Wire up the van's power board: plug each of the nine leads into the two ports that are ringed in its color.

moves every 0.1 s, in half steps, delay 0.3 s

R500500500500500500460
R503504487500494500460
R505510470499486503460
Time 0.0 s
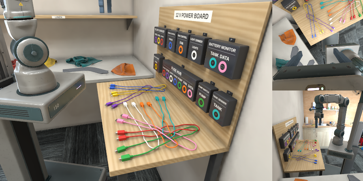C525 R463504486500600500484500401110e400442425

R510522445498472505460
R517540422497454508463
R520554407497438513500
R521560400499424516500
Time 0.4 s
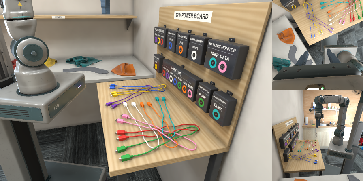C525 R465506480498600499494499400035e399442423

R520562402502416517500
R519562405503412519500
R517560409505410520500
R518558415508410521500
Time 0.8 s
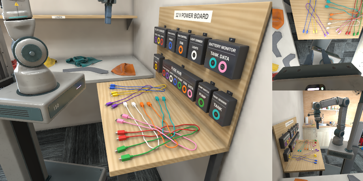C525 R469519459489599496545501411028e399442422

R515554419509412522500
R513554419512412523500
R514554421514414524500
R514554421517414525500
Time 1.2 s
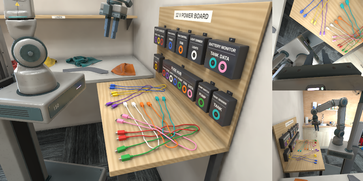C525 R472531441477597491588516456028e406442424

R514552421520414526500
R513552424522416527500
R515554423525418528500
R514556421527418531500
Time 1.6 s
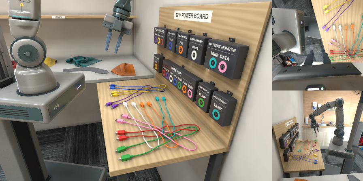C525 R474541426468594486594533511028e415444426

R515558419530418532500e578530499
R515560419531420531500e579534492
R513552428529434526500e567530486
R509538446521454519500
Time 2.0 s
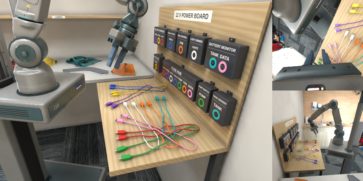C525 R477553410457589482561543567028e430448427

R507530461516466514500
R506526468513470513500e530518471
R507528465513472513500e523516439
R506528463515474512500e519518405
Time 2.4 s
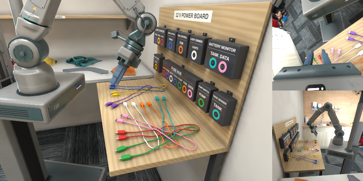C525 R479563396451584478520535592028e444454425

R507530461515474512500e516526385
R508532462515474512500e513536375
R508534462515474512500e510548369
R509534460515474512500e507560367
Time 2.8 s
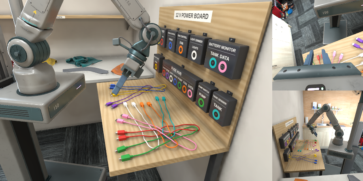C525 R481569389447582477497525597028e450458412

R508536458515474512500e502576367
R508540458515476512500e498592367
R508542458514478511500e493612367
R510544457514480511500e486638366
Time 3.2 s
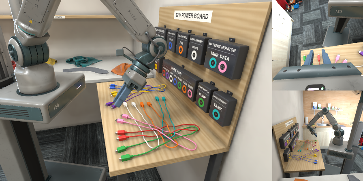C525 R483576380444579475476513596028e452468385

R509550455510486506500e485638391
R509560455504494503500e491616428
R506554468e496580462
R504540482e503548483
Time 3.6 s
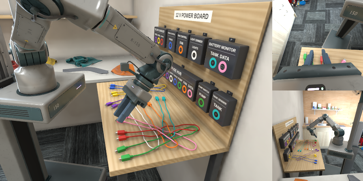C525 R484585371441577474461501592028e451492357

R501522493
hold
hold
hold
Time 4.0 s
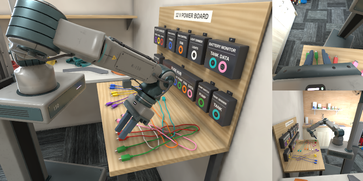C525 R486595365441577474459500591028e450511346

R504516496500498500500e500528491
R506534490499496503500e501558484
R505550488499496503500e504568485
R504552494498496501500e504560489
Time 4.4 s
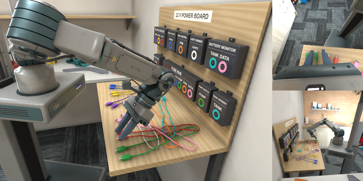C525 R486596365442577474459500591028e450511346

R499542498e504540496
R500530500500498500500e501524497
R500514500e503508501
Re500500500
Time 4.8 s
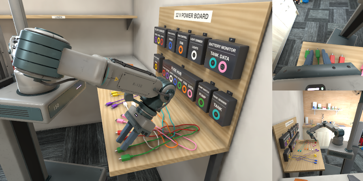C525 R487607363441576471456500590028e451525343

hold
R500500500500500500472
hold
hold
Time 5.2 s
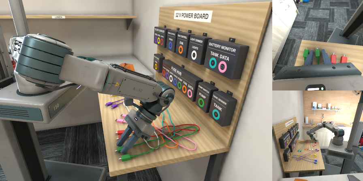C525 R487608363442576471456500590028e451526343

hold
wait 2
R503478501
R506456504499502498500
R517440512491516487500e498444510
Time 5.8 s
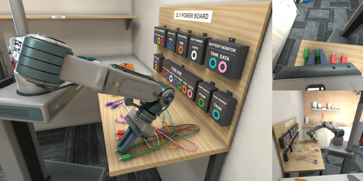C525 R487609363442576471456500590015e451527343

R531436520485532474500e496432513
R540440527478548462500e490436512
R545452531476562452500e485450505
R547464530477570449500
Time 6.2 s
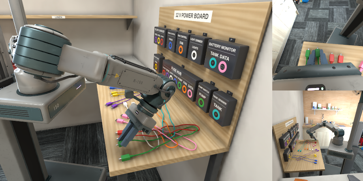C525 R488601364443577472460504592015e450520344

R548474528479574450500
R545480527485576452500e479468499
R545484527490576454500e479474497
R544486525495578455500e478478496
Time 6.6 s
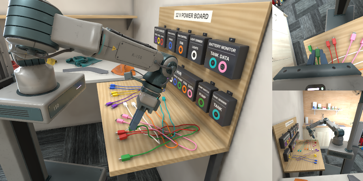C525 R498590370460589478506526596015e448508346

R544488525498580456500e478480496
R543488523503582458500e478482496
R543490523509582460500e478484496
R545492522514582461500e480486497
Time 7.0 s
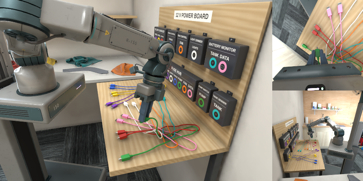C525 R507587375482597486564522574015e444502346

R545492522518580464500e482488496
R545492522523580466500e484492495
R545494522528580468500e487496496
R547494521532580470500e491500496
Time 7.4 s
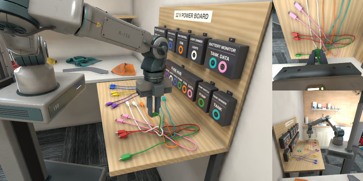C525 R517585380506600495597495524015e439498345

R549494522537578472500
R552494523543576474500
R554496522547574474500e502514495
R559496524551570477500e506526490
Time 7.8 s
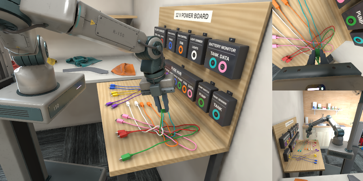C525 R526584385530595503589474464015e437497344

R562498525552564478500e516536492
R566498525544552485500e525538496
R563500522533536490500e532540502
R551498517517518494500
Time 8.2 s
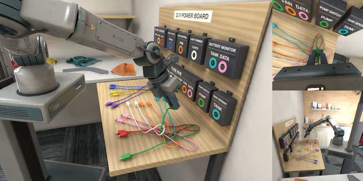C525 R540583391553584513546484413015e438502343

R534498510505506497500
R518498504
hold
R500500500
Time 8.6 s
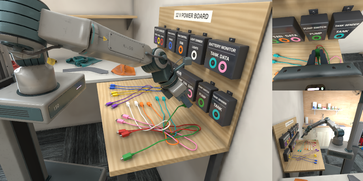C525 R551583394562577516525500403015e443507344

hold
R501500502
R511498504
R518498504
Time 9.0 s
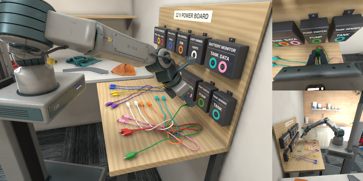C525 R553583395562577516525500403015e445508344

R519498506
R513498504
R513498504
R513500504
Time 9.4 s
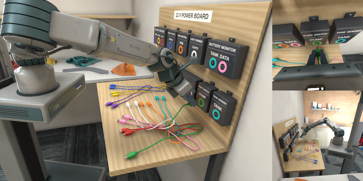C525 R556582396562577516525500403015e448508346

R517500503
R520502503
R521502505
R524504508
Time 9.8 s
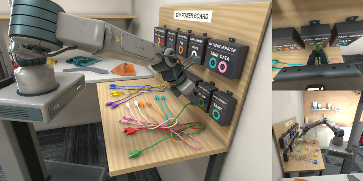C525 R559582397562577516525500403015e449509347

R523506506e513514504
R518504504e506514499
R504502503
R496500500
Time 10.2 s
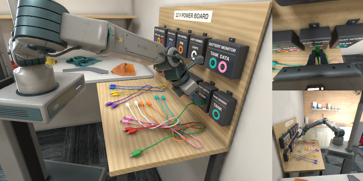C525 R561582397561578516525500403015e452510348

R493500499
R493500499
R493500499500500500500
hold
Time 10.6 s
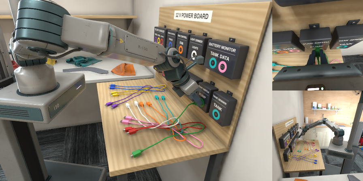C525 R561582397562577516525500403015e451510348

R494498501
R495498498
R495500498501500502513
hold
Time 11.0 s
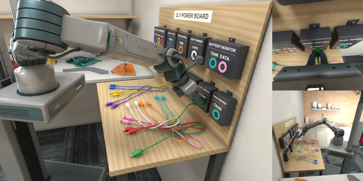C525 R561582397563576515525499403015e451510348

hold
R498498501
R496496502
R486484498
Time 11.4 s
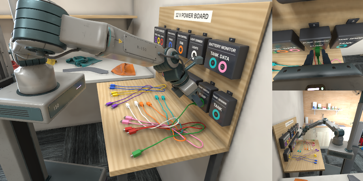C525 R560582397562576516524500403028e451510347

R474468493
R455458491498496501500
R441456490493490504500e447460484
R426462495478468514500e453464488
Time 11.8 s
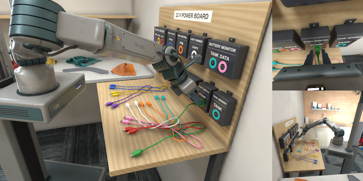C525 R558580397562577516524500403028e450509347

R419474503464444523500e468474494
R420490511463428528500e485490496
R427504515465422529500e502506499
R435512517470420529500e516518501
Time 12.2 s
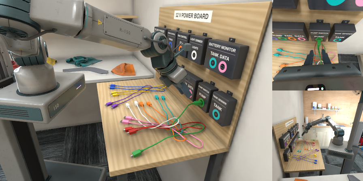C525 R545572395555582516539491409028e440501344

R440516519476418528500e526526503
R444520517483416529500e533532503
R446520518489414528500e537534506
R446522518496414527500e538538508
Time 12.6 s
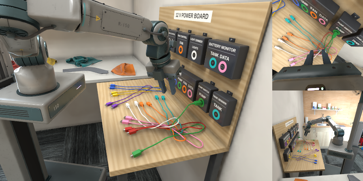C525 R530572398527595518584486447028e439500344

R446524518500414527500e539542510
R447526515509416527500e539548510
R450528516515418526500e539554510
R450530516522418527500e536562509
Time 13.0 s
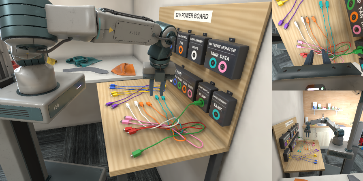C525 R518577402496598519600503508028e446507345

R450534516527420527500e535564511
R449542515533424526500
R449548515535428525500e529542517
R455552514536440522500e529522521
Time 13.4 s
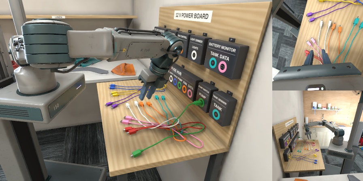C525 R506584406461590519570515570028e455522347

R466552513531454518500e526522520
R480546505519474511500e514528511
R492534502506490504500e506526504
R498516501e499514498
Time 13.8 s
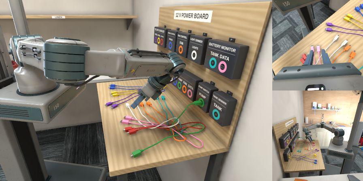C525 R497594409439577518531502595028e461530351

Re500504500
R500500500
hold
hold
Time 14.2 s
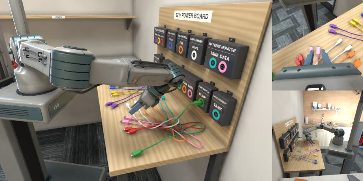C525 R496599409437576518527500596028e462533352

hold
R507510496
R512518494501502497500
R511526495
R505528497498502496500
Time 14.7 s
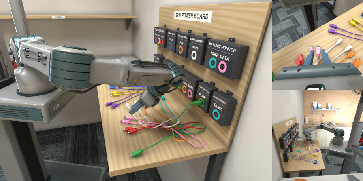C525 R496599409437576517527500596028e462534352

R500530500
R493526504
R483516506
R475506508
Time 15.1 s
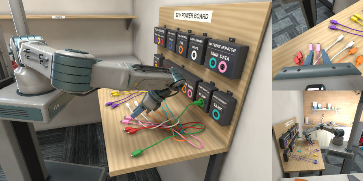C525 R498604408438577518528500596028e462535352

R478502509
R485504505
R492504502
hold
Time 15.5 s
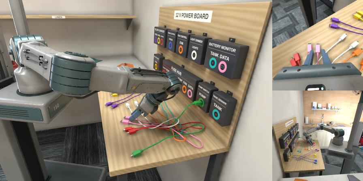C525 R495607409439577518528500596028e461537351

R496504502
R496504502503500501472
hold
R498504501
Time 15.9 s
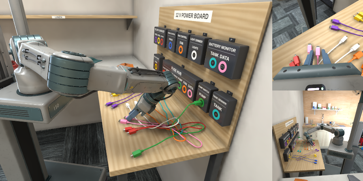C525 R493607410439577518528500596027e461536350

R498504501500500500500
hold
hold
R504484500
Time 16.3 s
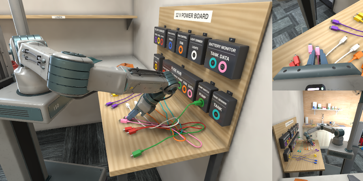C525 R493607410438577518528500596015e461537350

R511460499498504496500e496478497
R514432502484524490500e483448488
R517418507469548482500
R527424513461566477500
R538442517463574476500
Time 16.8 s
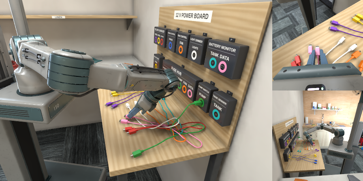C525 R494604410439577518529500596015e461534350

R548462516469580475500e476420505
R554474513473584473500e477432507
R556482510480586474500e474436506
R557486507486588473500e477438512
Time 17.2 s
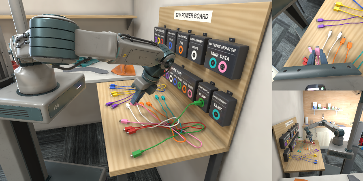C525 R499589412461590519567515573015e455515349

R556492505493588472500e478442514
R556494505500588473500e480444517
R557494502509588473500e481446521
R559494502515588472500e487446527
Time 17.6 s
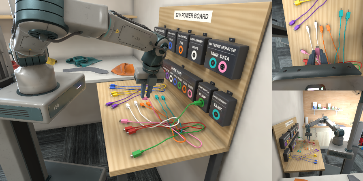C525 R513584414495598519600503509015e450498352

R561494501521586471500e493446535
R559496502527582473500e503436555
R555496502529568477500e509442563
R550496502528556479500e514462549
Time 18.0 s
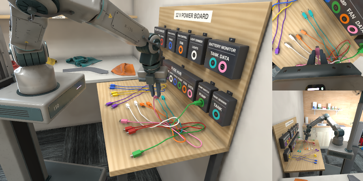C525 R523584415523596518588487454015e447489356

R547496501527548482500e513506507
R555496502528544484500e517544471
R565496501528540484500
R560496503519528488500
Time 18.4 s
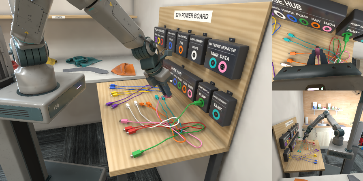C525 R535583415549585517551488415015e449479367

R543496505
R522496504
hold
hold
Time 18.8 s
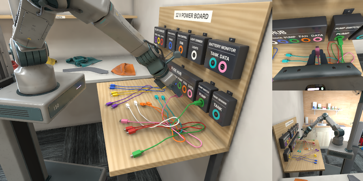C525 R548582416563576516525500403015e454490362

hold
hold
R505498502
R510494502
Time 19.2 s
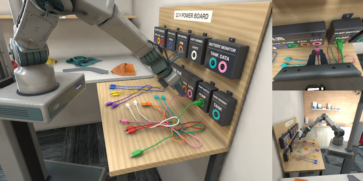C525 R550582416563576516524500403015e455490362

R513496503
R513498504
R515500504
R518502504
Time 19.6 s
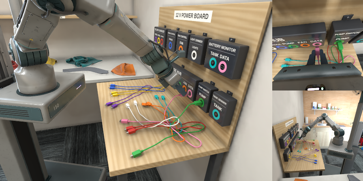C525 R551581416563576516524500403015e455489363

R526504507
R531506509
R528506506
R520504503
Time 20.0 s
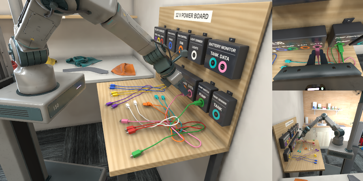C525 R554581417562577516524500403015e457490365

R510502502
R500500500
R497498499
R497498499
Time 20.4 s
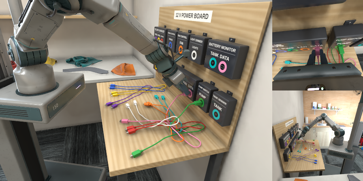C525 R555581417561577515524500403015e458490366

hold
hold
R498498501500500500510
R498498501500500500509
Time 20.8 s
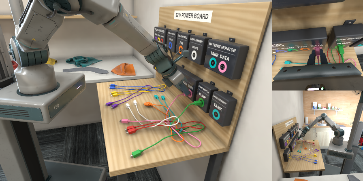C525 R555581417563576516524500403015e457490365

hold
hold
R494492496
R479476495
R462462497500498500500
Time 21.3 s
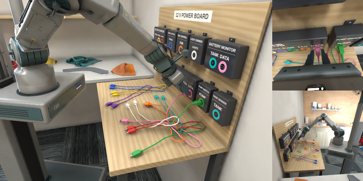C525 R554581417563577515524500403024e457490365

R448458504498496501500
R442470523496484506500
R442488549492464511500e480466517
R446502566488450515500e498502496
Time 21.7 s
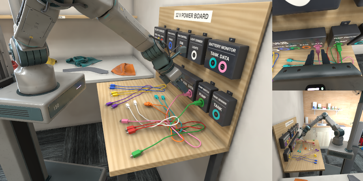C525 R550577416563576516525500403024e453485365

R452512574488438517500e517554462
R458520577490426516500e535596444
R465530581497416513500e551630445
R468538588503410510500e562644464
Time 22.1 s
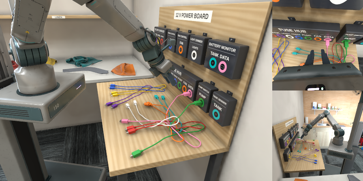C525 R538573425553582524546497411024e448478366

R474548590511408504500e566654485
R480556589517408498500e570662510
R489564580522420495500
R497568564521438494500
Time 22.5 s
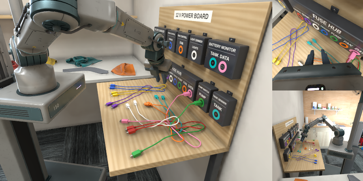C525 R529580445519586547591502459024e461511356

R505560545515460495500
R507544523507480496500
R506526508
R503512501
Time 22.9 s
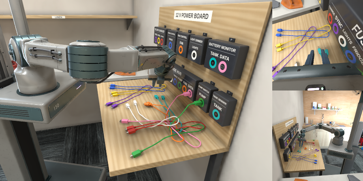C525 R528592459494579562600502507024e471534361

R503502501
hold
hold
hold
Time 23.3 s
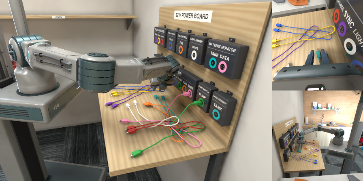C525 R529598462489577563599501516024e473540364

R499514498502494495500
R497530499501488488500
R498540501501486488500e499534503
R498540501500488491500
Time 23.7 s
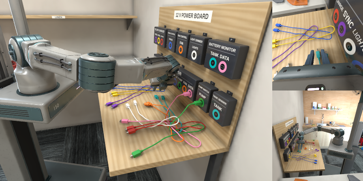C525 R529598463490577563599500516024e473540364

R500534500
R500522500501498497500
R500510500
hold
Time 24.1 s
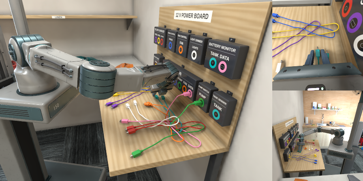C525 R529606463489577563596493525024e473546365

hold
R500500500500500500476
hold
hold
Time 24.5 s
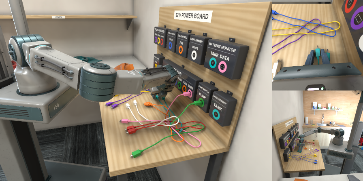C525 R529608463490577563596492526024e473548365

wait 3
R499480498
R499456494
R498426479496506502500e491456482
R496410462495512503500
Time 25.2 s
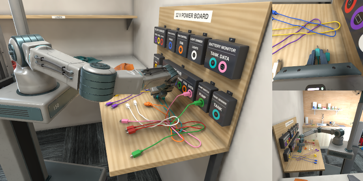C525 R529608463490577563596492526015e473547365

R495408437490524503500
R495420415487538505500
R498436398486550507500e434412444
R500450390486556507500e428414451
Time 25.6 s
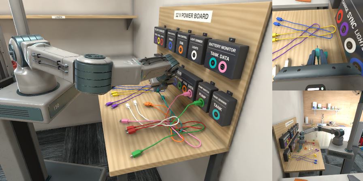C525 R528592457493579561598493520015e469534358

R505464385487562505500e422416457
R509472381488566504500
R516480380494570501500
R522486379496572497500e427428483
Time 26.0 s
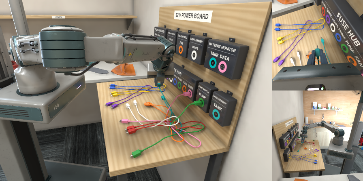C525 R528580438508584554599498488015e457519350

R527494381501572493500
R533498380506568490500
R542506384510564488500e467466501
R551512389512558487500
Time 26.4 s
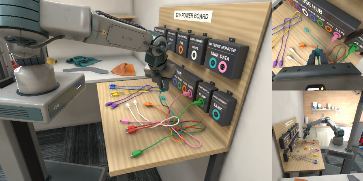C525 R531576409535587536577496436015e438500344

R564518400512550487500
R574522416512540489500
R576524442507526492500e539534503
R570522462504514496500
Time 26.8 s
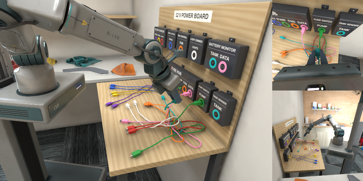C525 R541577385555580522541497409015e434495344

R553514485501506497500
R535506498
R517500503
hold
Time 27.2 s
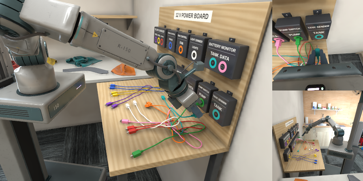C525 R554582374562577516525501403015e440502344

R500502500
hold
R501500502
R508498503499500503500
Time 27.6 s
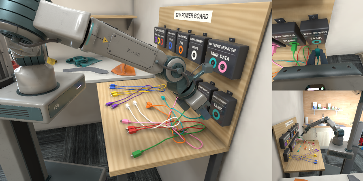C525 R559582374563576516524500403015e444504345

R514496506498500505500
R517498507
R515500504499500503500
R518500504
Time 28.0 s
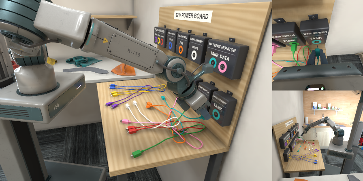C525 R560582374562577515524500403015e445504346

R526502507
R531504509
R529506508
R525506505
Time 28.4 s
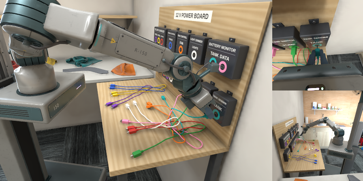C525 R563582375560578515524500403015e448506347

R516506505
R506502504
R496500500
hold
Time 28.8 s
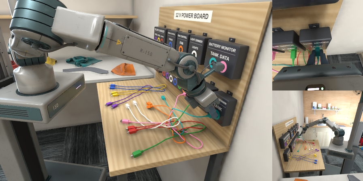C525 R566582376559579515524500403015e451507349

R496500500
R496500500
hold
R496500502502498499517
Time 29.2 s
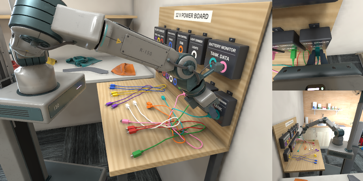C525 R566582376560579515524500403015e450506349

hold
R497498499500500500500
R499500498
R497498499
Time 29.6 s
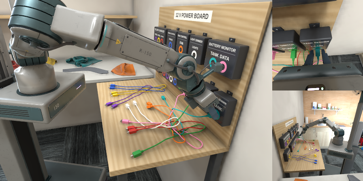C525 R566582376560578516525500403032e450506348

R486482498e484496490
R471462497e467478488
R454444507500498500500
R440436528500494500500
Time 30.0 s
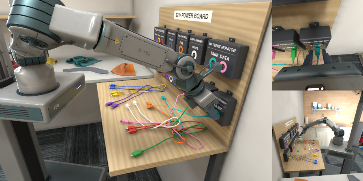C525 R565582376560578515524500403032e450506348

R438448563499482503500
R440470595499468507500
R449494616499456507500e500516491
R457506623500448504500e515542486
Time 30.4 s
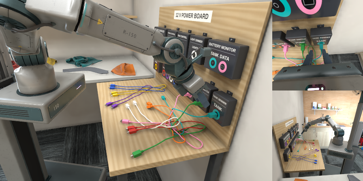C525 R554570379560578517527500404032e441497346

R462518624504442503500e528564484
R465526625504438500500e539576489
R467534622507438496500e546590493
R469538621512438492500e548600498
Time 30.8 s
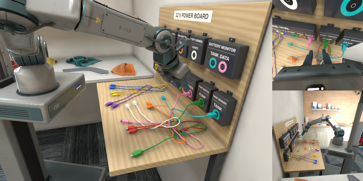C525 R544569403548581534557501418032e439498345

R473546619514442488500e550608506
R475552615515446486500e550612515
R481556613515450486500
R486562606515458486500
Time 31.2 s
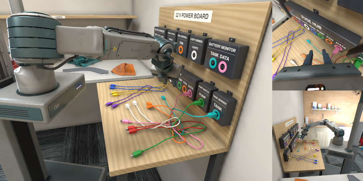C525 R537576429530576557587502452032e449516344

R495564588513470487500
R501560564511480490500
R507546537e520552526
R509532518501498497500
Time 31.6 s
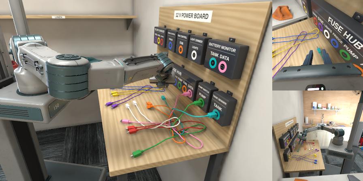C525 R534590455514566574599494486032e462543351

R507516505
hold
hold
hold
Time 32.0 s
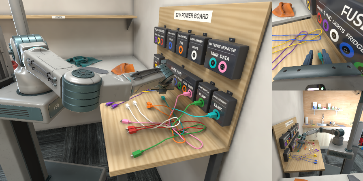C525 R535598460513564576599492490032e464550355

hold
R505512502
R513526503498500501500
R513538504
R508542503498500501500
R503534501
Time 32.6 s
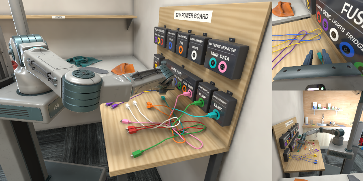C525 R536599460513564576599492489032e465550356

R502522499
R500512500
hold
hold
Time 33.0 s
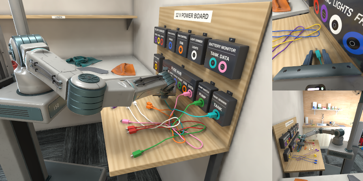C525 R538607460513565575599493490032e466554358

R500500500500500500468
hold
hold
hold
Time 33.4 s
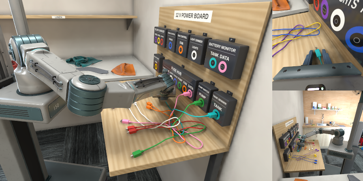C525 R538608460513565575599492490032e466555358

hold
hold
R499478498e498496496
R497454495
R495424482498506501500
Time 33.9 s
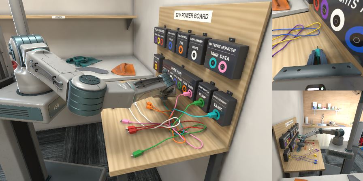C525 R538608460513565575599492490015e466555358

R494404470495512503500
R493398450492524506500e472396463
R493400434489536510500e459380463
R498406420489546510500e447370466
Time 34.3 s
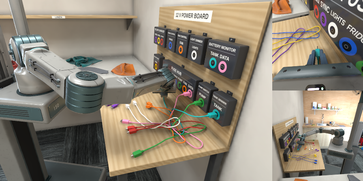C525 R537599459514565575599493488015e465550356

R503414413490552507500
R511420407494556505500
R514426403495560503500
R518430399500562500500e429374514
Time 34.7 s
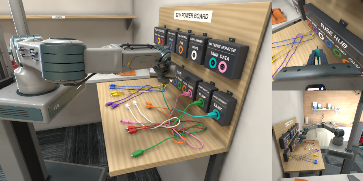C525 R536576443530572562591497460015e453517347

R521432400503560496500e430388522
R526436397505558493500e437402530
R531438397509554491500e445412537
R534440400511546490500e455434532
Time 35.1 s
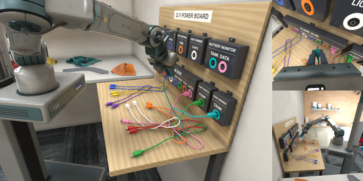C525 R539562425550574545570496428015e442496348

R538442402510538488500e470458520
R543452420507526492500e488494499
R544464442504514496500e506518486
R540480469e516524487
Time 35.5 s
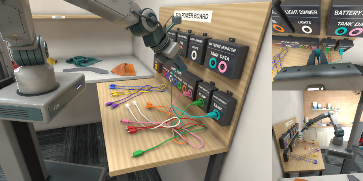C525 R545549404568569526537498407015e430478354

R532490488e521516496
R518496500e514508502
Re505502502
hold
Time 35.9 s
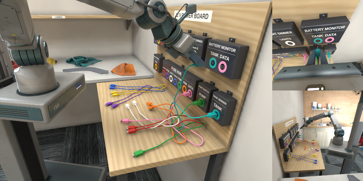C525 R555541390574565519525501403015e432481353

hold
R504500503
R509498504
R513498503
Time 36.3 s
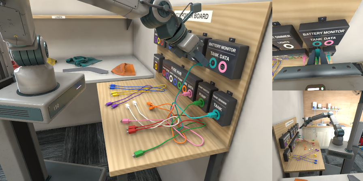C525 R556541390574565519525500403015e432481353

R515500504
R521500505
R526502507e522510504
R529502508e525512505
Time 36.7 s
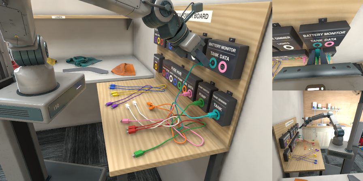C525 R558541391574565519525500403015e434481353

R528506506e525512505
R528506506e519508506
R517506503499502498500e509502504
R507502501
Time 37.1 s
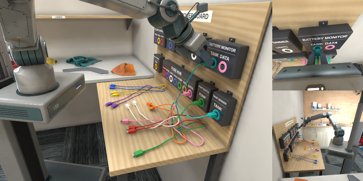C525 R561541392573565519525500403015e437483354

R497500499
R495500498
R495498498
hold
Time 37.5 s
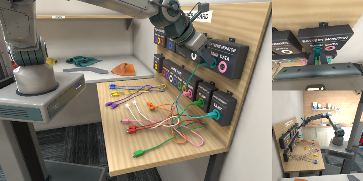C525 R562541392573565519525500403015e438484354

hold
R496500500500500500513
R496500497
hold
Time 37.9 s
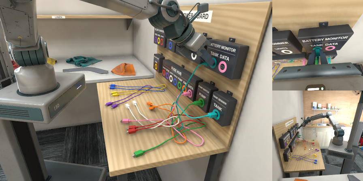C525 R562541392574565518524500403015e437483354

R500500500
R492492502
R476480497
R456468493
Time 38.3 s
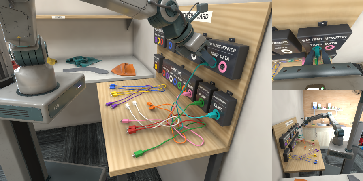C525 R562541391574565518524500403028e437483354

R440462497
R426462517492492502480
R412466542477478507500e441470503
R411480567461464515500e463478507
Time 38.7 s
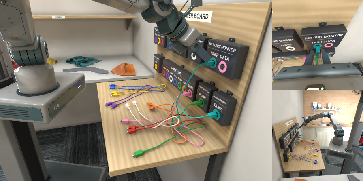C525 R553535391574565518524500403028e428478354

R421496587452450520500
R435514598446440523500
R448530596447432524500
R458546586452428524500
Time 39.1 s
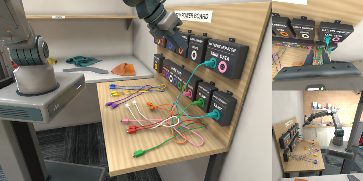C525 R535531403564575517547480414028e420472356

R467564573457426526500e583530514
R473578556462426526500e590544510
R478588540466424526500e591556508
R482596527471420528500e589566507
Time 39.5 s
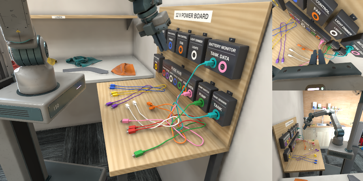C525 R527538420544589515582468452005e429472359

R485602519478418527500e584576507
R487610513483420529500e581584509
R487616509489424528500e575590511
R488618506494434523500e564588510
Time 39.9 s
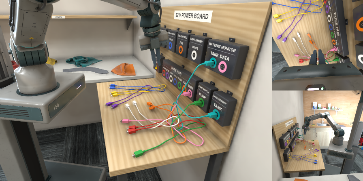C525 R522557428517598510598482512005e448484361

R489618505497450517500e552582510
R492608506499470512500e538568508
R494592505e525554505
R496568502500498500523e513540500
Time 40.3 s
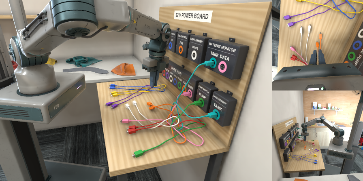C525 R520581430494600506580501560005e464502363

R498546501e506524499
R500526500
hold
hold
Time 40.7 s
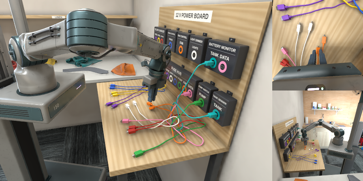C525 R518599430489599505574505567025e470514364

hold
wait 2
R501512497497506490500
R503524496495510485500
R504526496496508488500
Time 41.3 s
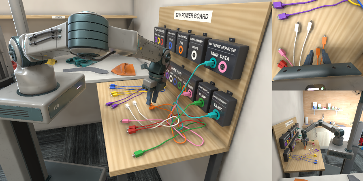C525 R519601430490599505574504567028e470516364

R504520496
R503512496
hold
hold
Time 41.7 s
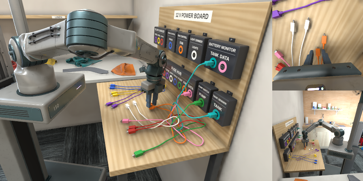C525 R519605430497600503577500563028e470515364

R500500500500500500472
hold
hold
hold
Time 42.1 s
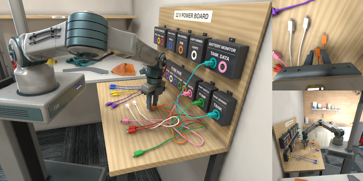C525 R519607429497600503578500563028e470516364

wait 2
R500478500
R500456500e492478497
R500430500e487468497
R501412497e481456498
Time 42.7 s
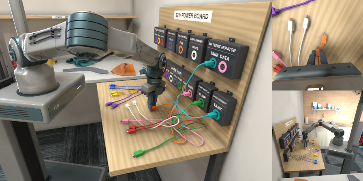C525 R519607429497600503578500563015e470515364

R504392496e475444499
R508382494e477444503
R510390493e479452504
R510408493500506500500e480458505
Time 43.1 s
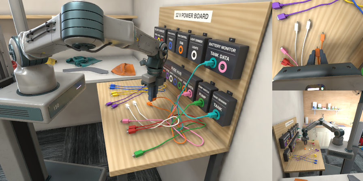C525 R520593429498600503578500563015e467509363

R519432497503526492500e480460505
R532452502504550485500e480462505
R544472502510572479500e482466505
R553488502515582477500e482470505
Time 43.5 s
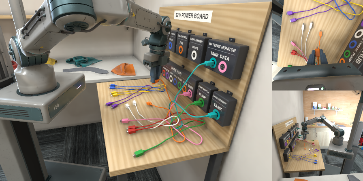C525 R521571428498600503579500562015e462498364

R552498501519584475500e484474504
R547506501524584477500e487478505
R541514502529584478500e486480503
R538522499534582478500e488482504
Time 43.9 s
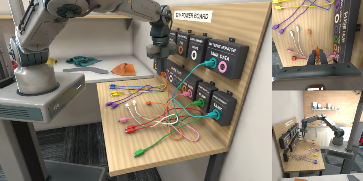C525 R531564428517598508598482511015e458490365

R530530498537580481500e490484503
R524538495542578481500e493488504
R517542494545572482500e496496500
R511544495546566484500e501530475
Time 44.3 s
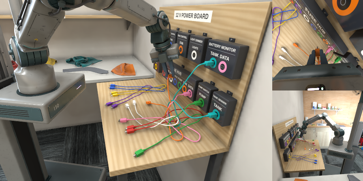C525 R539567428536593511585472456015e456487366

R509544495543558487500
R511544495538548490500
R515532499523530493500
R521520503510512497500
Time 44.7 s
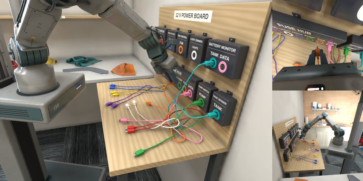C525 R543575427555583514547484413015e455487364

R517508503
R507502501500500500500
hold
hold
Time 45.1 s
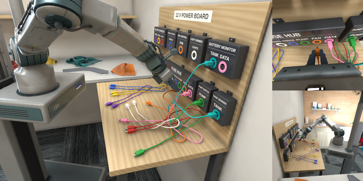C525 R547583427562577515525500403015e458498360

R506496504
R514494506
R516496505
R515498504
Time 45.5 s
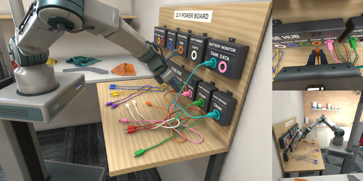C525 R547583427562577516525500403015e459498360

R515500504
R518502504
R523502506
R525504505
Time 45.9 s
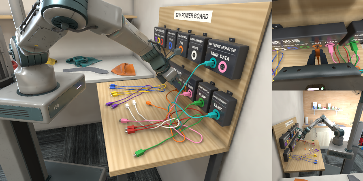C525 R551582428562577515525500403015e461498362

R521504505
R517504503501500497500
R507502501
R499500498
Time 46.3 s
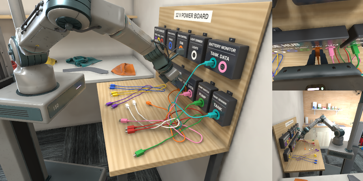C525 R553582429561577515525500403015e462499363

R496498497
hold
hold
R497498499500500500513
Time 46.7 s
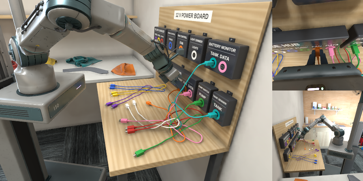C525 R553582429562577515524500403015e462498363

hold
hold
hold
R493492499
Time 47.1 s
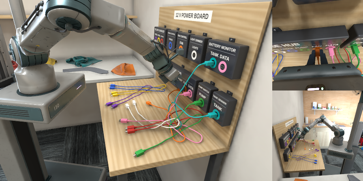C525 R553582429562577516525500403015e462499363

R479474495
R466450490
R457428490
R449414488488488504500e435420504
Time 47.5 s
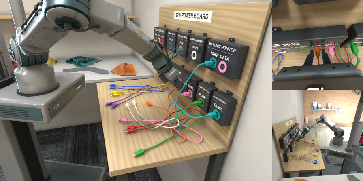C525 R552582429562577516525500403028e461498362

R440406483471466508500e428414512
R433414473456448515500e431444497
R431436461452438520500e442482473
R434460446453432522500e456508462
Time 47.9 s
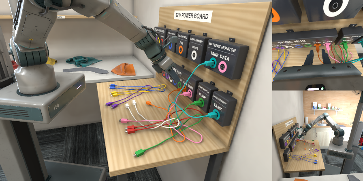C525 R541565426560579515530495405028e446480363

R442482433454424523500e470522459
R449498425456420524500e482532460
R459510422460418527500e494538465
R463518422463416530500e503542471
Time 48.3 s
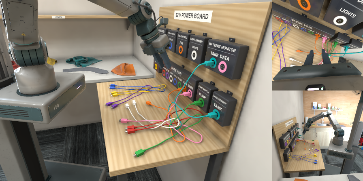C525 R529553418545589510565475429028e437478358

R468522424469414531500e510542475
R471524425476414532500e514542479
R471526425481414534500e518542482
R472530427485414537500e520542486
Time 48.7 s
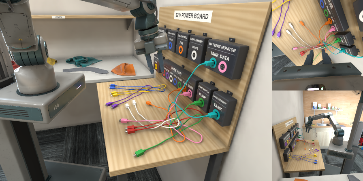C525 R519554403523597503596478486028e435485351

R472532427490414539500e521542487
R474536426497414538500e521542489
R475540428502414539500e521546489
R474546430507414541500e522526500
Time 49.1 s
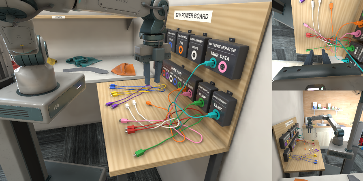C525 R513560387498600496588503548028e438494347

R473556433513416543500e524514508
R475568437515420544500
R475588446521422546500e536570495
R481594458523430542500e535584494
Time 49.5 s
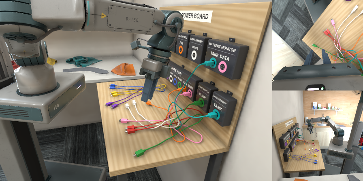C525 R507568372474596488538521590028e442503345

R486576478517454529500e523580493
R493554495510474515500e510608484
R496532500504488507500e498602483
Re495554491
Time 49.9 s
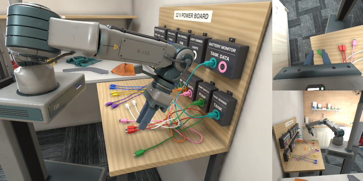C525 R502585360453586482479509597028e449514345

R498500501500500500500
hold
hold
hold
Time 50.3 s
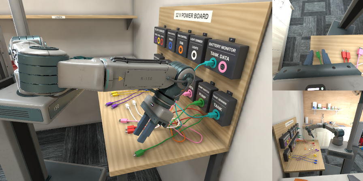C525 R501593359448583479467503594028e450532342

R501510497494510505500
R502524495490518512500e528498520
R502530495489518514500e531502522
R500522496490514512500e525502519
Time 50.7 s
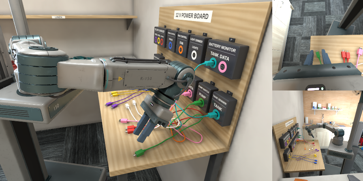C525 R501593359448583480467503594028e450532342

R499514498494508505500
hold
hold
hold
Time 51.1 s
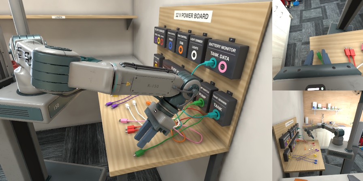C525 R501598358439577481478507597028e455532346

R504512503500498500504e505492506
R504526504e513488512
R504536504500498500500e519490515
R504536503e516490514
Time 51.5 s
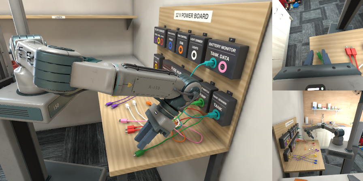C525 R501599358438576481479508597028e456532346

R503532501502498499500e515494512
R503520501e508496507
R500510500e504498503
hold
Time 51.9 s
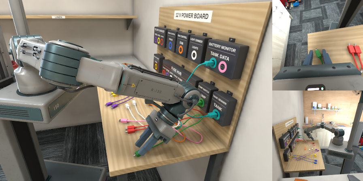C525 R502606359438576480478508597032e459530349

hold
R500498500500500500468
hold
hold
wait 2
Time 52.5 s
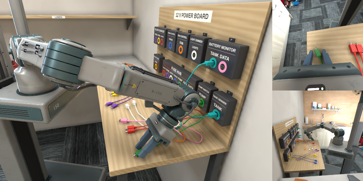C525 R502608359439576480477507597032e460530350

hold
hold
hold
R500478500e500472504
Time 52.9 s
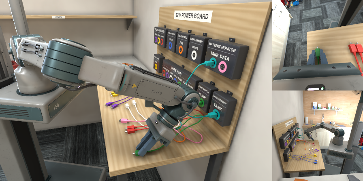C525 R502608359439576480477507597015e460530350

R500452500e497444508
R502418499496506496500e489428505
R503396501492514488500e483412506
R507382510484532477500e467388510
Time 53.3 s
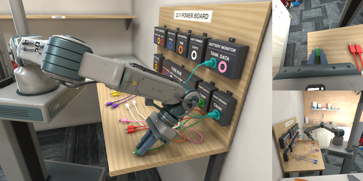C525 R502605359439576480477508597015e460528350

R511380526475550463500e457384513
R516390546473564455500
R518406558474570453500
R522424570479576454500
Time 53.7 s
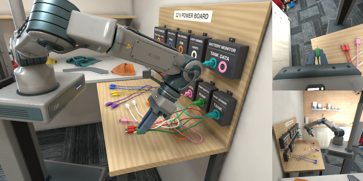C525 R504580361448584482501521598015e454502353

R524440578484580454500e457426526
R524454579489582456500e460434527
R524462582494582458500e463436532
R525470584502582459500e464440536
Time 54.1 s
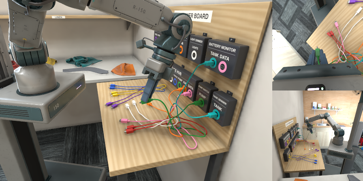C525 R508564373469594488552527581015e446487356

R525478584506584459500e466444540
R526484583510584461500
R527490585516584465500
R530496586523584466500
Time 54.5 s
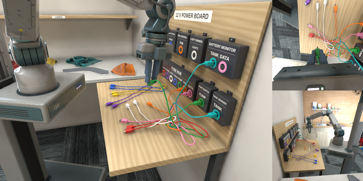C525 R513557391495600496594506535015e438473363

R530502586528582466500
R533510587533580468500
R535518588538576469500
R532522571536562477500
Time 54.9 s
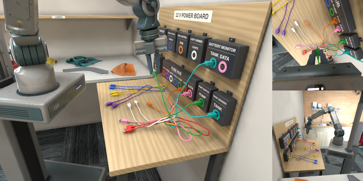C525 R519556408522598504594480473015e433462375

R525524554529546483500
R523526545527538486500
R523528542525536487500
R523528536521530489500
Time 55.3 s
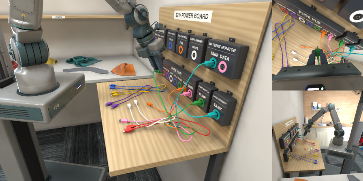C525 R526560426545589511561478424015e435454394

R523530529519524493500
R522532520517522494500
R521534519517520494500
R520532521516520492500
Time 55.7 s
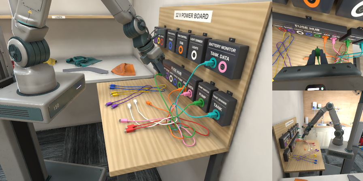C525 R531566433554583514543487411015e440453406

R530538514514518493500
R542550508511514495500
R547552503
R538534503502502499500
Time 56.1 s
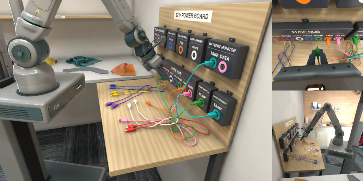C525 R535573437561578516529497404015e446456423

R523514502
hold
hold
hold
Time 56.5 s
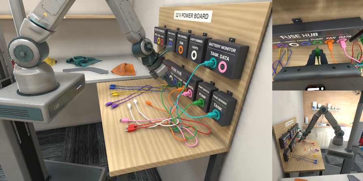C525 R544581439562576516524500403015e458464428

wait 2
R505500502
R513498503
R515498504
R515500504
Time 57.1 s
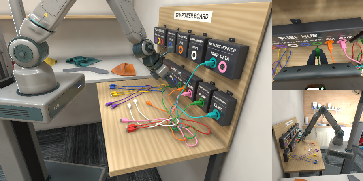C525 R544582439562576516524500403015e458464428

R515502504
R518502504
R522502504
R526504507
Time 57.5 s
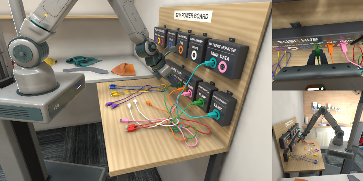C525 R548582439562577516525500403015e459465428

R523504506
R515504504
R507500501501500497500
R497498499
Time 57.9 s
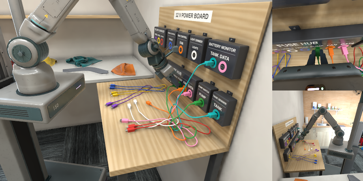C525 R550582440562577515524500403015e461467427

R495498498
hold
hold
R497498499500500500513
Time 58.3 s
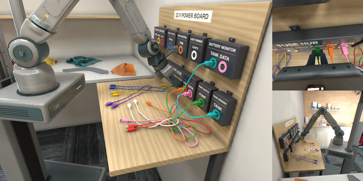C525 R550582440563576516524500403015e460466427

hold
R497498499
hold
R492490497
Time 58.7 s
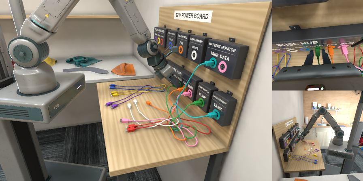C525 R549581440563576516524500403028e460466428

R479476495
R462456495501502502500
R443438498504504503500
R427438510513516512500
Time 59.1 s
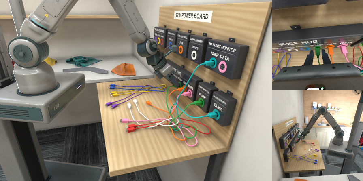C525 R547579439563576516524500403028e458464427

R413454528528540529500
R413478540537558542500
R420494545539566545500
R430506547537570546500
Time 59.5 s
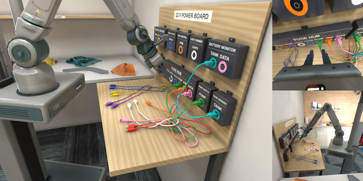C525 R535568440559579515515508401028e447456423

R436512546532572546500
R441514543528574546500
R444516540523576545500
R446516539517576543500
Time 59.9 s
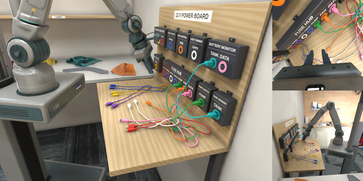C525 R519567449539591514461530413028e438451419

R447516538511576544500
R449516537506578544500
R452518538504580543500
R450518539499580543500e525518528
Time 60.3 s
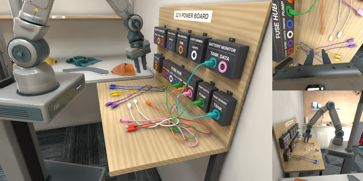C525 R507571458516598513414520453028e439452425

R449520537492578542500e526520529
R449520537488578542500
R450520539483578542500
R451522540478576540500
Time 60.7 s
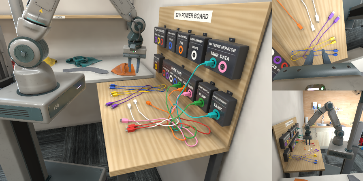C525 R496574466492599512401490510028e443455432

R449524541473576540500
R446526543469574540500
R447528545464572540500e521538568
R449532541464564536500e504540592
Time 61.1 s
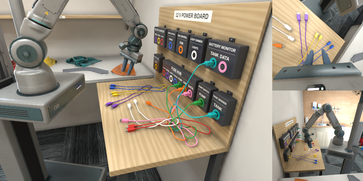C525 R486579475468594510429469563028e449460440

R455532536467550528500e478546621
R462528531471540523500e455556642
R463528530472536521500e442576655
R463538530474532520500e435606659
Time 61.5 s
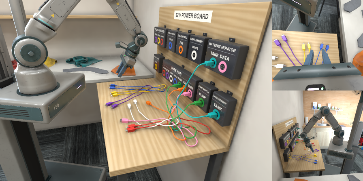C525 R475585484447585508477477595028e452468455

R466548531475528517500e427636653
R476544523483518511500e442618608
R488534511e472568550
R496518500e494524514
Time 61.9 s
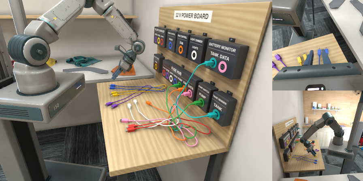C525 R466593491436576507507497600028e437491494

hold
hold
hold
hold
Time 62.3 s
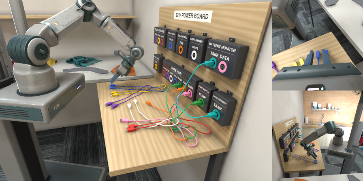C525 R464598493435575507510500599028e434500501

hold
R501514497501494497500
R503528496500490496500
R501538497499490498500
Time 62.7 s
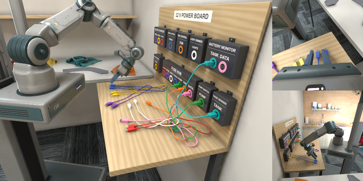C525 R464598493435575507510500599028e434500501

R501540497499492498500
R501532497
R500520500
R500510500
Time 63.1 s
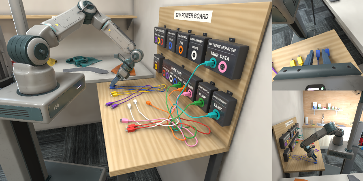C525 R465604492436576503504500600028e434503502

hold
hold
R499498498500500500472
hold
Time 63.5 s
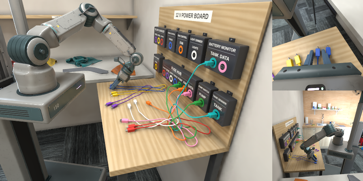C525 R465608492436577502503500600028e435507503

R500500500
hold
hold
hold
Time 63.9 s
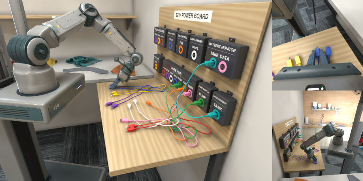C525 R465608492436577502503500600015e435507503

R506478499
R516454496504496498500e494472492
R537434488513484491500e496456484
R554426484527468482500e500442473
R565430478538450474500
R564442476544436467500
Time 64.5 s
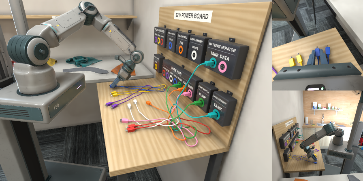C525 R466604492436577502502499600015e435504502

R562456476543428465500
R557464476539424462500
R556470474535422462500
R554472473530422462500e489448461
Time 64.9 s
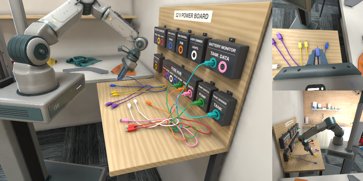C525 R479589488450587504467477592015e435490495

R552478474526420462500e490454462
R552480474520418461500
R551482472515418459500
R550484470511418459500
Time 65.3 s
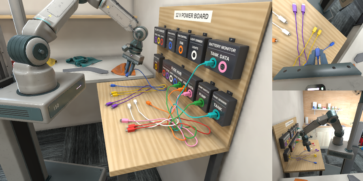C525 R492582481476597507414476545015e433475484

R550486470504416460500
R552488469499416458500
R551490468494418456500e505468448
R547492465489420456500
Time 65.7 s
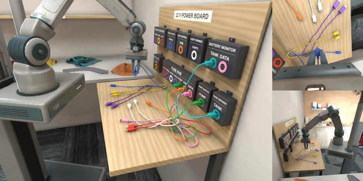C525 R501579476498600509400499492015e432468476

R549496464483420457500
R549498464481424458500
R540498469481440467500
R529500477485458474500
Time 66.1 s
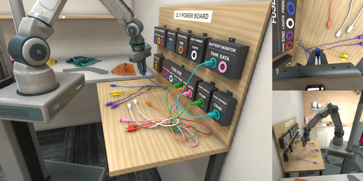C525 R512577469523597512426525437015e434461464

R523502484487466479500
R521504480486470480500
R523504479486470480500
R527506478483468480500
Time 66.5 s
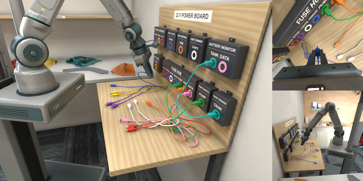C525 R520577463541590514468528410015e440457449

R532506475480466479500
R534506474482466478500
R537508475482468478500
R551514468483470480500
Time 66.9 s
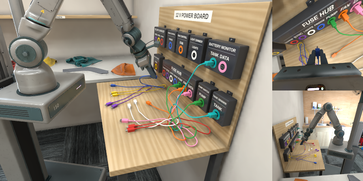C525 R525578458551585514493520402015e447457434

R557518471485476483500
R548514480491488491500
R532506493
R513502500
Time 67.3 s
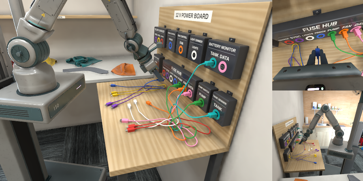C525 R534580452560578515519505402015e455462420

R504502500
hold
hold
R505498502499498503500
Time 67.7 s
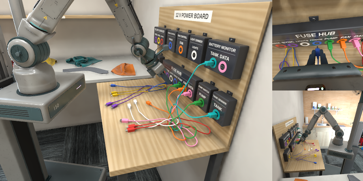C525 R541582450562577516524500403015e460466418

R511496504498498505500
R513496504
R515498504
R517502503
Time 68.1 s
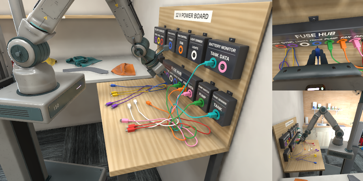C525 R543582450561577516525500403015e460466420

R518502504
R523502506
R529504508
R528504506
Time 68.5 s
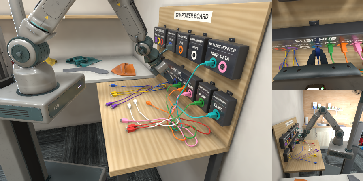C525 R545582451560579516525500403015e460466422

hold
R507502501
R499500498
R497500499
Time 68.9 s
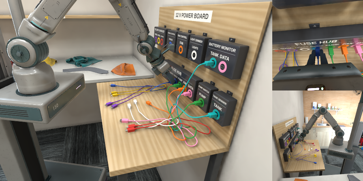C525 R547582451559579515525500403015e461467424

hold
hold
R499500498500500500513
hold
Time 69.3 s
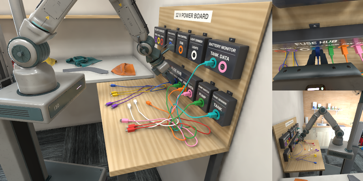C525 R547582451560578515525500403015e461467423

hold
hold
R493490499
R479472495
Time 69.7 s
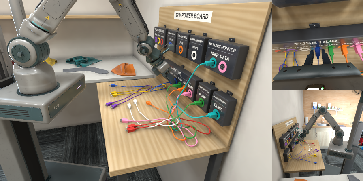C525 R546582451560578515525500403028e461467423

R454456489502506504500
R425450484505514511500
R419462485508524516500
R435482486510532520500
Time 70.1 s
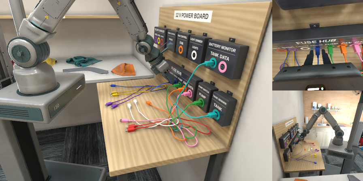C525 R545580451560578515525500403028e458464422

R451498491509536522500
R457500490510538524500e461494587
R453500490510542524500e465498576
R448504486509552527500e468504574
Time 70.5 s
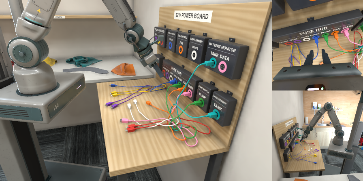C525 R529572447553584510505508400028e442454435

R444508488505562529500e473510574
R442512487502572530500
R437516482500582531500
R436518483494588528500
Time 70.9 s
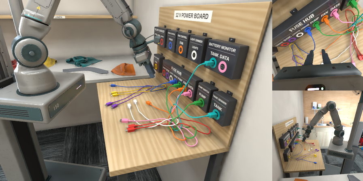C525 R520572445541591503475514404028e436454446

R436520485488590524500
R435522486481590521500
R436524485475590517500
R436528485471588513500
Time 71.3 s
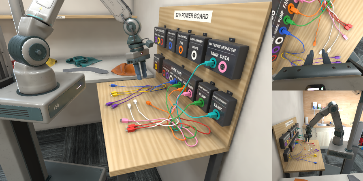C525 R506575442516598486425503434028e432460464

R435532486464586509500
R433538487458584506500e506608587
R433546487454580503500e505620580
R437556487455568500500
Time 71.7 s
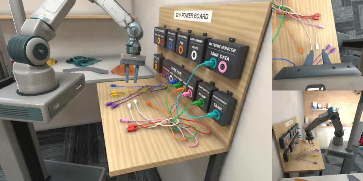C525 R493580439488594468401486494028e432474484

R447560489459556498500
R464552491472536498500
R482540496487514497500
R494524496497502499500
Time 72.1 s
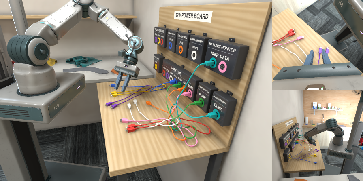C525 R479589437463581454415492552028e433498500

hold
hold
R500500500
R500500500500500500480
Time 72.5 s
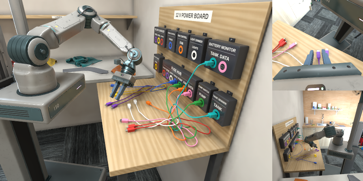C525 R474598436456575450425500566028e434510504

R500512500
R500526500502502499500
R500532500
R500528500502500499523
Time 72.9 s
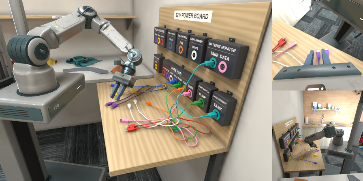C525 R474598436456575450425500566013e434510504

R500518500
hold
R500502500
hold
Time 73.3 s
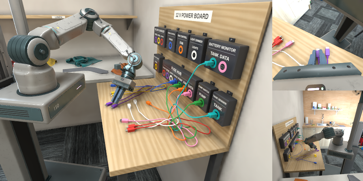C525 R474604436456575451425500566026e436513504

hold
R497508499502502499500
R497514499
R500516500502500499500
R500512500
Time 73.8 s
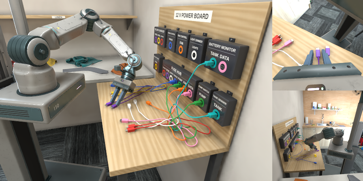C525 R474605436456575451425500566028e437513504

hold
R499502498
R500500500500500500472
hold
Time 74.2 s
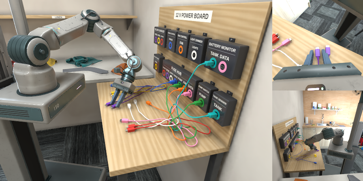C525 R474608436457576452425500567028e438514504

R500500500
hold
hold
hold
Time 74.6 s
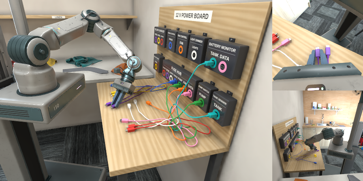C525 R474608436457576452425500567015e438514504

R503478501
R507454505502498499500
R524432517515480499500
R541422528531460500500e476404474
R552432536543440501500
R556450539545428500500
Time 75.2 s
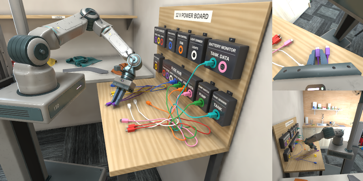C525 R474604436457577452425500566015e436511504

R560464539542420494500
R559474537538416492500
R557480536532414488500
R555484537526414485500
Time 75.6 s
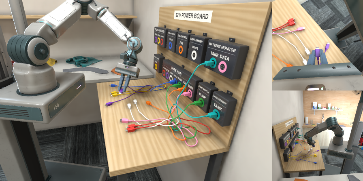C525 R484590443475589462405486529015e432489496

R555486537520414481500
R555488537515412477500
R557490536509412473500
R557490534503414470500
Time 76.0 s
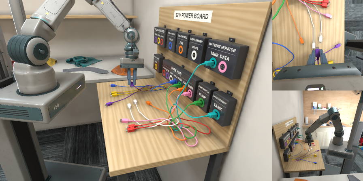C525 R497586451502597477406494465015e430471481

R558492536494416467500
R561494536491420464500
R567494540486422460500
R574494541483426457500
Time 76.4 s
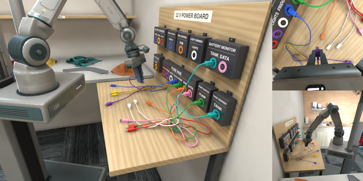C525 R509584459530595494446512416014e434461465

R575496538482440464500
R573500535486458473500
R559502524493478486500
R539502511
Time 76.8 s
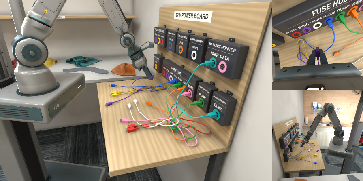C525 R523582467555583509504509400014e444460450

R519500506
hold
hold
hold
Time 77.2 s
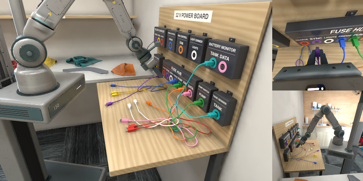C525 R536582472562577516524500403014e452465449

hold
R505502502498500501500
R513502504
R516500505
R515500504
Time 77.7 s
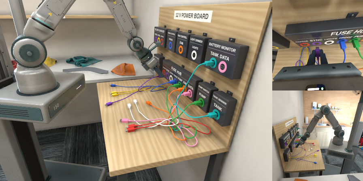C525 R537582473562577516524500403014e452465450

R515500504
R518500504
R523504506
R528506506
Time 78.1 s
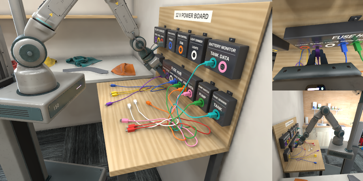C525 R540582474562577515524500403014e453466451

R525508505
R518506504
R508504503501500497500
R497502499
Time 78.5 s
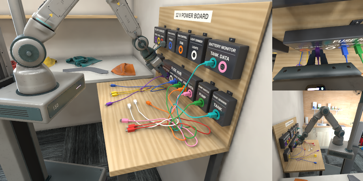C525 R541582474561578515524500403014e454467451

R495500498
hold
hold
R496500497500500500513
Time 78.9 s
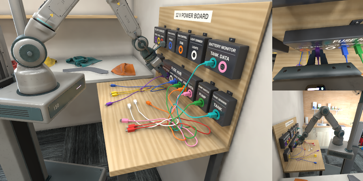C525 R541582474562577515524500403014e454467451

hold
hold
hold
R498498501
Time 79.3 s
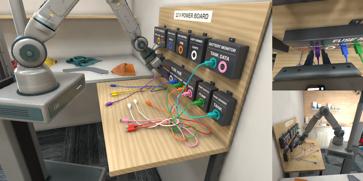C525 R541582474562577516524500403027e454467450

R487484497
R472468494
R456456489498498501500
R444456488493492504500
R437464491476472510500
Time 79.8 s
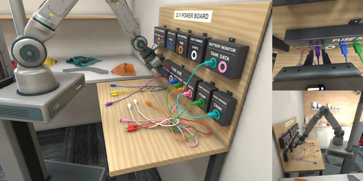C525 R540581474562577515524500403027e453466450

R432476494457450517500
R433488500450436521500
R437498503449430523500
R441506503453426526500
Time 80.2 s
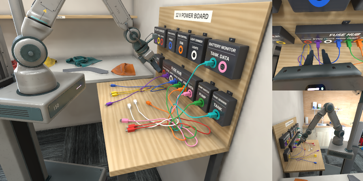C525 R527572472556582514538490408027e439456448

R445510503458424528500
R450512503465422529500e516504483
R452514506470420529500e521508489
R452516506473418531500
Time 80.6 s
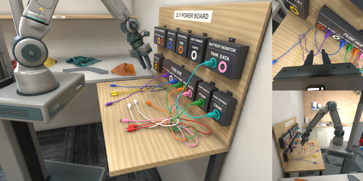C525 R515571472538592508576474440027e436454446

R454516506479418533500
R455518505484418535500
R455520505489418537500
R455520505495418538500
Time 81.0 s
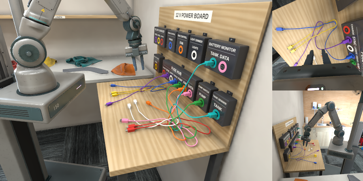C525 R505574473514599500599486499027e441455443

R457520504499420538500
R457522504505420540500
R455524505508420543500
R457528504514422545500e555548497
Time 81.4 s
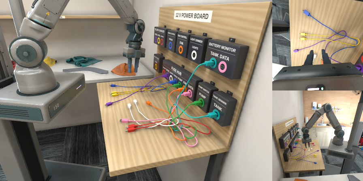C525 R495578474489599493582513556027e450460440

R455532505519424546500e556554496
R455538505524428548500e562562493
R459542503528432546500
R463546503528442542500
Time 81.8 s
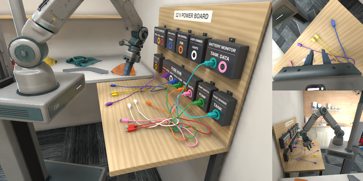C525 R486583475466593485531527591027e461469439

R470548504524454535500
R483542502514474520500
R491532500506490508500
R496518500
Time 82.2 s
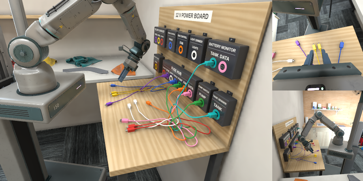C525 R476593476443579478472506596027e476487437

hold
hold
hold
R490502494499502498480
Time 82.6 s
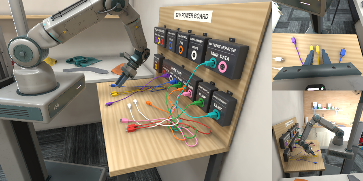C525 R474599476440577477464500593027e479491437

R479508490500504500500
R479518490498504501500
R486526494
R500526500500502500500
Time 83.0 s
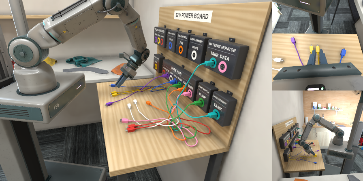C525 R472600475440577478465500594005e478490437

R516518505
R521508507
R517502507500500500523
R508500503
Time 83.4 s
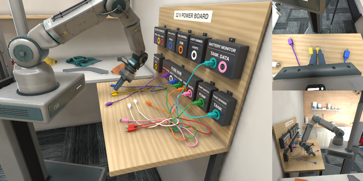C525 R472604475440577478467500594005e479492437

hold
hold
hold
hold
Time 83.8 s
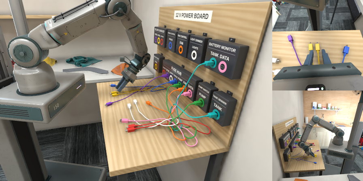C525 R475605476440577478467500594028e481495438

R495510498
R489518496
R480514492
R475504490
R478502491
R484506495
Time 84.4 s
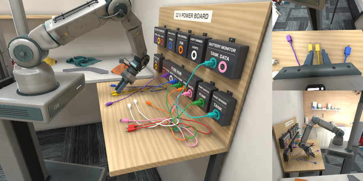C525 R473607475439577478467500594028e481496438

hold
R496502497
R497502499500500500472
hold
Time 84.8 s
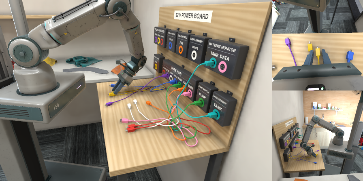C525 R469608474440577478467501594028e481494437

hold
hold
hold
hold
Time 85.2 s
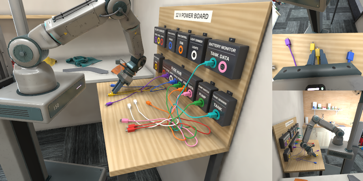C525 R469608474440577478467501594014e480494437

R509482504
R522462512499502498500
R534446519491518487500
R539444528479536472500
R540448534473554460500
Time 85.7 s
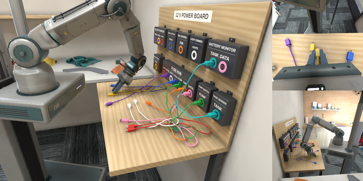C525 R470607474440577478467501594014e480494437

R539456537469566453500e437428539
R538464535473574451500e433434541
R538470535477578451500
R538476535483580453500
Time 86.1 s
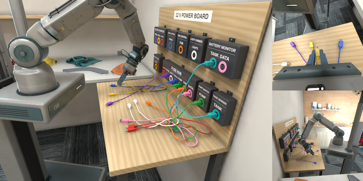C525 R477596480449584482492517598014e473483440

R535480534488582454500
R533482535496584457500
R535482534501586457500
R537484533504586460500
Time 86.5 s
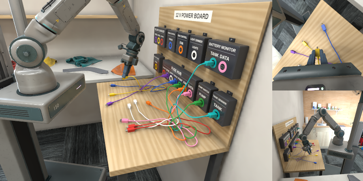C525 R485589487473596488552525581014e460471448

R535488534510586461500
R537490533518586464500
R537490533523586466500
R539490532528584468500
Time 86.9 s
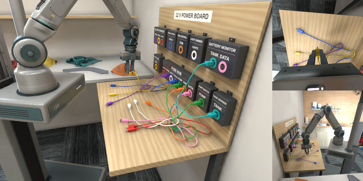C525 R494585495502600497597498526014e445463457

R540492534533582468500
R543492532538582469500
R546494533544580471500
R551496535549576473500
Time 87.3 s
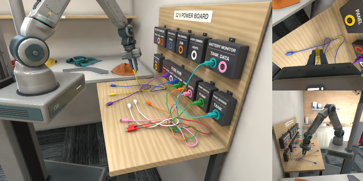C525 R501584501525597504593478470014e438462464

R556496535553570476500
R560498530546556481500
R560500526536540486500
R550500519519522493500
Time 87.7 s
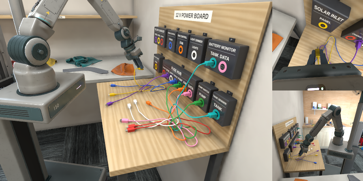C525 R511582508549586511554480418014e427467478

R535500511
R518500504
R505500502500500500500
hold
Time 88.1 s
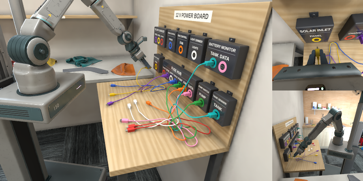C525 R523582514562577515525499403014e427474486

hold
R507496501
R513494504
R516496505
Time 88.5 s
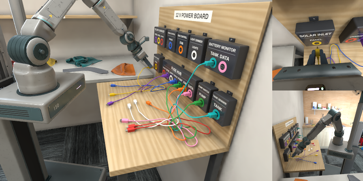C525 R525582515563577515524499403014e429475486

R515500504
R517500503
R518502504
R523502506
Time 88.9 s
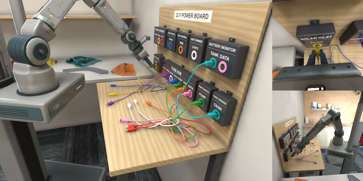C525 R527581516562577515524499403014e430476486

R529504508
hold
hold
R506502504
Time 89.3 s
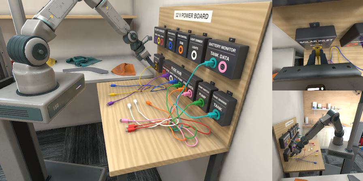C525 R529581516562578514524499403014e432477486

R497500499
R496498500
hold
hold
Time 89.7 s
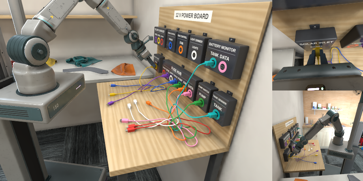C525 R531581516562577514524499403014e433478486

R498498496500500500513
hold
hold
R498500501
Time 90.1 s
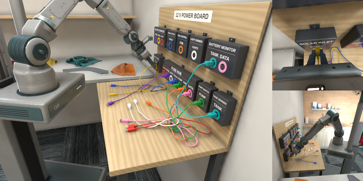C525 R531581516562577515524499403014e432477486

R491492500
R480476497
R466462486
R455460473
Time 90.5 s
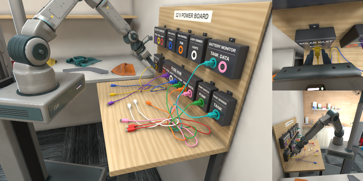C525 R530581516562577515524499403027e432477486

R450468454497490504480
R450482427493474508500
R457494414491464513500
R468500429491462513500
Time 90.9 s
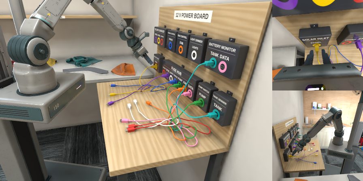C525 R522574513562577515525499403027e425467480

R478502448494466510500
R482506455495468507500
R484506454496468509500
R484508454497468508500
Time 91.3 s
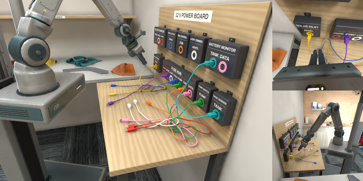C525 R514573498552582523545497411005e432458460

R487508457498470505500
R488510459500470504500
R489510461501468506500
R490510458501468506500e535520401
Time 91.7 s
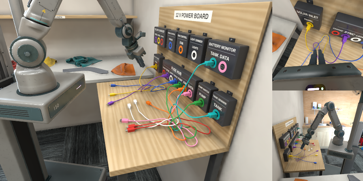C525 R511574489541586532565497424005e442455439

R488510459502468504500
R485514456504464503500
R485522438505452502500e532554367
R484528425510444502500e530574350
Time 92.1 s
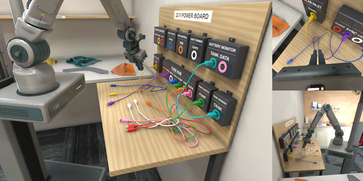C525 R508576480530587539581499441005e450458418

R483536417515440499500e525598337
R481550409519436497500
R482560411520442495500
R484564429518458495500
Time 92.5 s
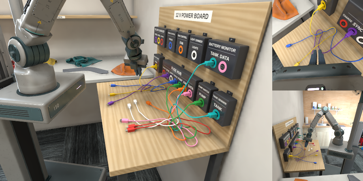C525 R504581469513586550596502471005e456469392

R489556456512474496523
R495544480
R498528492
hold
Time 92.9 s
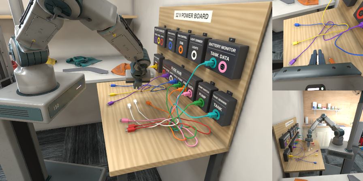C525 R500592451493578563599501510005e458494362

hold
hold
hold
hold
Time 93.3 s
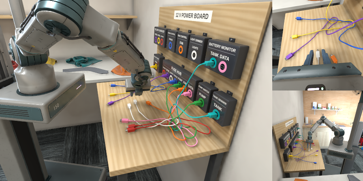C525 R500599448490576564599500515028e459501358

R498514501
R498528501498500501500
R499538503
R500540500
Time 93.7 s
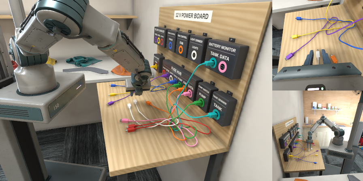C525 R499600448490577564599500515028e459501359

R498532501
R500522500
R500510500
hold
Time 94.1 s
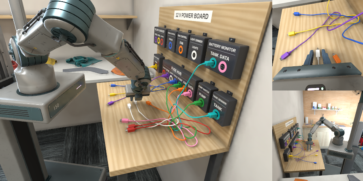C525 R499607449490577563599500516028e462506359

hold
R500500500500500500472
hold
hold
hold
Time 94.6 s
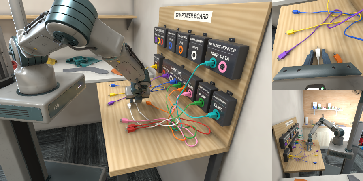C525 R499609449490577563599500515028e463507359

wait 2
R499480498
R496456496498502501500
R495428494492518502500
R499410494484536504500
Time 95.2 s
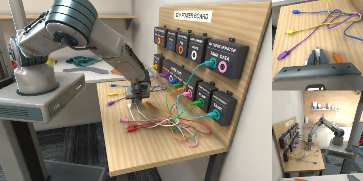C525 R499609449490577563599500515015e463507359

R518404504480558505500
R538412517480574505500
R556430526483582502500
R564448528487582497500
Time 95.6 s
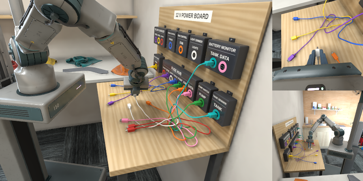C525 R499595447497581559600502502015e456491363

R561464527495572494500
R557476525500562491500
R554484522504556489500
R562494525507558487500
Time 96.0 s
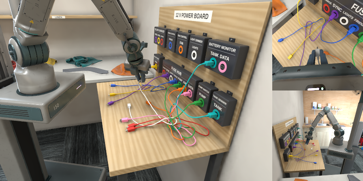C525 R509580452525587542585501447015e449463391

R573506528511562486500e519508614
R575520525511556486500e534524595
R566534516507540487500
R552536510504524491500
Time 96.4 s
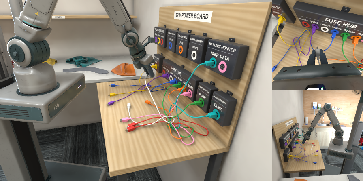C525 R522576457548583528554497416015e448457415

R538526505503510496500
R524512503
hold
hold
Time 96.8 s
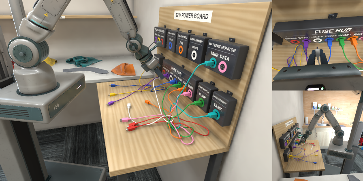C525 R536581461562577516525500403015e456463430

hold
hold
R505498502
R513498503
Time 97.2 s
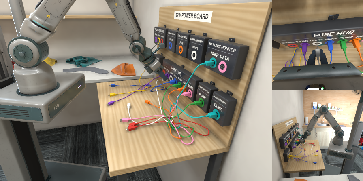C525 R539582461562577516525500403015e458465431

R515498504
R515500504
R515500504
R518502504
R524502508
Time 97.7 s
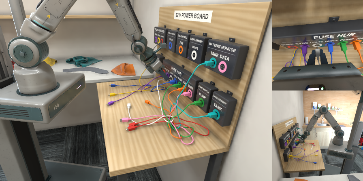C525 R541582462562577516525500403015e459465432

R531504509
R534504510
R531504509
R521502507
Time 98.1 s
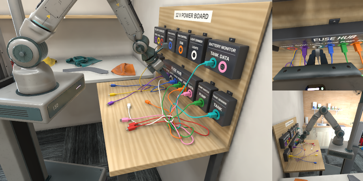C525 R542582462561578516525500403015e459466434

R513500504
R511500504
hold
hold
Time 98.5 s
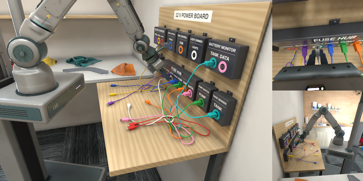C525 R542582462560578515524500403015e459466434

R518504504
R528506506500500500500
R531506509
R531508509
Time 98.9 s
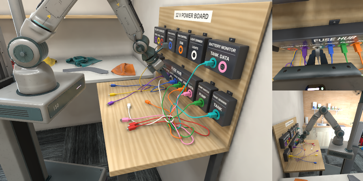C525 R543582462561577516525500403015e459466433

R526508507
hold
R511504504
R500502500
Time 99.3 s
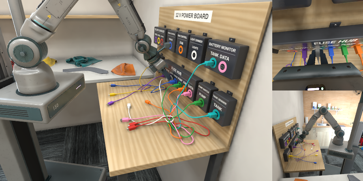C525 R544582463560578515524500403014e459467435

R498502501
hold
hold
R500500500500500500513
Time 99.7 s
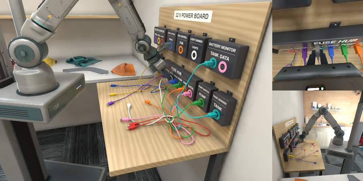C525 R544582463561578515524500403014e459466434

hold
R500500500
hold
R492492497
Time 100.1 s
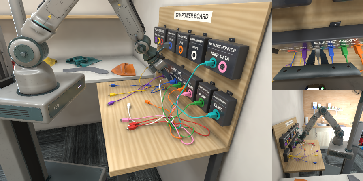C525 R544582463561577515524500403027e459466434

R479476495
R460452487501502502500
R441434476504506504500
R430430459513520513500
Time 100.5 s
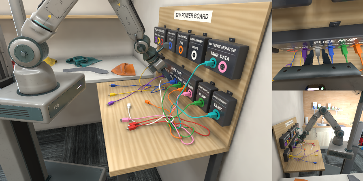C525 R542580462561577515524500403027e457464434

R427440440526544529500
R434456435535562538500
R442470433537570542500e439478531
R449486430532576542500e464490523
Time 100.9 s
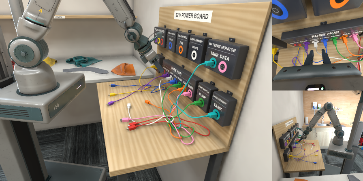C525 R529567454555582514508512401027e440453433

R453496430528578542500
R454502436523580542500
R458506438518580540500
R459508440513582538500
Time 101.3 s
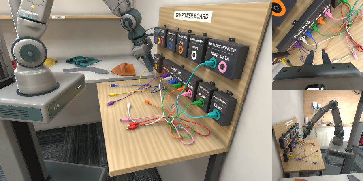C525 R517562440536593511451529418027e430450437

R459512442508582538500
R459514445505582536500
R460516447500584536500
R458520447495584534500e543532541
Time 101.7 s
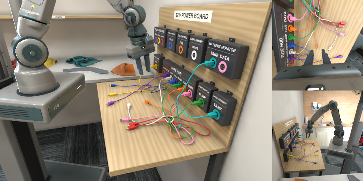C525 R508564428514599507408515464027e433451441

R460524448490584534500
R460530451485582532500
R458534452482582531500
R460544455477582530500
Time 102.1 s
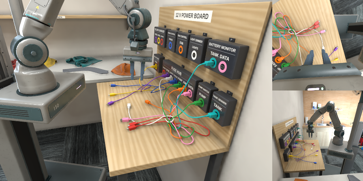C525 R500567418494600503402494517027e439456447

R463556463471582531500
R469570475468578530500
R478584488464576527500
R490588498464566523500e566622547
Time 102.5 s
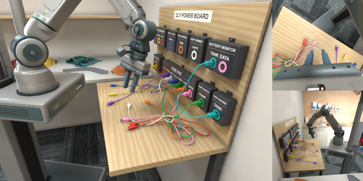C525 R491575408472596499433481571027e451467455

R498586505469550518500
R502570508479532511500
R502548504491514505500
R503526501
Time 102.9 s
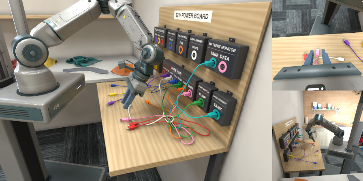C525 R488593406453588496481494598027e467490465

R502510499
hold
R500500500
hold
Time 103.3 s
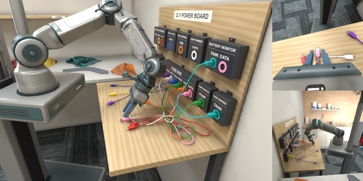C525 R488602407449586495491500600027e472502467

R502508499500502500500
R502520499501504502500
R504528498500504504500
R502526499
R502518499
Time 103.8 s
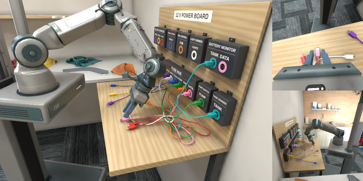C525 R488602407449586495491500600027e473502467

R500508500
hold
R500500500500500500472
hold
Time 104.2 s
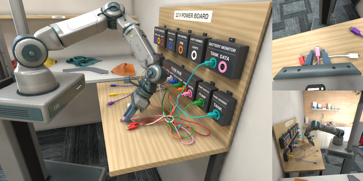C525 R489607407447585496493500600027e475507466

hold
hold
hold
hold
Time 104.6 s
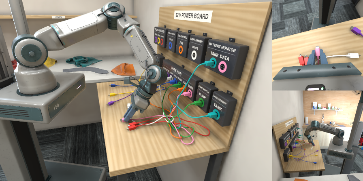C525 R489608407447585496493500600015e475507466

R495478498
R489452496
R481420494
R477396489
R481382494e454428507
R493382504e453436508
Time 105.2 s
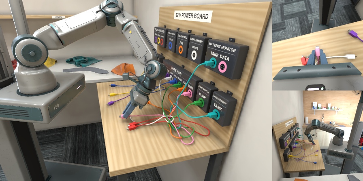C525 R488601406448585496493500600015e474503466

R512402523e460452509
R525426537501498502500e470470511
R525448532504494500500
R519458520507488496500
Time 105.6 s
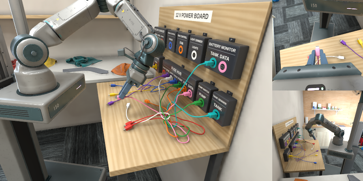C525 R486575407448585496493500600015e462486467

R520450499519470488500
R528438484529452483500
R539440467537436477500
R549450460538424474500
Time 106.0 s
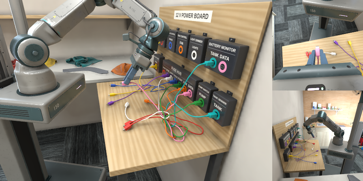C525 R490566412450586496486496599015e459482468

R554462457535420471500
R555470459529418469500
R552474460525416469500
R550476461522414469500
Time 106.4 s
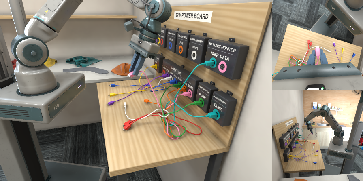C525 R499554405467594499439479576015e452468455

R551478463517414467500
R551480463512414467500e484480450
R550478466507414465500
R551480468503414465500
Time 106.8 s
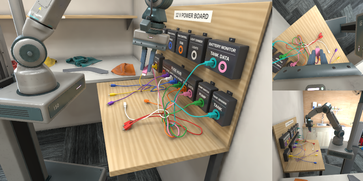C525 R511549395491600503401491514015e447458437

R550480466498414465500
R553480467493414463500
R554480468487416462500
R555480468483416462500
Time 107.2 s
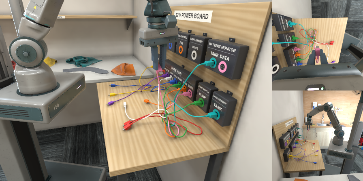C525 R522544388513599507413515453015e444455427

R560482468478418462500
R565486469474420462500
R573488472469422460500e518512464
R580494477467428461500
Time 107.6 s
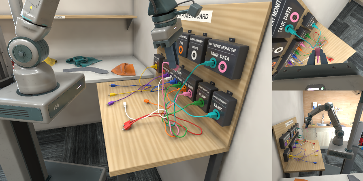C525 R532541382532594510455525414015e443454420

R583506492472444467500
R577516506479462477500
R558514513489480488500
R539508514496492496500
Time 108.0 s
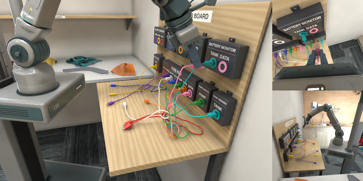C525 R548539377551585513511509401015e447457412

R517502507
hold
hold
hold
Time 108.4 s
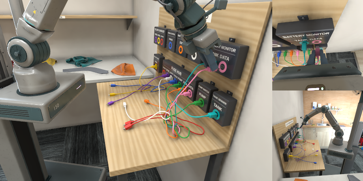C525 R559541379556582514525500403015e453462408

R500500500
hold
hold
hold
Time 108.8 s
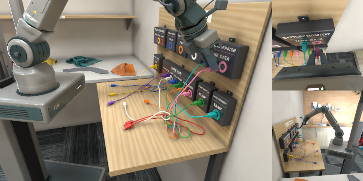C525 R559541379556582514525500403015e454462409

R508496503
R513492504
R516494505
R515498504
R517502503
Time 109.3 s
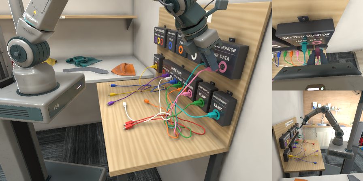C525 R560541379556582514525500403015e454462409

R518502504500500500500
R524504508
R531506509
R526506507
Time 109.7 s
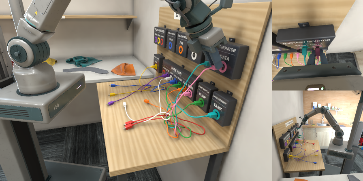C525 R563540380555582514525500403015e457464409

R521506505
R511504504
R500502500
R498500501
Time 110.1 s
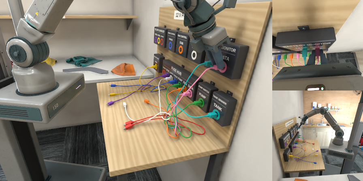C525 R564540380554583514525501403015e459466409

R498500501
R498500501
R498500501
R498500501500500500507
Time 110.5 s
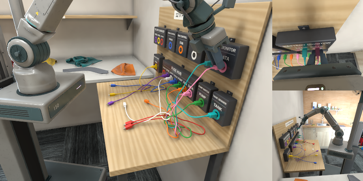C525 R564540380555582514524500403015e457464409

hold
R496498500
R486482498
R470462495
R443442489
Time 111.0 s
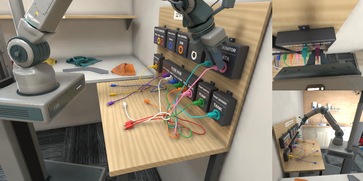C525 R564540380556582514524500403015e457464409

R416436489496494502500
R404466501483474506500
R435494508481472507500
hold
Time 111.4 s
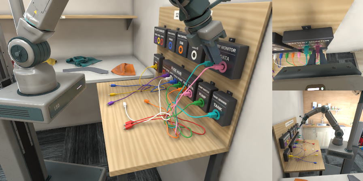C525 R559534379556582514524500403012e452460410

hold
R483512506492488502500
R459524516482474505500
R437542525471454510500
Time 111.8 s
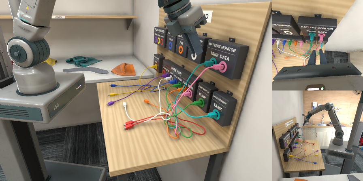C525 R545530380552585513537492408012e441454411

R426556531462434514500
R426558531459422516500
R428554530462416517500
R435554526465414520500
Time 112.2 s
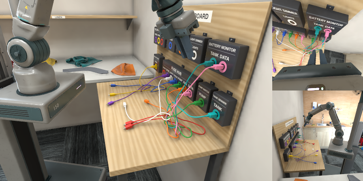C525 R536537383544589512560481422012e437451412

R437554523469412522500
R441552521473412522500
R443552520480410522500
R445554519485410523500
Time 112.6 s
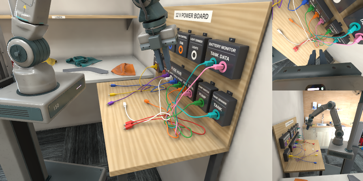C525 R523547389528596509592476470012e435450413

R446554516488410524500e523512502
R446556514493408526500
R446558514497408526500
R447564511503410528500
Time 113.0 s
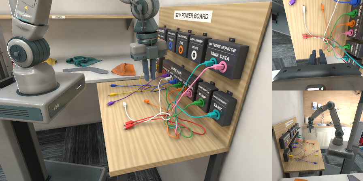C525 R511558393507600504593492536012e437451413

R449568510507412528500
R453568508509422527500e537530450
R455568505512434523500e531538410
R461566502512444519500e527546394
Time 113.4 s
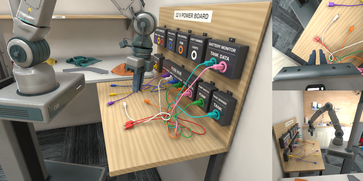C525 R499571396486599500550507587012e443455412

R467572501510456515500e531552410
R472574503508468512500e535554435
R483560502505484506500e527544455
R491538500e515530468
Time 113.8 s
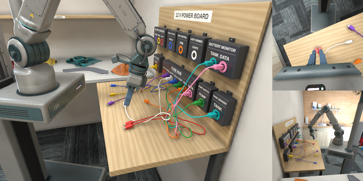C525 R489587397469595495495503600012e452466392

R496518500e506514481
hold
hold
R500502500501500497500
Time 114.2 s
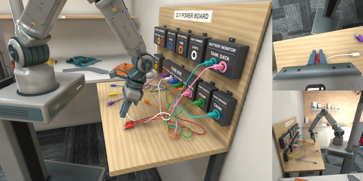C525 R485598397466594495484500599012e457473384

R498516501502502490500e494502488
R496530500501502484500e492506475
R496542500502502481500e495512471
R498544501503502480500e498516474
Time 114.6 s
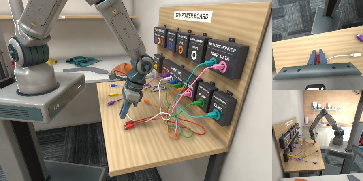C525 R485599398466594495485500599012e456473384

R504534503503502487500e504514485
R510518502501502493500e508510494
hold
R503502501500500500540
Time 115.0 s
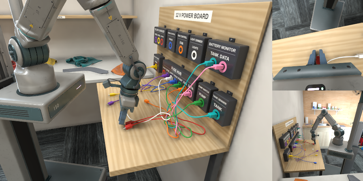C525 R485608398480598497486500599012e456476378

R500502500500500500540
R500500500500500500537
hold
hold
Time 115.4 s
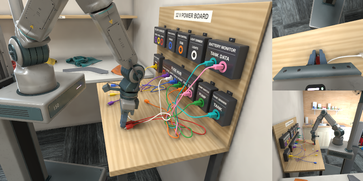C525 R486609398481598497487500599038e457477378

hold
hold
hold
R500500500500500500462
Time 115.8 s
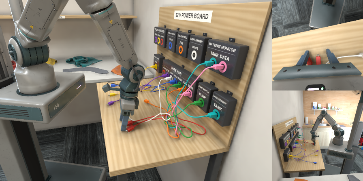C525 R486609398481598497487500599060e457477378

hold
hold
hold
R504498500500502504500
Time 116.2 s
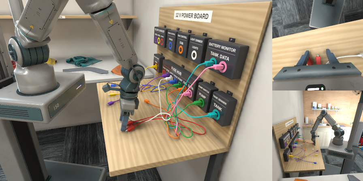C525 R486609398481598497487500599030e457477378

R514496502500504513500
R521496503501506520500
R524494503501508524500
R520494503500508522500
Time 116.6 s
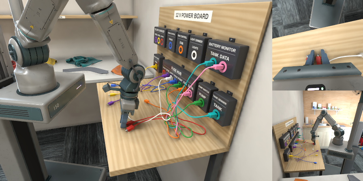C525 R487609398479598498488500599022e458478377

R517496503500506518500
R511498504501504511500
R505498502
hold
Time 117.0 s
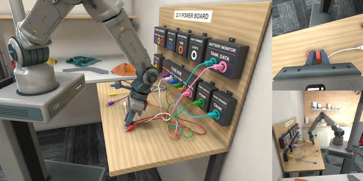C525 R491608399465594499493498600022e462484376

hold
R499500498500500500478
hold
hold
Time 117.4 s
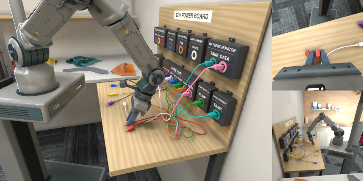C525 R492608399461592500495497600022e464486376

hold
hold
hold
R498478501
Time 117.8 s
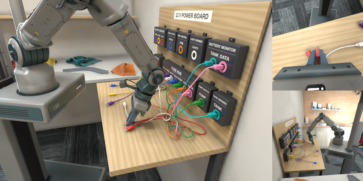C525 R492608399461592500495497600014e464486376

R496452502
R497420508496508497500
R505400518492522493500
R518394536487546484500
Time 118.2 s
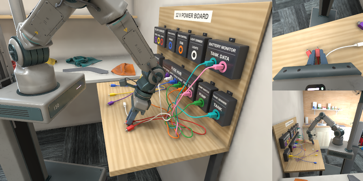C525 R492605399461592501495497600014e463485376

R530402554484566477500
R538420570482578473500
R540440579486584473500
R541456580493586472500
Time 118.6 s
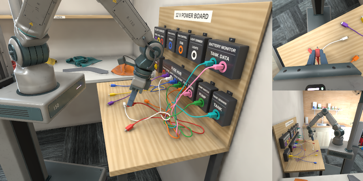C525 R494584404469595502519504598014e453471382

R539466577497588472500
R537474578503588474500
R535478579505588475500
R535482579511588477500
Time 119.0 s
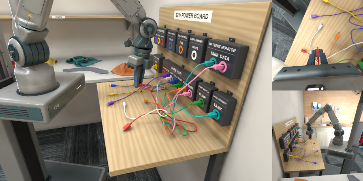C525 R504572422495600506578501563014e443456400

R533486579517586476500
R531490579522586478500
R529494579527584478500
R529496579530578480500
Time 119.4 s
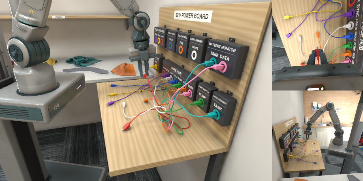C525 R511568437515599509598484511014e440453410

R525500577531572482500
R525504572532566484500
R523508571533560486500
R521512572536558486500
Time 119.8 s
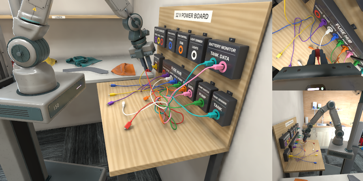C525 R517567454536592513583474451014e438451423

R525526584539558485500
R529542593542558486500
R535556579532544488500
R535560552519524493500
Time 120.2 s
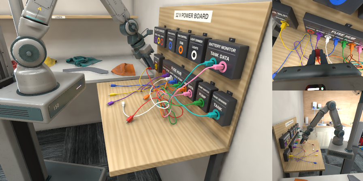C525 R523570471554582515545487412014e437455446

R531544527
R527524513504502500500
R516508505
hold
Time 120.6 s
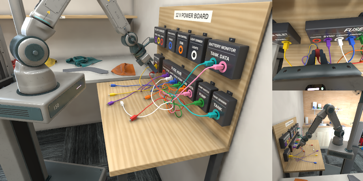C525 R531581484563576515525499403014e444465462

R500500500
hold
hold
hold
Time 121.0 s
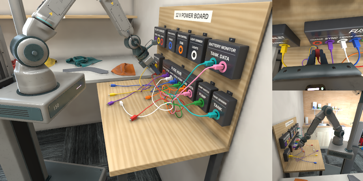C525 R533582484563576516525500403014e446466462

hold
hold
hold
hold
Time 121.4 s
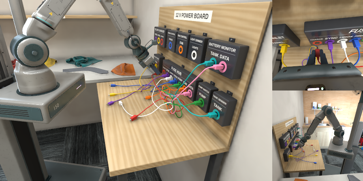C525 R533582484563576516525500403014e446466462

hold
hold
hold
hold
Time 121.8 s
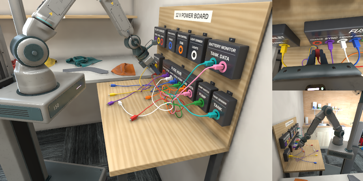C525 R533582484563576516525500403014e446466462

hold
R510500502498500505500
R518498504497502508500
R520498503
R515498504499500503500
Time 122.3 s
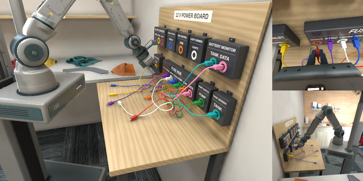C525 R533582484562577516525500403014e446466462

R515500504
R519502506
R526502507
R534504510
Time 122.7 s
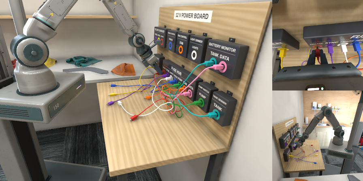C525 R537582485559579514524500403014e448467462

R537506511
R534506510
R522502509
R512500505
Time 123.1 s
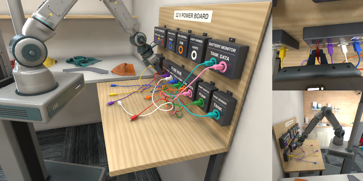C525 R537582485557581514524499403014e449468462

R504500503
hold
R504500500
hold
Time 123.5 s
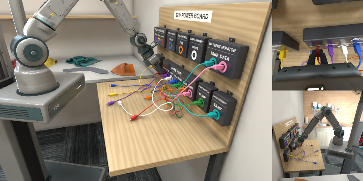C525 R538582485559580514524500403014e449468462

R507500501
R514502502500500500500
R522504504
R528506506500500500500
R531506509
hold
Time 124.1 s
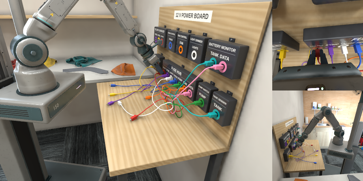C525 R538582485558580514525500403014e449468461

R521506505
R511504504
R500500500
R498500501
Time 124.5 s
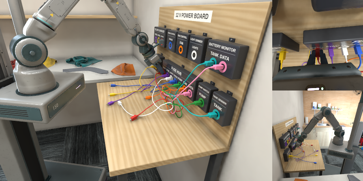C525 R539582485557581514524500403014e450469461

hold
hold
hold
hold
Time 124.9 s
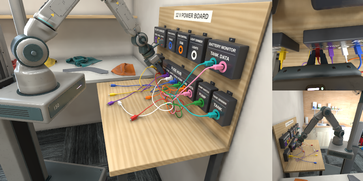C525 R539582485558580514524500403014e449468461

hold
R497500499
hold
hold
R498500501500500500513
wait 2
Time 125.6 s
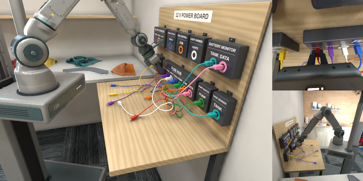C525 R539582485558580514524500403014e449468461

R499500498
R494490496
R481472494
R462456488498498501500
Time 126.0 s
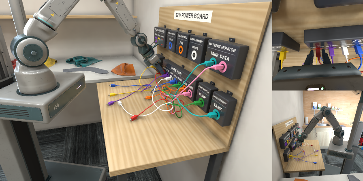C525 R539582486558580514525500403027e449468462

R444448477494494501500
R435454468479478504500
R430470464460456509500
R434488462447438515500
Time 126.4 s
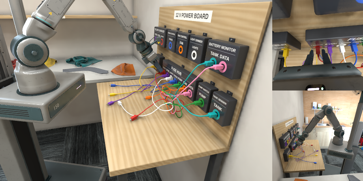C525 R535577484558580514525499403027e444464460

R439500464442430518500
R444504465446426521500
R446508469449424523500
R451510469453422526500
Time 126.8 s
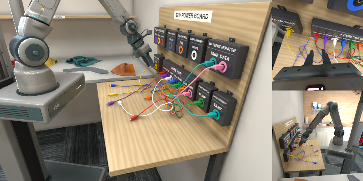C525 R520570477550586509552479417027e434455454

R452510472458422528500
R454510472462420531500
R454512472465420533500
R457514472471420535500
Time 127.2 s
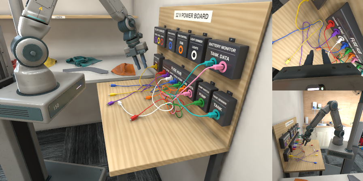C525 R509572470532595497590468469027e434453447

R457516472473418536500
R457516472477418539500
R457516472481418541500e526514494
R459516472485420546500e529516495
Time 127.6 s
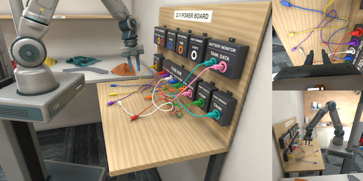C525 R498574464512598485592495538027e439454441

R459518472489420548500
R459520472493420548500
R458522470497422551500
R457524468500424554500
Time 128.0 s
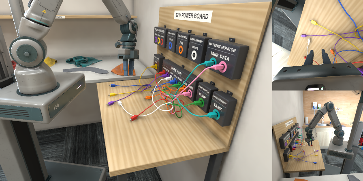C525 R490577459496597475558523578027e443456440

R457526468504426556500
R457532468509428558500
R457538468512430559500
R460546469513436556500
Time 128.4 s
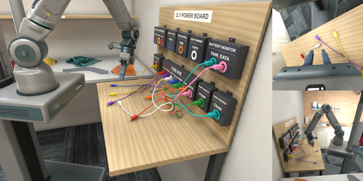C525 R481582452478591464496536593027e452461437

R462550474514448549500e565562469
R472548480511466535500e562562458
R485540488506484517500e547550460
R493526495e526532476
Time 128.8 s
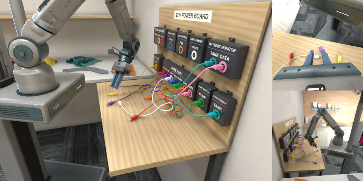C525 R472590446461580455439515578027e464470433

Re510514488
R500502500
hold
hold
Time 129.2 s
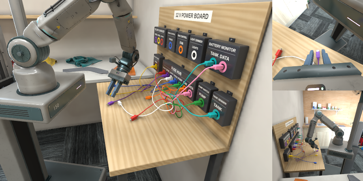C525 R468598443456576452426499567027e474481426

R502512499500502500500
R502526499
R502538499500502500500
R502540499499504498500
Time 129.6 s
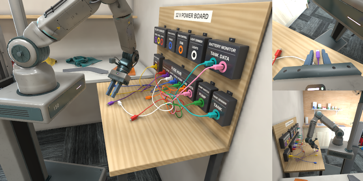C525 R468599443456576452426500568027e474481425

R500532500
R500520500500500500500
R500510500
hold
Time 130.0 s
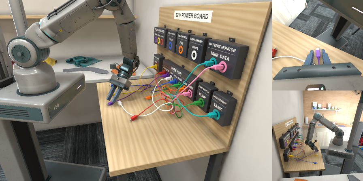C525 R468606443455576453428500569027e477487426

hold
R500500500500500500472
hold
hold
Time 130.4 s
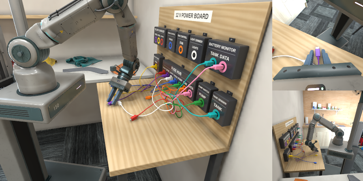C525 R468608443455576453428500569027e479489427

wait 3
R502478504
R505452509499502498500
R512424528496512488500
R520408548492524475500
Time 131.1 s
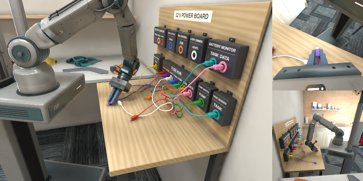C525 R468608443455576453428500569015e478488427

R526410561488542459500
R528422564486560446500
R527436562488570441500
R525444559490572440500
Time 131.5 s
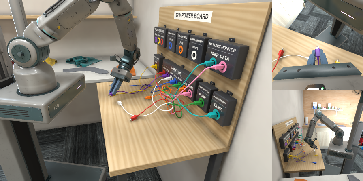C525 R471594448458579455435509575015e471478428

R526452556495574442500
R528456555499576445500
R527460554502578447500
R526460552506578450500
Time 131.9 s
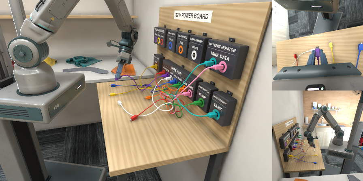C525 R477580462474589463485534593015e456464434

R528462551511580452500
R529464548515582454500
R530466550520582456500
R530466550524580459500
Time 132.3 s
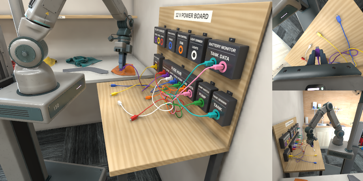C525 R483570474496597475556523579015e441455439

R530464550528580461500
R532464549531582464500
R532466551537582468500
R534466550540580469500
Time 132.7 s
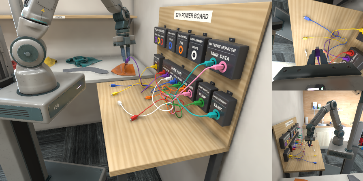C525 R489563484513598486591494541015e434452441

R537466551544578471500
R539464554549576473500
R542464557554576477500
R545464558556574478500
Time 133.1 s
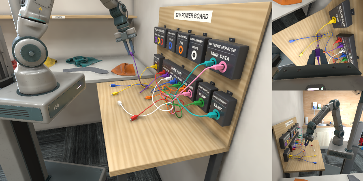C525 R496556494533595497592468478015e427450444

R555464564560570481500
R563462567559564484500
R566468561546546488500
R566474552528528493500
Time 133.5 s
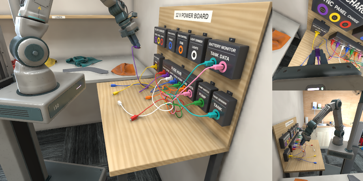C525 R505548506551586508558473423015e424450449

R553484534514512497500
R538494517
R518498504
R505498502
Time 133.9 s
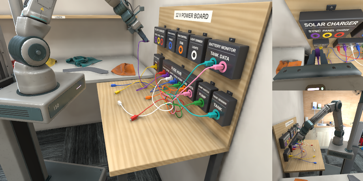C525 R519542519562577515526498403015e426454458

hold
hold
hold
hold
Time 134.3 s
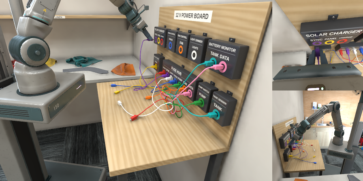C525 R524541522563576516525500403015e429456460

R507500501
R514500502
R517500503
R517498503
R515500504
R518502504
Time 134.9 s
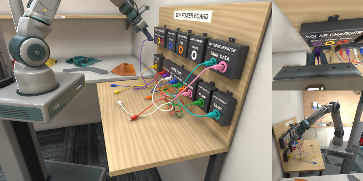C525 R525541522563576516525500403015e430457460

R523504506
R530506505
R528508506
R518506504501500497500
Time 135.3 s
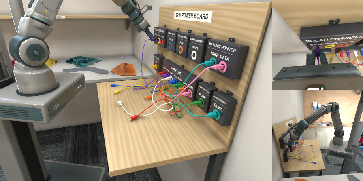C525 R528541523562577516525500403015e432458461

R507504501
R497502499
R496500497
R496500497
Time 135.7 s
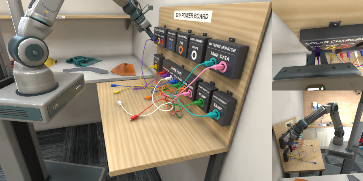C525 R529541523562577515524500403015e434459461

R496500497
hold
R496500497498500501513
hold
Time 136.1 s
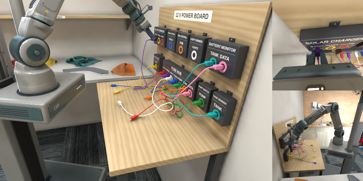C525 R529541523563576516525500403015e433458461

hold
hold
R499496498
R487482496
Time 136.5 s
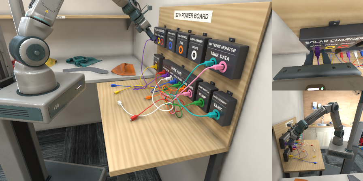C525 R529541523563576516525500403028e432458461

R470466490
R452456480
R439454464497496499480
R434464435477478494500
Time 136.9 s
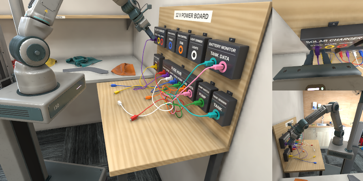C525 R527538522563576516525500403028e431457460

R435476407456460489500
R444494398442446487500
R453508398434438489500
R463522404430436490500
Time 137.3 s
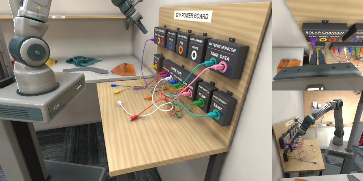C525 R514530512563576514535488407005e421450450

R467530413430436490500
R470536419431436492500
R473542424431438492500
R476548427430438495500
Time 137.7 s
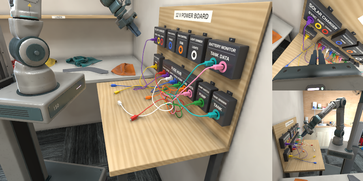C525 R504532491565576507566448446005e411444436

R479554432429438498500
R486562437429438498500
R495572442430438499500
R511580452429440502500
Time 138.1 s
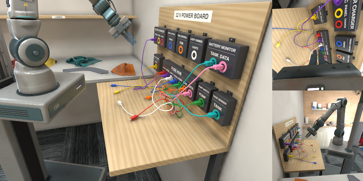C525 R499542475567574500574434512005e407443431

R528586459429440502500e566524565
R551588468430440504500e584538581
R568588475433444505500e595550582
R573584481446458505500
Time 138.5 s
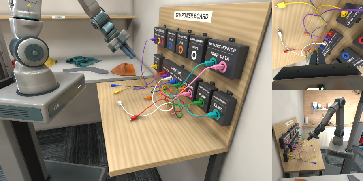C525 R500559463569572491550462578005e417446440

R565580487466472504500
R539582494485486501500
R516590496496496500500
R502592499
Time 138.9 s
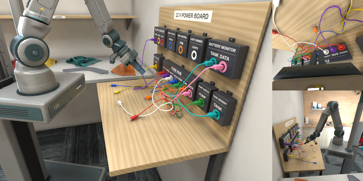C525 R514578459569570485522499598005e437457455

R500584500502500499523
R500564500
R500540500
R498518501
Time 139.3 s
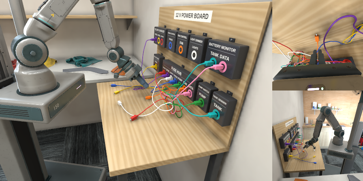C525 R516594458570570485520501598005e449467460

hold
hold
hold
R500500500
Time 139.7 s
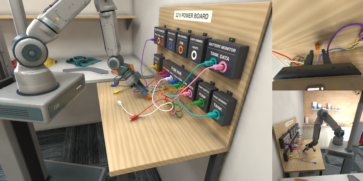C525 R516602458570570486520500598028e456475462

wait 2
R506514499503498514500
R510526497505496527500
R511528495505496522500
R506524499e514512497
R503516501
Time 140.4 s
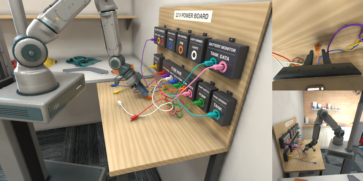C525 R517604458565575487519500598028e457475461

hold
hold
R499498498500500500472
hold
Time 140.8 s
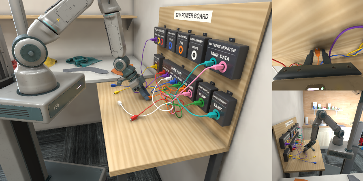C525 R518608458560579489518500598028e460477459

hold
R500500500
hold
hold
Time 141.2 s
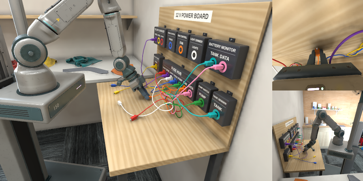C525 R518608458560579489517500598015e460477459

hold
hold
R502498499
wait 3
R500478500
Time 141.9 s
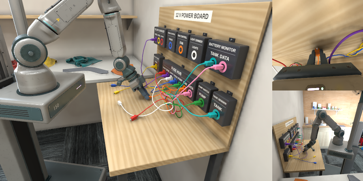C525 R518608458560579489517500598015e460477459

R500452500
R497426499
R500414500
R500410500e422444501
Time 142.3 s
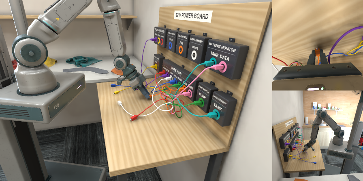C525 R518603458560579489518500598015e457473459

R498414501
R496426502
R491440500
R473440505
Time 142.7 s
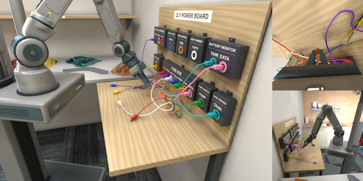C525 R518587458560579489517500598015e446464457

R457436508
R456446506503506501500e432470485
R465462502504510504500e467472456
R470472499505512506500e483474444
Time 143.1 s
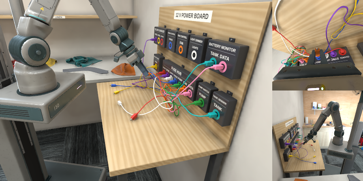C525 R513572459560579490518500598015e425455459

R468472503505512506500
R456472502511526512500
R441470498519546520500
R432484494522562527500
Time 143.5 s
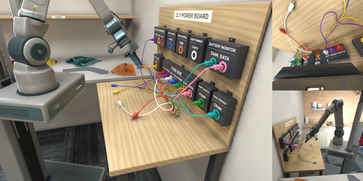C525 R506565459557581488524497597015e420450452

R431516488522572529500
R445550481517576529500
R467574474511574526500
R482584473506560521500
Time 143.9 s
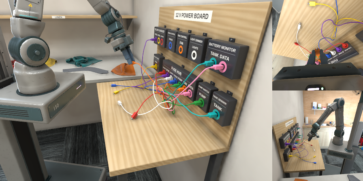C525 R494561458539590483557491582015e416446440

R491588473502538513500
R497590472501518506500
R499590471
R504586473500502500500
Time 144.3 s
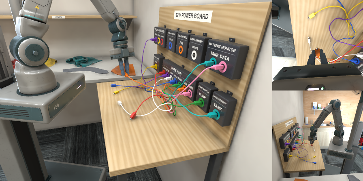C525 R488577454513596477589499545015e427450447

R505582475
R505570479
R504550485
R508530494
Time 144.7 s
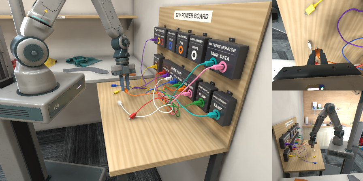C525 R488595448510597476592501540015e440459455

R518512504
R526506512
R529508512
R525514510
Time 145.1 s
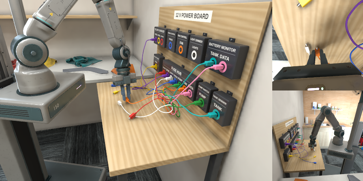C525 R489605445510597476591500541015e449467460

R515518508
R507514505
hold
hold
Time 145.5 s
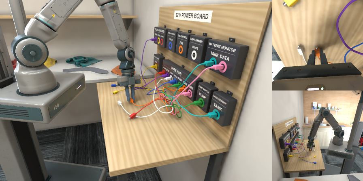C525 R495607448510597476591500540015e452470460

hold
R500500500500500500513
hold
hold
hold
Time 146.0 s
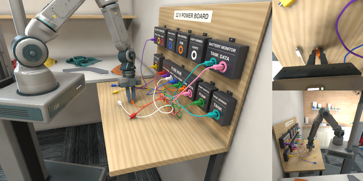C525 R495609448510597476591500541015e453472461

R500492500
R499478503
R496470504509500504500
R496470504527500513500e512466409
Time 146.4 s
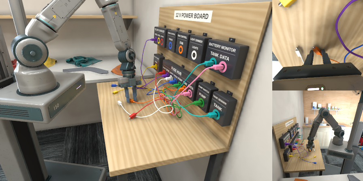C525 R495609448510597476591500540028e454472461

R498472501541500519500e526468370
R500474500548500520500e531480357
R500476500548500520500e528494360
R500478500549500522500e525508373
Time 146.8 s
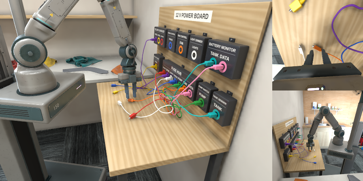C525 R495602449502600492591501541028e455465445

R500478500552500523500e525518380
R500478500552500523500
R502486499547500519500
R504498498539500516500
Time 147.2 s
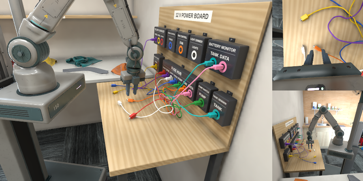C525 R494598449487596527591501541028e460466419

R502508499531500513500
R502514499526500512500
R499510498517500507500
R499504498508500503500
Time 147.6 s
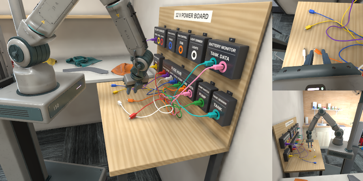C525 R495597449476582553591500541028e465474400

hold
hold
R485488505497494499500
R470474511495486494500
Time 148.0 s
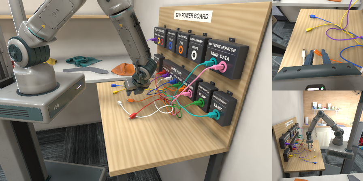C525 R495598449474576559591499541028e468479395

R468464512489468488500
R479468508487448482500
R502488504485432483500
R518512495485426488500
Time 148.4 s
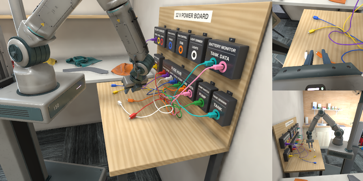C525 R491594450472579555588498548028e465475397

R520536495487422493500e544536561
R514548497489426496500
R507546501493450499500
R506534499496478500500
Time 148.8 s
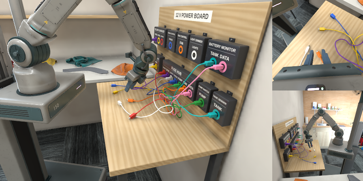C525 R492595450458587525547497588028e468474412

R503518496
R500506500500498500500
hold
hold
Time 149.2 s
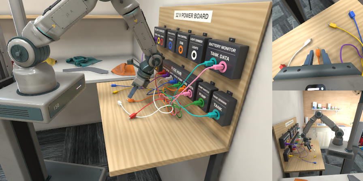C525 R493602450454588512525501597028e474481417

R500506500491508505500
R500512500480512510500
R498518501477514512500
R498518501478512509500
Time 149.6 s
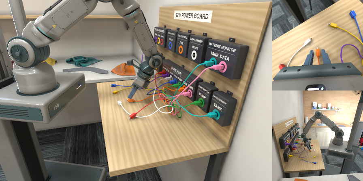C525 R493602450454588511525501597028e474481417

R500516500485508505500
R500516500495502503500
hold
R499504498
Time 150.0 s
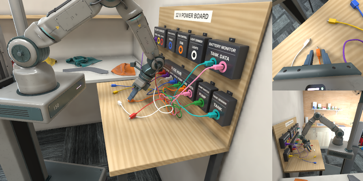C525 R493606450448585502533518592028e477485424

hold
R500500500500500500472
R500500500
hold
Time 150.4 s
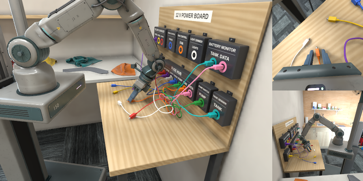C525 R493608450447585501534519592028e478487425

hold
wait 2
R500478500
R504452498499504498500
R512422496491520491500
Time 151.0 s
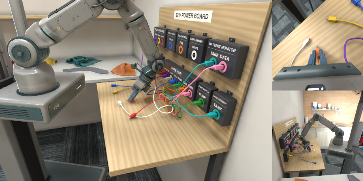C525 R493608450447585501534519592012e478487425

R519406493480538483500
R525402492474558475500e424414518
R529410492472572471500e417420522
R534422492476580470500e420430518
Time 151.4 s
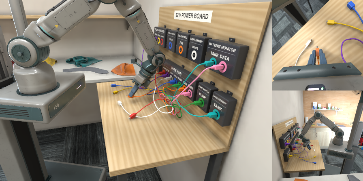C525 R495596450452587503543522587012e470476425

R534430492479582468500
R536434491485584470500
R538438492489584470500
R540442491496584470500
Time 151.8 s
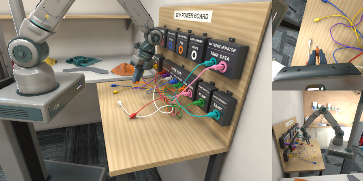C525 R500580448470595505581522555012e457463428

R540442491503586470500
R542444490508586471500
R546444490513586473500
R552444492518584473500
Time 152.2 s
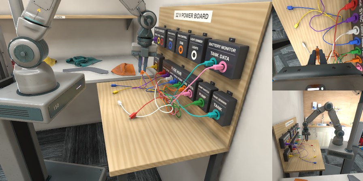C525 R509566446497600507600504495011e442454430

R556444492524582472500
R566442493529580474500
R574444496533576477500
R579456501529558481500
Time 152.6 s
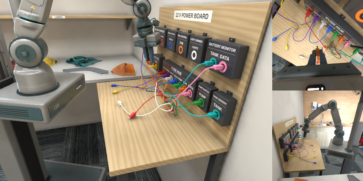C525 R520553444526596510571488431011e431448430

R573470503520538486500
R556482505510518493500
R537492506504506498500
R518496504
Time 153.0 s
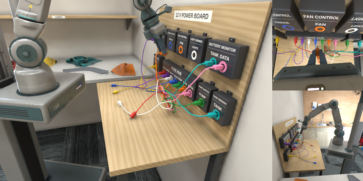C525 R533543444545589512532496405012e431449431

hold
hold
hold
hold
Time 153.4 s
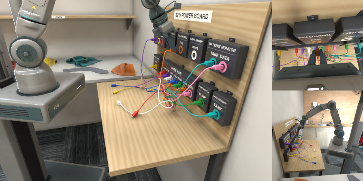C525 R542541445548587512524500403012e435451432

R508498503
R514496506
R517498507
R515500504
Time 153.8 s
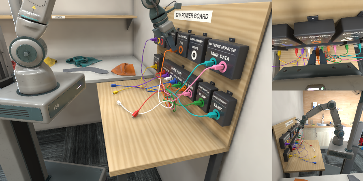C525 R542541445549587512524500403012e436451432

R517500503
R518502504
R528502506
R536506509
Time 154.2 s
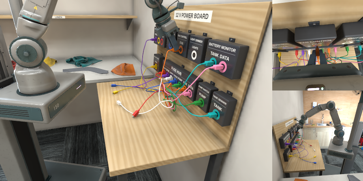C525 R546541446548587512524500403012e439452433

R533508508
R523506506
R510502502
R499500498
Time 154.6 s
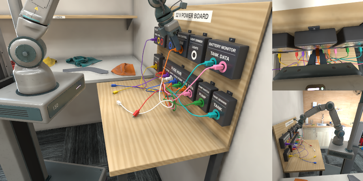C525 R548541446547588512524500403012e441454434

R496500497
R497498499
R497498499
hold
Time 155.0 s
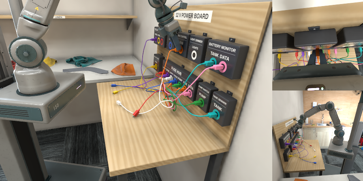C525 R548541446548587512524500403012e440453434

R497498499500500500516
hold
hold
hold
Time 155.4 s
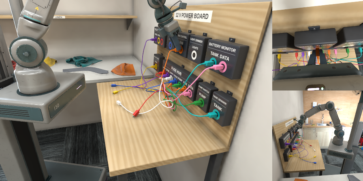C525 R548541446549587512524500403012e440453434

R497498499
R489482496
R477464494
R460452491
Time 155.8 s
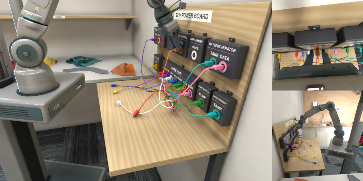C525 R547540446549587512524500403028e439453433

R441452490497498499500
R411460491487482502500
R386474492473462505500
R380494498460442509500
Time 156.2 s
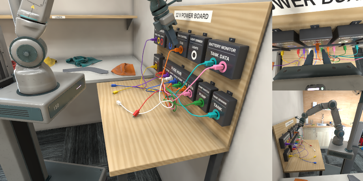C525 R541533445549587512524500403028e433450432

R386516501451430514500
R398532507450422516500
R407540507453418517500
R414542508456418520500
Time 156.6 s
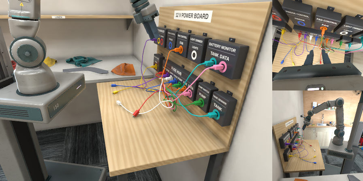C525 R518529444542590507553482417028e415444426

R422544510458418523500
R427546510462418526500
R431548510464416527500
R433548509470416529500
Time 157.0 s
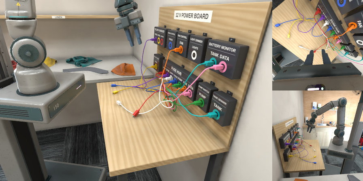C525 R497538446527596495594472479028e406442425

R437550512472416530500
R439550513474416533500
R442550514478416536500
R445554515481418539500
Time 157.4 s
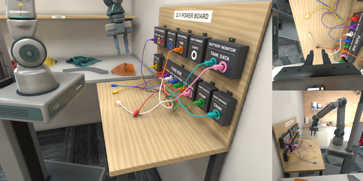C525 R484547447515598486593491535028e407443426

R446556516484418539500e538512539
R448558517488418542500e543516545
R450560521489418546500
R456564524493418548500
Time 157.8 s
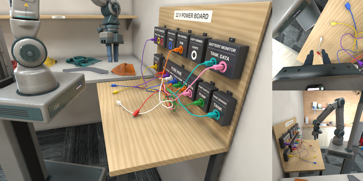C525 R472558450501597475554521581028e413444431

R462568531498420548500
R471572539501422551500
R483578547502424553500
R509580558505426554500
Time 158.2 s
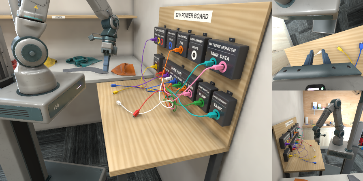C525 R462572455487593464489534593028e424448441

R533576566508432552500e624598538
R550562560508448543500e621598508
R555548546507466528500e600590490
R539536529505484513500e567566486
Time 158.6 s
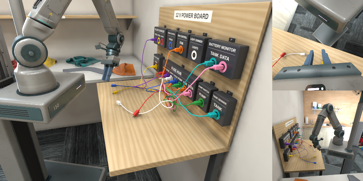C525 R461588466474585455432517571028e444461454

R522526513502494504500e543542487
R511514504e521520492
hold
hold
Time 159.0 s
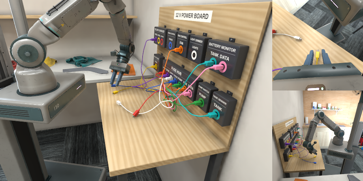C525 R470598475469582452416500554028e465480454

hold
R498514501500508500500e514514493
R498526501500512500500e528528484
R502528499500512500500e528530484
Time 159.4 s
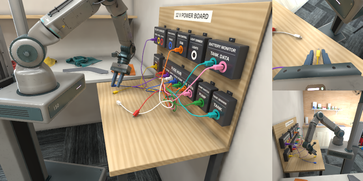C525 R471599475469582452416500554028e468482453

R500520500500508500500e521524487
R497510499500506500500
R500504500
hold
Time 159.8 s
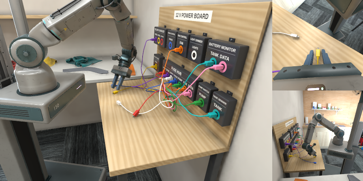C525 R471604475466582454420500560028e472487451

hold
R499500498500490500500e504504496
R501500497500480500500e510510493
R502510499
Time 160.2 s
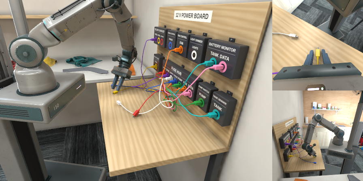C525 R471605476465582455421500561028e474489450

R500518500500494500500
R500518500
R500514500
R500508500
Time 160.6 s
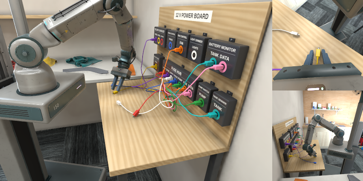C525 R471606475469582452416500554028e475490449

hold
hold
R499500498500500500472
hold
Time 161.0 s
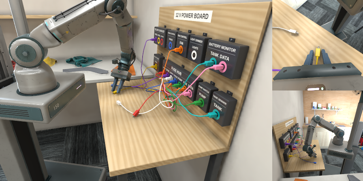C525 R471608475469582451416500554028e476492450

R500500500
hold
hold
hold
R497476499
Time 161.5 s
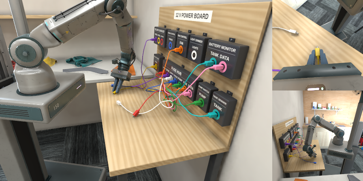C525 R471608475469582451416500554015e476492450

R495448498501504497500
R484418495498516487500
R475400490495532473500
R474398488494550458500
R481406489494566447500
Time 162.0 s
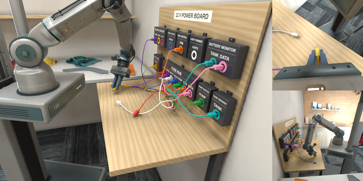C525 R470599475470583453418503558015e472484447

R495416494497576445500
R508426498500578446500
R521434503501578448500
R531442509504580451500
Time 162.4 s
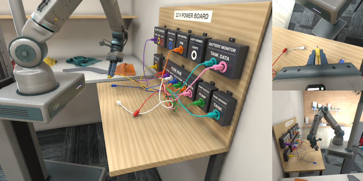C525 R466581473480589459450527582015e457466443

R539450514510582453500
R542454517512582453500
R544460520516584456500
R546464524519584459500
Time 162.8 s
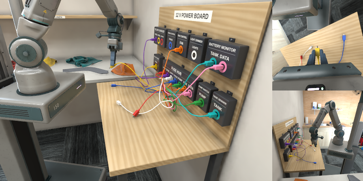C525 R471567474494595469516531594015e438453439

R548466525523584461500
R548468525526584462500
R549470527529584465500
R550472528533584468500
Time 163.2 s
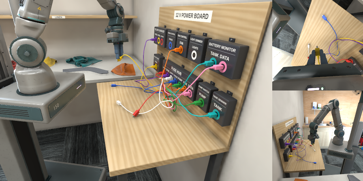C525 R480559479510598480573506568015e429449438

R551474530537584472500
R552474532540582473500
R551474535542582477500
R553474538546582479500
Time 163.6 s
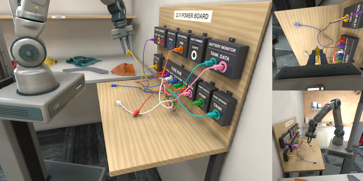C525 R491553484525596491596475510015e425447438

R557476541551580481500
R560478544554578482500
R564478551555576485500
R567478558555570488500
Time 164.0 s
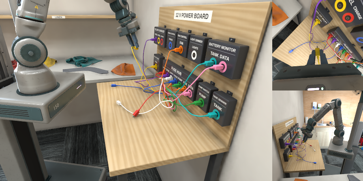C525 R504547493541591504573469439015e424448441

R569480557545554491500
R565486552530534494500
R551492539514516497500
R536496522
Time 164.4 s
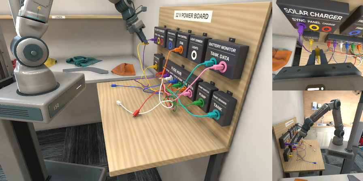C525 R518542505554583513532494405015e427451448

R518498509
hold
hold
hold
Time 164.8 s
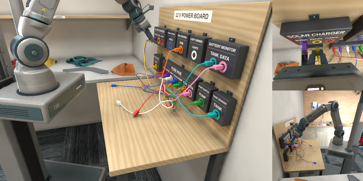C525 R526541510556582514525500403015e432454452

hold
R506498499
R513496498
R516498501
R515500504
R516500505
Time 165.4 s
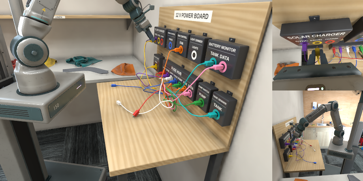C525 R527541510556582514525500403015e433455453

R518500504
R528504506502500499500
R535506507
R530508507
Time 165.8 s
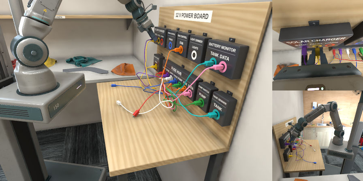C525 R530541511555582514525499403015e435456453

R525506505
R512504501
R501500497
R498500496
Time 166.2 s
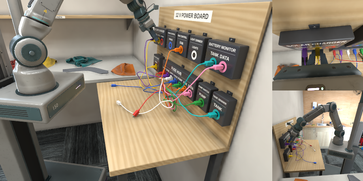C525 R531541512554583514525500403015e438457454

R498500496
R498500496
hold
R498500496498500501513
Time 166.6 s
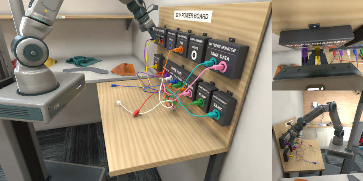C525 R531541512555582515525500403015e436456453

hold
hold
hold
R497496499
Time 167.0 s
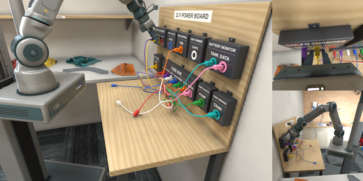C525 R531541511555582514525500403028e436456453

R488480495
R473464491
R454448481
R438442466499498498480
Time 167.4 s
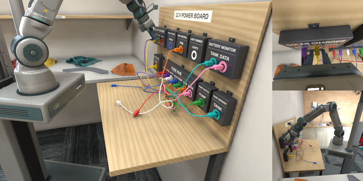C525 R531540511555582514525500403028e436456453

R427444440490486498500
R425452417479470499500
R432464397469454500500
R439476388460442500500
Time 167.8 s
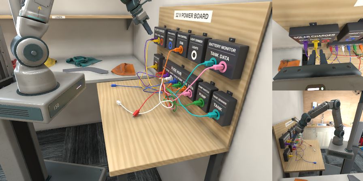C525 R520530506556582514527499404005e427450446

R448488383454430498500
R454496382452422498500
R464506384453420499500
R469512390453420501500
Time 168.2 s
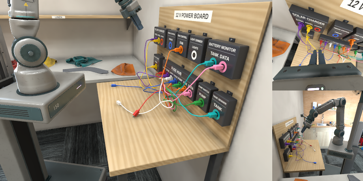C525 R506523484551585513558477422005e410443431

R475518394455418500500
R478522395457416499500
R482530397457414499500e486502473
R487536399457414499500
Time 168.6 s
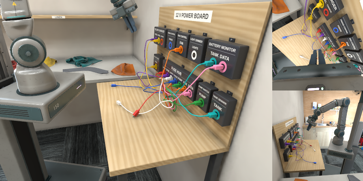C525 R498524460544589512589459478005e397442421

R492546403460412500500
R493554407462412501500
R499564418465414502500
R501570428470418502500
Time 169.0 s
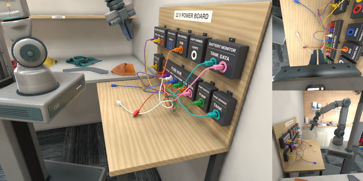C525 R494531439537592511581462545005e394442416

R503556449478438500500e543502510
R501532475487466500500e525502501
R499516489493482499500e513502500
R501512493496490500500e510500502
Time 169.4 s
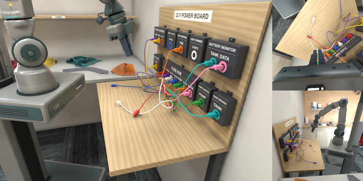C525 R494544422529595510540479589005e401442418

R503506492497492499500e505500493
R502504495497490499500e503500483
R502508495497492499500e505502475
R503514496496492500500e512504476
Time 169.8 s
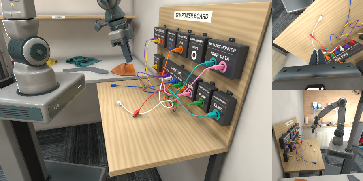C525 R494548420528595509528483595005e404442418

R502514495496490502500e512504476
R502512495496490502500
R502512495498492501500
R500512496497492499500
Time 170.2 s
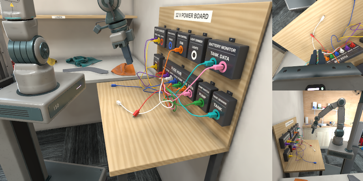C525 R494550419528596509521485597005e406443413

R500510496497490499500
R500510496496490500500
R502512495496492502500
R502512495498492501500
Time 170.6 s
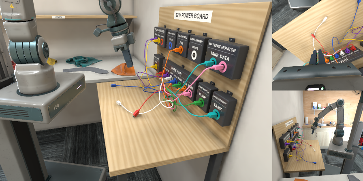C525 R494553418527596509513487598005e409444407

R502510495497490499500
R500510496497490499500
R500510496496492502500
R504524494494484501500
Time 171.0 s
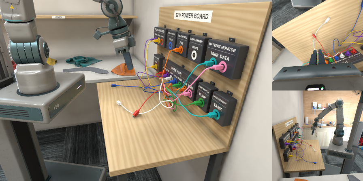C525 R495555417526596509507489599005e411445403

R511562490489456501500e558532424
R514600488483434502500e593558388
R521622494481428503500e615582386
R523622506483432502500e619598402
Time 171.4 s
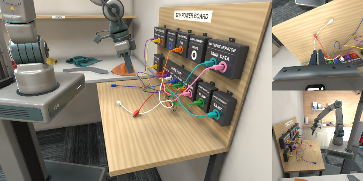C525 R495560416525597508496493600005e413446400

R524608512487448502500e603602421
R522588512492468502523e582596436
R518562509496486500500e554576452
R513538507499496498500e531552469
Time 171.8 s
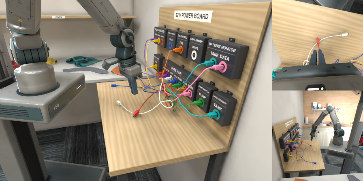C525 R499585416518598507448503585005e435462377

R506516504e512526483
hold
hold
R500500500
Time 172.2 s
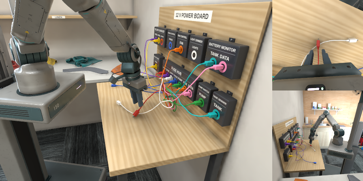C525 R503597418517598507440505580028e448479366

hold
R496502497498502505500
R487504493493506517500e513512498
R480508488489510523500e520528490
R476510488488512529500e524532490
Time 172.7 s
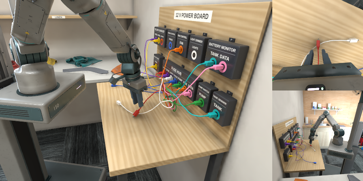C525 R502597417516598506440505580028e449480366

R478508487488510526500e523528497
R484504490490506521500e518520500
R491510496493504513500e516528492
R501520502e517534489
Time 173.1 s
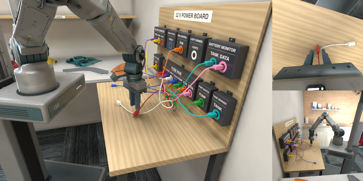C525 R498598415500600499445501584028e452484364

R507528505
R510532506
R510530506
R507524505
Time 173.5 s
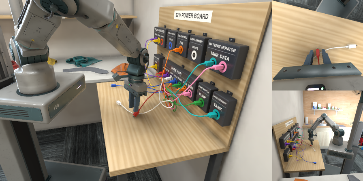C525 R497601415492600495447500585028e456490363

R504514503
hold
hold
R500500500500500500472
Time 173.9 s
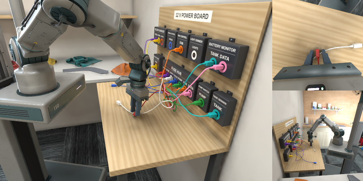C525 R499607416492600495447500585028e460495364

hold
hold
hold
hold
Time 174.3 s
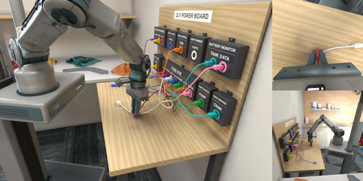C525 R499608416492600495447500585012e461496364

hold
R497478504501510502500
R496454511503522505500
R493430521507544505500
R491418531511566504500e463448503
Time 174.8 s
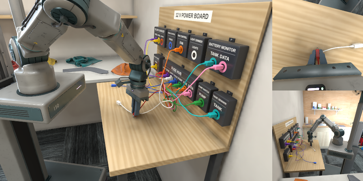C525 R499607416492600495448500585012e461496364

R489416539514580502500e456440506
R489420544515586504500e453442508
R490428547518588504500e452446511
R489432550518588504500e453444517
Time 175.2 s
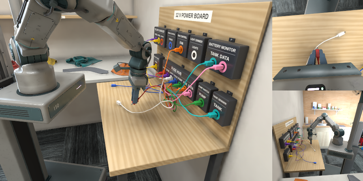C525 R497590422490599506491493599012e453484364

R492434551519588506500e452442524
R493436553519588506500
R495438556520588508500
R494440559521588507500
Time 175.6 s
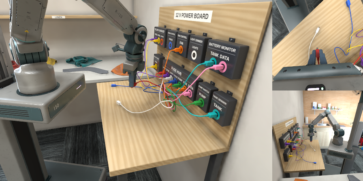C525 R496577431495598521546483587012e445475367

R497440560524588508500
R496440563524588508500
R498440566526586507500
R499440570528586506500e432442592
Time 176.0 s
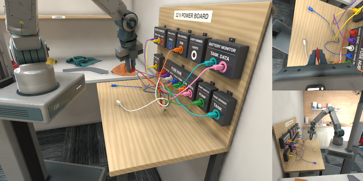C525 R495564443509593534590477538012e434462375

R504440574531584504500
R505444576530582503500
R507454568527568500500
R511466557521554498500
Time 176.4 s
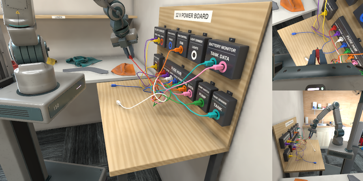C525 R495551457529587540594481472012e420450391

R513472552519546497500
R515478546516538496500
R514486542512530496500
R517488538510524497500
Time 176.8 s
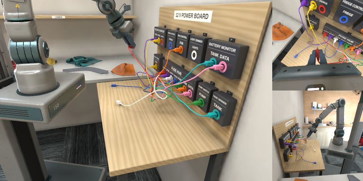C525 R497541472550579535567490427012e406442417

R516490537510524497500
R518490540511526495500
R536492549510530493500
R558496562510532493500
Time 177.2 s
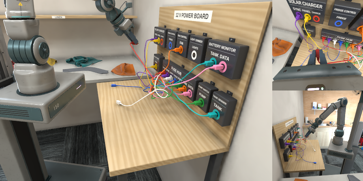C525 R501539479558576531553494415012e405442426

R575510560509530495500
R583516552507522496500
R581516540504514498500
R576512531502508499500
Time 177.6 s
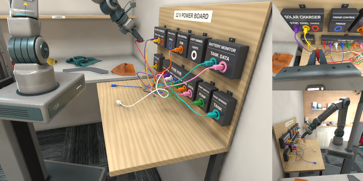C525 R510538490567571522534498406012e404445445

R560508521
R539502511
R518498504502500499500
hold
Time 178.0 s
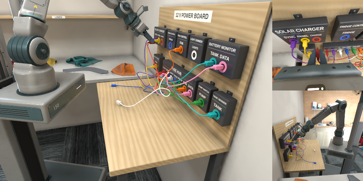C525 R527541498569570517525499403012e415453461

hold
hold
R508498503
R514496506e514504497
R517496507e516504496
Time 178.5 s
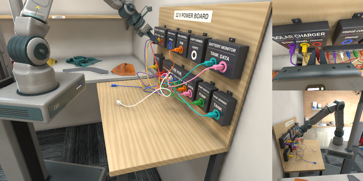C525 R530541499570569518525500403012e419454463

R515496504e513504500
R515498504e514504502
R519502506e517506503
R529504508
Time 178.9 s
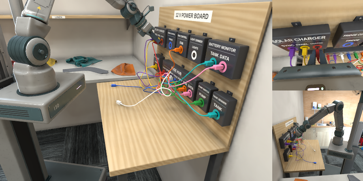C525 R533541500570570518525500403012e422455462

R535506511
R532506511
R524506508
R512502505
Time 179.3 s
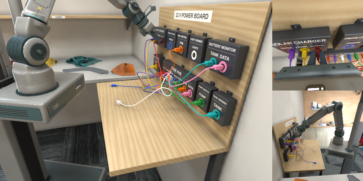C525 R535541500569570517524500403012e424456462

R501500502
R498500501
R498500501
hold
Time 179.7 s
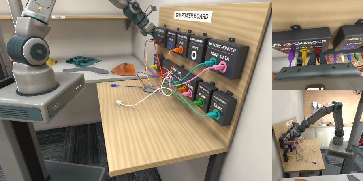C525 R536541500569570517524500403012e425456462

hold
R500500500500500500516
hold
hold
hold
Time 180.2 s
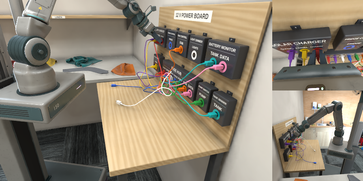C525 R536541500570570518524500403012e424456462

R491492496
R476476492
R451456491503502501500
R424442491504506504500
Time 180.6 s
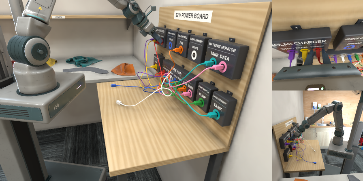C525 R535541501570570518525500403028e423455462

R406448496517520516500
R397470505534542532500
R402498509542560544500
R411522511542568548500
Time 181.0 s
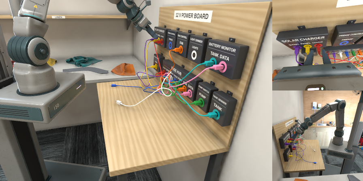C525 R526533499569570518523502403028e414451457

R422538510540572549500
R433546505536574549500
R440548501531576547500
R445550501525578546500
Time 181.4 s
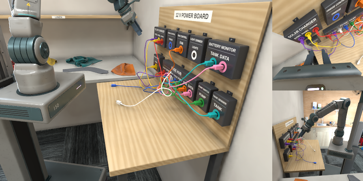C525 R505531501554583515481530406028e404447451

R448552499520580544500
R452554498515582544500
R456554498510582542500
R458554497506582542500
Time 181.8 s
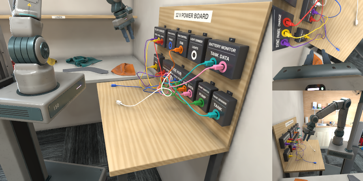C525 R492541501531594512425532442028e404448455

R460556496500584540500
R461558497496584540500e517542565
R462560497489584539500
R463562498483582538500
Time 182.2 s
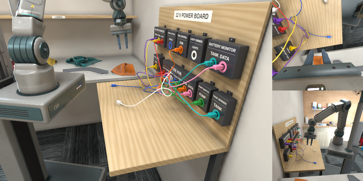C525 R482552501507599508400507499028e406453466

R465568497479582538500
R468572498473582536500
R473578500469580536500
R476586501463576534500
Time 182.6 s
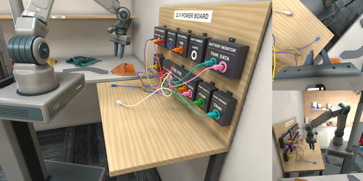C525 R474565501482598504420483557028e411463480

R481586503465566529500e543592559
R487578502473550522500e532586549
R492566502479534515500e508600556
R496550502488518508500e495586547
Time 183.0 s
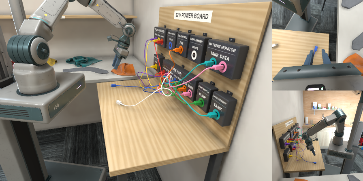C525 R468582501458591501471486595028e420479493

R497538504e495550525
R500518500
hold
R500500500500500500500
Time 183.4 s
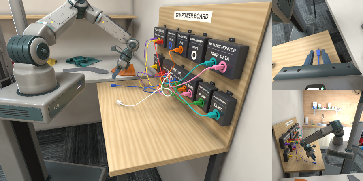C525 R466596502447585499499500600028e423499505

hold
hold
R499512498501494497500
R499526498500490496500
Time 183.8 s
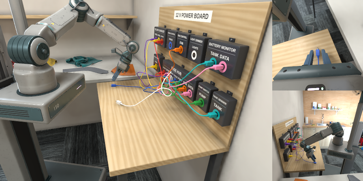C525 R466599502447585500499500600028e423501505

R497538499499490494500
R497540499500492496500
R499532498
R502520499
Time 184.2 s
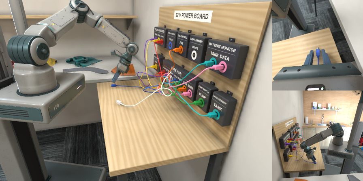C525 R466603502449586497494500600028e422504507

R502510499
hold
hold
R500500500500500500472
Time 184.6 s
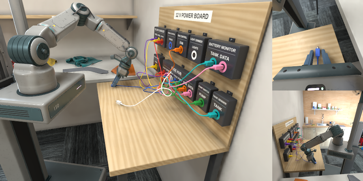C525 R466608501450587496492500600028e423506507

hold
hold
hold
hold
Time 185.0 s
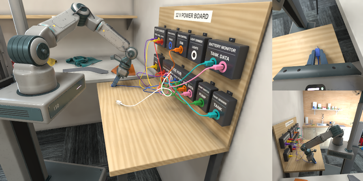C525 R466608502450587496492500600015e423507507

hold
R499478498
R499452498500498500500e482472496
R500420500505490497500e471448488
R502400499514476493500e465424475
R505388497524454486500e458404461
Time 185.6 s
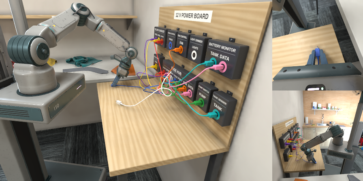C525 R466605501450587496492500600015e422504507

R511388495533434481500e452398450
R516398492536424477500e458404443
R521412489535420476500e465412439
R529422487530418476500
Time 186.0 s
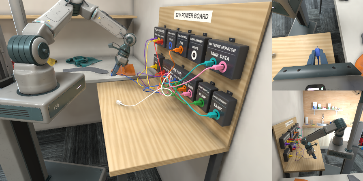C525 R466587501456590496474491596015e416490502

R535428485525418474500
R542436481520418474500
R546442479518416473500
R550450479513414473500
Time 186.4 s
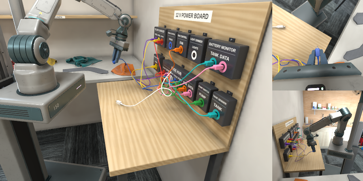C525 R472566499476597500419480555015e407468486

R553454476510414470500e498462443
R556458474505416470500
R558462473501416470500
R562466471495416469500
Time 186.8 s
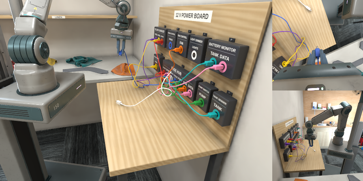C525 R480556495493600503400493503015e407459475

R563470470493416468500
R567474468488416468500
R571476467486416467500
R576480464480418465500
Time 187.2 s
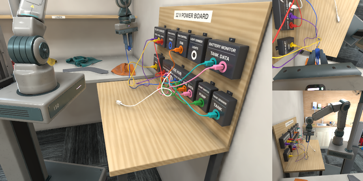C525 R493547489513599506418514444015e408453464

R580484459476420465500
R588488458471424465500
R597492458472430467500
R591498463479452477500e553512498
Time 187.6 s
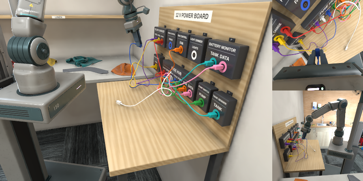C525 R508542482532594509470519407015e413449454

R579504471489474488500e551518508
R556504487e541516511
R537502497499496498500
R518500500
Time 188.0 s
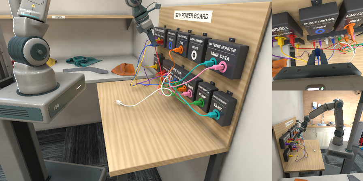C525 R527541473547587511520502402015e422450451

hold
R500498500
hold
hold
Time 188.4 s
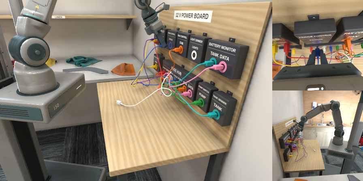C525 R536542471548587512525500403015e429453452

hold
R507498501
R513496503
R515496504
R515498504
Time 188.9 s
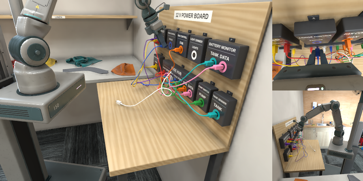C525 R536541471549587512525500403015e429453452

R516500505
R518502504
R526504507
R533506508
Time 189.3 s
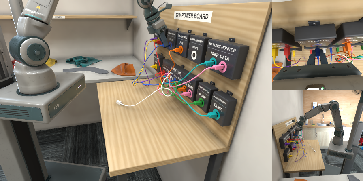C525 R539541472549587512525500403015e431454453

R533506508
R523506506
R508502503
R497500499
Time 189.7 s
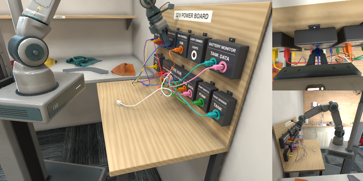C525 R541541473547587512525500403015e434456455

R495498498
R495498498
hold
hold
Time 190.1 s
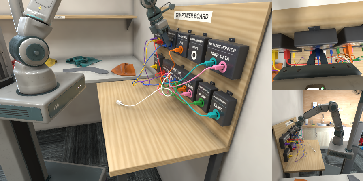C525 R541541473548587512524500403015e433455454

R496498497500500500513
hold
hold
hold
R495492498
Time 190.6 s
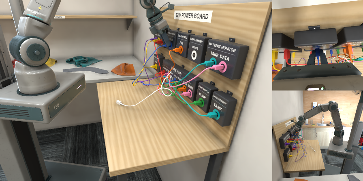C525 R541541473549587512524500403028e433455454

R484472495
R468456489
R452452484
R437468464497490504500
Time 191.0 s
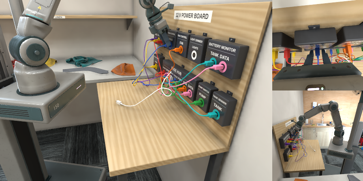C525 R540540473549587512524500403028e432455454

R422492439491474509500
R416518419488456515500
R417540416487440518500
R424554420488428520500
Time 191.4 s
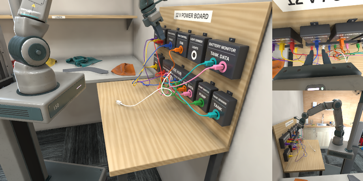C525 R531532469548587513527499404028e422449446

R429562426490420521500
R432568431497414520500e536510495
R434576439504412516500
R434582450509410513500
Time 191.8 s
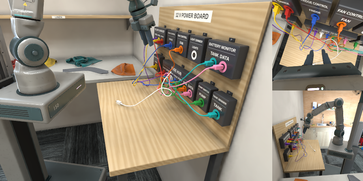C525 R513539452530593521563497423028e418445433

R435588459514410511500
R435596473522410509500
R437602487528414506500
R442606505531422504500e603558495
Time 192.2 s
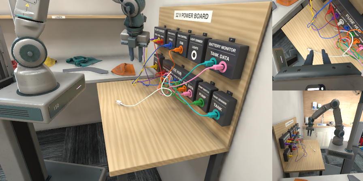C525 R499555439502595533597507475028e428448432

R447608524534430501500e602566498
R456600538531444500500
R468584539522462500500e570558487
R480564532515476499500e548544476
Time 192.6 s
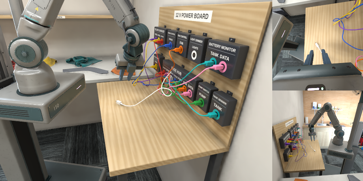C525 R486576436473586543592510538028e448457430

R490544521e530528471
R498528510e518514478
R500512504e505504488
hold
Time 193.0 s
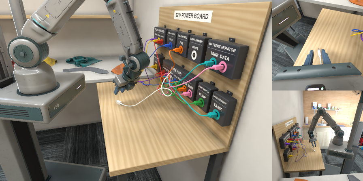C525 R478595444459578547575500566028e465471426

hold
hold
R502514499496500497500e504502491
R502528499493500495500e509508482
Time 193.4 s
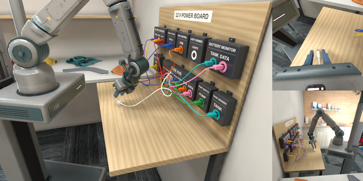C525 R478598445459578547575500566028e466472424

R500538500493500495500e515516477
R500540500496500496500e518520478
R500534500e518520478
R502522499499502498500e511514481
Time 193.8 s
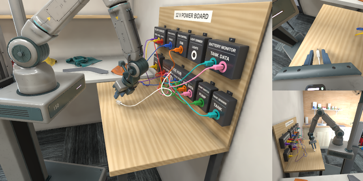C525 R478601445460580545575500566028e467473422

hold
R500502500
hold
R500500500500500500472
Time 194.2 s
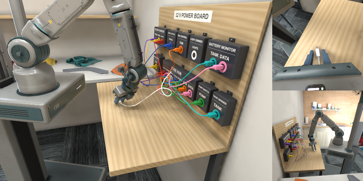C525 R479608445462582543576500565028e471477417

hold
hold
hold
hold
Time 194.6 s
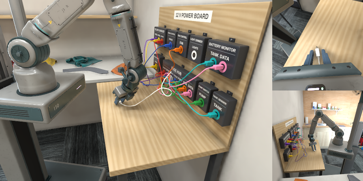C525 R479608445463582543576500565016e471477417

hold
R500476496e485482488
R501450488e467462479
R505420475495510498500
R511400461487524500500
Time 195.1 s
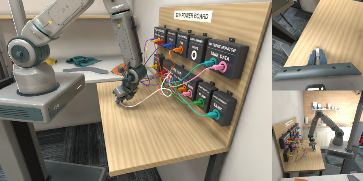C525 R479608445463582543576500565012e471477418

R523388452479544497500
R536388448473562496500
R553396449470578495500
R566406453474586493500
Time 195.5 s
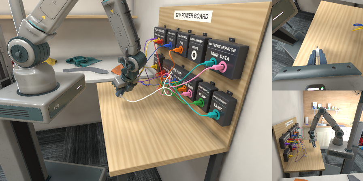C525 R480593440467584542581502559012e459465415

R576416459481592489500
R583424465487594487500
R590432470495594485500
R599438475503592483500
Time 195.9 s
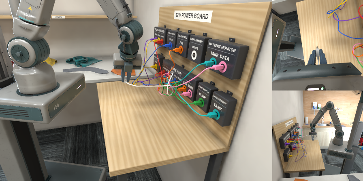C525 R490570430492593536600505508011e437451419

R606444475511592481500
R613446476518588478500
R618448481521580476500
R617454483520568478500e534512519
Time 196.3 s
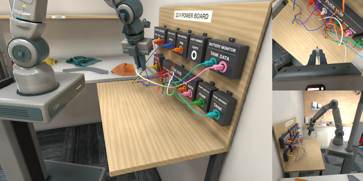C525 R509555423524594526582495443011e427447421

R607464491517546485500
R593474498511526490500
R565486501506512495500
R540494504
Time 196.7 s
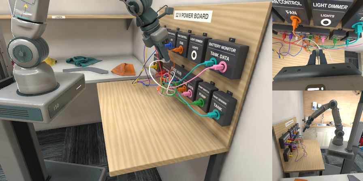C525 R536543418552584515532497405011e433449424

R520498503499500498500
hold
hold
hold
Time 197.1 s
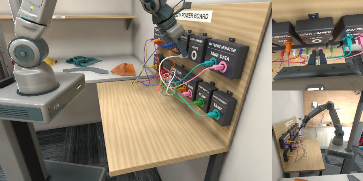C525 R549541418556582514524500403011e440452425

hold
R507500501
R515500504
R518500504
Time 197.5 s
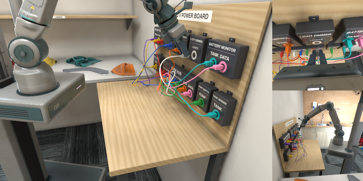C525 R549541418556582514524500403011e440452425

R518500504
R515500504
R518502504
R526504507
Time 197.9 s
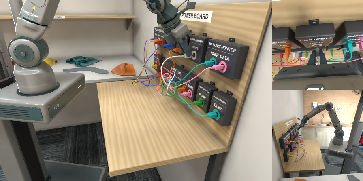C525 R552541419556582514524500403011e442453426

R533506508
R530508507
R522506504
R510504502
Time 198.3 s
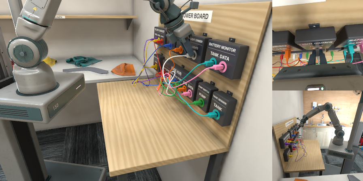C525 R555541420555582514524500403012e444455427

R499502498
R495500498
hold
hold
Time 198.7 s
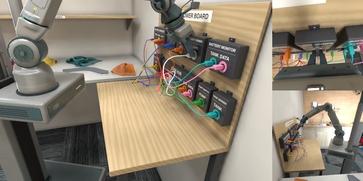C525 R555541420555582514524500403011e445455427

R497500499500500500516
hold
hold
hold
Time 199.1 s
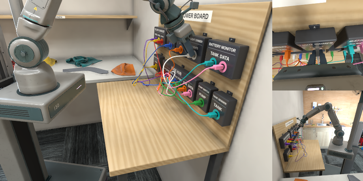C525 R555541420556582513524499403011e444454427

R497498499
R487484497
R477468494
R464460491
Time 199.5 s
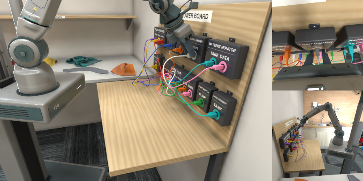C525 R554541420556582513524499403027e444454426

R454458489
R433458482502500499500
R410458476502500495500
R393466471503500492500
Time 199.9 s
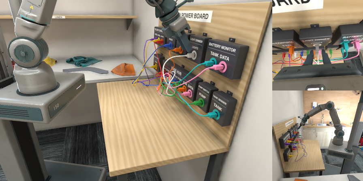C525 R549534418556581513524499403027e438451426

R392476472503500492500
R406488474502500495500
R422496479501498497532
R445500485501498497500
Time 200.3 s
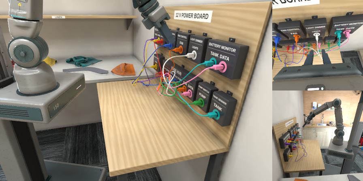C525 R529526413560579515524500403027e419444422

R466502490
R484502495
hold
hold
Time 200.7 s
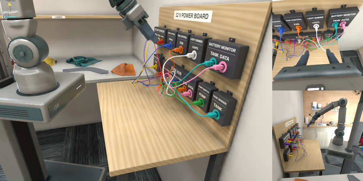C525 R514525409563576516525500403059e402442418

hold
hold
hold
hold
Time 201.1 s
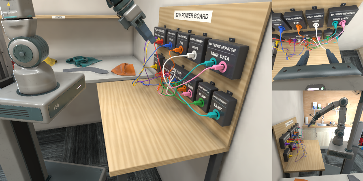C525 R513526409562577516525500403059e400442418

hold
hold
hold
hold
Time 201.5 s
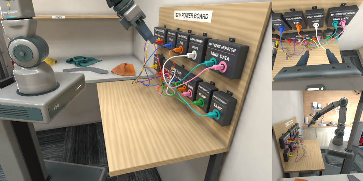C525 R513526409562577516525500403059e400442418

done
